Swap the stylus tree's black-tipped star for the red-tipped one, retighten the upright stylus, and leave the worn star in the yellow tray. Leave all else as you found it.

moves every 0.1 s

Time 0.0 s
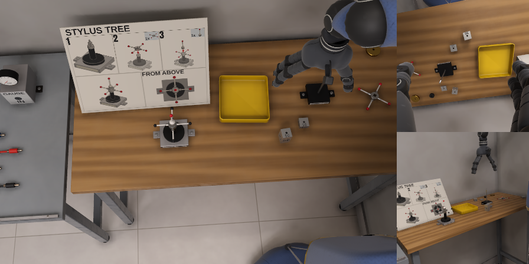C569 R572746380499600500401499516152t500408677i515590678m485590678e674623345

R499499499
B499502500
B498508500
B496516500
B494524500
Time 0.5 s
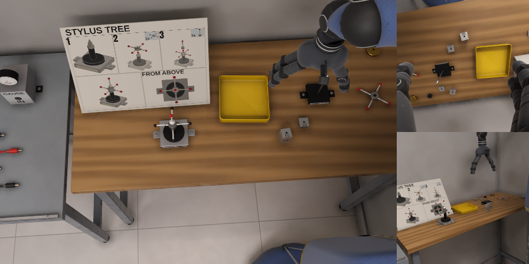C569 R568746380499600500401499516152t500408677i515590678m485590678e670623345

B493532500
B491540500
B489546500
B487551500
B486557501
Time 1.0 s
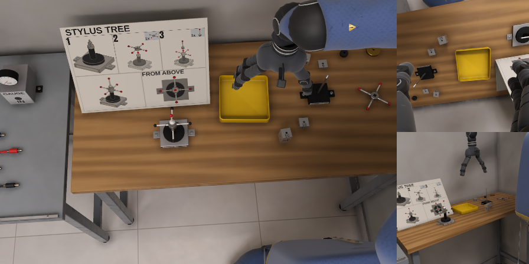C569 R543746378499600500401499516152t500408677i515590678m485590678e648623343

B485562501
B484565500
B484568500
B483571500
B483570500
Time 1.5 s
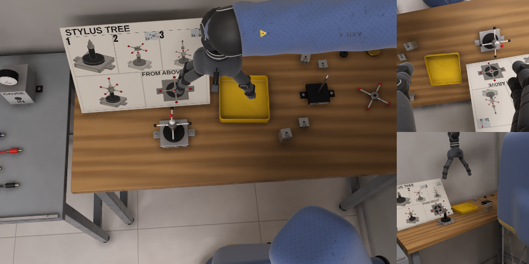C569 R506746375499600500401499515152t500408677i515590678m485590678e612623341

B483570501
B484569501
B484567500
B485563500
B486558500
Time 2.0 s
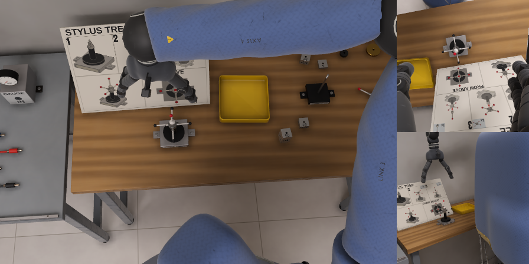C569 R470746372500600500401500515152t500408677i515590678m485590678e575623338

B487554500
B488549500
B490542501
B491535501
B493527500
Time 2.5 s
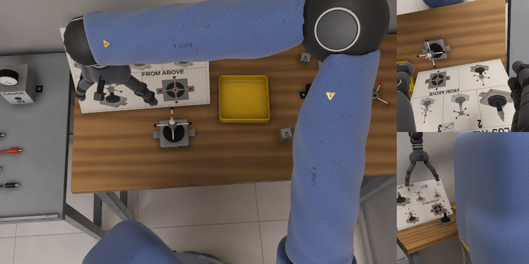C569 R446746370500600500401500515152t500408677i515590678m485590678e550623336

B496518500
B498510500
hold
hold
hold
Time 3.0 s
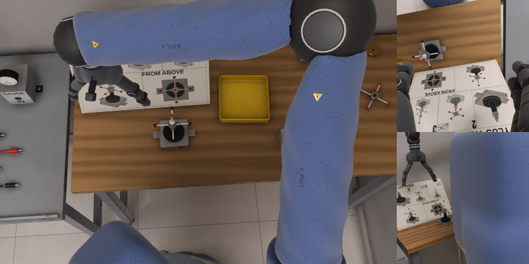C569 R443746370499600500401499515152t500408677i515590678m485590678e544623336

hold
hold
R502502499500505500500t500503500i500497500m500497500
R506505500500510500500t500512500i500489500m500489500
R512509500500512500500i500488500m500488500
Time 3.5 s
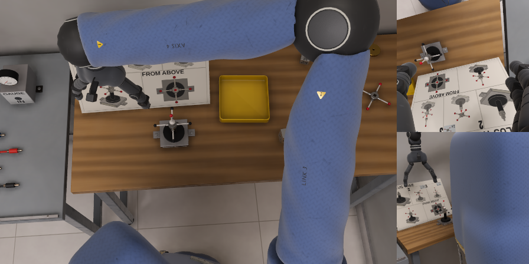C569 R445748370499600500403499524145t500416677i515583679m485583679e546625337

R515511500500512500500t500510499i500489499m500489499
R519514499500512499500t500508499i500490499m500490499
R521516500500512499500t500507500i500489500m500489500e517509508
R522517500500512500500t500506500i500488500m500488500e519509507
R522517501500512500500t500506500i500488500m500488500
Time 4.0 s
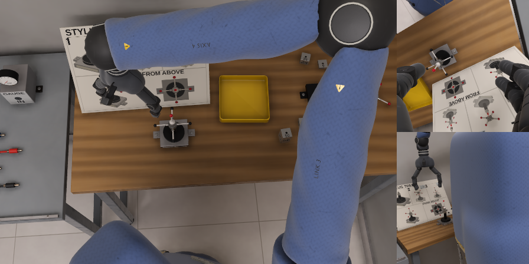C569 R455756371499600500410499544118t500427677i515568678m485568678e555629341

R523517500500512500500t500507500i500488500m500488500
R522517501500512499500t500508500i500488500m500488500
R522517500500512499500t500508500i500488500m500488500
R521517500500512499500t500509500i500488500m500488500
R522516500500512500500t500509500i500488500m500488500e519511505
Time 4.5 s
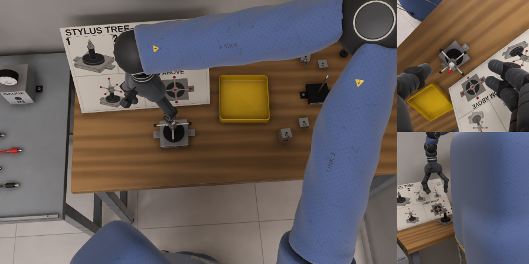C569 R469766372500600500424500564086t500439677i515548678m485548678e566636346

R521515501501512500500t500510500i500488500m500488500
R518513500501512500500t500510500i500488500m500488500
R515512500500512499500t500510500i500488500m500488500
R512510500500512499500t500512500i500488500m500488500
R509507500500512499500t500512500i500488500m500488500
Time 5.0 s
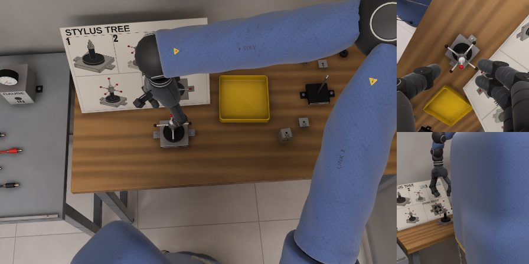C569 R478773373500600500440500580053t500455677i515531678m485531678e574641348

R506504499500512500500t500512500i500495500m500495500
R503502499500511500500t500512500i500495500m500495500e505504502
R501501499500507500500t500512500
Rt500503499i500497499m500497499
Rt500511496i500490497m500490497
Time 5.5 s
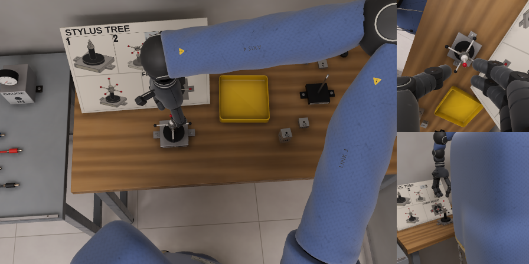C569 R479774373500600500451500587032t500470676i515524678m485524678e577643349

Rt500502500i500499500m500499500
Rt500511498i500494499m500494499
Rt500498502i500505502m500505502
R498499499t500500501
R497498499
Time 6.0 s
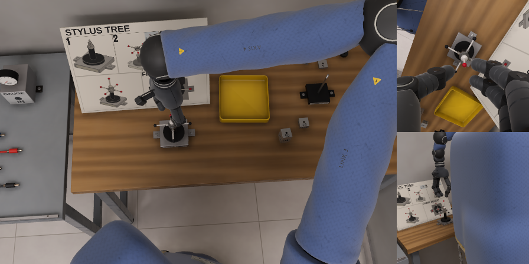C569 R479774373500600500451500587025t500475676i515522678m485522678e577643349

hold
hold
hold
R500509499t500504500i500495500m500495500
R500520499t500506498i500494498m500494498
R500528500t500502501i500496500m500496500
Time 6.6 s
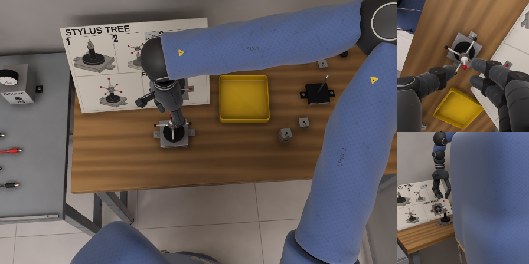C569 R479777373500600500451500587024t500476676i515522678m485522678e576645351

R499530500t500506498i500494498m500494498e494517513
R499531499501501499500t500514495i500489496m500489496
R499528499t500503499i500498499m500498499
R499522498t500496502i500504502m500504502
R500515499
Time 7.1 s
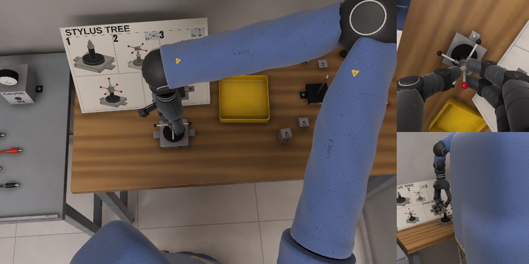C569 R479794373501600500452500588009t500484674i515515676m485515676e573654357

R499507499
hold
hold
R499499499
Rt500503500i500496500m500496500
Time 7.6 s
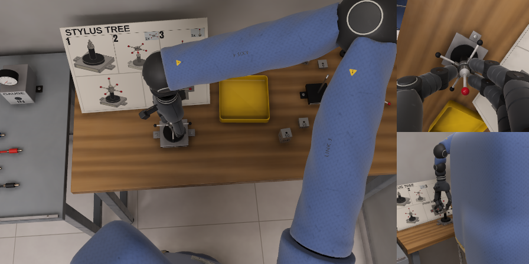C569 R479796373500600501452500588017t500480676i515519678m485519678e572656358

Rt500504500i500495500m500495500
R500500499500499500500t500504500i500495500m500495500
R500500499500498500500t500504500i500494500m500494500
R500500499500498500500t500504500i500495500m500494500
R499500499500496500500t500501500i500498499m500498499
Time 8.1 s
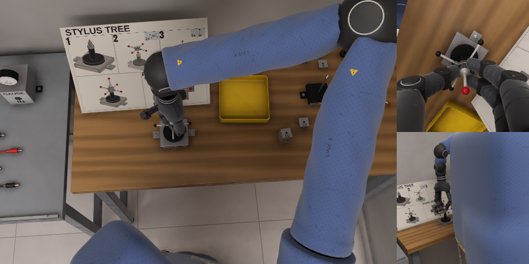C569 R480796373500600501449500586008t500484677i515514679m485514679e573656358

R499500499500493500500t500504498i500496498m500496498e499498499
R500500499499486500500t500508496i500493496m500493496
R500499499499478500500i500493497
R500499499500466500500t500505498i500494498m500495498e496494497
R500499499500456500500t500506497i500492497m500494497
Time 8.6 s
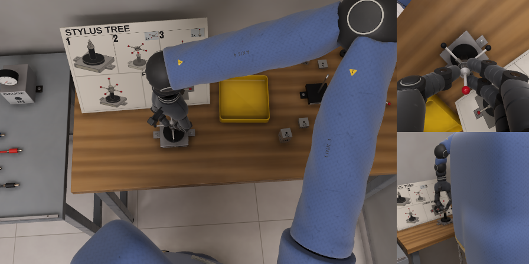C569 R480796374500600501419499558007t500485676i515516679m485513678e572653357

R499499499500451500500t500507497m500494497e491488494
R499499499499450499500t500508497i500490496
R499498501499450499500e490488494
R499498501500449500500m500495499
R499498500500450500500i500492497m500496499e491488494
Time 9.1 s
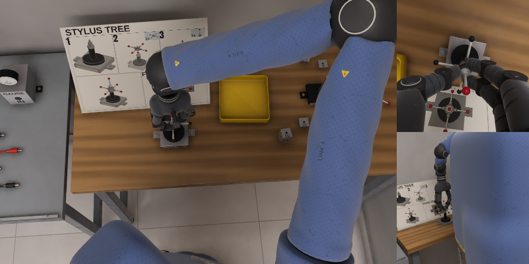C569 R480796374500600500405500470005t500486676i515514678m485512677e567647354

R498499500500450500500
R498499500500450500500e488488493
R498499500500450500500
R498498500500450500500e487488493
R498498500500450500500
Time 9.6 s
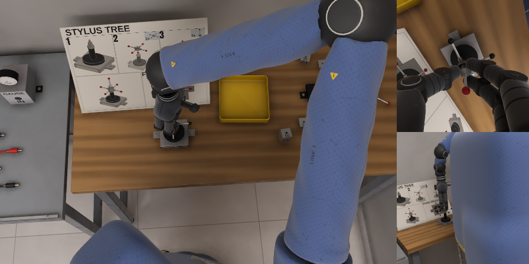C569 R480796375500600500466500406005t500485676i515514678m485511677e561640350

R498499499500451500500e486489493
R498499499500450500500
R498498499500450500500e485489492
R498498499500450500500
R498499498500449500500e485490492
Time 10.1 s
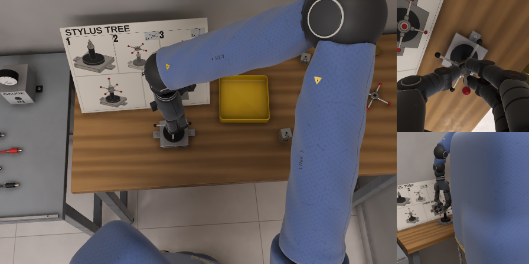C569 R479796375500600500547500412004t500485676i515512678m485511677e553633345

R499499498500451500500t500509496i500495498m500495498
R499498498500450500500e486490491
R499499498500450500500
R500498498500450500500e485490491
R500498498500451500500
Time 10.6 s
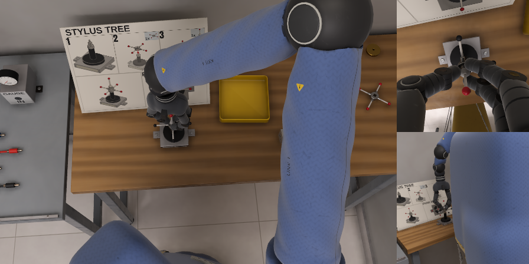C569 R478796374500600500600500493004t500485676i515512677m485511677e545628340

R500499498500450500500e484491491
R500499498500451500500
R501498498500451500500e484492490
R501498499499450500500
R501498499499450500500e484493491
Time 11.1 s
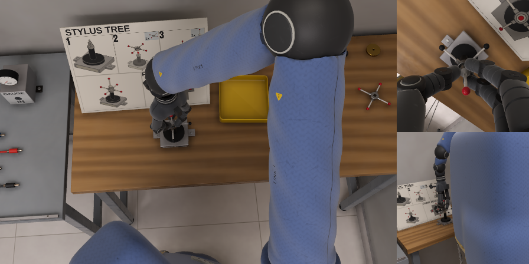C569 R479796373500600500566500575004t500485676i515512677m485511677e537623334

R501498499500451500500
R501498499500450500500e483494491
R502498500500450500500
R501498500500456500500e484495492
R501498500500475500500
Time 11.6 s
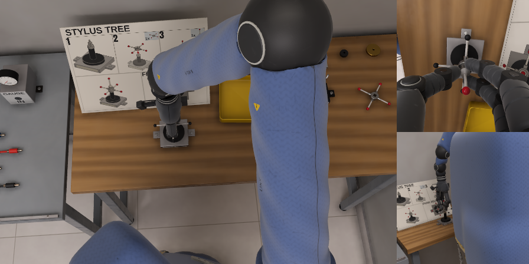C569 R479796373500600500487500599004t500485676i515512678m485511677e528619329

R500498500
hold
Ri500496499
Rt500506498i500497499m500497499
R499499500500502500500t500501500i500499500m500499500e507504505
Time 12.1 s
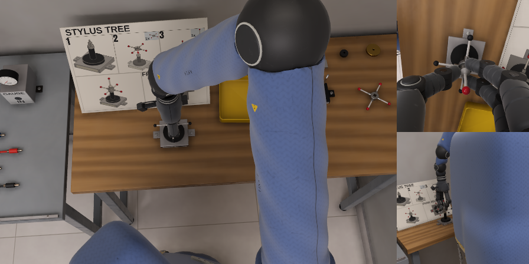C569 R479796373500600500484500599004t500485676i515512678m485511677e527618328

R499499499500505500500t500499500i500501500m500501500e515507510
R498499499500509500500t500498500i500503500m500502500e523510515
R498499499500517499500t500498500m500502500e532515521
R498499499500532499500
R497499499501545500500
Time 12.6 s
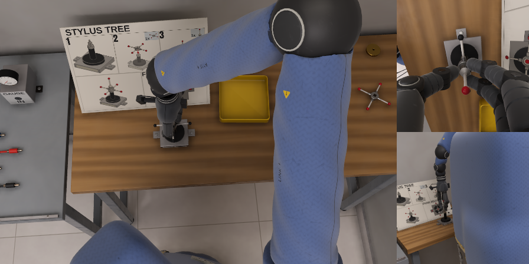C569 R479796373500600500521500598010t500483676i515515678m485514678e539624335

R497499499501550500500m500501499
R497499499500551500500t500501499m500500499
R498499500500550500500e515512512
R498500501501550499500
R498499501501550499500
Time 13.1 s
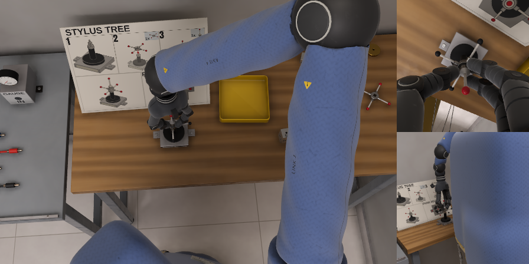C569 R478796373500600500591500541009t500483675i515515678m485515677e548629341

R498499500500551500500e515514512
R499499500500551500500
R499500500501551500500
R499500501501551499500e512513510
R499499500500550499500
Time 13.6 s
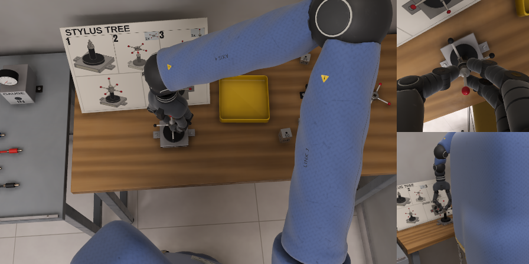C569 R478796374500600500586500450010t500483675i515515678m485515677e556636347

R500499500500550500500e512513509
R500499500500550500500
R500499500501551499500
R500499500501551499500e512514509
R500500499500551500500t500500501e512513508
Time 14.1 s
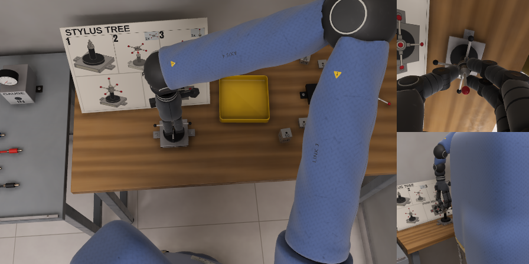C569 R479796375500600500511500401010t500483675i515515678m485515677e563643352

R500499499500551500500
R500499499501550499500e511514508
R500499498501549499500t500501500
R500499498500548500500t500501499e511513507
R500500498500548500500
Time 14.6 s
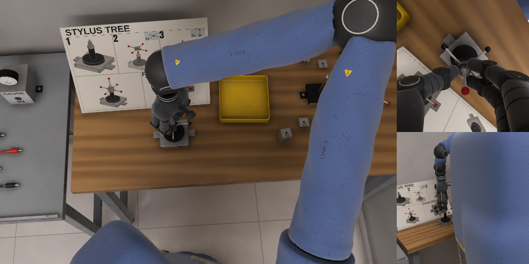C569 R480796374500600500428500431010t500483676i515515678m485515677e569649355

R500499498500549500500e509513506
R499499498500549500500
R499499498501548500500
R499499498501548499500e507514507
R499500497500548499500e505511506
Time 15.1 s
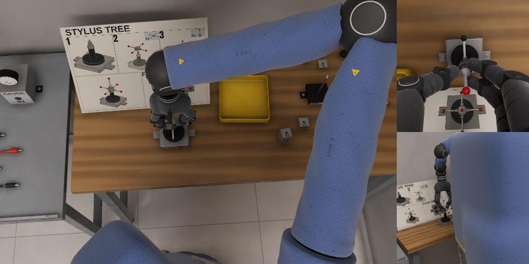C569 R480796374500600500401500513010t500483676i515515678m485515677e574656359

R498499497500548500500
R498499498500548500500e507512505
R498500498500541500500m500499500
R499499499500523500500
R499499499
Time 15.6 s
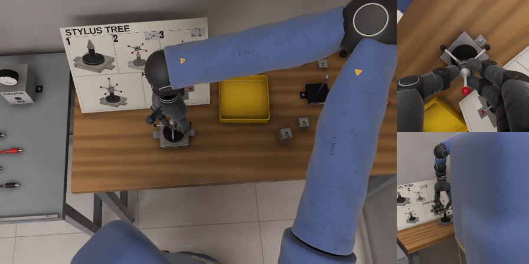C569 R480796373500600500430500571010t500483676i515515678m485515677e576661361

hold
hold
R499499499500499499500t500503501i500495500m500502501
R499499499500498499500
R499499499500495500500
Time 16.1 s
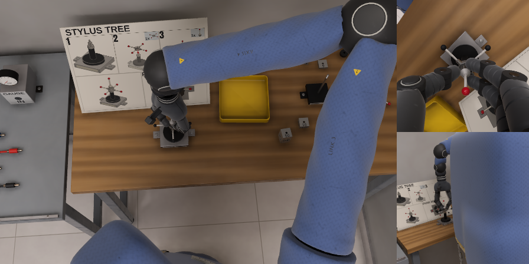C569 R480796373500600500428500569008t500484677i515513678m485516678e576661361

R499499499500492500500t500501499i500499499m500498499
R499499500500487500500t500504497i500497498m500495498
R499499500500479500500t500505497i500496498e498495498
R499499500500466500500i500496498
R499499501500456500500t500507497i500496498m500496499e495489495
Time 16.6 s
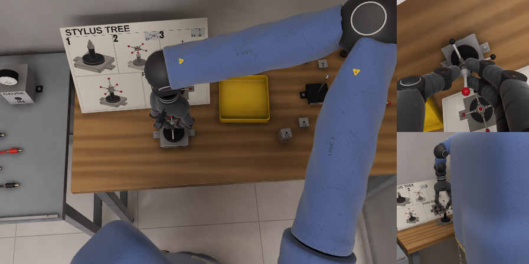C569 R480796373500600500406500534006t500485676i515512677m485514677e575659360

R499499501500452500500t500508497i500495498m500495499
R499498501500450500500i500496499m500496499e494489495
R498498501500450500500
R498499501500450500500t500508497m500495499e492489495
R497499500499450500500i500495498
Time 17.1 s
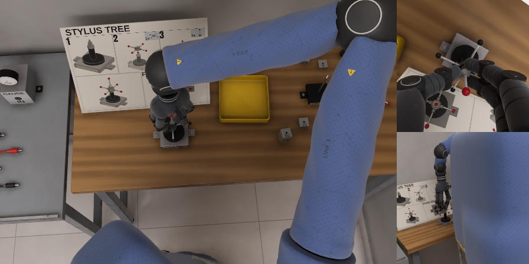C569 R480796374500600500416500445004t500486675i515511677m485514678e571652357

R497498500500451500500e491488494
R497499500500450500500
R497499499500450500500e490488494
R497499499499451500500
R496499499499451500500e489489494
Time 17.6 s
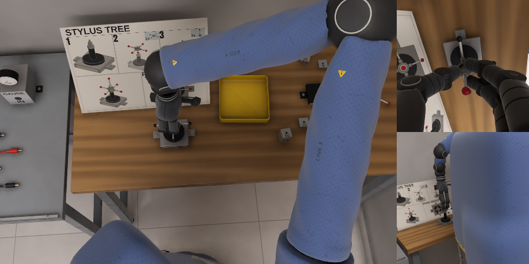C569 R479796375500600500493500400004t500485676i515511677m485513678e565645353

R497499498500451500500e489488493
R497499498500451500500
R497499498500450500500e489489493
R497499497499450500500
R497499497499450500500e488489493
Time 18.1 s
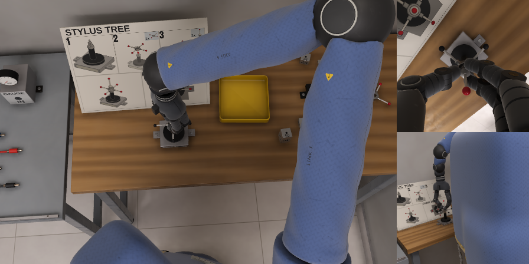C569 R479796374500600500575500434004t500485676i515511677m485513678e559639349

R498499497500450500500
R498499496500450500500e488489492
R499499496499450500500e488489492
R499499496499450500500e488490492
R500499497499450500500e488490492
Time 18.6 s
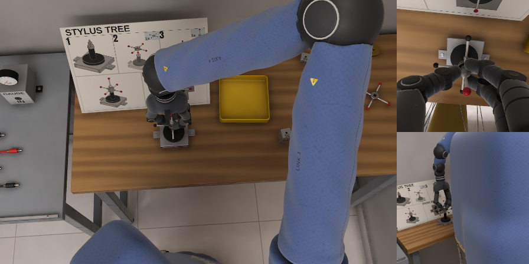C569 R478796374500600500599500511004t500486676i515511677m485513678e551632344

R500499497500451500500
R500499497500451500500e487491492
R500499497499451500500
R501499498499450500500e486491492
R501499498500450500500t500508497m500494498
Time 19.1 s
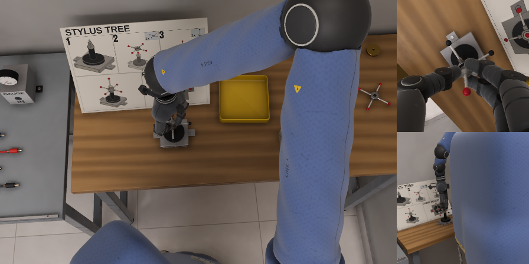C569 R479796373500600500544500590004t500486676i515511677m485513678e544626339

R501498499500450500500e485491491
R501498499499451500500
R500499499500463500500
R500499500500483500500
R499499500500496500500
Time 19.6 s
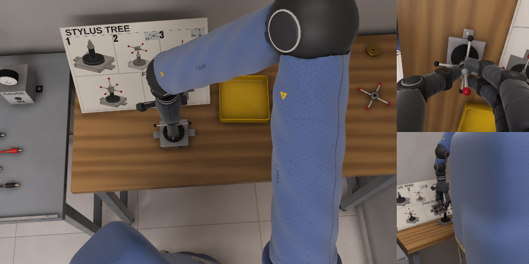C569 R479796373500600500484500599004t500486676i515512677m485513678e538623335

R499499500t500507497i500496499m500495498
Rt500508497i500495499
R499499500500501500500t500504499i500498500m500497499
R499499500500502500500t500499500i500500499m500501500
R499499499500506500500t500499500i500502500m500502500
R499499499500511500500t500498500i500503500m500503500e501502502
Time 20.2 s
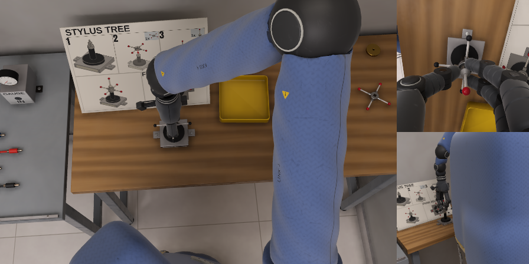C569 R479796373500600500490500600007t500484676i515513677m485515678e539623335

R498499499500523500500t500498500i500503500m500503500
R498499500500538499500
R498499500500547500500i500502500e514511511
R498499500501551500500
R497499499501551500500i500501500
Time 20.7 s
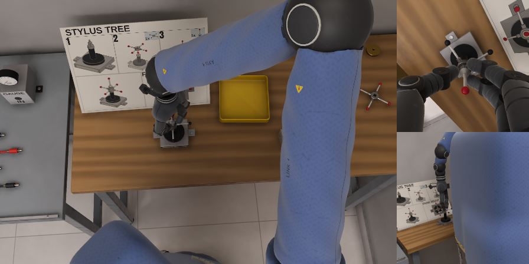C569 R479796373500600500561500579012t500482676i515515678m485517678e545626339

R497500499500551499500e514513513
R498499501500551499500i500501500
R498499501501550500500e513512511
R498499500501551500500
R499500500500550500500t500499500i500501500e513513510
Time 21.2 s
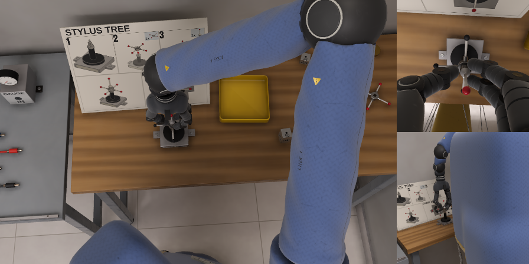C569 R478796374500600500600500497012t500482676i515516678m485517678e552632344

R499500500500551500500
R499499500501550499500
R500499500501551499500t500499500e512514510
R500499500500551500500
R500499500500551500500e513514510
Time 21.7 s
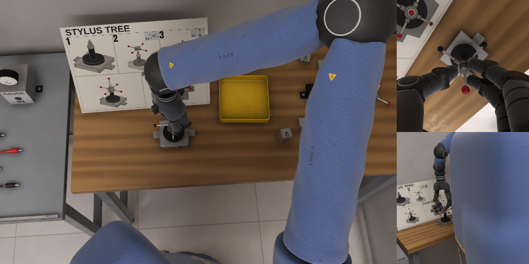C569 R479796374499600500556500417014t500481676i515517678m485517678e560639349

R500499500500550499500
R500499500501550499500e510513508
R500500500501551500500
R500499499500551500500e512514508
R500499498500550500500
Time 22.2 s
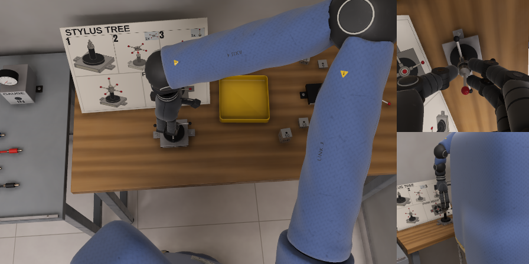C569 R480796375500600500467500406014t500481676i515517678m485517678e567646353

R500499498500550499500e509513507
R500500498500548499500
R500499498500549499500e509513507
R499499498501549500500
R499499498501548500500e509513506
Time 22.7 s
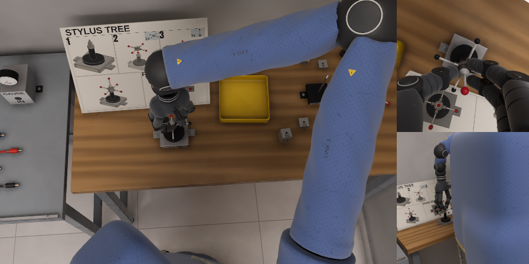C569 R480796374500600500405500467014t500481676i515517678m485517678e572653357

R499499498500548500500
R499499498500548500500e507513506
R499500498500548499500
R498499498500548499500e506512506
R498500497501548500500
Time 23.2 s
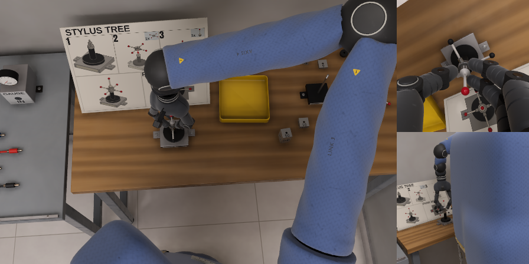C569 R480796373500600500411500545014t500481676i515517678m485517678e575659360

R498499498501535500500
R499499499500515500500
hold
hold
Rt500501500i500499500m500498500
R499499499500498500500t500504500i500496500m500495500
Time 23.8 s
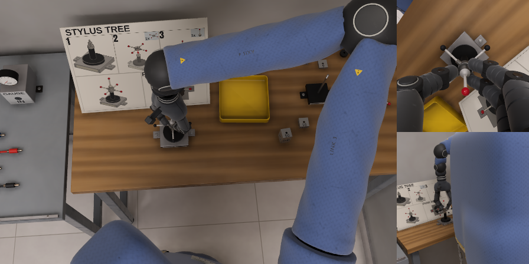C569 R480796373500600500429500570014t500481676i515517678m485517678e577662361

R499499499500495500500m500495500e499497499
R499499500500492500500t500504500i500496500m500494499
R499499500500486500500t500499500i500496500m500500499
R500499500500479500500i500496500
R500499500500467500500i500499500e496492496
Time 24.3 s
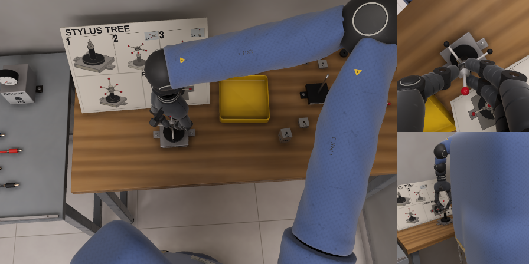C569 R480796373500600500416500554008t500483677i515513678m485514678e576660360

R500498500500456500500t500505498i500499499m500496499
R499498500500451500500t500509497i500495497m500493498
R499499500500450500500t500511496i500493497m500491497e493489495
R499499501500450500500
R498499500500450500500e490487494
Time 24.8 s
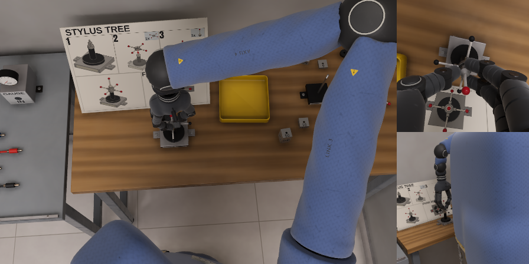C569 R480796374500600500405500470004t500485676i515512677m485512677e572653357

R498499500500451500500
R497498500500450500500m500493498
R497499500500450500500e490489494
R497499500500450500500
R497498499500450500500e489488494
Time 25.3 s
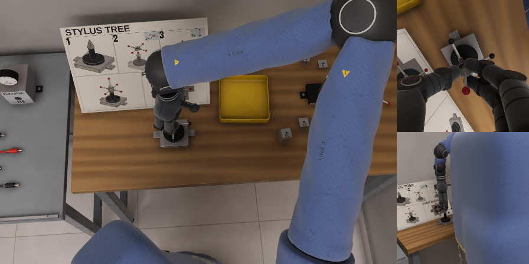C569 R480796375500600500466500406004t500485676i515511677m485512678e567647354

R497499499500450500500
R497499499500450500500e488489494
R497499498500451500500
R497499498500451500500e488489493
R498499498500451500500
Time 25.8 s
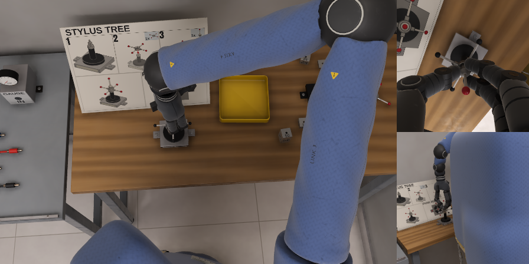C569 R479796375500600500555500416004t500485676i515511677m485511678e560640350

R498498498499450500500e488489492
R498499498499451500500
R498499497500451500500e487489493
R499498497500450500500
R499499497500450500500e487489492
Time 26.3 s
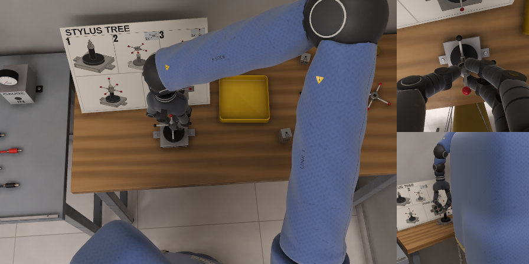C569 R478796374500600500600500493004t500486676i515512677m485512678e553633345

R499499497500450500500
R500498498500451500500e488490491
R500499498499451500500
R500498498499450500500e486491491
R500499498499451500500
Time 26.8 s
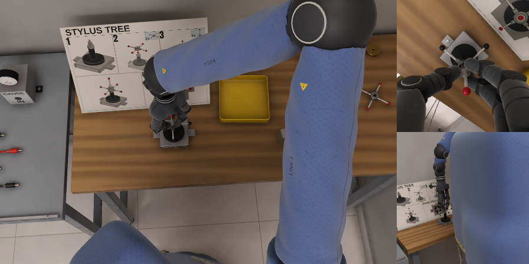C569 R478796373500600500566500575004t500486676i515512678m485512678e546627340

R500499499500451500500e486492491
R500498499500450500500
R500498499500450500500e485492491
R500499499499463500500
R499499500500483500500t500508497m500492497
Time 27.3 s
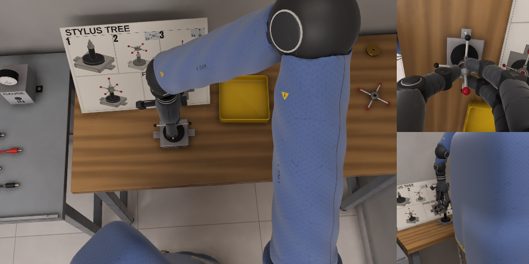C569 R479796373500600500487500599004t500486676i515512677m485512678e538623335

R499499500500496500500
Rt500507497i500496498m500493497
hold
R499498499500501500500t500504499i500498500m500497499
R499498499500502500500t500501500i500500501m500501500
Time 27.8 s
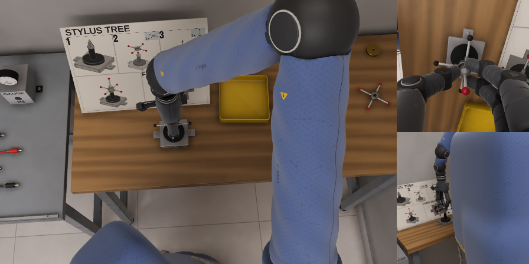C569 R479796373500600500484500599004t500485676i515512677m485511678e538623334

R498499499500506500500t500498500i500502500m500502500
R498499499500510500500t500497500i500503500m500503500
R498499499500522500500e505504506
R498499499501538500500i500503500m500502500
R497499499501548500500
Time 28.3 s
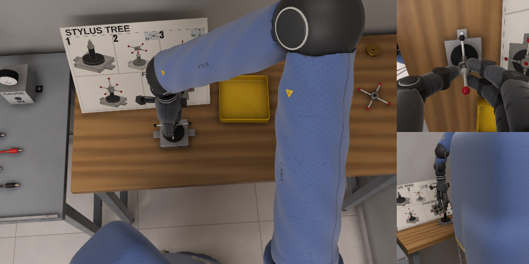C569 R479796373500600500518500598011t500482676i515515678m485516678e541624336

R498500500500551500500e515512512
R498499501500550500500
R497499500500550499500m500501500
R497499500501550499500i500501500e514513511
R498500500501551500500e514513510
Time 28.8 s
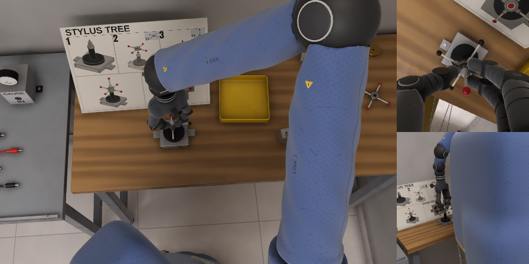C569 R478796373500600500590500544012t500482676i515516678m485517678e549630342

R499499500501551500500t500499500m500501500
R500499500500551500500i500501500e514513511
R499500501500551500500
R499500501500551499500
R499499500500550499500e512513510
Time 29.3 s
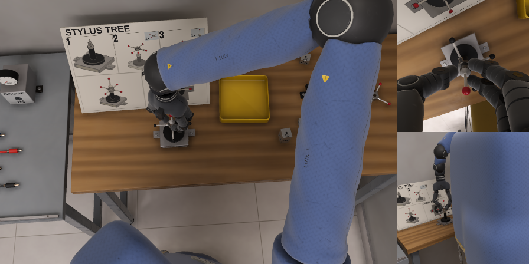C569 R478796374500600500588500453014t500481676i515517678m485517678e557637348

R500499500501551500500
R500499499501551500500e512513508
R500499500500550499500
R500499500500550499500e511514509
R500500500501551500500
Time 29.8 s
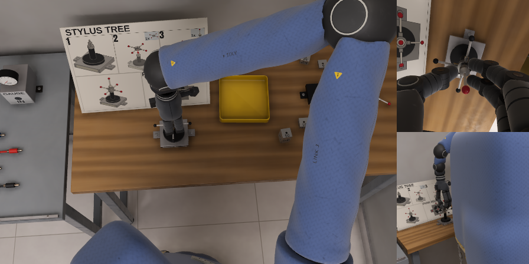C569 R479796375500600500514500401014t500481676i515518678m485518678e564643352

R500499499501551500500e512514508
R500499498500551500500
R500499498500551499500e510513507
R500500498500550499500
R499499498500549500500e509513507
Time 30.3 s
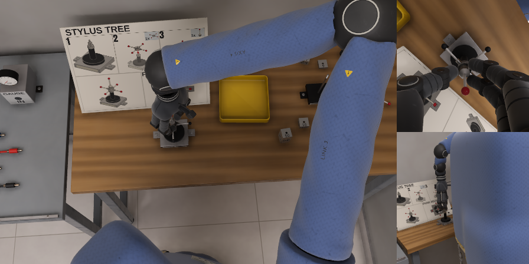C569 R480796374500600500428500431014t500481676i515518678m485518678e570650356

R499499498501548500500
R500499498501548500500e508513506
R500499498500548500500
R499499498500548500500e507513506
R498500498500548499500
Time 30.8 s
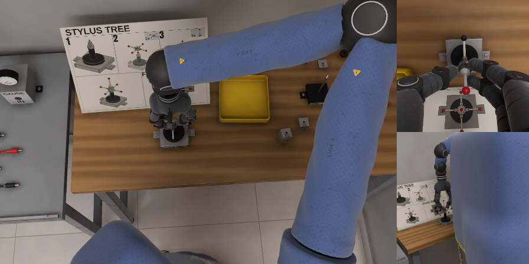C569 R480796374500600500401500513014t500481676i515517678m485518678e574657359

R498499498500548499500e505513506
R498499498500547500500
R499499498500532500500
R499499498500514500500
hold
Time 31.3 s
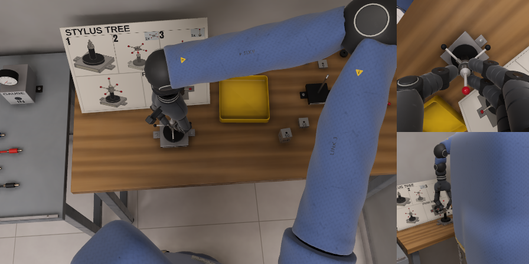C569 R480796373500600500428500570014t500481676i515518678m485518678e577662361

hold
R499499500500498500500t500502500i500498500m500497500e499498499
R499499500500497500500t500505500i500496500m500495500
R499499499500496500500i500496500m500495500
R499500499500493500500t500505500i500495500m500495500
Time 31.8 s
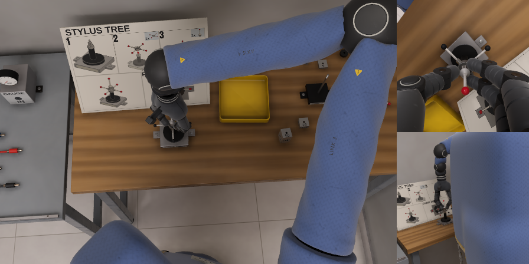C569 R480796373500600500426500567008t500484677i515515678m485515679e576661361

R499499500500486500500t500499500i500495500m500499500
R499499500500478500500t500502499i500499500m500498499
R499500500500466500500t500505498i500498499m500496498e496492497
R499499500500456500500t500510496i500496497m500494497
R499498500500451500500t500511496i500494497m500493497e493487494
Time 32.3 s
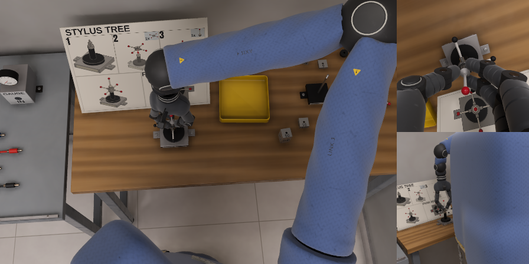C569 R480796374500600500403500523005t500485677i515513678m485512678e574657359

R499499501500450500500
R498498501500450500500
R498499500500450500500m500493498e492489495
R497499500500451500500
R497498500500450500500e491488494
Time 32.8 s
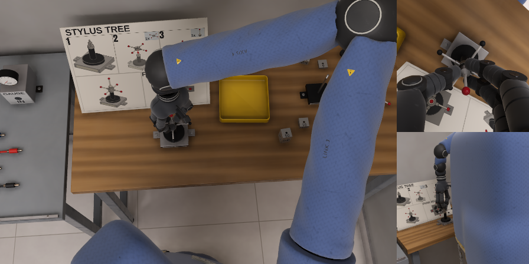C569 R480796374500600500422500437004t500486677i515512677m485511678e570651356

R497499500500450500500
R497498500500450500500e490488494
R497499499499450500500
R497499499499450500500e489488493
R497498499500451500500
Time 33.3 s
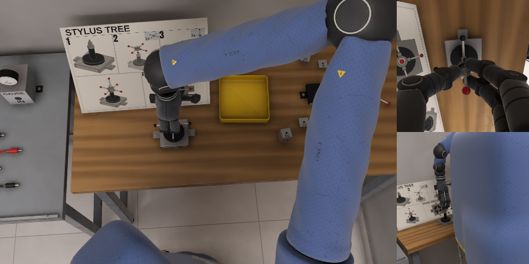C569 R479796375500600500503500400004t500486677i515512677m485511678e564644352

R497498498500450500500e489488493
R497499498500450500500
R498499498500451500500e489489493
R498498498500450500500
R498498497499450500500e488489492
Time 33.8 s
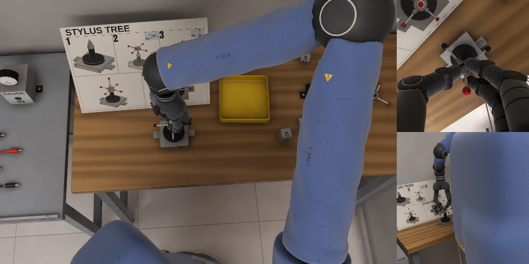C569 R478796374500600501582500442004t500486676i515512677m485511678e557637348

R498499497499451500500
R499499498500451500500e488489492
R499498497500451500500
R499498497500450500500e487489492
R500499498499450500500
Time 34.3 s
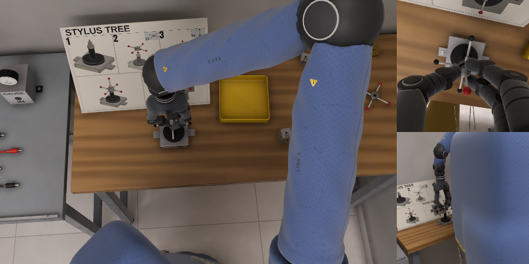C569 R478796373501600501595499530003t500486676i515512677m485511678e550631343

R500499498499450500500e487490491
R500498498500451500500
R500498499500450500500e486490491
R500498499499451500500
R500498499499450500500e486492491
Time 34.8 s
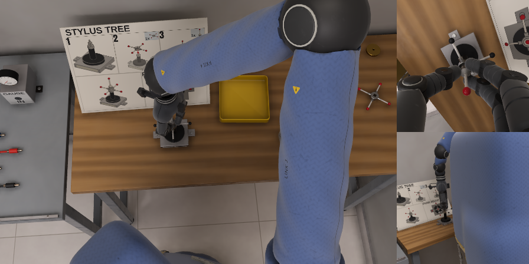C569 R479796373501600500534500594003t500486676i515512677m485512678e543625338

R500499500500451501500
R500498500500463500500e489494493
R499498500500482500500i500496499m500492496
hold
hold
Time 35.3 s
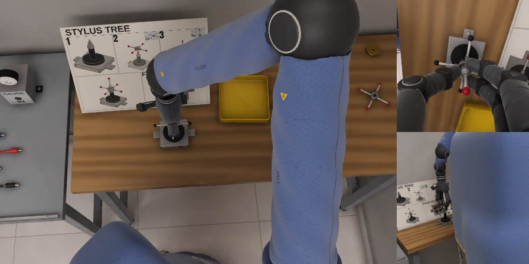C569 R479796373500600500482500598003t500486677i515512678m485511678e538623334

R499499499500500500500
hold
hold
hold
R498499500500502500500t500507497m500494498
R497498500500504500500t500503499i500499500m500498499
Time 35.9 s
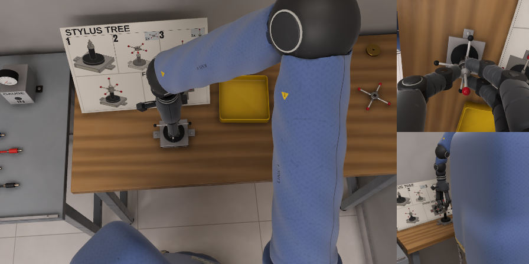C569 R479796373500600500484500599004t500486677i515512678m485512678e539623335

R497498500500508500500t500499500i500501500m500501500
R497499499500514500500t500498500i500503500m500502500
R497499499500529500500t500497500i500504500m500503500
R497499499500543500500i500504500m500503499e511509510
R497499500501550499500i500503500m500502499
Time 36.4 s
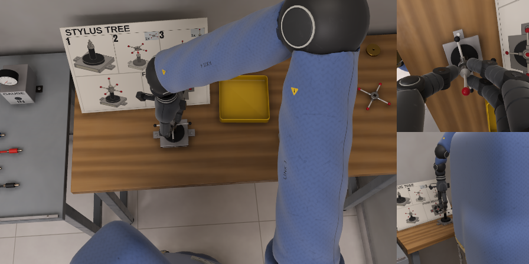C569 R479796373500600500533500594012t500482677i515516678m485516678e542625337

R497499500501551499500i500501500
R498500500500551500500e517513512
R498500500500551500500
R498499500501551500500m500499500
R498499500501550500500e514513511
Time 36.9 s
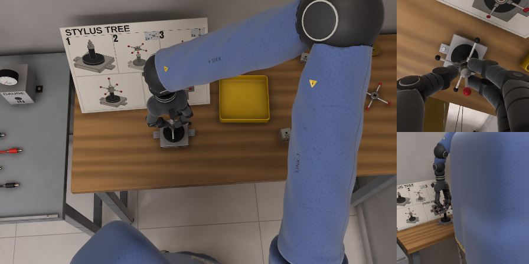C569 R478796374500600500596500528013t500482677i515517678m485517677e551631343

R499499500500550500500
R498499500500550500500e512513511
R500499501500550499500
R499499500501551499500
R500500500501550499500i500501500m500501500e512514509
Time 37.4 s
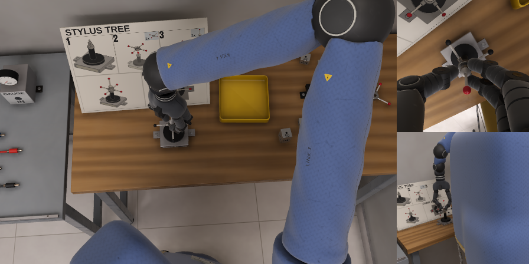C569 R478796374500600500579500439012t500482677i515517678m485516677e558637348

R500499500500550500500
R500499500500550500500t500499499e512514509
R500499500501551500500
R500500499501550499500t500499500e510514509
R500500499500550499500e510514508
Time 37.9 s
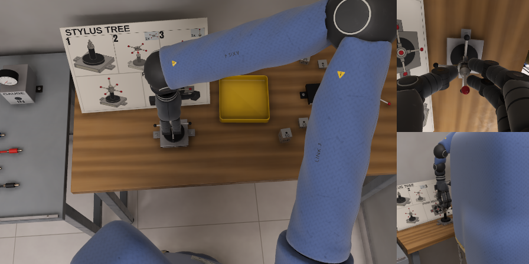C569 R479796375500600500499500400014t500481676i515518678m485517678e565644352

R500499499500550500500
R500499499500551500500e512514508
R500499499500551500500m500500501
R500499498500550499500e508513507
R499499498501548499500
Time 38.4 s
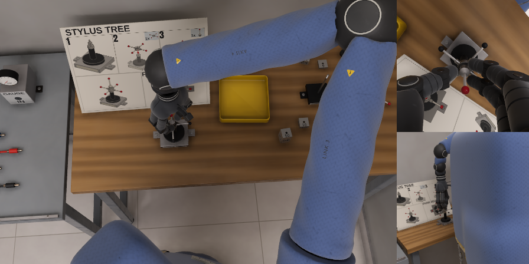C569 R480796374500600500419500441015t500481677i515518678m485518678e570651356

R499499498501548500500e508513506
R500499498500548500500
R500499498500548500500e508513506
R499500497500548500500
R497499497500548500500e506513506
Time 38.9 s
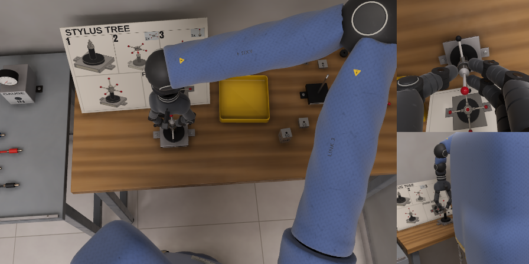C569 R480796374500600500404500526014t500481677i515518678m485517678e575657359

R498499498500548499500
R498499498500543499500
R499499499501524500500
R499499499501507500500
hold
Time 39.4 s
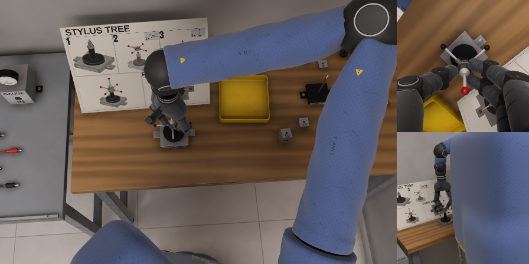C569 R480796373500600500427500568014t500481677i515518678m485517678e577662361

hold
R499499499500499500500t500505500i500496501m500494500
R499500499500498500500e500499499
R500500499500496500500t500505500i500495500m500494500
R499499499500493500500t500500499i500494499m500499499
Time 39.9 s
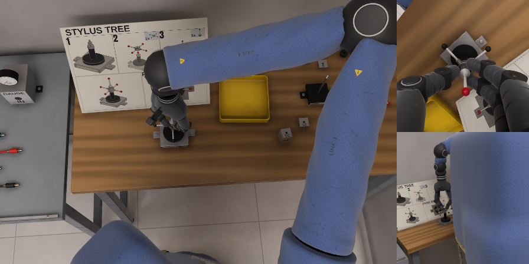C569 R480796373500600500424500565007t500484677i515514678m485514679e576661361

R499499500500486500500t500499500i500494500
R499499500500478500500t500503499i500499499m500496498
R500499500500467500500t500508498i500498499m500493498e496491496
R500499500500457500500t500512496i500496497m500492498
R499498500500452500500t500511495i500493497m500492497
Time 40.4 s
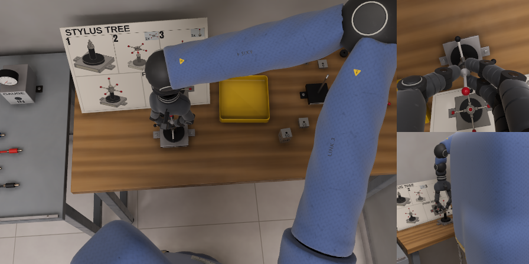C569 R480796374500600501401500513004t500485677i515512678m485512678e575657359

R498499501499451500500e493490495
R498499501499451499500
R497498500500451500500t500510496e491488495
R497498500500452500500m500493498
R498498500500451500500e492489495
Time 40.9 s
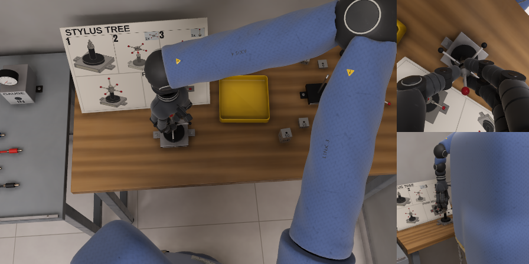C569 R480796374500600500428500430004t500485676i515511677m485511678e570651356

R497499500500451500500
R497498499500452500500e491489494
R497498499500451500500
R497499499500451500500e489488493
R497498499499452500500
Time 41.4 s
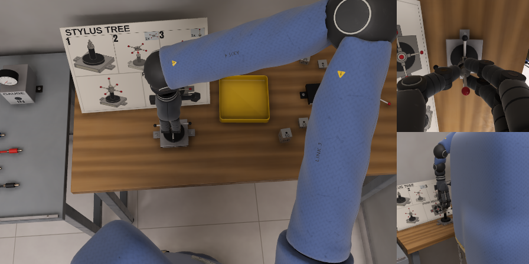C569 R479796375500600500510500401003t500485676i515511677m485511678e565644353

R497498498499451500500e489489494
R497499498500449500500
R497498498500448500500e488488492
R497498498500450500500e488488492
R497498497500449500500e487488492
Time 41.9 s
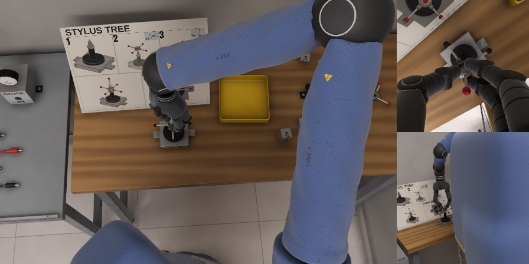C569 R478796374501600500581500442003t500486676i515511678m485512678e558638348

R498499497499449500500e488489493
R498499497499449500500
R499498497500450500500e488489491
R499498497500449501500
R499499497499449500500e487490491
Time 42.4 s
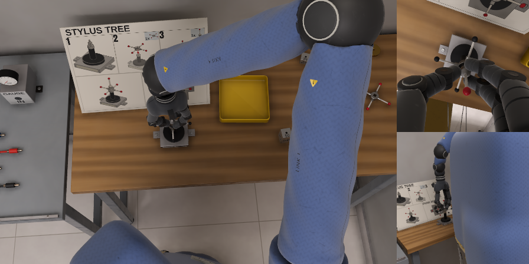C569 R478796373500600500591500540003t500486676i515512678m485512679e551631343

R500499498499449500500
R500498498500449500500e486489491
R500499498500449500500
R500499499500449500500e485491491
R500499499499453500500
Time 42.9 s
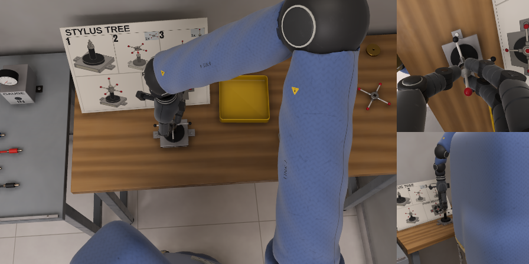C569 R479796373500600501521499598003t500486676i515512678m485512679e543625338

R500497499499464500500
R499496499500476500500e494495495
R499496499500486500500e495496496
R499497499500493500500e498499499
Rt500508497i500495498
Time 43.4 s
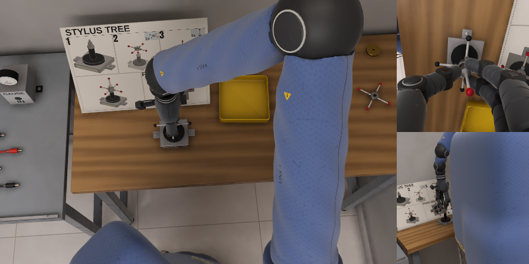C569 R479795373500600500488500599003t500487676i515512678m485512679e539622334

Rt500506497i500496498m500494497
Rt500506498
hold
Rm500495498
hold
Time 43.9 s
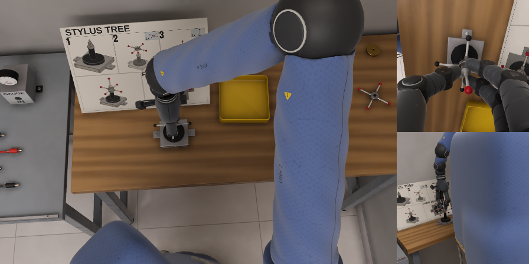C569 R479795373500600500488500599003t500486677i515513678m485511678e540622334

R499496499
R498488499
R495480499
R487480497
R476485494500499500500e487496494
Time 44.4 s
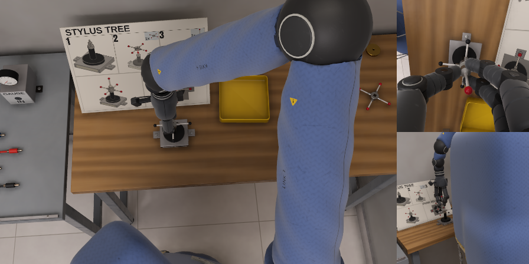C569 R476788372500600500488499599003t500486677i515513678m485511678e540619331

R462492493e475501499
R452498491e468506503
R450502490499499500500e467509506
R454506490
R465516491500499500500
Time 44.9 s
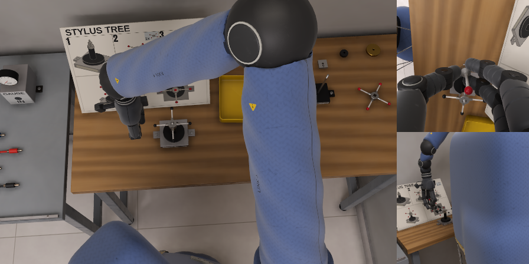C569 R454788368500600500486500599003t500486677i515513678m485511678e524621331

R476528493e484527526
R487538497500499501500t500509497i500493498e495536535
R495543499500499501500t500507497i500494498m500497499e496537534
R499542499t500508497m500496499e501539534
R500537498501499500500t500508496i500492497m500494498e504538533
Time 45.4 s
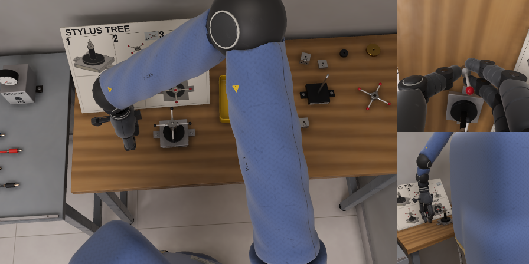C569 R447810366500600499485501599003t500487676i515513678m485512678e518638346

R500528498t500509496m500493498e504531525
R500518498501499500500e504522517
R500508498t500508497i500493497m500494498
Rt500506497m500496498
R499499499
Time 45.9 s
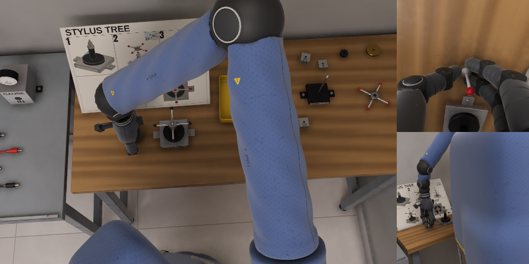C569 R448817366500600500484500599003t500487676i515513678m485511678e520648354

Ri500494498
hold
hold
R501499500
R502499500
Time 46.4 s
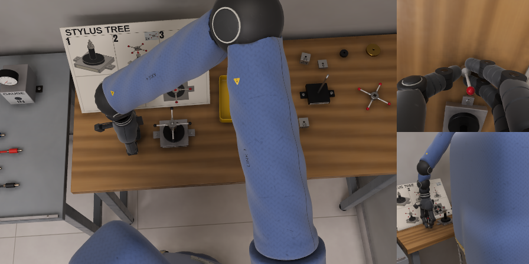C569 R448817366501600500484500599003t500486676i515513678m485511678e520648354

hold
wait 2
R499500499
R499502499
R499504499
R499505499e506511509
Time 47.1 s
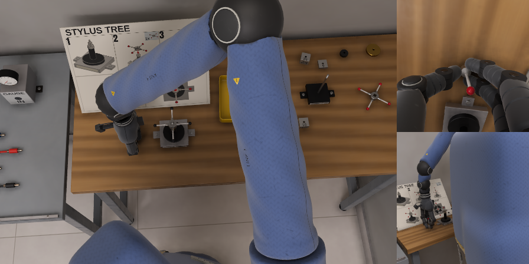C569 R448818366501600500484500599003t500486676i515513678m485511678e519649354

R499505499e511515512
R500505499e511515512
R500499499t500508497i500494498e497498498
Re493494495
hold
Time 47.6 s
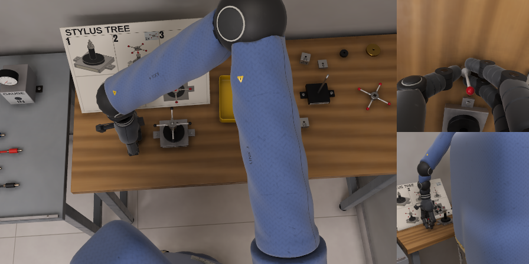C569 R448819366500600500484500599003t500486676i515512678m485511678e521651356

hold
hold
hold
Rt500504499i500496499m500498500
R499499499500499500500t500501500i500499500m500499500
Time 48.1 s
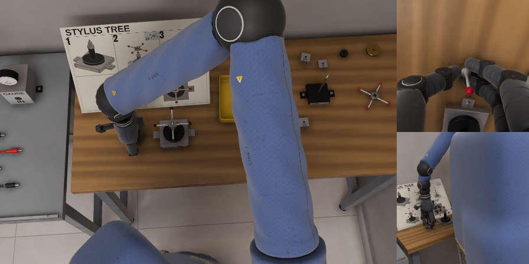C569 R448819366500600500484500599003t500486676i515512678m485511678e521651356

R499499499500498500500t500499500i500501500m500501500
R500499499500498500500t500498500i500503500m500503500
R500499499500498500500t500496500i500504500m500504500
R500498499t500492500i500508500m500509500
R499494499500501500500t500485500i500517500m500519500
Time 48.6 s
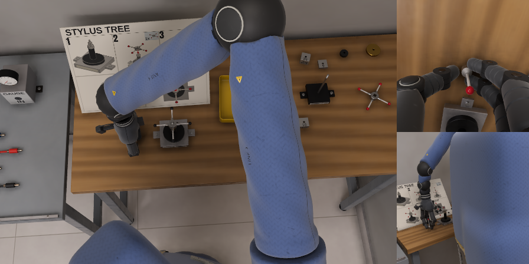C569 R448818366500600500481500598012t500481677i515517678m485515678e521650356

R499490499500503500500t500478500i500526499m500526499
R499483499500503500500t500477500i500532498m500532498
R500477499i500529497m500530497
R500471499i500521497m500523497
R500469499500501500500i500511498
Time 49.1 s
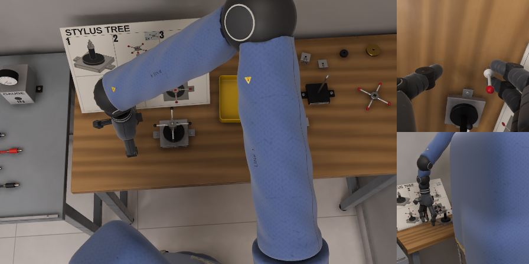C569 R448809366500600500484500599077t500455677i515555676m485555676e525644352

R499468499500508500500i500503500m500505499e511482488
R500470500500515500500i500497501m500499501
R502473500500518500500i500493502m500494502
R506477500500518500500i500491502m500491502
R510481501500519500500i500490502m500490502
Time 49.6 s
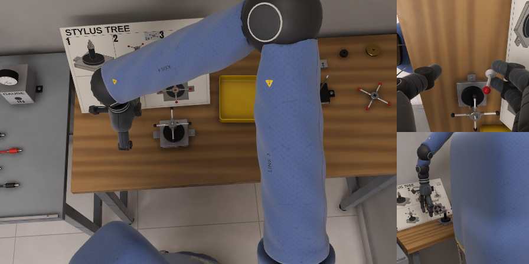C569 R449794366500600500509500600078t500454677i515554677m485555676e533636347

R514486501500518499500i500491501m500490501
R520492503500518499500i500492501m500491501
R524496503500519500500i500495500
R528498504500519500500i500498500m500497500
R531498504500518500500e528501500
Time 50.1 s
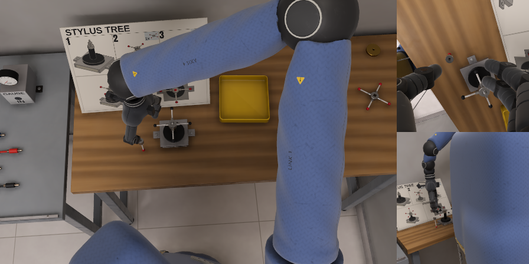C569 R461790368500600500542500591067t500454677i515544678m485544678e546636347

R530499504500518499500
R528499503500518499500
R525499504500518500500
R522500503500518500500
R517502502500519499500
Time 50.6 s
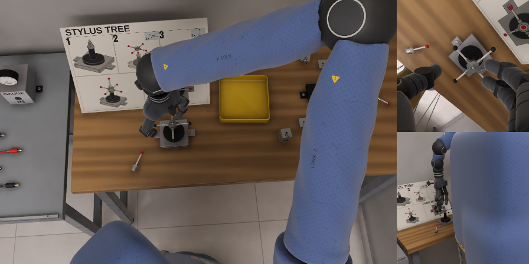C569 R476790371499600500570501571067t500454677i515544678m485544678e561637347

R512504501500519499500
R506505501500518499500e506507505
R502504500500516499500e503506504
R499502499500510500500e501505503
R499500499500504500500
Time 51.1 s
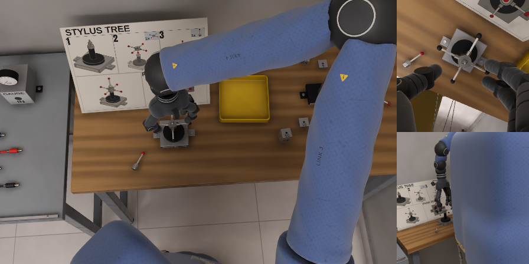C569 R480793372500600500588500548067t500454677i515544678m485544678e565640349

hold
hold
R498499499
hold
R498499499
R497499499
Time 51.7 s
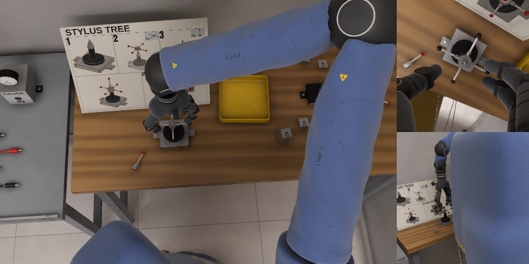C569 R479792372500600500588500547067t500454677i515544678m485544678e564640349

hold
hold
hold
Rt500510500i500493500m500511500
hold
Rt500510500i500493500m500511500
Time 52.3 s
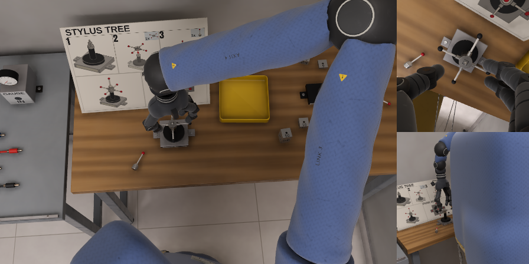C569 R479792372500600500588500547062t500461677i515539678m485551678e564640349

Rt500509500i500493500m500511500
Ri500493500m500511499
Ri500493500m500510500
Ri500495500m500507500
Rm500505500
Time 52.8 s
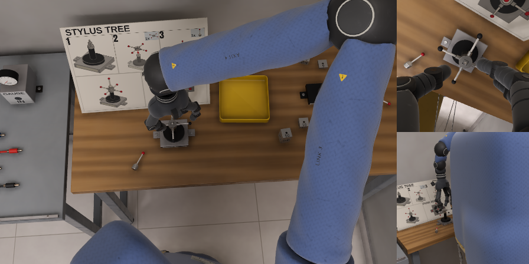C569 R479792372500600500588500547055t500470677i515530678m485565678e564640349

Rm500505500
hold
Rm500503500
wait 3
R499499499
R500499499
hold
R499499499
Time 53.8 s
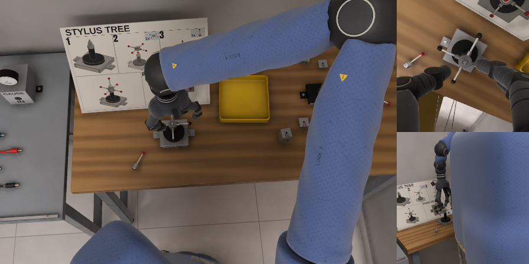C569 R479792372500600500588500547057t500470677i515529678m485570678e564640349

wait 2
R499503499
R499506500
R500509500
R499511500501500500500
R499511499
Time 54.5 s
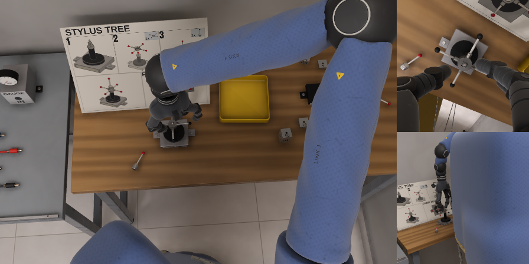C569 R479797372500600500588500547057t500470677i515529678m485570678e564642351

R499509499
R499506499
R499504499
hold
hold
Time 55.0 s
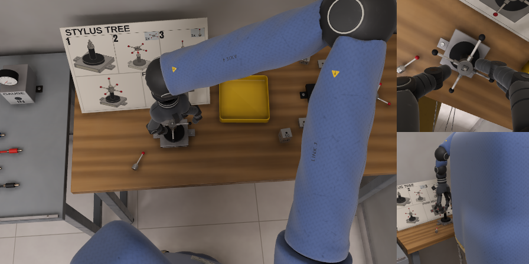C569 R479800372500600500588500547057t500470677i515529678m485570678e563645353

hold
Rt500508500i500495500
Rt500509499i500492498
Rt500509499i500492498
Rt500510498i500492498
Rt500509498i500492498
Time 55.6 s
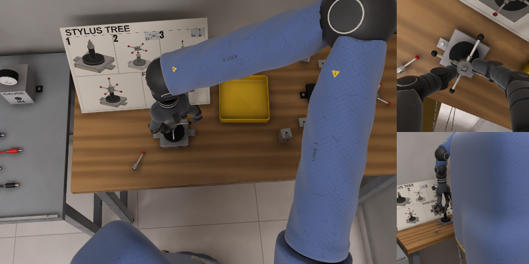C569 R480800372500600500588500547043t500481676i515523677m485570678e563645353

Rt500509498
Rt500508499
Ri500492498
Rt500507499
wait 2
R500488500
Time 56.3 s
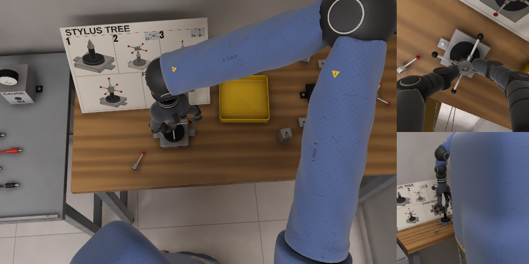C569 R479800372500600500588500547042t500483677i515524678m485570678e563645353

R500477500
R503471501
R509472503500501500500e512484485
R521481509500507500500
R534491515500513499500
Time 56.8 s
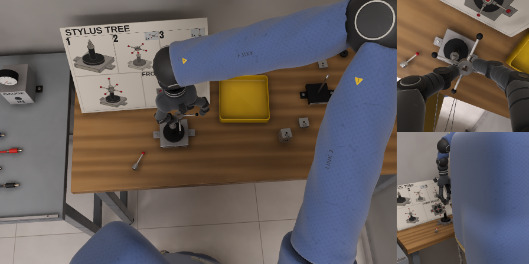C569 R486788375500600501591500541042t500483677i515524678m485570678e570637346

R543498518500516500500
R547499520500516500500e539506492
R548499521500516500500e536506491
R547498523500516499500e533507491
R545499525500516499500e538518496
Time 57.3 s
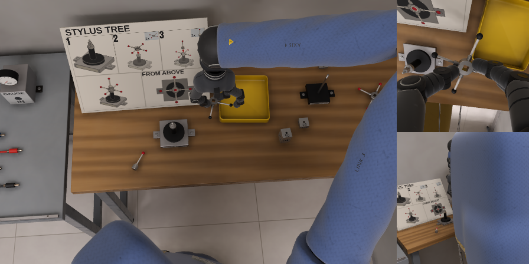C569 R512788387499600500599501512042t500483677i515524678m485570678e590640342

R543499529500516499500e539526501
R542502531500516499500e535526502
R537506530501516499500e531532506
R528517525501516499500e524535511
R518528517501516499500
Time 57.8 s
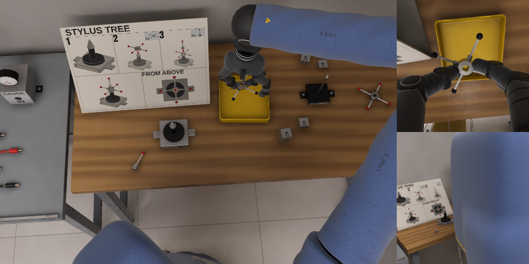C569 R532793402499600499598501482042t500483677i515524678m485570678e609655343

R509535509501516499500
R502536502501515499500
R499529499501513499500
R498518499501509499500
R499507499500505500500
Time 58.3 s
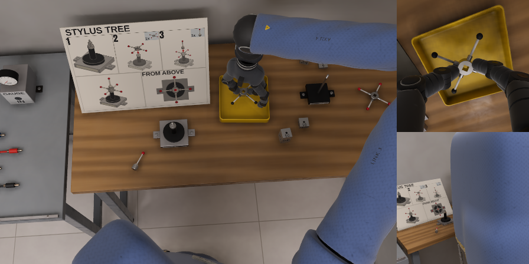C569 R533808404500600500592500460042t500483677i515524678m485570678e611667350

hold
R499498499501500500500
hold
R498499499
hold
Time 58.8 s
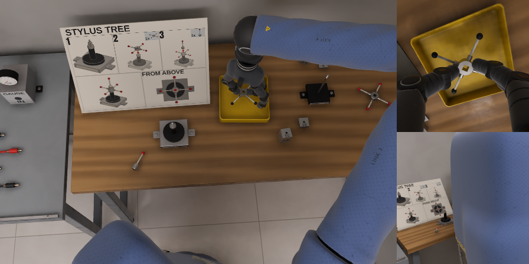C569 R533809404500600500592500460042t500483677i515524678m485570678e611668350

hold
R499500499
R499502500
R499503500
R498504500
R498504500
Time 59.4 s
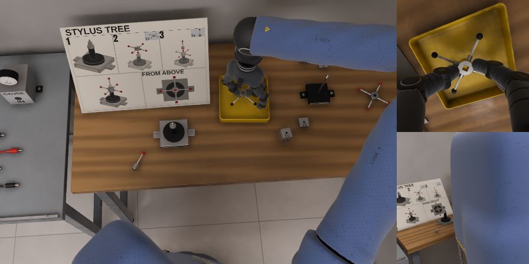C569 R533810404500600500592500460042t500483677i515524678m485570678e611669351

R499504500
R499504499
R499504499
R499504499
R499504499
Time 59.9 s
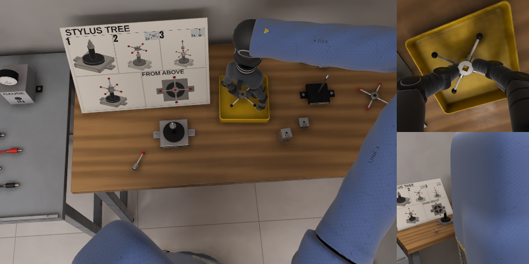C569 R533813404500600500592500460042t500483677i515524678m485570678e611671352

R499504499
R499504499
R499504499e504514504
R499504499e507519504
R499505499e505517504
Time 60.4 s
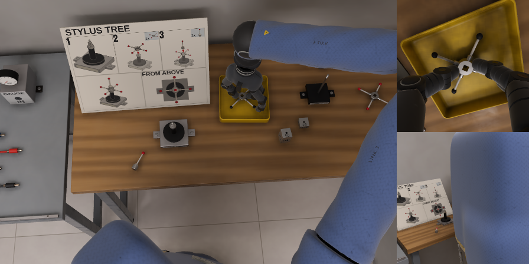C569 R533816404500600500592500460042t500483677i515524678m485570678e613676353

R499505499e500511504
R499498499e501502500
R499498499
hold
hold
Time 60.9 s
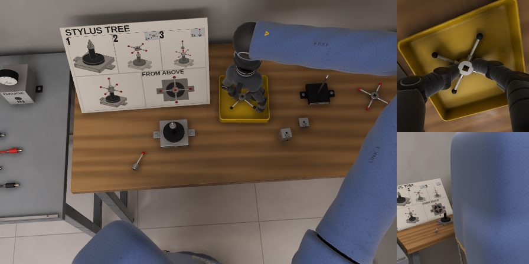C569 R533817404500600500592500460041t500483677i515524678m485570678e613677353

hold
hold
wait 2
R499498499
hold
hold
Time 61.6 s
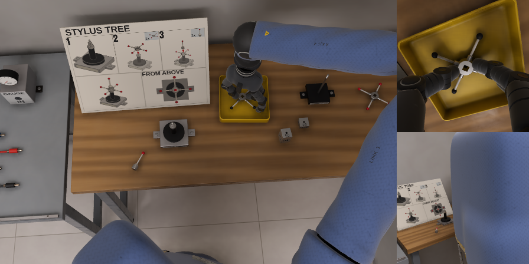C569 R533817404500600500592500460041t500483677i515524678m485570678e613677353

Rt500494499i500505500
Rt500495498i500506500
hold
Rt500494499i500504500
Rt500490501i500501500
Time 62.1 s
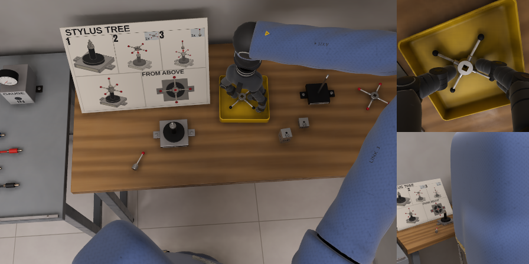C569 R533817404500600500592500460050t500478675i515529678m485570678e613677353

Rt500492501i500499500
hold
hold
hold
R498487499
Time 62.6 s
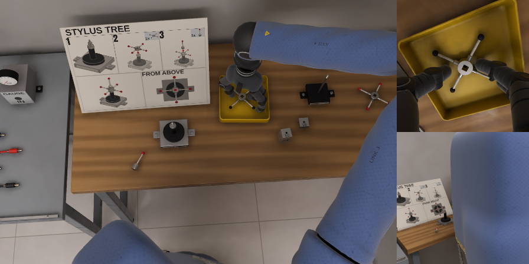C569 R533817404500600500592500460057t500470676i515529678m485570678e613677353

R498473500
R499458500
R499450499499499499500
R499445500e498469484
R501446500499498500500e499470483
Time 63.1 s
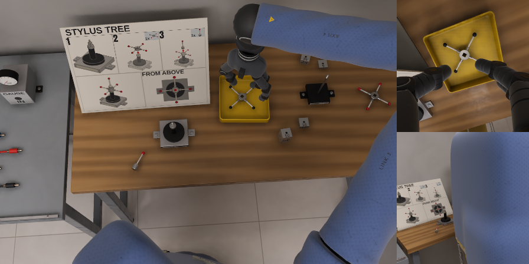C569 R533793404500600500592500461057t500470676i515529678m485570678e614665346

R508452500500497500500e505475481
R518463500500497500500e510482481
R532477499499497500500
R544487499499497500500
R551494499500497499500
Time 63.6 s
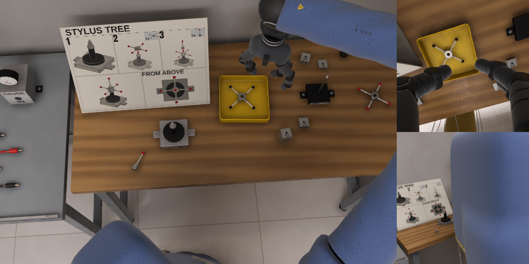C569 R549779405499600500594500466057t500470676i515529678m485570678e623656334

R552498499500497499500e527503478
R553498499500497499500e526503477
R554498499500496499500e526505477
R553499498500497499500e524506478
R553498498500497499500e523505478
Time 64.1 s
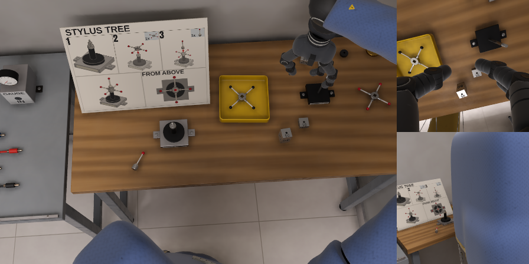C569 R578779405500600500596500472057t500470676i515529678m485570678e637658321

R553497499500497499500e521505479
R554498498500497499500e520506480
R554499498500497499500e518507481
R553498499500497499500e516507482
R553498499500497499500e516510484
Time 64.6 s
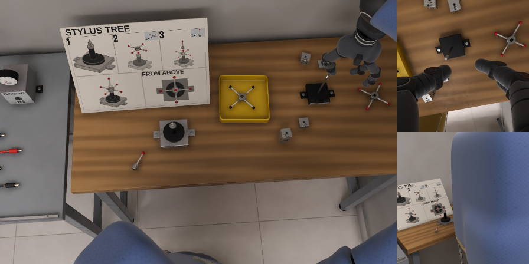C569 R608779405500600500598500478057t500470676i515529678m485570678e648660309

R553498499500497499500e521519486
R553498499500497499500e520520487
R552500498500497499500e514514489
R547504498500497499500e509510492
R539510499500497499500
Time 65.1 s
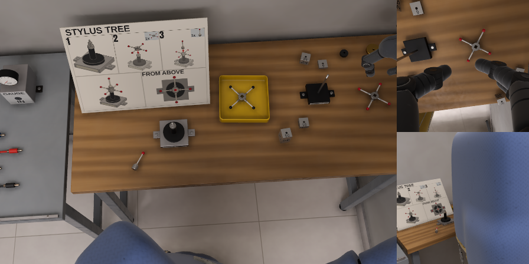C569 R636780405499600500599501484057t500470676i515529678m485570678e657667301

R527521499500497499500
R515529499500497499500
R506526499
R501517499e505515505
R498506499e504512503
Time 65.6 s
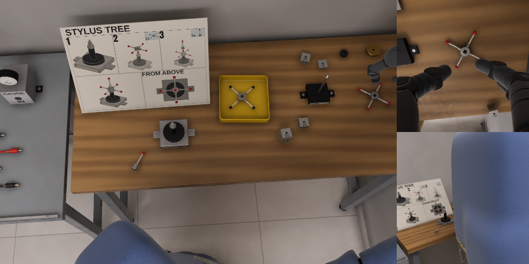C569 R642792405500600499599500487057t500470676i515529678m485570678e660674302

hold
hold
hold
hold
hold
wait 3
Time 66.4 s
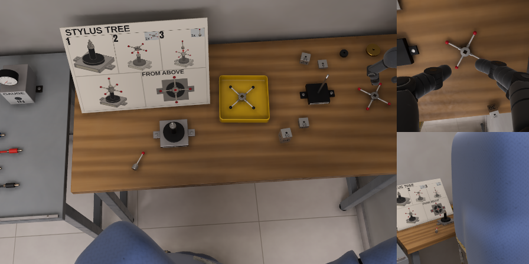C569 R642793405500600499599500487057t500470676i515529678m485570678e661675302

R499510500
R500524501500499500500e506522507
R501535500e509532507
R502538499
R501530499
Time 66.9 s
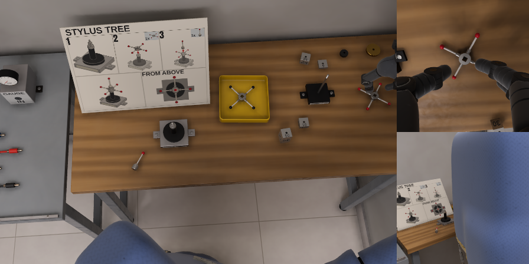C569 R643808405500600499599500488057t500470676i515529678m485570678e663685305

R499518499
R498507499
hold
R499498499
hold
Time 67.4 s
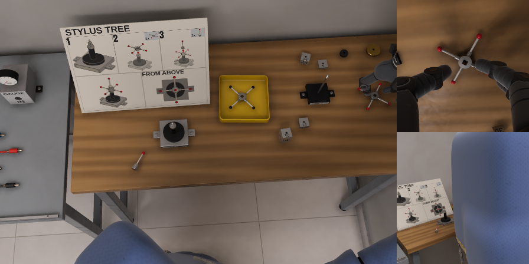C569 R643812405500600499599500488057t500470676i515529678m485570678e664688305

R499500499
R499506499e504513501
R499512499501500500500e506522502
R500515499e505520502
R500513499
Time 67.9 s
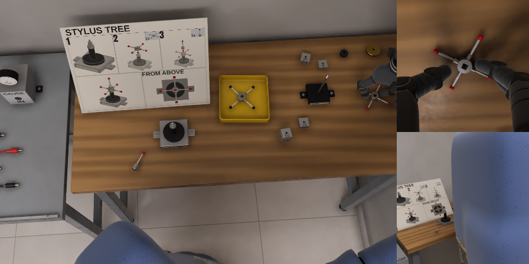C569 R643817405500600500599500488057t500470676i515529678m485570678e665693305

R499506499
R498501499
hold
hold
Rt500509500i500494501
Rt500510500i500490498
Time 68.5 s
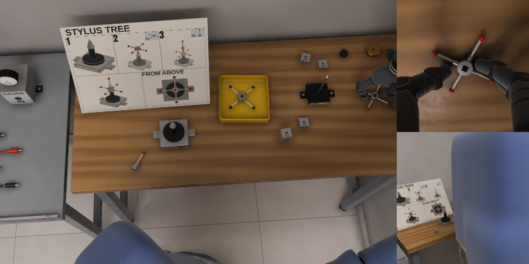C569 R643819405500600500599500488056t500471676i515528678m485570678e666694306

Rt500508501i500489498
Rt500511499i500490497
Rt500511498
Rt500512497i500493497
Rt500513496i500492497
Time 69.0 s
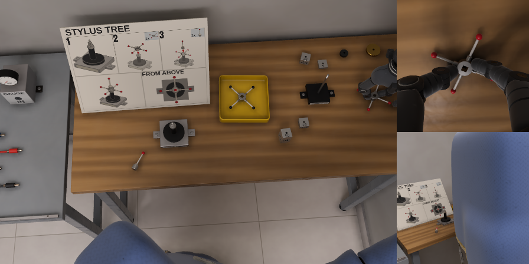C569 R643818406500600500599500488042t500482677i515523677m485570678e666694306

Rt500514496
hold
Ri500488496
Rt500509497i500486496
hold
R499497499
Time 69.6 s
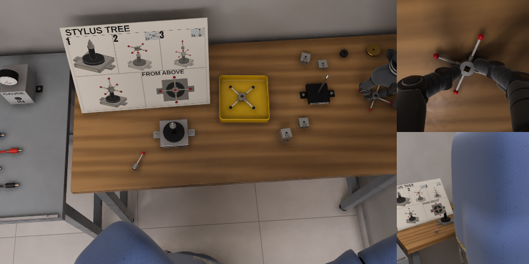C569 R643818405500600500599500488040t500486676i515526678m485570678e666694306

R499487499
R499473499
R498457500
R498447500
R498443500e494477497
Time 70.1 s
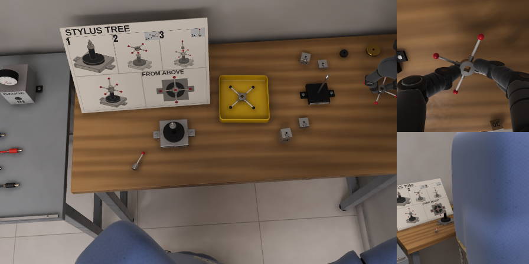C569 R643803405500600501599500488040t500486677i515526678m485570678e666688302

R497444500e493476497
R490450498e493480499
R482459496e492481501
R468473494e488476504
R456485491e488479506
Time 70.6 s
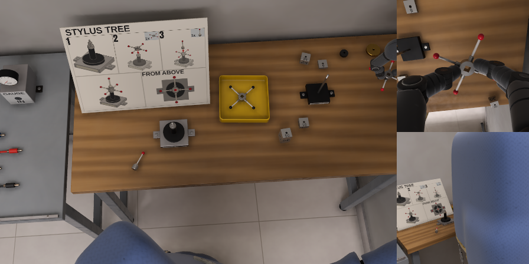C569 R636780404500600501599500488040t500486677i515526678m485570678e662676300

R448493489499498499500e490487508
R445497489499496500500e492495511
R444499489500495500500e492496512
R444499489500495501500e491496513
R444499489500495501500e490496514
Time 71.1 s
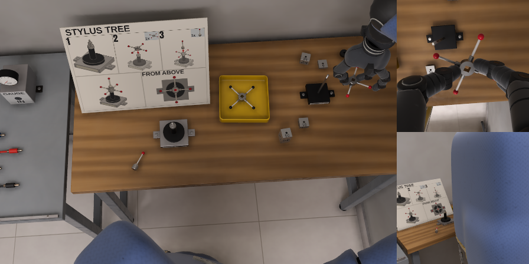C569 R608779398501600500600499494040t500486677i515526678m485570678e657670304

R443499488500495501500e488497517
R443499488500495501500e487496518
R445499489500495501500e485495519
R444499489500495501500e482495521
R444499489499495500500
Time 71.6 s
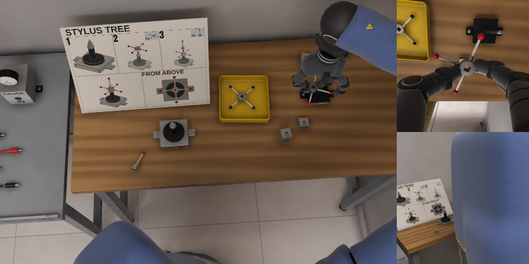C569 R578779392502600501600498503040t500486677i515526678m485570678e648665314

R444499489500495500500
R444499489500495501500
R444499488500495501500e476494524
R444499488500495501500e472493525
R444498489500495501500e471494525
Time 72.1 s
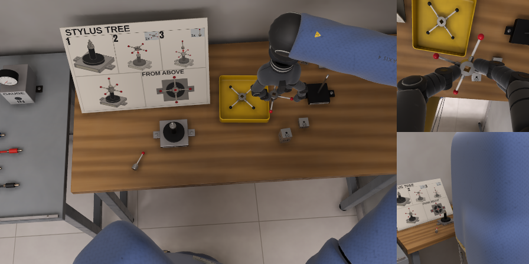C569 R549779386502600501599498512040t500486677i515526678m485570678e633660328

R444499489499495501500e469496526
R445499489500495501500e467496525
R444499489500495501500
R444499488500495500500
R445499489500495500500
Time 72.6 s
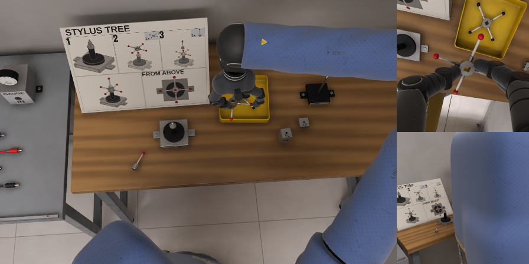C569 R520779380502600501598498521040t500486677i515526678m485570678e613657342

R445499489500495500500e460497522
R445499489500495501500e458496520
R444498488500495501500
R446499489500495500500
R451505490500495500500
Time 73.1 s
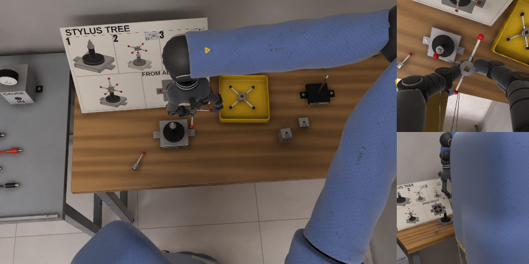C569 R491779374503600501595497531040t500486677i515526678m485570678e588654353

R458512492500495501500
R473522494500495501500e476514515
R485528496500495500500e484518515
R494525498e493517512
R498517499500499501500e499512507
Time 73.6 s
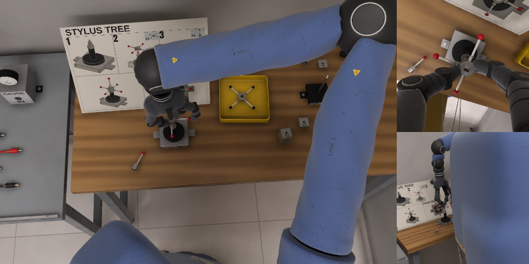C569 R478791372503600501592497538040t500486677i515526678m485570678e574661361

R499509499
hold
hold
hold
R499500499
R500502499
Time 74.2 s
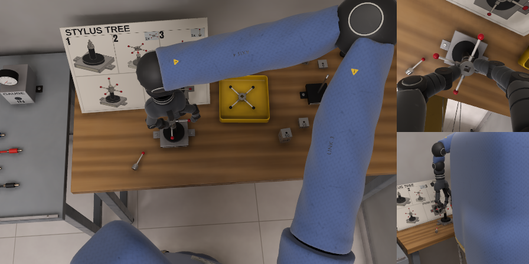C569 R478793372502600501592498538040t500486677i515526678m485570678e574662362

R500504499500500501500
R500504499
R500504499
R499504499
R498505499
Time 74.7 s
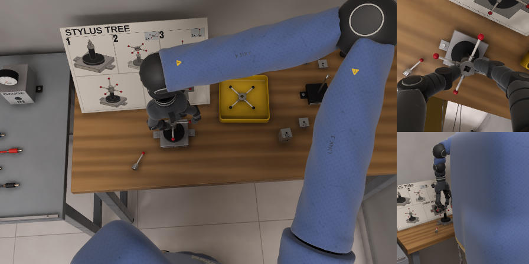C569 R479796372501600501592499538040t500486677i515526678m485570678e575664363

R499505499
R499504499
R499504499
R499505499
R499505499
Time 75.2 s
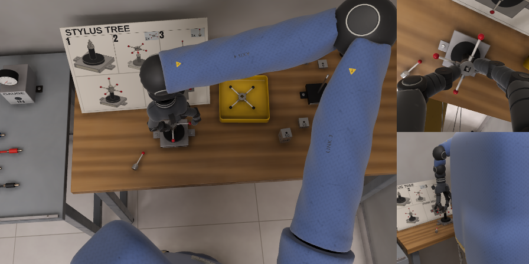C569 R478799372501600501592499538040t500486677i515526678m485570678e575666364

R499503499
hold
hold
Rt500494498i500508500
Ri500507500
Rt500494498
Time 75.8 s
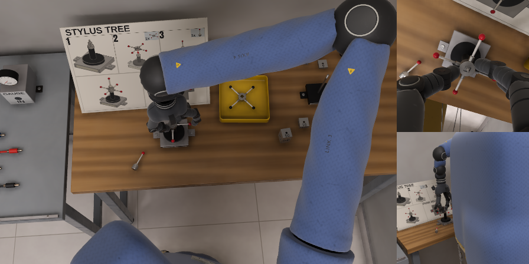C569 R478800372501600501592499538045t500482675i515530678m485570678e574667364

Rt500492499i500506500
Rt500488501i500501500
Rt500491502i500499500
hold
hold
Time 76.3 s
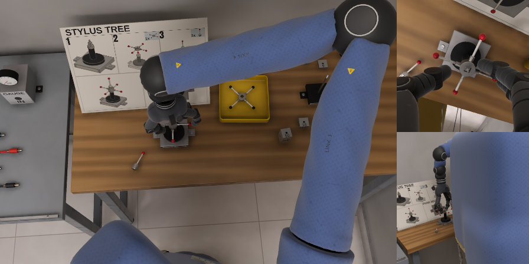C569 R478800372501600501592499538059t500470676i515532678m485570678e575667364

hold
hold
hold
R499500499
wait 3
R499491499
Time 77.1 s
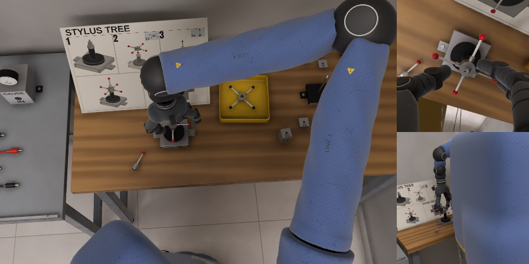C569 R479801372501600501592499538059t500470676i515532678m485570678e575667364

R499483499
R499476499
R498475499500500501500
R498480500
R499487500499500500500i500501500
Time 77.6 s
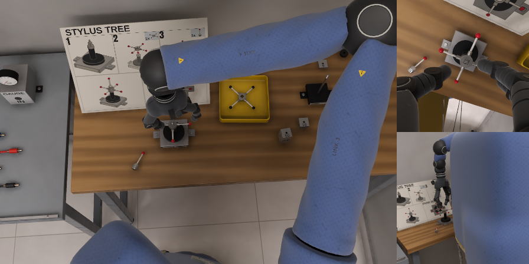C569 R479790372500600501592499538059t500470676i515532678m485570678e577661361

hold
hold
hold
Rt500497502i500503502m500501501
Rt500482505i500517504m500506501
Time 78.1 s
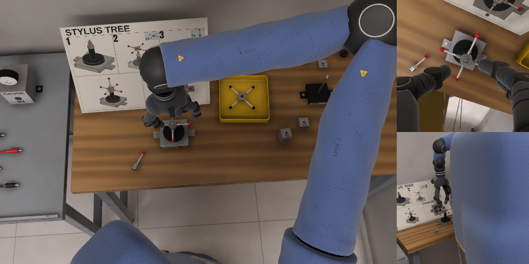C569 R479789372500600500592500538062t500468677i515534679m485571678e577661360

Rt500464506i500537504m500512501
Rt500449501i500544501m500517500
Rt500457496i500541496m500514499
Ri500526495
Rt500486495m500503500
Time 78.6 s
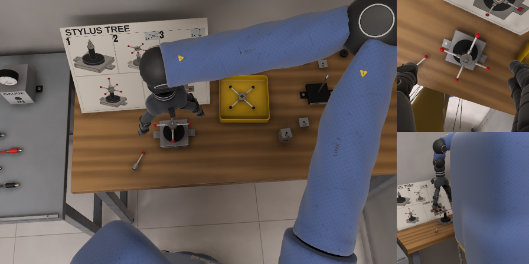C569 R479789372500600500592500538152t500412678i515588679m485590678e577661360

hold
Rt500496499
R498499498500502500500t500509500i500492500m500490500
R496499497500505500500t500513500i500488500m500487500
R494499496500508500500i500489500e497500501
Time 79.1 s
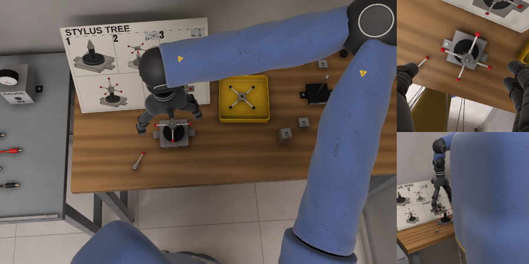C569 R478789371500600500594500534140t500418677i515580679m485580679e577661360

R492499494500509500500t500509499i500490499m500490499
R490498493500508500500t500507500i500489500m500489500
R489499492500508500500t500507500i500489500m500488500
R487499491500509500500t500506500i500488500m500488500
R485499489501509500500t500507500i500489500m500488500
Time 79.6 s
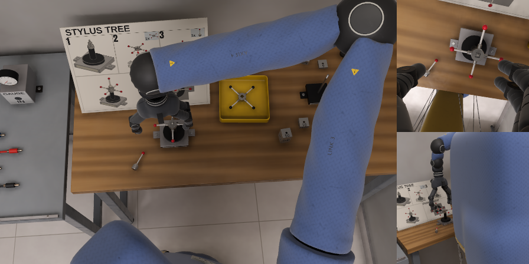C569 R472789367500600500598500518113t500429677i515564678m485564678e573661362

R484499488501509500500t500507500i500489500m500488500
R484499488500508500500t500508500i500488500m500488500
R484499488500508500500t500508500i500488500m500488500
R484499488500508500500t500509500i500488497m500488495
R484499488500509500500t500509500i500488491m500488490
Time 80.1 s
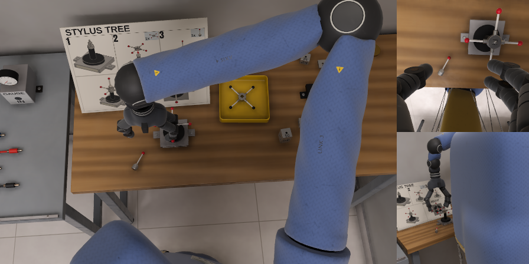C569 R464789361500600500600500502083t500441677i515547677m485545676e566662364

R484499489500509500500t500510500i500488485m500487483
R484500489500508500500t500509500i500488485m500489486
R484500489500508500500t500511494i500489490m500490492
R485501489500508500500t500512489i500490496m500490498
R487503490500508500500t500512485i500491499m500487500
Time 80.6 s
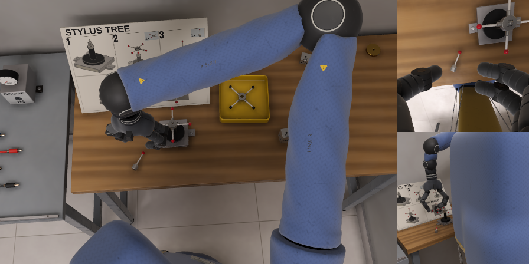C569 R457789356500600500599500487048t500458669i515529660m485528661e558664365

R489504492500509500500t500513487i500489500m500489500
R491505493500509500500t500510492i500495500m500494500
R493505494500508500500t500507497i500495500m500497500
R495506496500508500500t500505499i500497499e496506503
R496506497500509500500t500505500i500497500e497505502
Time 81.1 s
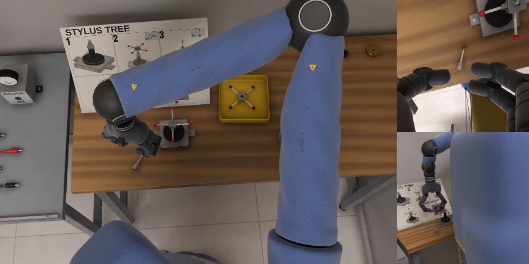C569 R454792353500600500596500472027t500470659i515520660m485519661e553667367

R497505498500509500500t500508500
R498503499500508500500i500499500m500499499
R499502499500508500500t500506500
R499502499500507500500t500501499i500499499m500498499
Rt500502498i500497499m500497499
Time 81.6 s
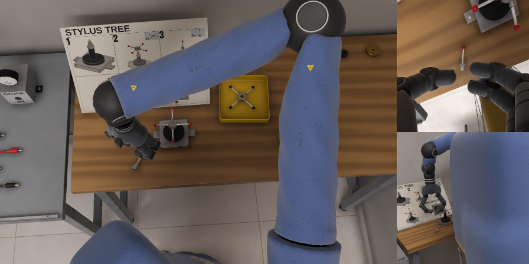C569 R453794353500600500590500457017t500479658i515518660m485518660e552669368

Rt500501500i500499500m500499500
Ri500501500m500501500
hold
R499502499
R499507499
R499513499
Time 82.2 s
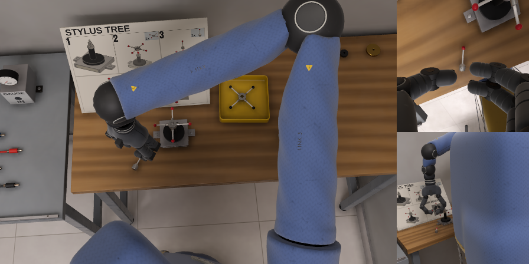C569 R453797353500600500590500457016t500480659i515519660m485518660e552670369

R499518499
R499520498
R499519498
R499519499
R499519499
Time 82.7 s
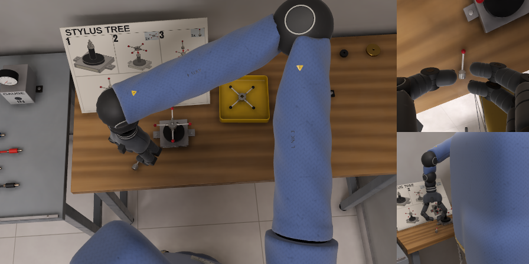C569 R453807352500600500590500457016t500480659i515519660m485518660e550678372

R499519499501500500500
R499519499e496513505
R499519499e495511504
R499518498
R500514499
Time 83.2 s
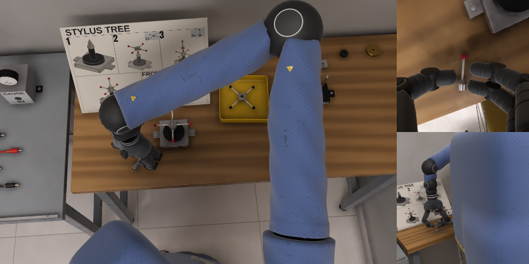C569 R453818352500600500590500457016t500480659i515519660m485518660e547684374

R499509499
R499505499
hold
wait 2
R499500500
R500502500
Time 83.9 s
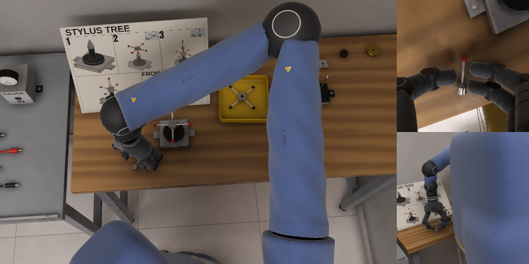C569 R453820352500600500590500457016t500480659i515519660m485518660e546686375

R500504500
R500505499
R499505499
R499504499
R499504499
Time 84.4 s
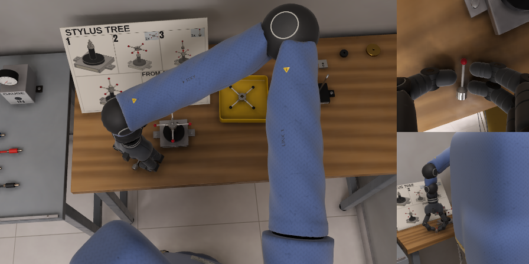C569 R453823353500600500590500457016t500480659i515519660m485518660e546689376

R499504499
R499503500
R499499499
Ri500500501m500500501
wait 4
Rt500505500i500495500m500495500
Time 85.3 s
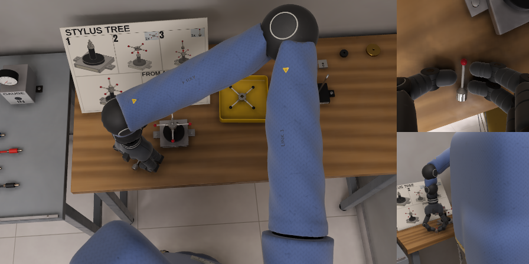C569 R453823352500600500590500457016t500480658i515519660m485518660e546689376

hold
Ri500495500m500495500
Rt500504500i500495500m500495500
Ri500495500m500495500
R499500500t500503500i500495500m500495500
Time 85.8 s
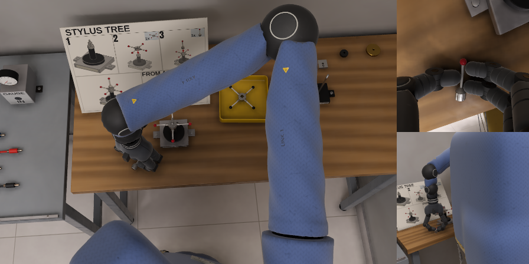C569 R453823352500600500590500457003t500486659i515512660m485511660e546689376

Rt500504500i500495500m500495500
Rt500500499i500499499m500500499
Rt500502498i500499498m500499498
Ri500499498
Rt500503498i500497499m500497499
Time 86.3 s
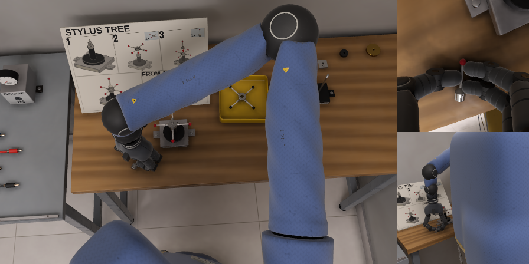C569 R453824353500600500590500457001t500487658i515510659m485510659e546689376

Rt500503499
hold
R499500499
hold
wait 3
R499498499
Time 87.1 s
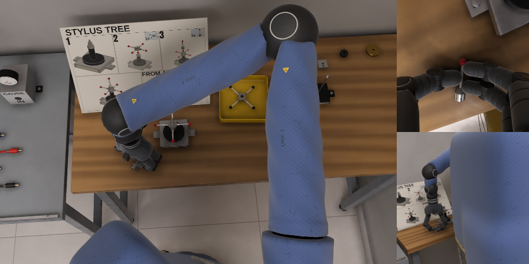C569 R453824353500600500590500457000t500487658i515510660m485509660e546689376

R499496499
R499493499
R500490499
R500488499
R499486499
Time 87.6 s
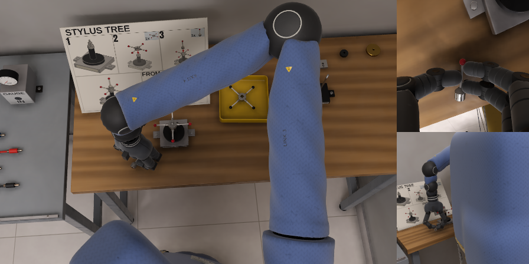C569 R453820353500600500590500457000t500487658i515510660m485509660e547687375

R499481500
R499477500
R499473499
R499471499
R499468499
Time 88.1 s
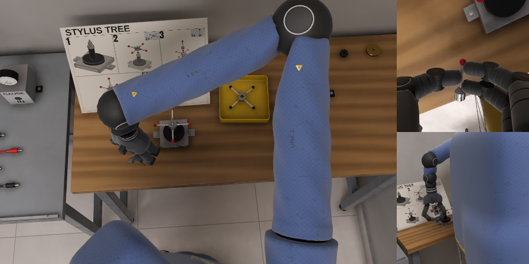C569 R453806353500600501590500457000t500487658i515510660m485509660e550679372

R499465500e508476490
R499467500e507477490
R498470499e506480491
R498478499
R499485500
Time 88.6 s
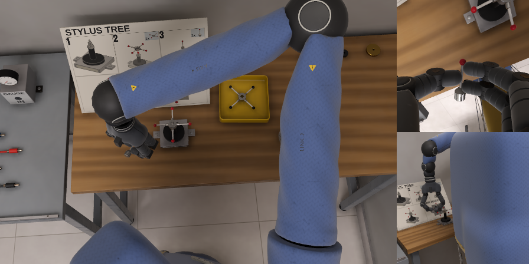C569 R453791353500600501591500457000t500487658i515510660m485509660e553667367

R499492500
hold
hold
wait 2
R499499500 B499500500
R499499501 B498500500
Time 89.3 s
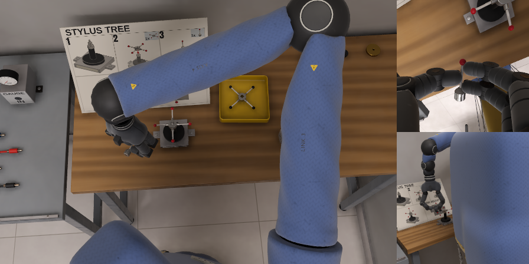C569 R453790353500600500590500457000t500487658i515510660m485509660e553666367

R499499502 B497499500
R499499503 B496499500
R499499504 B495499500
R498499505 B494499500
R498499506 B493498500
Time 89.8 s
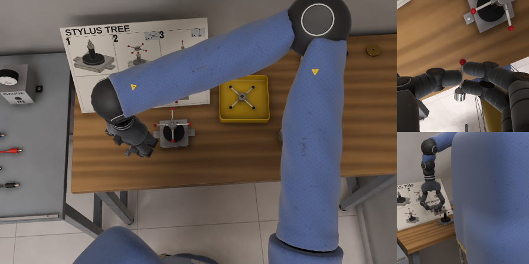C569 R453790353500600500590500457000t500487658i515510660m485509660e554666364

R498499507 B492498500
R499499508 B491498500
R498499509 B491498500
R498499510 B490497500
R498500511 B489497500
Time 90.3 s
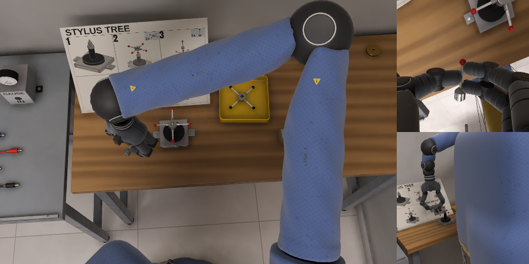C569 R453790353500600500591500458000t500487658i515510660m485509660e554667360

R499500511 B488497500
R498499511 B487497500
R498499513 B486497500
R498499513 B486497500
R498499514 B485497500
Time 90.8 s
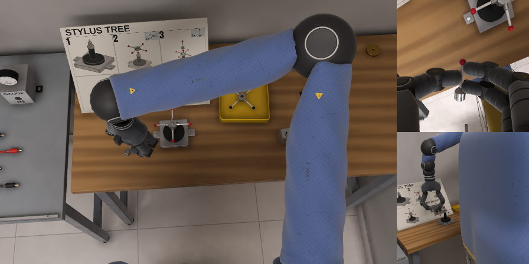C569 R453790353500600500591500458000t500487658i515510660m485509660e555668353

R498499515 B485497500
R498499515 B485496500
R498499516 B484496500
R498499515 B483496500
R498499515e497500500 B483496500
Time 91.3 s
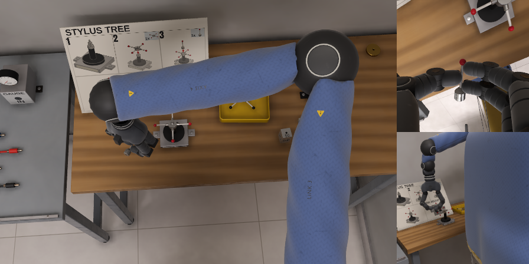C569 R453790353500600500590500457000t500487658i515510660m485509660e555668345

R498499516e497500500 B484496500
R497499517e497501501 B483496500
R497500517 B483496501
R498499516 B483496501
R498499516 B483496500
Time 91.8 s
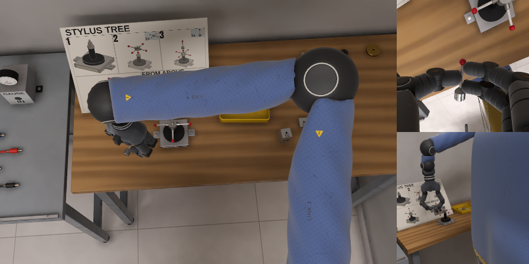C569 R453790353500600500591500458000t500487658i515510660m485509660e554668336

R498499516 B483496500
R498499516 B483496500
R498499516 B483496500
R498499515 B483496500
R498499515 B484497500
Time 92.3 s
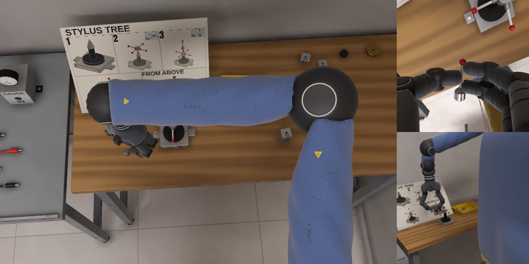C569 R453790353500600500591500458000t500487658i515510660m485509660e553669327

R498499515 B485497500
R498499515 B485496500
R498499515 B485496500
R498499513 B485497500
R498499512 B486497500
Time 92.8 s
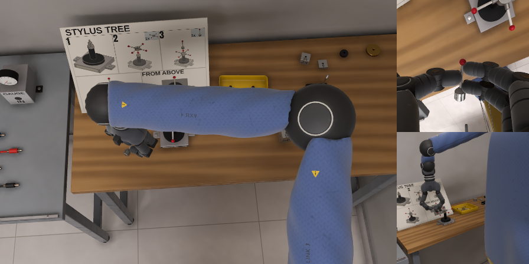C569 R453790353500600500591500458000t500487658i515510660m485509660e551670319

R498499512 B487497500
R498499512 B488497500
R499499511 B489497500
R499499510 B489498500
R499499509 B490498500
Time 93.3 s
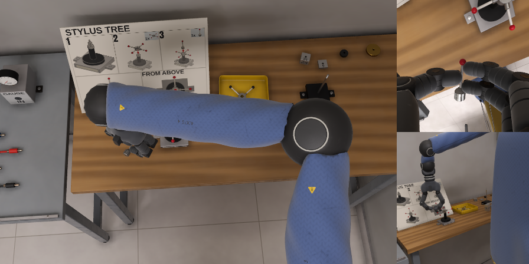C569 R453790353500600500591500458000t500487658i515510660m485509660e549671313

R498499508 B491498500
R498498508 B492498500
R499499506 B492498500
R499499505 B493498500
R499499504 B495499500
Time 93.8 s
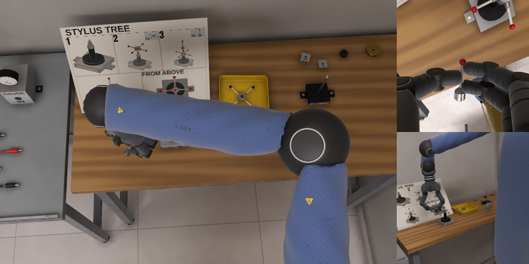C569 R453790352500600500591500458000t500487658i515510660m485509660e548672309

R499499503 B496499500
R499499503 B497499500
R499499501 B498500500
B498500500
hold
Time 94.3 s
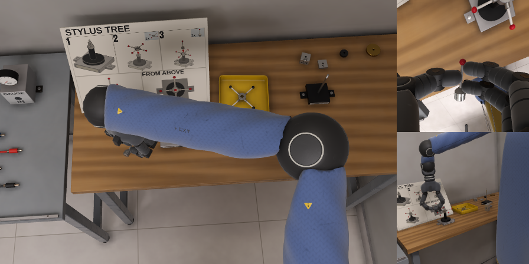C569 R453790353500600500591500458000t500487658i515510660m485509660e547672307

R499498499
hold
hold
hold
R495498501503498499500
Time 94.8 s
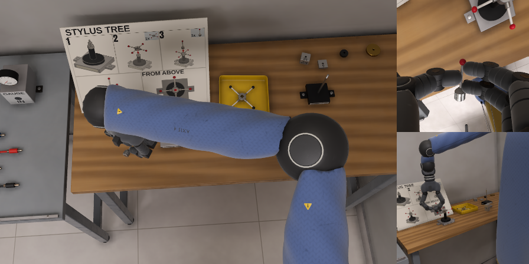C569 R453790352500600500591500458000t500487658i515510660m485509660e547672307

R491497503506496497500
R485497505512492495500
R482497507518489493500
R480499508523486492500
R480503509527484493500
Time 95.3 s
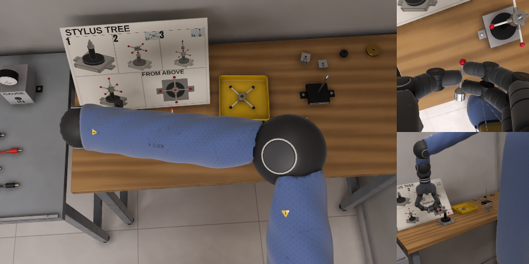C569 R446789357507596525596500473000t500487658i515510660m485509660e534665303

R483509508530482494500
R487513507532481496500
R491517506532481498500
R495521505531482500500e474507498
R498522504529483502500e477515502
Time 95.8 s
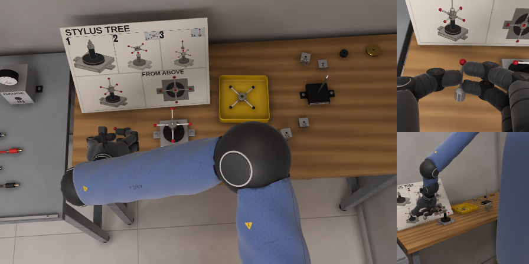C569 R439797362496569573600500505000t500487658i515510660m485509660e520662299

R498523503527484503500e483525508
R499522503525485505500e501540519
R499523503524485506500e516550526
R501521502521487506500e516543521
R502516502515491505500e503525510
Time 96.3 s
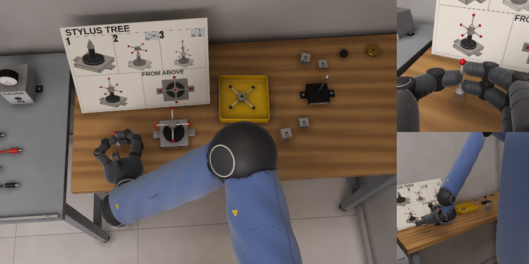C569 R437808366471532590595500531000t500487658i515510660m485509660e520681307

R501511501510494503500e493511502
R500506500505497502500e492503499
R499504499e495501499
hold
hold
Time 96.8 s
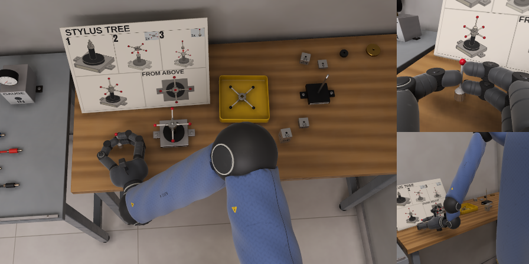C569 R437812366465522591594500535000t500487658i515510660m485509660e521686309

hold
hold
hold
hold
R499501499e499503501
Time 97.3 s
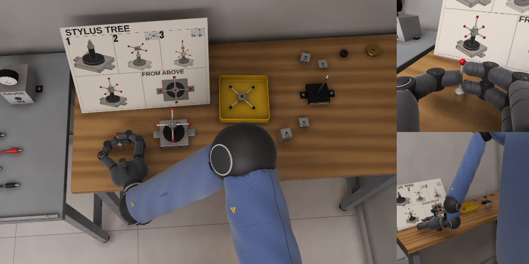C569 R437812366465522591593500536000t500487658i515510660m485509660e520685309

R499504499e502505502
R500505499e503507503
R500505499e503506502
R500504498e502506502
R500504498e501506502
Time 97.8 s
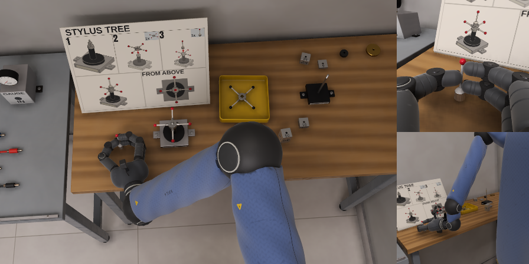C569 R437814366465522591594500535000t500487658i515510660m485509660e523689311

R499498499e496498499
R499498499e492495497
hold
hold
hold
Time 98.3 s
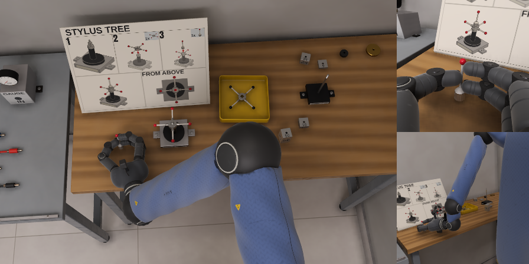C569 R437814366465523591593500536000t500487658i515509660m485509660e523689310

hold
hold
Rt500501500i500499500m500499500e505501501
Rt500499500i500501500m500501500
Rt500498500i500502500m500502500e507503502
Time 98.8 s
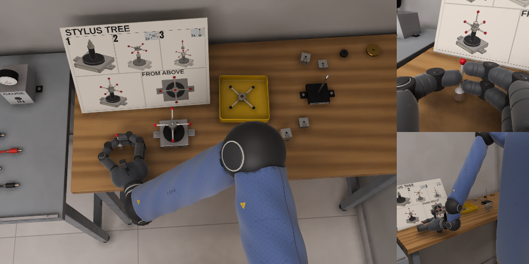C569 R437814366465523591593500535000t500487659i515510660m485510660e525690311

R500498498t500497500i500504500m500503500
Rt500496500i500505500m500504500e507503502
Rt500490500i500511500m500511500
Rt500490500i500511500m500512500e504502501
Re504502501
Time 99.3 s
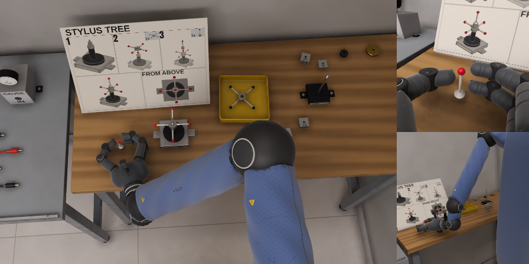C569 R437814366465523591593500535019t500478659i515519660m485519660e530692313

R499499499t500497500e506502501
Ri500502500e504502501
hold
hold
hold
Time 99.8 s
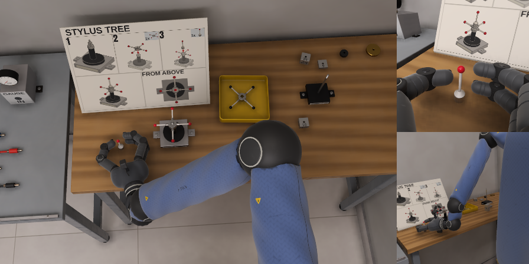C569 R437814366465522591593500536027t500474659i515524660m485524660e533694313

hold
R499494499
R499488499
R500482499498500499500e520496501
R499478499495500498500e532496501
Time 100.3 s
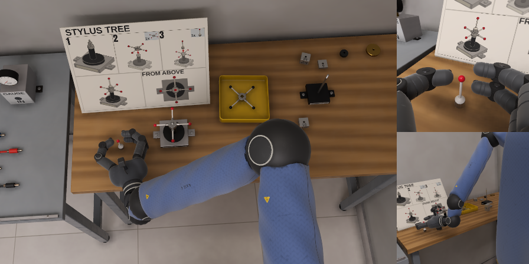C569 R437809366466525591594500535027t500474659i515524660m485524660e538693314

R499473500488500495500e540494500
R498470500481500493500e531479495
R499469501476500491500e523468491
R499470501474500490500e515466489
R499472501473501490500e510469489
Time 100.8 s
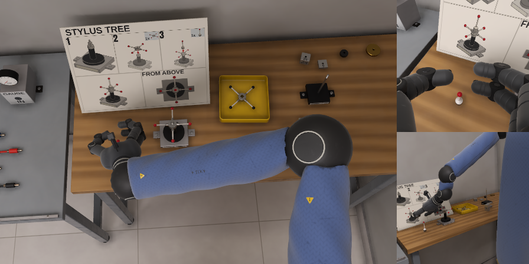C569 R437795366471560574593500536027t500474659i515524660m485524660e552682311

R499473501472501489500
R498475501471500489500
R498477500471500489500
R499478498470500489500
R499482495470500489500
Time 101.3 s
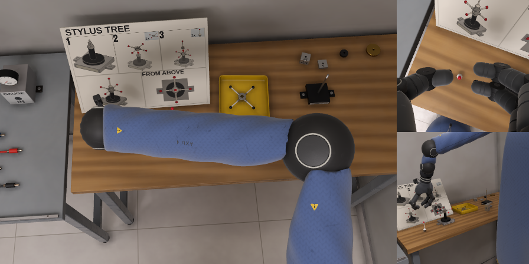C569 R438785366485591539593500536027t500474659i515524660m485524660e549671307

R500487494471500489500
R499493494475500490500
R499497496480501492500e454500495
R499498497488501495500e465498495
R499498498
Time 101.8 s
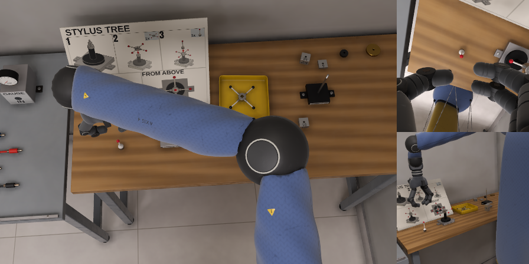C569 R439782362500600500594500535027t500474659i515524660m485524660e531670305

hold
hold
hold
hold
Rt500498502i500502502m500502502
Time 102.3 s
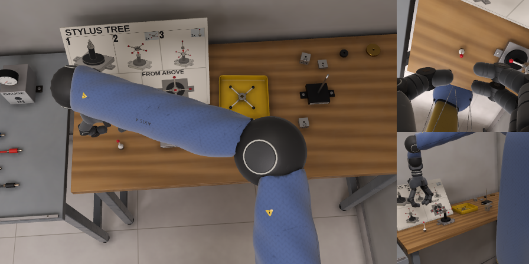C569 R439782362500600500594500535027t500474659i515524660m485524660e530670305

Rt500487512i500514512m500515512
Rt500462521i500538520m500538520
Rt500446517i500556516m500556516
Rt500450507i500551506m500551506
Rt500472499
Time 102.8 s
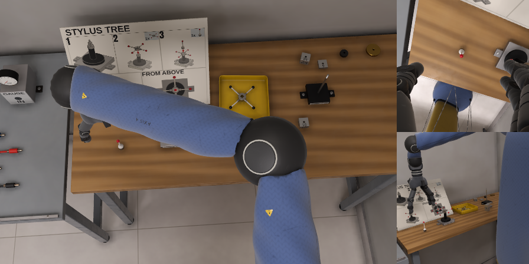C569 R439782362500600500594500535143t500417680i515583680m485583680e530670305

Rt500485496i500514497m500513497
Rt500494498
hold
Rm500501500
R500499499500499500500t500508500i500492500m500492500
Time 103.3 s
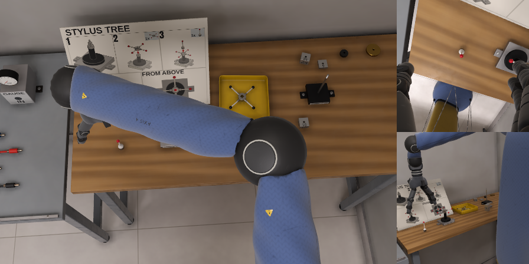C569 R439782362500600500594500535152t500408677i515590678m485590678e530670305

R499500499500496500500t500512500i500488500m500488500
R499501499500495500500i500488500m500488500
R499502499500495500500t500509499i500489499m500489499
R499502498500495500500t500507500i500489500m500489500
R499503498500494500500t500507500i500489500m500489500
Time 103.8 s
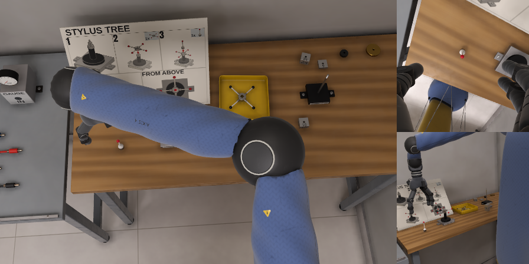C569 R438783362500600500590500544124t500425677i515571678m485571678e529670305

R499503498500495500500t500506500i500488500m500488500
R499504498500495500500t500507500i500488500m500488500
R499505498500495500500t500507500i500488500m500488500
R498505499500494500500t500508500i500488500m500488500
R498505499500494500500t500508500i500488500m500488500
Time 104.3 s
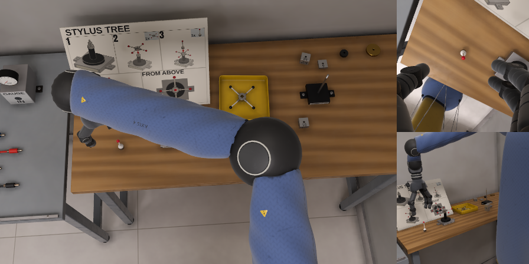C569 R437787362500600500585500553096t500435677i515553678m485553678e528671305

R499506498500495500500t500509500i500488500m500488500
R500507498500495500500t500509500i500488500m500488500
R500507499500495500500t500510500i500488500m500488500
R499507499500495500500t500510500i500488500m500488500
R499507498500495500500t500511500i500495500m500495500
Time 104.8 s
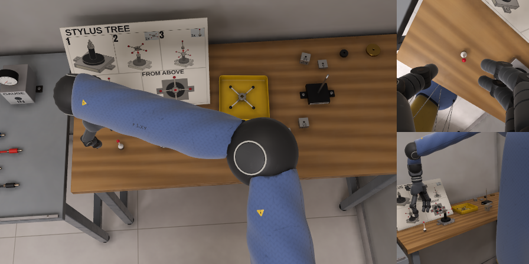C569 R437791362500600500579500561064t500449677i515536678m485536678e527672305

R499506498501494500500t500511500i500495500m500495500
R500505499501494500500t500512500i500497500m500497500
R500505499500495500500t500512500
R500505499500495500500t500503499i500496499m500496499
R500505499500495500500t500503499i500499500m500499500
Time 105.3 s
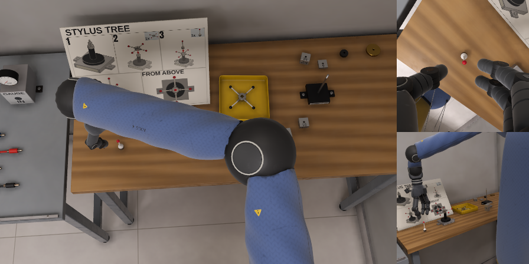C569 R437794362500600500573500569046t500463677i515532678m485531678e526673305

R500504499500495500500t500503500
R500503499500494500500
R500503499500494500500m500501500
R500503499500495500500
R500502499500495501500
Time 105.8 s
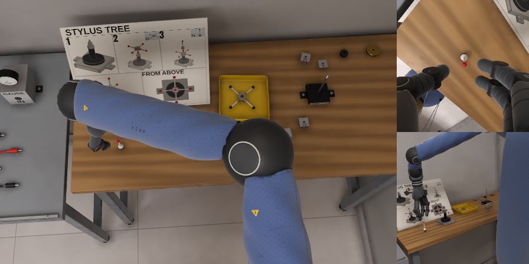C569 R437797362501600500566500575043t500467677i515532678m485532678e525673305

R500502499500495501500
R500501499500495500500
R500501499500495500500
R500501499500496500500
hold
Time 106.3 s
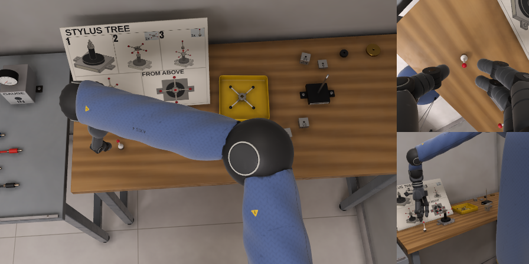C569 R437798362500600500559500581043t500467677i515532678m485532678e525673305

hold
R499499499
hold
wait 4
R501499499
hold
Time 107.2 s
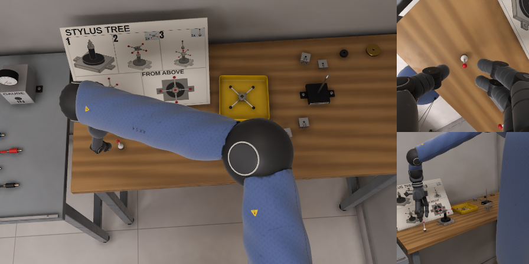C569 R437798362500600500559500581043t500467677i515532678m485532678e525673305

hold
R500498498
hold
R500500499t500504500i500497500m500497500
R500507499t500511500i500489500m500488500
R500516499t500503499i500498500m500498500
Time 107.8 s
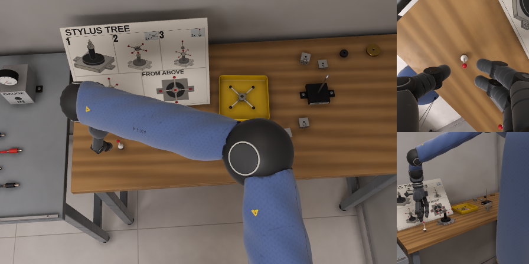C569 R437799362500600500559500581036t500470677i515529678m485529678e525674306

R500524499t500503500i500498500m500498500
R500528499t500504500i500495500m500495500
R501528498501500500500t500505499i500496499m500496499
R501527498t500502500i500498500m500498500
R500521499t500501500i500499500m500499500
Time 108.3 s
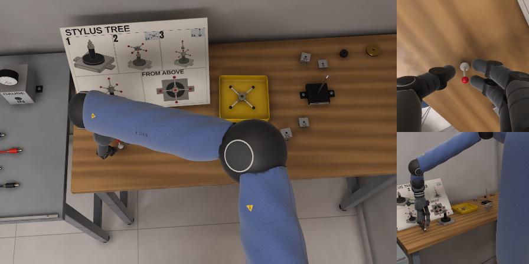C569 R438814362500600500559500581024t500477676i515523678m485523678e524683309

R499514499t500504499i500497499m500497499
R500506499t500501500i500500501m500500501
Rt500503499i500498499m500498499
Rt500499501i500499501m500499501
Rt500501500i500498500m500499500
Rt500501501m500499501
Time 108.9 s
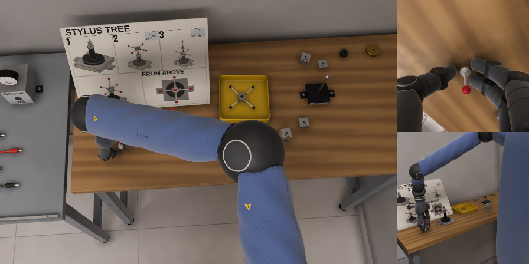C569 R437818362500600500559500581020t500479676i515521678m485522678e524685310

Rt500504500i500495500m500495500
R500498500t500504500i500495500
R500498500500501500500t500505500i500495500m500494500
Rt500505500i500495500m500495500
Rt500505500i500495500m500495500
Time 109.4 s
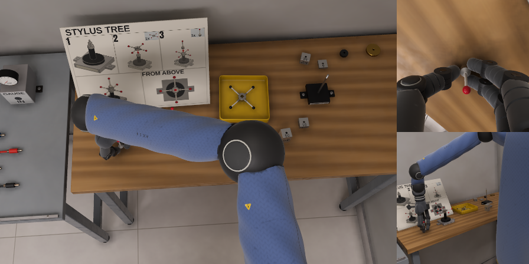C569 R437818362500600500560500580008t500485677i515515678m485515678e524685310

Rt500499500i500495500m500494500
R500499499500501500500t500502499i500498499m500498499
Rt500506498i500497498m500496498
Rt500510496i500496497m500496497
Rt500510496i500495498m500495498
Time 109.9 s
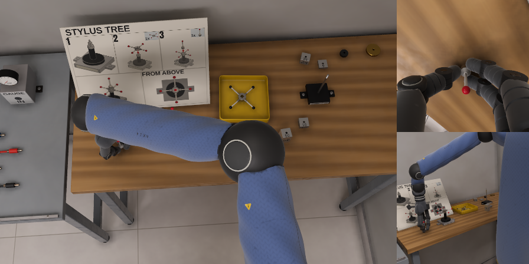C569 R437818362500600500560500580005t500486676i515514678m485513678e524686310

Ri500493498m500494498
hold
R500497499
R500488499
R500477499t500505498i500496498m500496498
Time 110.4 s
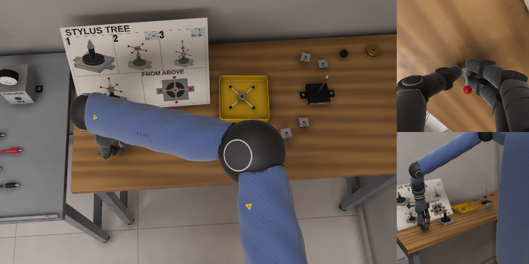C569 R437815362500600500560500580004t500487676i515513678m485513678e524684309

R500463499
R500452499500499500500
R503450500i500495498m500496499
R507454501500498499500t500506498
R518465504t500507497i500494498m500495498
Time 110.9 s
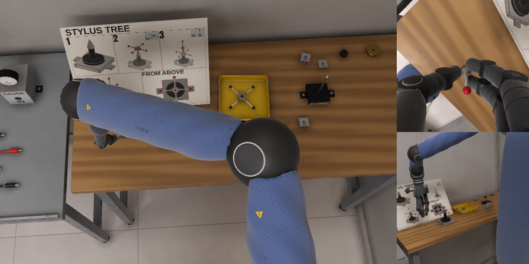C569 R440792362500600501559499581005t500486676i515514678m485513678e527670304

R529478507499498500500t500508497i500493498m500494498
R542489510
R549496512500498500500t500505498i500496499m500496499
R552499512500498500500
R552499512
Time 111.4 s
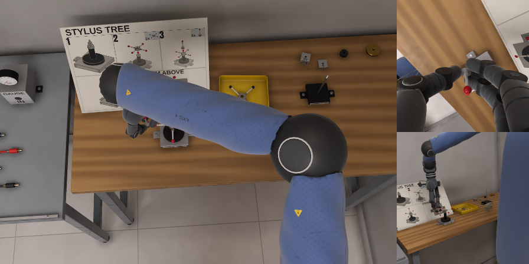C569 R464789369500600500556500583005t500486676i515514678m485513678e544664303

R545499510500498499500i500495498
R539501509500498499500
R525505505
R513508503500499500500
R505506501
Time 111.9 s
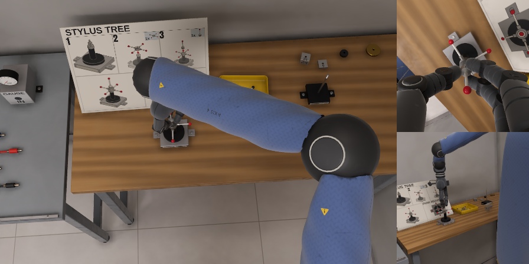C569 R479791373500600500554500584004t500486676i515513678m485513678e556663303

hold
R499498499500500499500
hold
R498499499500499500500
R499501499500495500500
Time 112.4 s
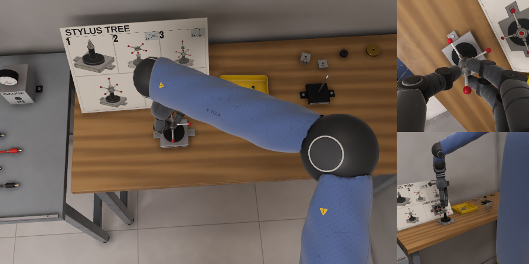C569 R479791373500600500553500585004t500486676i515513678m485513678e556663303

R499503498500491500500
R499503498500491500500
R499503499500494500500
R499503499
R499504499
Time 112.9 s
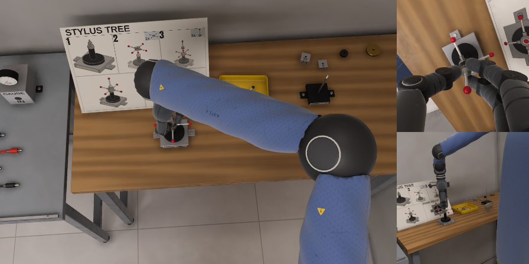C569 R479794373500600500543500590004t500486676i515513678m485513678e555663303

R499504499
R499503499
R499501499
R499500499
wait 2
R499500499500508500500t500506498m500495498
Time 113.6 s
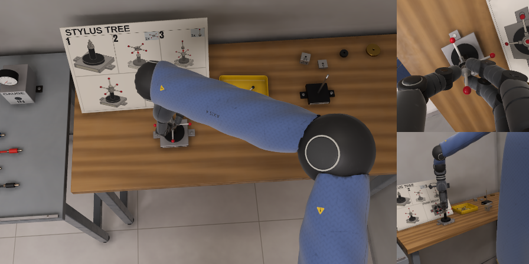C569 R479795373500600500544500590004t500486676i515513678m485513678e555664304

R499500500500518500500t500508497i500493497m500494497
R498500501500533500500t500509497m500493497
R498499501501546500500
R498500501501552499500m500494498
R498500501500553499500t500509496
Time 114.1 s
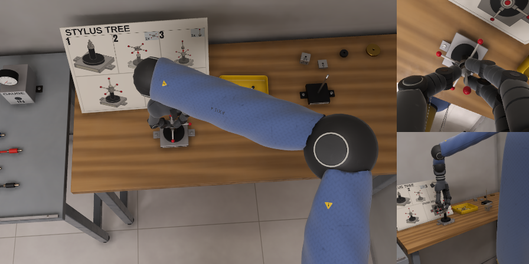C569 R478795373500600500593500537003t500487676i515513677m485512677e559672307

R499500501500554500500
R499500501501553500500
R500499500501553499500
R500500500500551499500
R500500500500551500500
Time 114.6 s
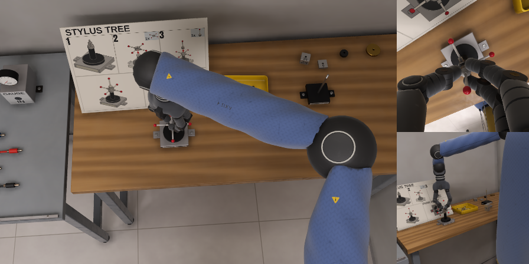C569 R479795374500600500583500445003t500487676i515513677m485512678e564683311

R500499500500551500500
R500499499500552499500
R500500499500551499500e499517505
R500500499501551499500
R500499498501551499500
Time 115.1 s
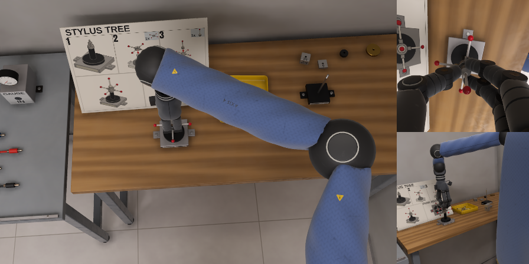C569 R480795375500600500504500400003t500486676i515512677m485512678e567692313

R500499498500551500500
R500500498500550500500
R500499498500549500500e500509502
R500499497500549500500e499503501
R499499497500549500500e498501501
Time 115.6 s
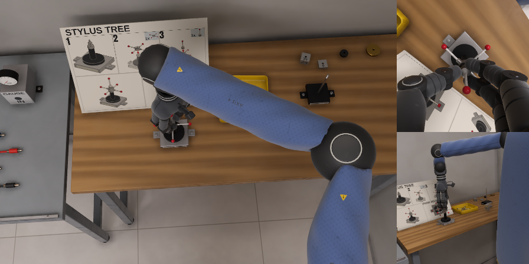C569 R481795375500600500423500436003t500486676i515512677m485512678e569697314

R499500497500548500500e498502501
R499500497500548500500e498502501
R499499497500548500500e498502501
R498499497500549500500e499503501
R498500497500548500500e499504501
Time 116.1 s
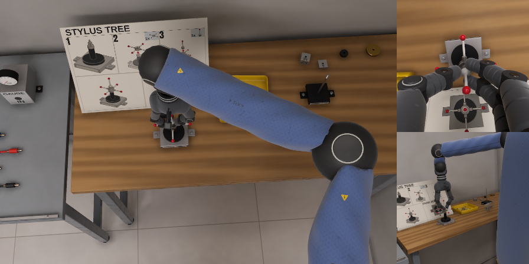C569 R481795374500600500402500520003t500486676i515512677m485512678e569697314

R498499498500549500500e498503501
R498499498500549499500e497503501
R497500498501548499500e497503501
R497500498501548500500e498503501
R497499499501549500500e500502500
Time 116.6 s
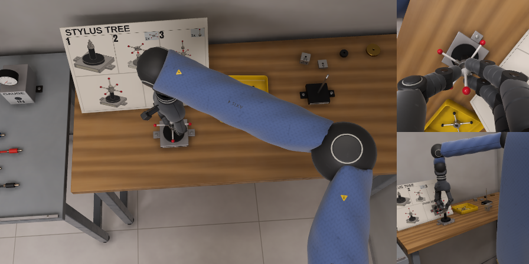C569 R480795373500600500455500589003t500486676i515512677m485512678e569697314

R498499499500548500500e498502501
R498500499500548500500e498503501
R498500500501546500500e498503501
R498499500501529500500
R499499500500511500500
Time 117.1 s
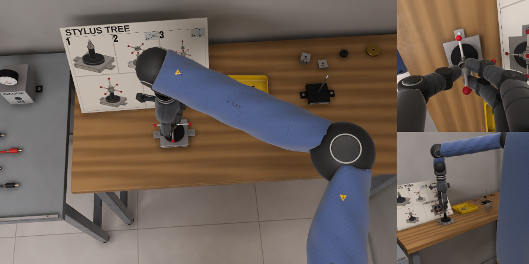C569 R480795373500600500523500597003t500486676i515512677m485512678e569697314

hold
hold
R499499500500498500500t500507497i500496499m500496499e498496499
R499499500500496500500t500502499i500499500m500499500e497490498
R499499500500492500500t500499500i500501500m500501500e495488498
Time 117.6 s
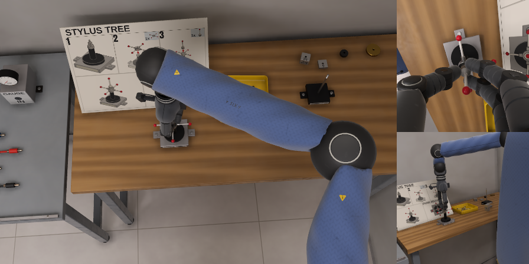C569 R480795373500600500521500598005t500485676i515513678m485512678e568695314

R500499500500485500500t500498500i500502500m500502500
R500499499500471500500t500497500i500503500m500504500
R500499499500457500500i500503500
R500498499500451500500
R500498499500449500500
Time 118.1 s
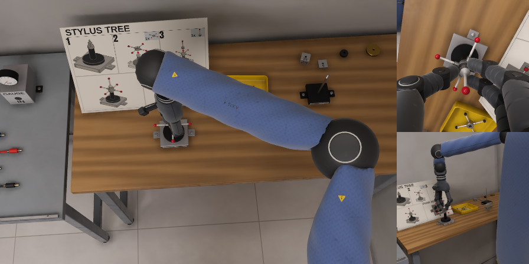C569 R480795373500600500455500589012t500482676i515516678m485516678e567689312

R500499500500449500500t500499500m500501500
R500499501500450500500m500501500e494485496
R500498501500450500500i500501500
R500498500499450500500m500501500
R499499500499449500500e490485496
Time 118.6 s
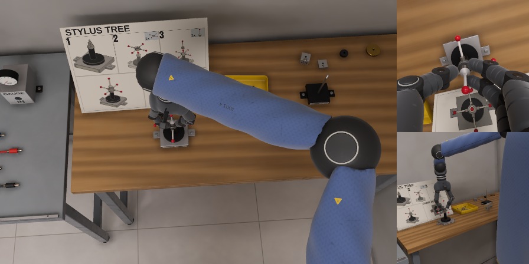C569 R480795374500600500403500525013t500481677i515517678m485517678e564681310

R499499500500450500500m500501500
R499498501500449500500e489482494
R499499500500448500500
R498498501500447500500
R498498501500447500500e485483494
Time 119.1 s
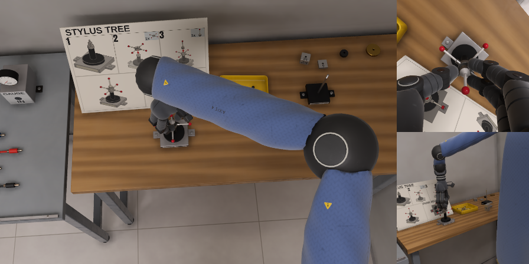C569 R480795375501600500430501429014t500481677i515517678m485518678e559671307

R498498500499447500500
R498498499499447500500e483482492
R498499499500448501500
R498498500500447501500e482482491
R497499499500447500500
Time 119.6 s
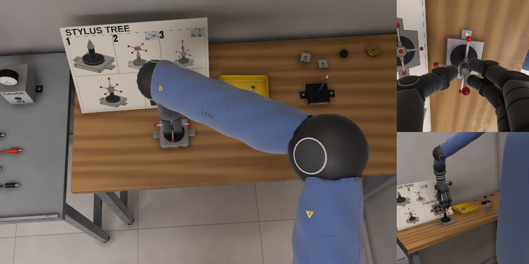C569 R479795375500600500521500402014t500481677i515517678m485518678e550660301

R497498499500447500500
R497498498500447500500
R499498498500448501500
R499499497500447501500e478486490
R499499498500447500500
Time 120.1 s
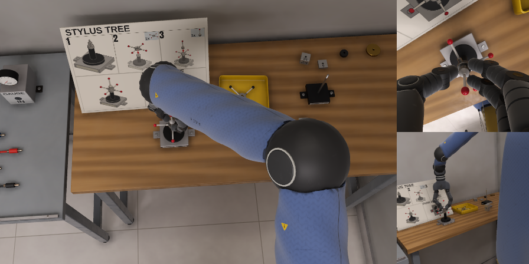C569 R479796374500600500593500463014t500481677i515517678m485518678e539650295

R498498498500448500500
R499498498500450500500
R500499498499451500500e485495494
R500499498499452500500e493500499
R500499498500452501500e500502501
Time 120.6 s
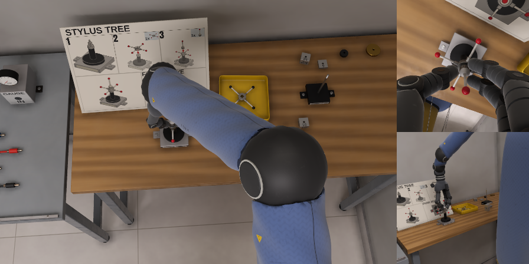C569 R478796373501600500586500551014t500481677i515517678m485518678e530645290

R501499498500452501500e502502502
R501498498500451500500e501503503
R500498498500451500500e501504503
R500499498499453500500e501504503
R500499499499466500500e500504503
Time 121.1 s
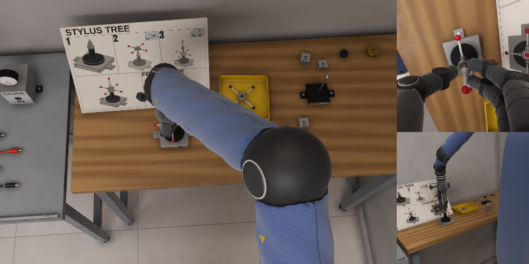C569 R479795373500600500516500599014t500481677i515517678m485518678e530645290

R499498499500485500500
hold
hold
R499500499500502500500t500501500m500499500e504507505
R499500499500503500500t500505500i500496500m500495500e508509507
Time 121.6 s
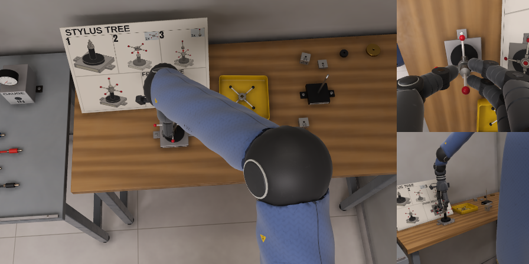C569 R479796373500600500510500599013t500482676i515517678m485517678e531645290

R500500499500504500500e509509508
R499500499500507500500t500505500m500495500e509509508
R499500499500514499500t500499500i500496501m500495500
R499499499500522499500t500503499i500499500m500498499
R498499500501536500500t500507497i500497498m500496498e510511509
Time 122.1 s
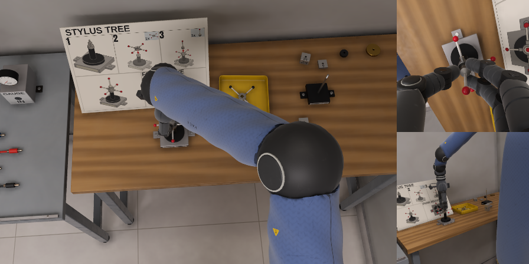C569 R479796373500600500537500593006t500484677i515513678m485513678e536648293

R498500500501548500500t500511496i500495497m500494497
R498499500500554500500t500511495i500494497m500493497
R499499501500555500500
R499499501501555499500t500510496i500494498m500492497
R499499501501556499500m500493497
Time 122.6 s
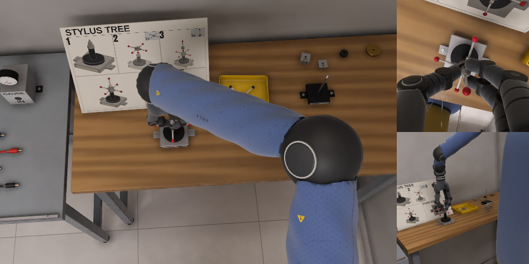C569 R478796374500600500598500519004t500486676i515512677m485512678e546656299

R499499501500556500500
R500499500500555500500
R500499500500556499500
R500499500500556499500e510523510
R500499499501554499500
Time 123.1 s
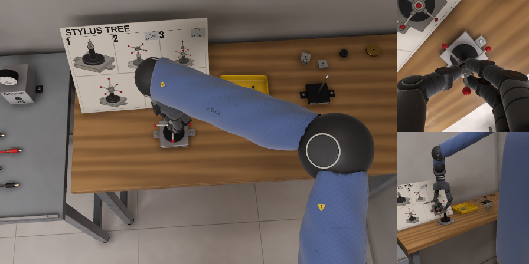C569 R479796375500600500566500425004t500486676i515512677m485512677e556668305

R500499499501553499500
R501499499500553500500
R501499499500554500500e509523509
R500499498500552499500
R500499498500550499500
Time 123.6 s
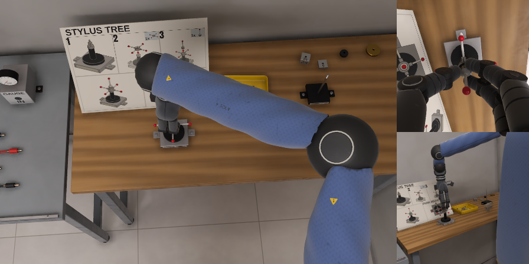C569 R480796375500600500475500403004t500486676i515512677m485512677e562678309

R500499497500550500500
R500499497500550500500e505518505
R500499497500550500500
R499499497500550499500
R498499497500551499500
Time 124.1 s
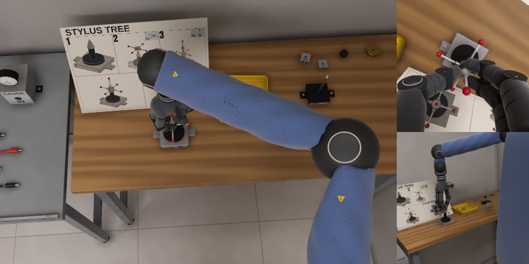C569 R481796374500600500407500462004t500486676i515512677m485512677e567688312

R498499497500551500500e502517505
R498499497501550500500
R498499497501550499500
R497499497500550500500
R497499498500549500500e499513503
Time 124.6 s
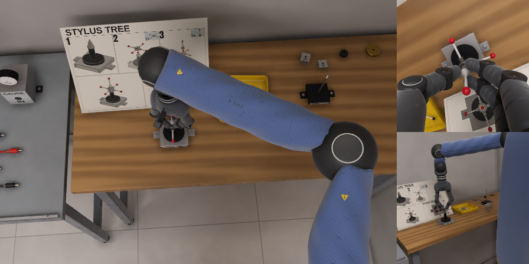C569 R481796373500600500415500553003t500486676i515512677m485512677e569696314

R497499498500548500500e496506502
R497499498500548500500e497503501
R497499499501548500500e497502501
R497499499501549500500e497502501
R497499499500548500500e497502501
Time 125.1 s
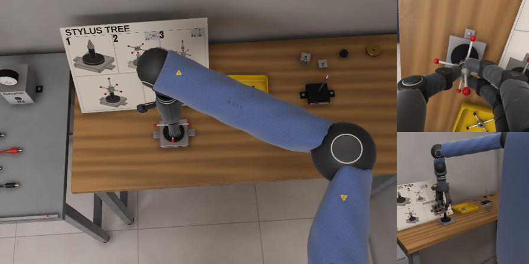C569 R480796373500600500487500599003t500486676i515512677m485512677e569697314

R497499500500546500500e497502501
R498499500500531500500
hold
hold
hold
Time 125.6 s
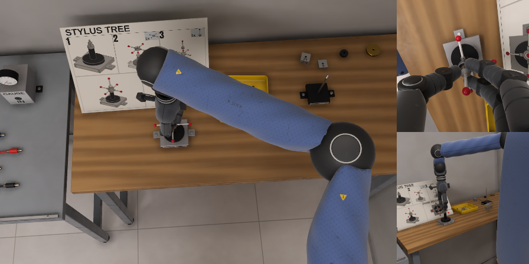C569 R480796373500600500523500597003t500486676i515512677m485512677e569698314

Rt500506498i500497499m500497499e498495499
R499499500500497499500t500501500i500499500m500499500
R500498499500492499500t500499500i500501500m500501500e494488498
R500499499500485500500t500497500i500503500m500503500
R500499499500471500500t500497500i500504500m500504500
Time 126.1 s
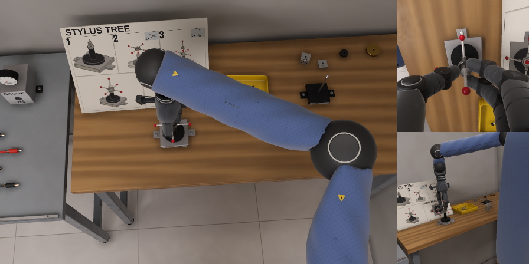C569 R480796373500600500507500600008t500484677i515514677m485514677e568693313

R501499500500457500500
R500498500500451500500
R500498499500450500500
R500499499500449501500e496487497
R500499500499449500500t500499499
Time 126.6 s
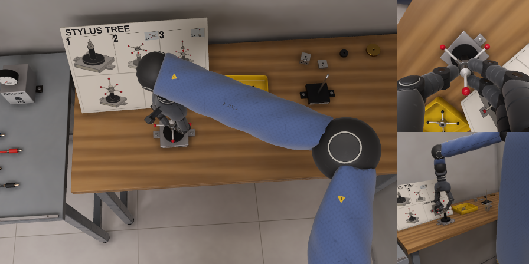C569 R481796373500600500425500566012t500482677i515517678m485516678e567687311

R500498500499450500500m500501500
R499499500500450500500e492485496
R500499501500450500500t500499500i500501500
R499498500500450500500
R499498501500449500500e489484495
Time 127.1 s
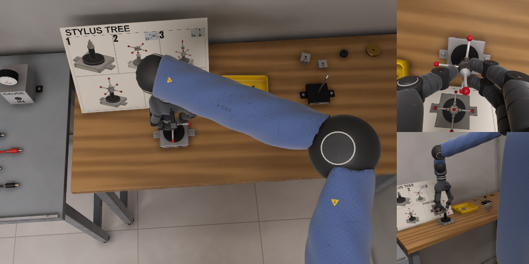C569 R481796374500600500401500489014t500481676i515517678m485517678e563678309

R499499500499448500500
R498498501500448500500e486482494
R498499501500447501500
R498498500500447500500e484482493
R498499499500447500500
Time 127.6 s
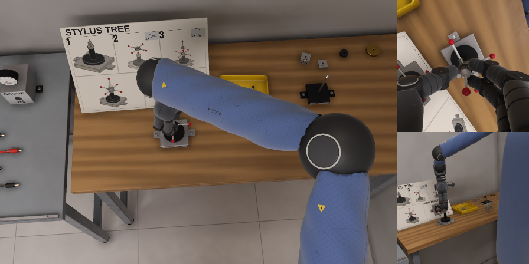C569 R480796375500600500463500407014t500481676i515518678m485517678e556667305

R497498499500447500500
R498498499499448500500e481483492
R498499499500447500500
R497498499500448501500
R497498498500447501500e479485490
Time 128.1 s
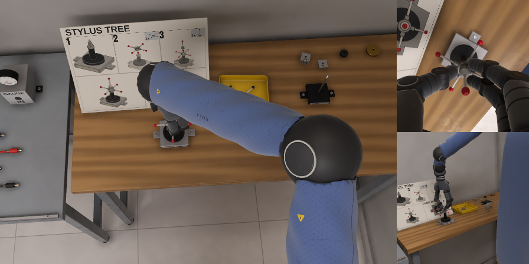C569 R479796374500600500557500418014t500481676i515518678m485517678e546657300

R498499498500447500500
R498498498500447500500
R499498498500447500500
R499499498499448500500
R500498498499450500500e477490491
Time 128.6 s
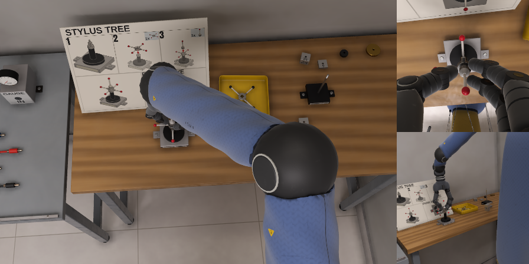C569 R479796374501600500600499501014t500481676i515518678m485517678e534648293

R500499498500452501500e484494494
R500498497500452501500e494498498
R500499497500452500500e499503502
R500498499500452500500e501503503
R500499499499452500500e501504503
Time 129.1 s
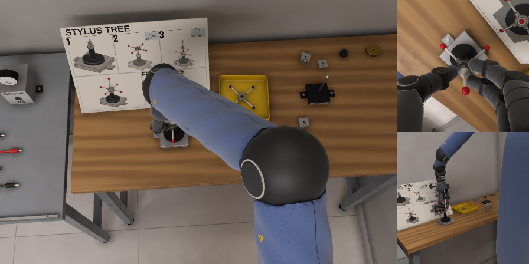C569 R479796373500600500562500578014t500481676i515518678m485517678e530645290

R501499498499452500500e501504503
R500499498500452500500e501503502
R500498499500466500500
R499499499500485500500
R499499499
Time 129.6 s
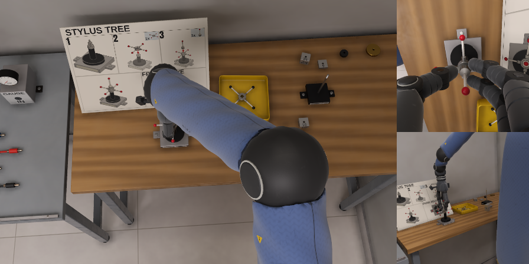C569 R479796373500600500509500600014t500481676i515518678m485517678e529644290

hold
Rt500501500i500499500m500499500e504505504
R499499499500501500500t500504500i500496500m500496500
R499499499500502500500e507507506
R499498499500504500500t500504500i500496500m500496500e509508507
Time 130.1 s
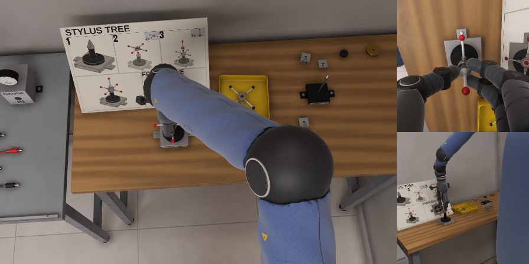C569 R479796373500600500511500599009t500484676i515515678m485514678e532645291

R500498499500506500500t500499500i500496500m500495500e511509508
R499499499500512500500t500499500i500501500
R499499499500519500500i500501500m500495500
R498499499500532499500t500501500i500499500m500499500e507510507
R498499499500545499500t500505498i500496499m500497498
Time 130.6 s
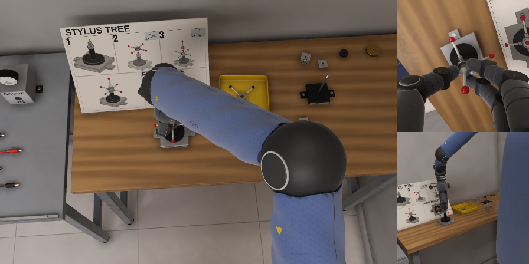C569 R479796373500600500549500587008t500483677i515514678m485512679e537648294

R497499499501553500500t500508497i500493498m500494497
R498500500501555500500t500510496i500492497m500491496
R499500500500555500500
R499499501500555500500
R499499501500556499500i500493497
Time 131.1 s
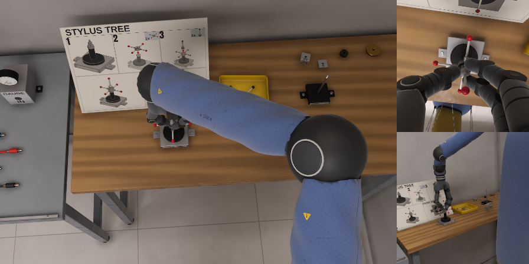C569 R479796374500600500600500504004t500485676i515512677m485510677e549658300

R499499500500556499500t500509497e511522512
R499499501501556499500
R500499500501555499500
R500499500500554500500
R501499500500554500500
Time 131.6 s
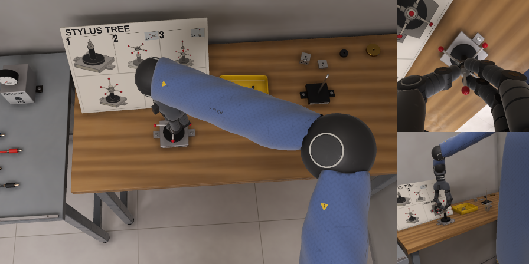C569 R479796374499600500556500417003t500485676i515511677m485510677e557669306

R501499500500553499500e508523509
R501499499500553499500
R501499499501553499500
R501499499500551499500e507520506
R501499498500550500500
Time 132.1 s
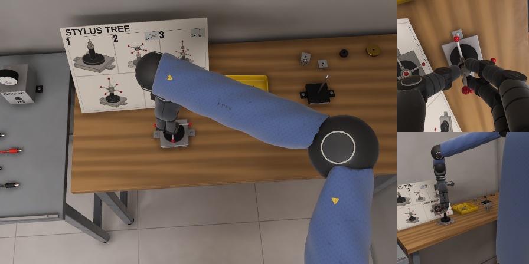C569 R480796375500600500463500407003t500485676i515511677m485510678e563680310

R501499498500550500500
R501499498500550499500e504519505
R500499497500550499500
R499499497500550499500
R500499497500550500500e502517505
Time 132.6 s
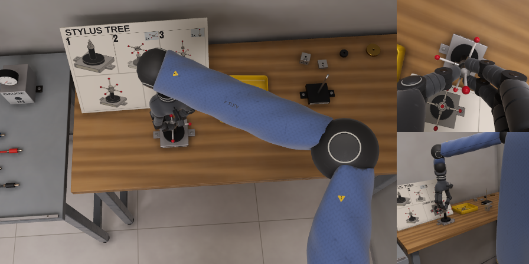C569 R481796374500600500403500475003t500486676i515512677m485511678e567690312

R499499497500550500500
R499499497501550500500
R498499497500551499500e499516504
R498499497500550499500
R498499497500549500500e497509503
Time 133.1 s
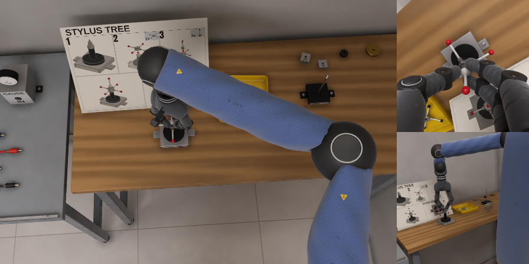C569 R481796373500600500422500562003t500486676i515512677m485511678e569697314

R498499497501549500500e499504501
R498499498501548500500e497502501
R497499498500548500500e497502501
R497499499500549500500e496502501
R498499499500548500500e497502501
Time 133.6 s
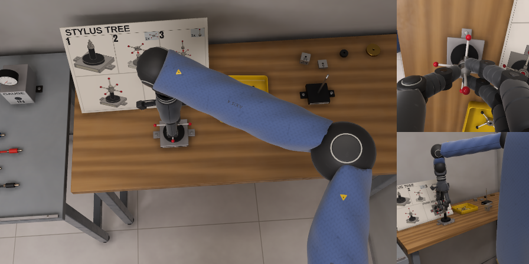C569 R480796373500600500500500600003t500486676i515512677m485511678e569697314

R498499499500535500500
R499499499500517500500
hold
Rt500507497i500493498m500493498
Rt500508497
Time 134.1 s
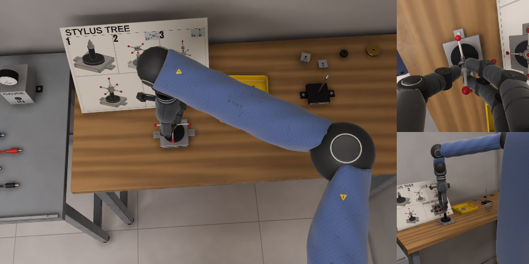C569 R480796373500600500524500597003t500486676i515512677m485511678e569698314

R499499499500499500500t500504499i500497499m500497499e496496500
R499499499500498500500t500499500i500500499m500500499e496492499
R499499499501494500500t500498500i500502500m500502500e495487498
R500499499501489500500t500497500i500503500m500503500
R500498499500478500500t500497500i500504500m500504500e497498500
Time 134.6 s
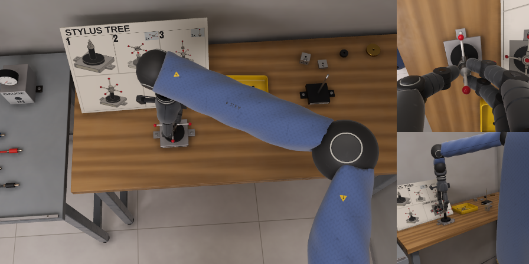C569 R480796373500600500511500599008t500483676i515515678m485512678e568693313

R500499500499463500500t500492500i500509500m500512500
R500499500500453500500t500493500i500510500m500513500
R500498499500451500500i500507500m500509500e495486497
R500498499500450500500i500503500m500503500
R500498500500450500500
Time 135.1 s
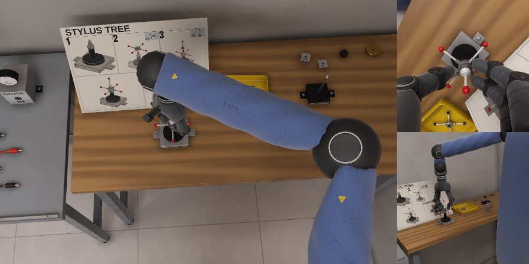C569 R480796373500600500431500573026t500476677i515524678m485524678e567687312

R500499500500450500500i500499500e492486497
R500499500500450500500
R499499500499450500500
R499499501499449500500e489485496
R499499501500448500500
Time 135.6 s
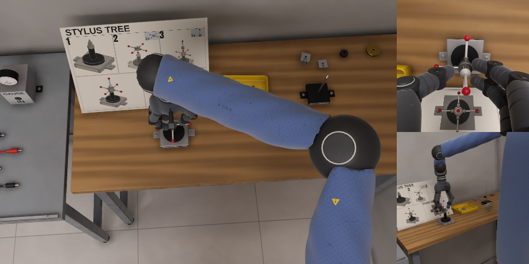C569 R481796374500600500401500487026t500476677i515523678m485524678e563679309

R499498500500448500500
R498499500500448500500e486483494
R498498501500447500500
R498498501500448500500
R498498500500447500500e484482493
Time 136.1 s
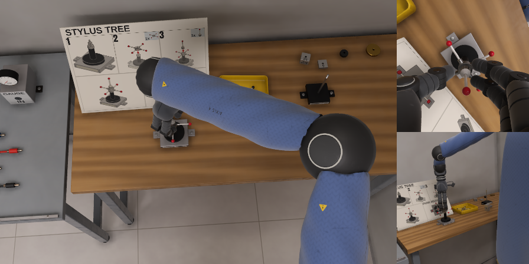C569 R480796375501600500455500411026t500476677i515523678m485524678e557668305

R497499499500447500500
R498498499500446500500e481482492
R498499499499445501500
R498498499499445501500
R498499499500446500500e478484490
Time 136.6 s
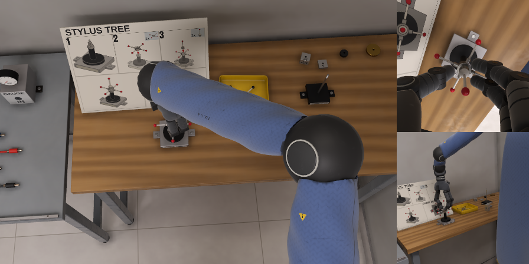C569 R479796374500600499552499415026t500476677i515523678m485524678e547658300

R498498498500446500500
R498498497500445500500
R498499498500445501500e477486489
R498498498500446501500
R499498498500447500500
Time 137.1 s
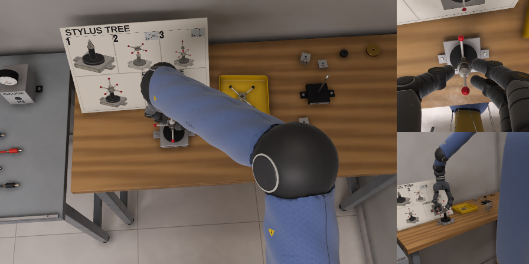C569 R479796374500600500600500499026t500476677i515523678m485524678e534648293

R500499497500449500500e484495494
R500499497499452500500e494500499
R500499498499453501500e500502502
R500498499499452501500e501503502
R501498498500452500500e502503502
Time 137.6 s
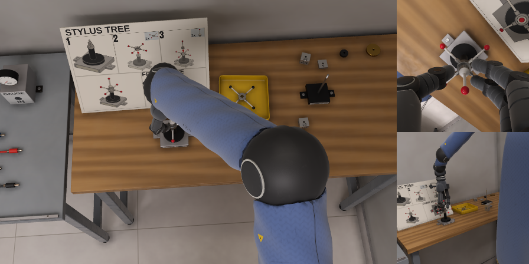C569 R479796373500600500563500578026t500476677i515523678m485524678e530645290

R500499498500452500500e501503503
R501499498500460500500e502503503
R503499499500471500500e503504503
R504499499500482500500
R504498499500491500500e503503503
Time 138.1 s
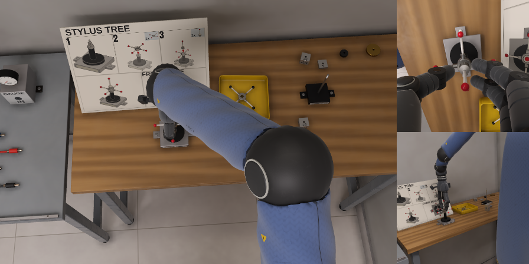C569 R481796373500600500512500599026t500476677i515523678m485524678e531645290

R502499499500496500500e503504504
R501499499e502505504
hold
hold
Rt500502500i500497500
Rt500511497i500491497
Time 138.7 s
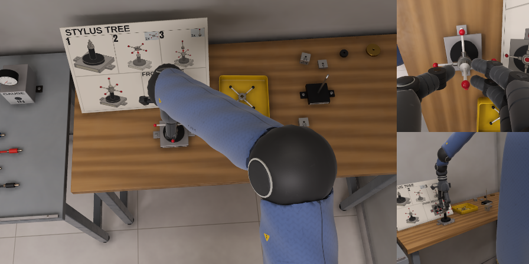C569 R481796373500600500510500600024t500476676i515522677m485524678e532645290

Rt500513495
Rt500512495i500491497
Rt500511496i500491497
hold
Rt500509497
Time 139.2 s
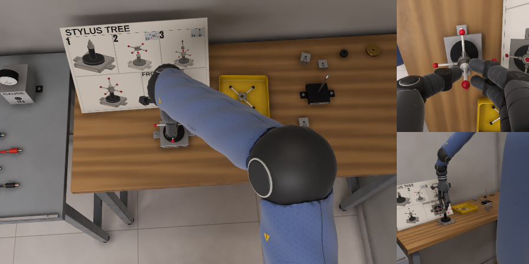C569 R481796373500600500510500600011t500488673i515519676m485524678e532645290

hold
Ri500491496
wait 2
R499499499500506500500e508508507
R498499499500513500500e516512511
R498499498500522500500
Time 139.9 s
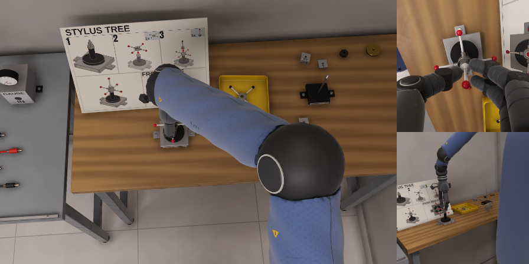C569 R481796373500600500522500597011t500488673i515518676m485524678e536646292

R497499498501532499500
R496499498501543499500e512513509
R495499498500550500500e516516511
R495499498500554500500
R496499499501555500500
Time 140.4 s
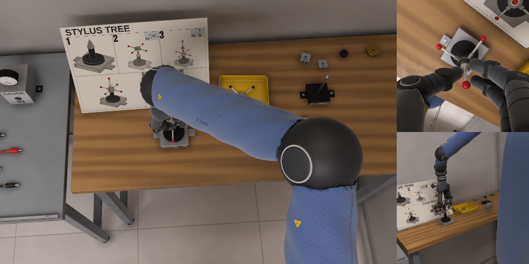C569 R480796372500600500588500547011t500488673i515519676m485524678e545652297

R496499500501555499500
R496499500500555499500
R496499501500554500500
R496499502501555500500
R497500502501555499500
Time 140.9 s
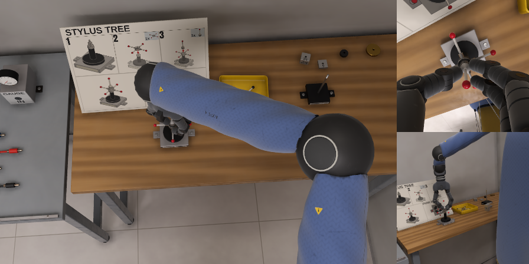C569 R478796372500600500587500450011t500488673i515519676m485524678e554664303

R498500502500555499500e506524511
R498499502500554499500
R499499502500554499500
R500500502501554499500
R500500502501554500500e507522508
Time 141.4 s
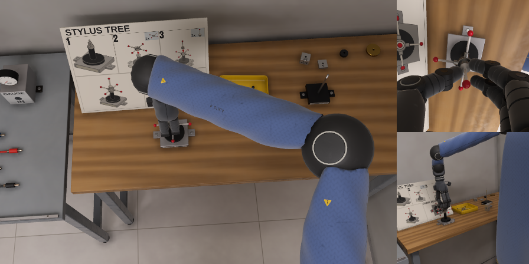C569 R478796375500600500503500400011t500488673i515518676m485524678e559676308

R501499501500553500500
R501499501500552500500
R502500501500552499500
R502500500500551499500
R502500499500552500500e504520506
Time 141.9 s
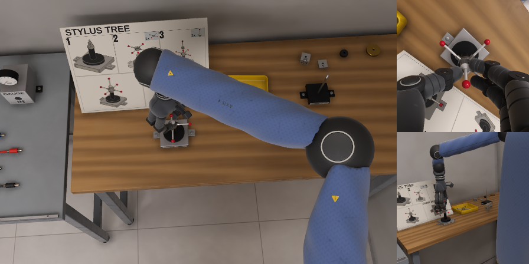C569 R479796376500600500420500440010t500488673i515518676m485524678e564686312

R502500499500551500500
R502499498500552500500
R501500497500551499500e504516503
R501500497500549499500
R500499496500549499500
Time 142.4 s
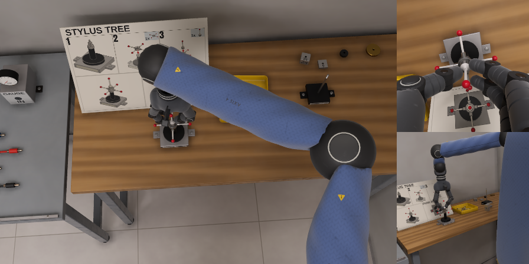C569 R481796376500600500404500529010t500489673i515519676m485524678e568694313

R500500496501549500500e504515503
R500500496501549500500e502509502
R499499496500548500500e501506501
R499499496500547500500e499503501
R498500496500547500500e501502500
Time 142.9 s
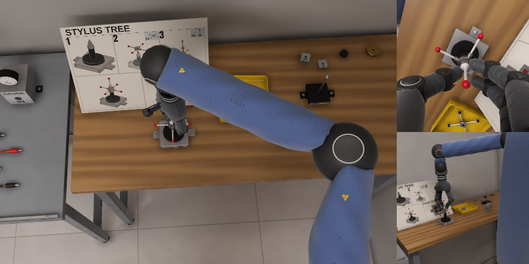C569 R482796374500600500462500593010t500489673i515519676m485524678e570698314

R498500496501547500500e501501500
R498499496501547500500e499502501
R497499497500539500500e498503501
R498500498500520500500
R498500499500506500500
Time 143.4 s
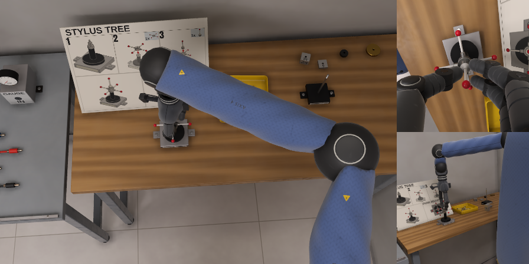C569 R482796373500600500523500597010t500489673i515519676m485524678e570698314

hold
hold
Rt500496499i500504499
hold
Rt500496499
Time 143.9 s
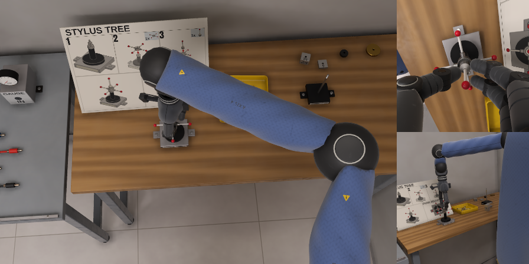C569 R481796373500600500523500597015t500485672i515521675m485524678e570698314

Rt500495499i500505500
R499498499t500495499
Rt500492501i500502501
Rt500494504i500499502
Rt500496503i500498501
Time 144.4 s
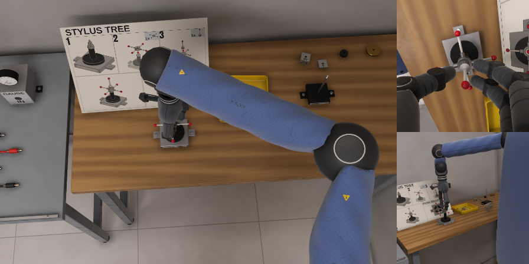C569 R481796373500600500523500597025t500477674i515525676m485524678e570698314

Rt500498503i500499501
Rt500498502i500500502
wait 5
R498499499
hold
hold
hold
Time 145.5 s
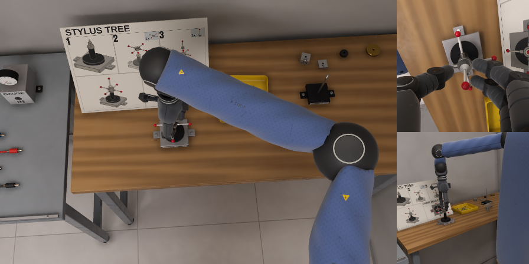C569 R481796373500600500523500597028t500474676i515524678m485524678e570698314

R499499499500499500500t500502500i500498499m500499500e497497500
R499499499500497500500t500505499i500495499m500497500e495491499
R499499499500492500500t500501500i500498500m500499500e495485497
R499499500501486500500i500501500e494481496
R500498502500472500500
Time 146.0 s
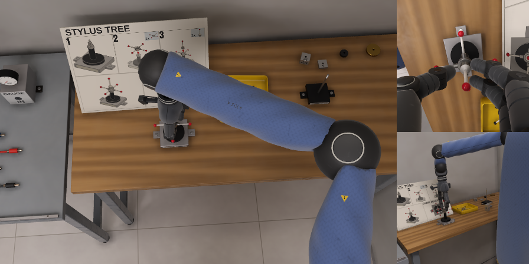C569 R481796373500600500512500599023t500476676i515522678m485522678e569691312

R500498503500458500500m500501500e493485497
R500499503500452500500
R499498502500452500500e491486497
R498499502499450500500
R497498502499449500500e488485496
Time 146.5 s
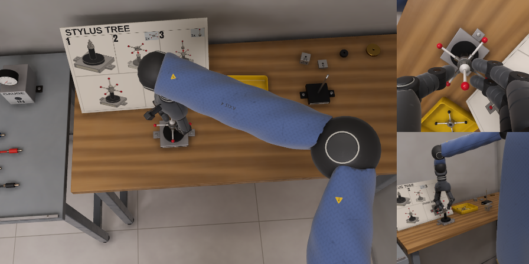C569 R481796375500600500433500574025t500476676i515524678m485523678e565682310

R497498502500448500500
R497498501500449501500e487483495
R496499501500448501500
R496499500500447500500
R496499499500445500500e482482494
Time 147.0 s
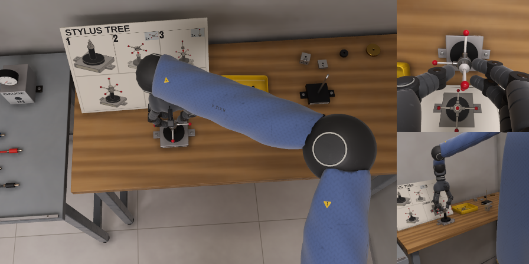C569 R480796376500600500401500487025t500476676i515524678m485523678e558673307

R495498499500445500500e480480493
R496498499500456500500e484485494
R498498499500477500500
R499499499
hold
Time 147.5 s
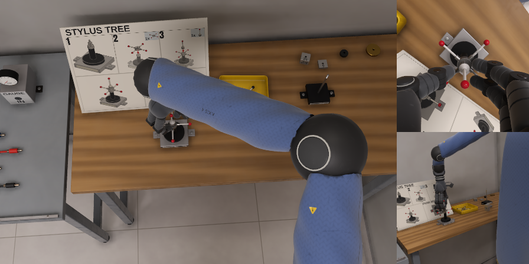C569 R479796376500600500427500432025t500476676i515524678m485523678e552665304

hold
Rt500507500i500492498
Rt500512496i500491497
Rt500512495i500491497
Rt500512495i500491497
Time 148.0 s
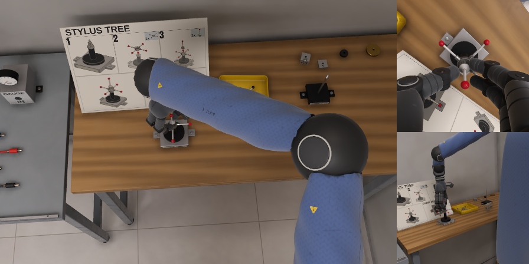C569 R479796376500600500426500432014t500485674i515518676m485523678e552665304

Rt500511496
Rt500510496
Rt500510496i500491497
Rt500509496
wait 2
R499499499500506500500
R499499499500513500500
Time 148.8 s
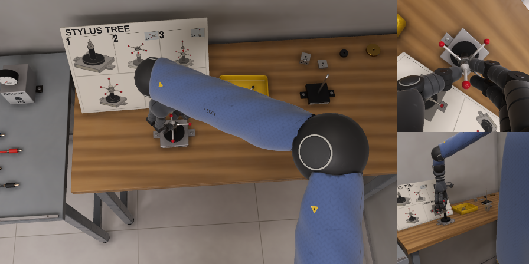C569 R479796376500600500422500437011t500487673i515518676m485523678e553666304

R500499499500522500500
R500499499500528500500
R500499499500522500500
R500499499500512500500
R499499499500516500500e501507503
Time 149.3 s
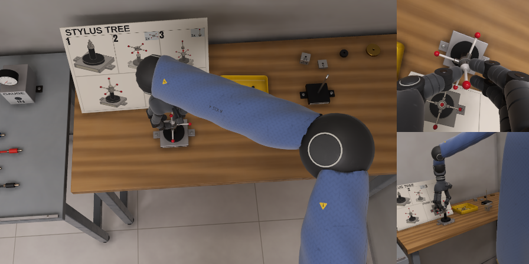C569 R480796376500600500405500468011t500487673i515519677m485523678e557670306

R500499499500525500500
R500499498500531499500
R501499498500532499500
R500499498501532500500
R500499498501532500500e507514505
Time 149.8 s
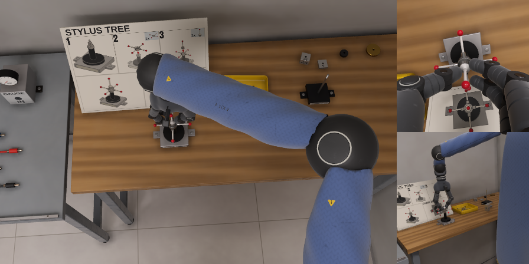C569 R481796376500600500403500523011t500487673i515518677m485523678e561676308

R500499498500533500500
R500499498500533500500
R500500497500532500500e502511504
R500499498500532500500e497499500
R499499498500532500500
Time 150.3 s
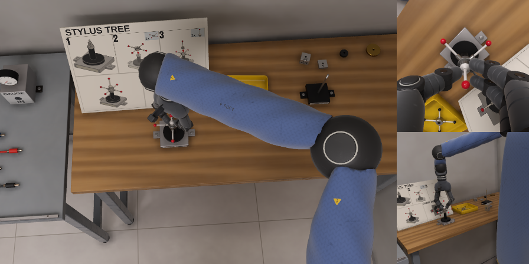C569 R482796375500600500433500574011t500488673i515518677m485523678e564679309

R499499497501532500500e502508503
R499500497500532500500e500503501
R499500497500532500500e496498500
R498499497500532499500
R498500497501533500500
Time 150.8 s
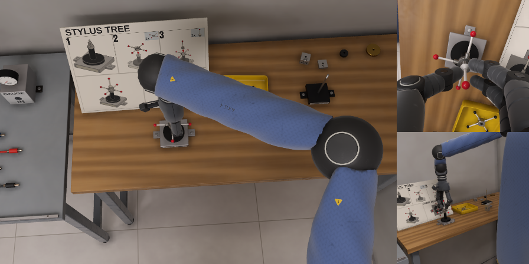C569 R481796373500600500485500599009t500489672i515518676m485523678e564680309

R499501498501533500500t500507497e505513504
R499500498500530500500
R498500499500519500500
R499499499500499500500
hold
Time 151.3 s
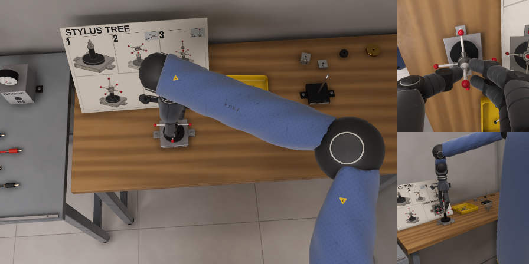C569 R482796373500600500513500599009t500489672i515518677m485523678e567683310

hold
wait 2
Rt500498500i500502500
Rt500496499i500504499
hold
Rt500495499i500504499
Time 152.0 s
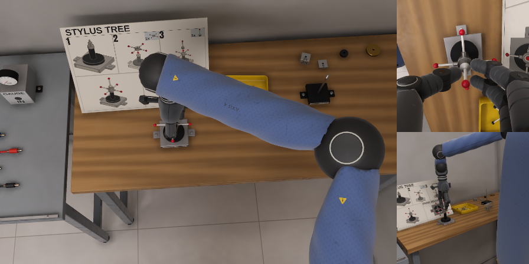C569 R482796373500600500512500599014t500486671i515521676m485523678e567683310

Rt500495499i500505500
Rt500492501i500507501
Rt500489504i500505502
hold
Rt500493503
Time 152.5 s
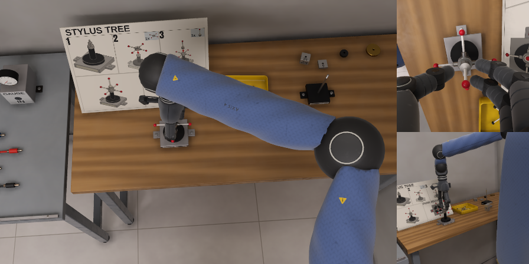C569 R482796373500600500512500599029t500474674i515528677m485523678e567683310

Rt500496502
Rt500497502
hold
R498497499t500495501i500504501m500509501
R498486499t500487500i500512500m500518500
R499473499t500480500i500520500m500525500e495483495
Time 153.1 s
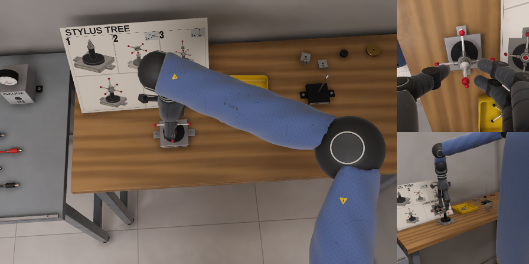C569 R481792373500600500512500599049t500463677i515535678m485534678e567682310

R499461499t500475500i500525500m500527500e491465488
R499454499t500480500i500520500m500521500e489461486
R498451499t500488500e491469487
R499456499e493477490
R499467499500500499500e491478490
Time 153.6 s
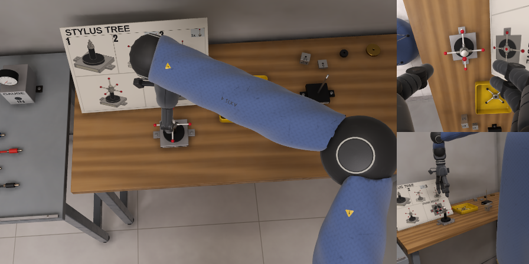C569 R481770373500600500512500599095t500440677i515558678m485558678e564664303

R499478500e488478490
R498489500e491488494
R499495499e496497498
hold
hold
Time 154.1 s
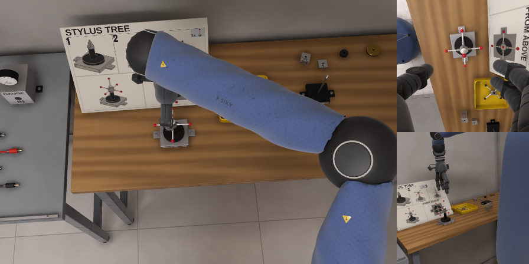C569 R481766373500600500512500599096t500440677i515558678m485559678e561658300

hold
hold
hold
hold
hold
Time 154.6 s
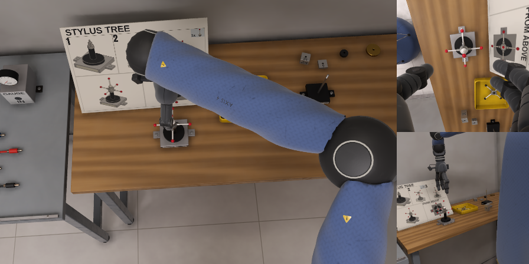C569 R481766373500600500512500599096t500440677i515558678m485559678e561658300

hold
hold
hold
hold
hold
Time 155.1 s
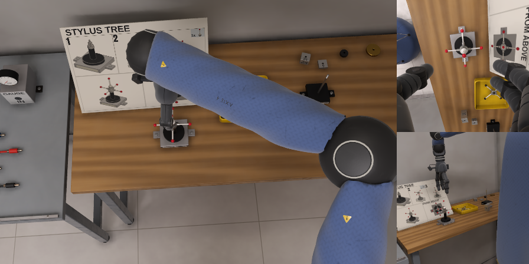C569 R481766373500600500512500599096t500440677i515558678m485559678e561658300

done
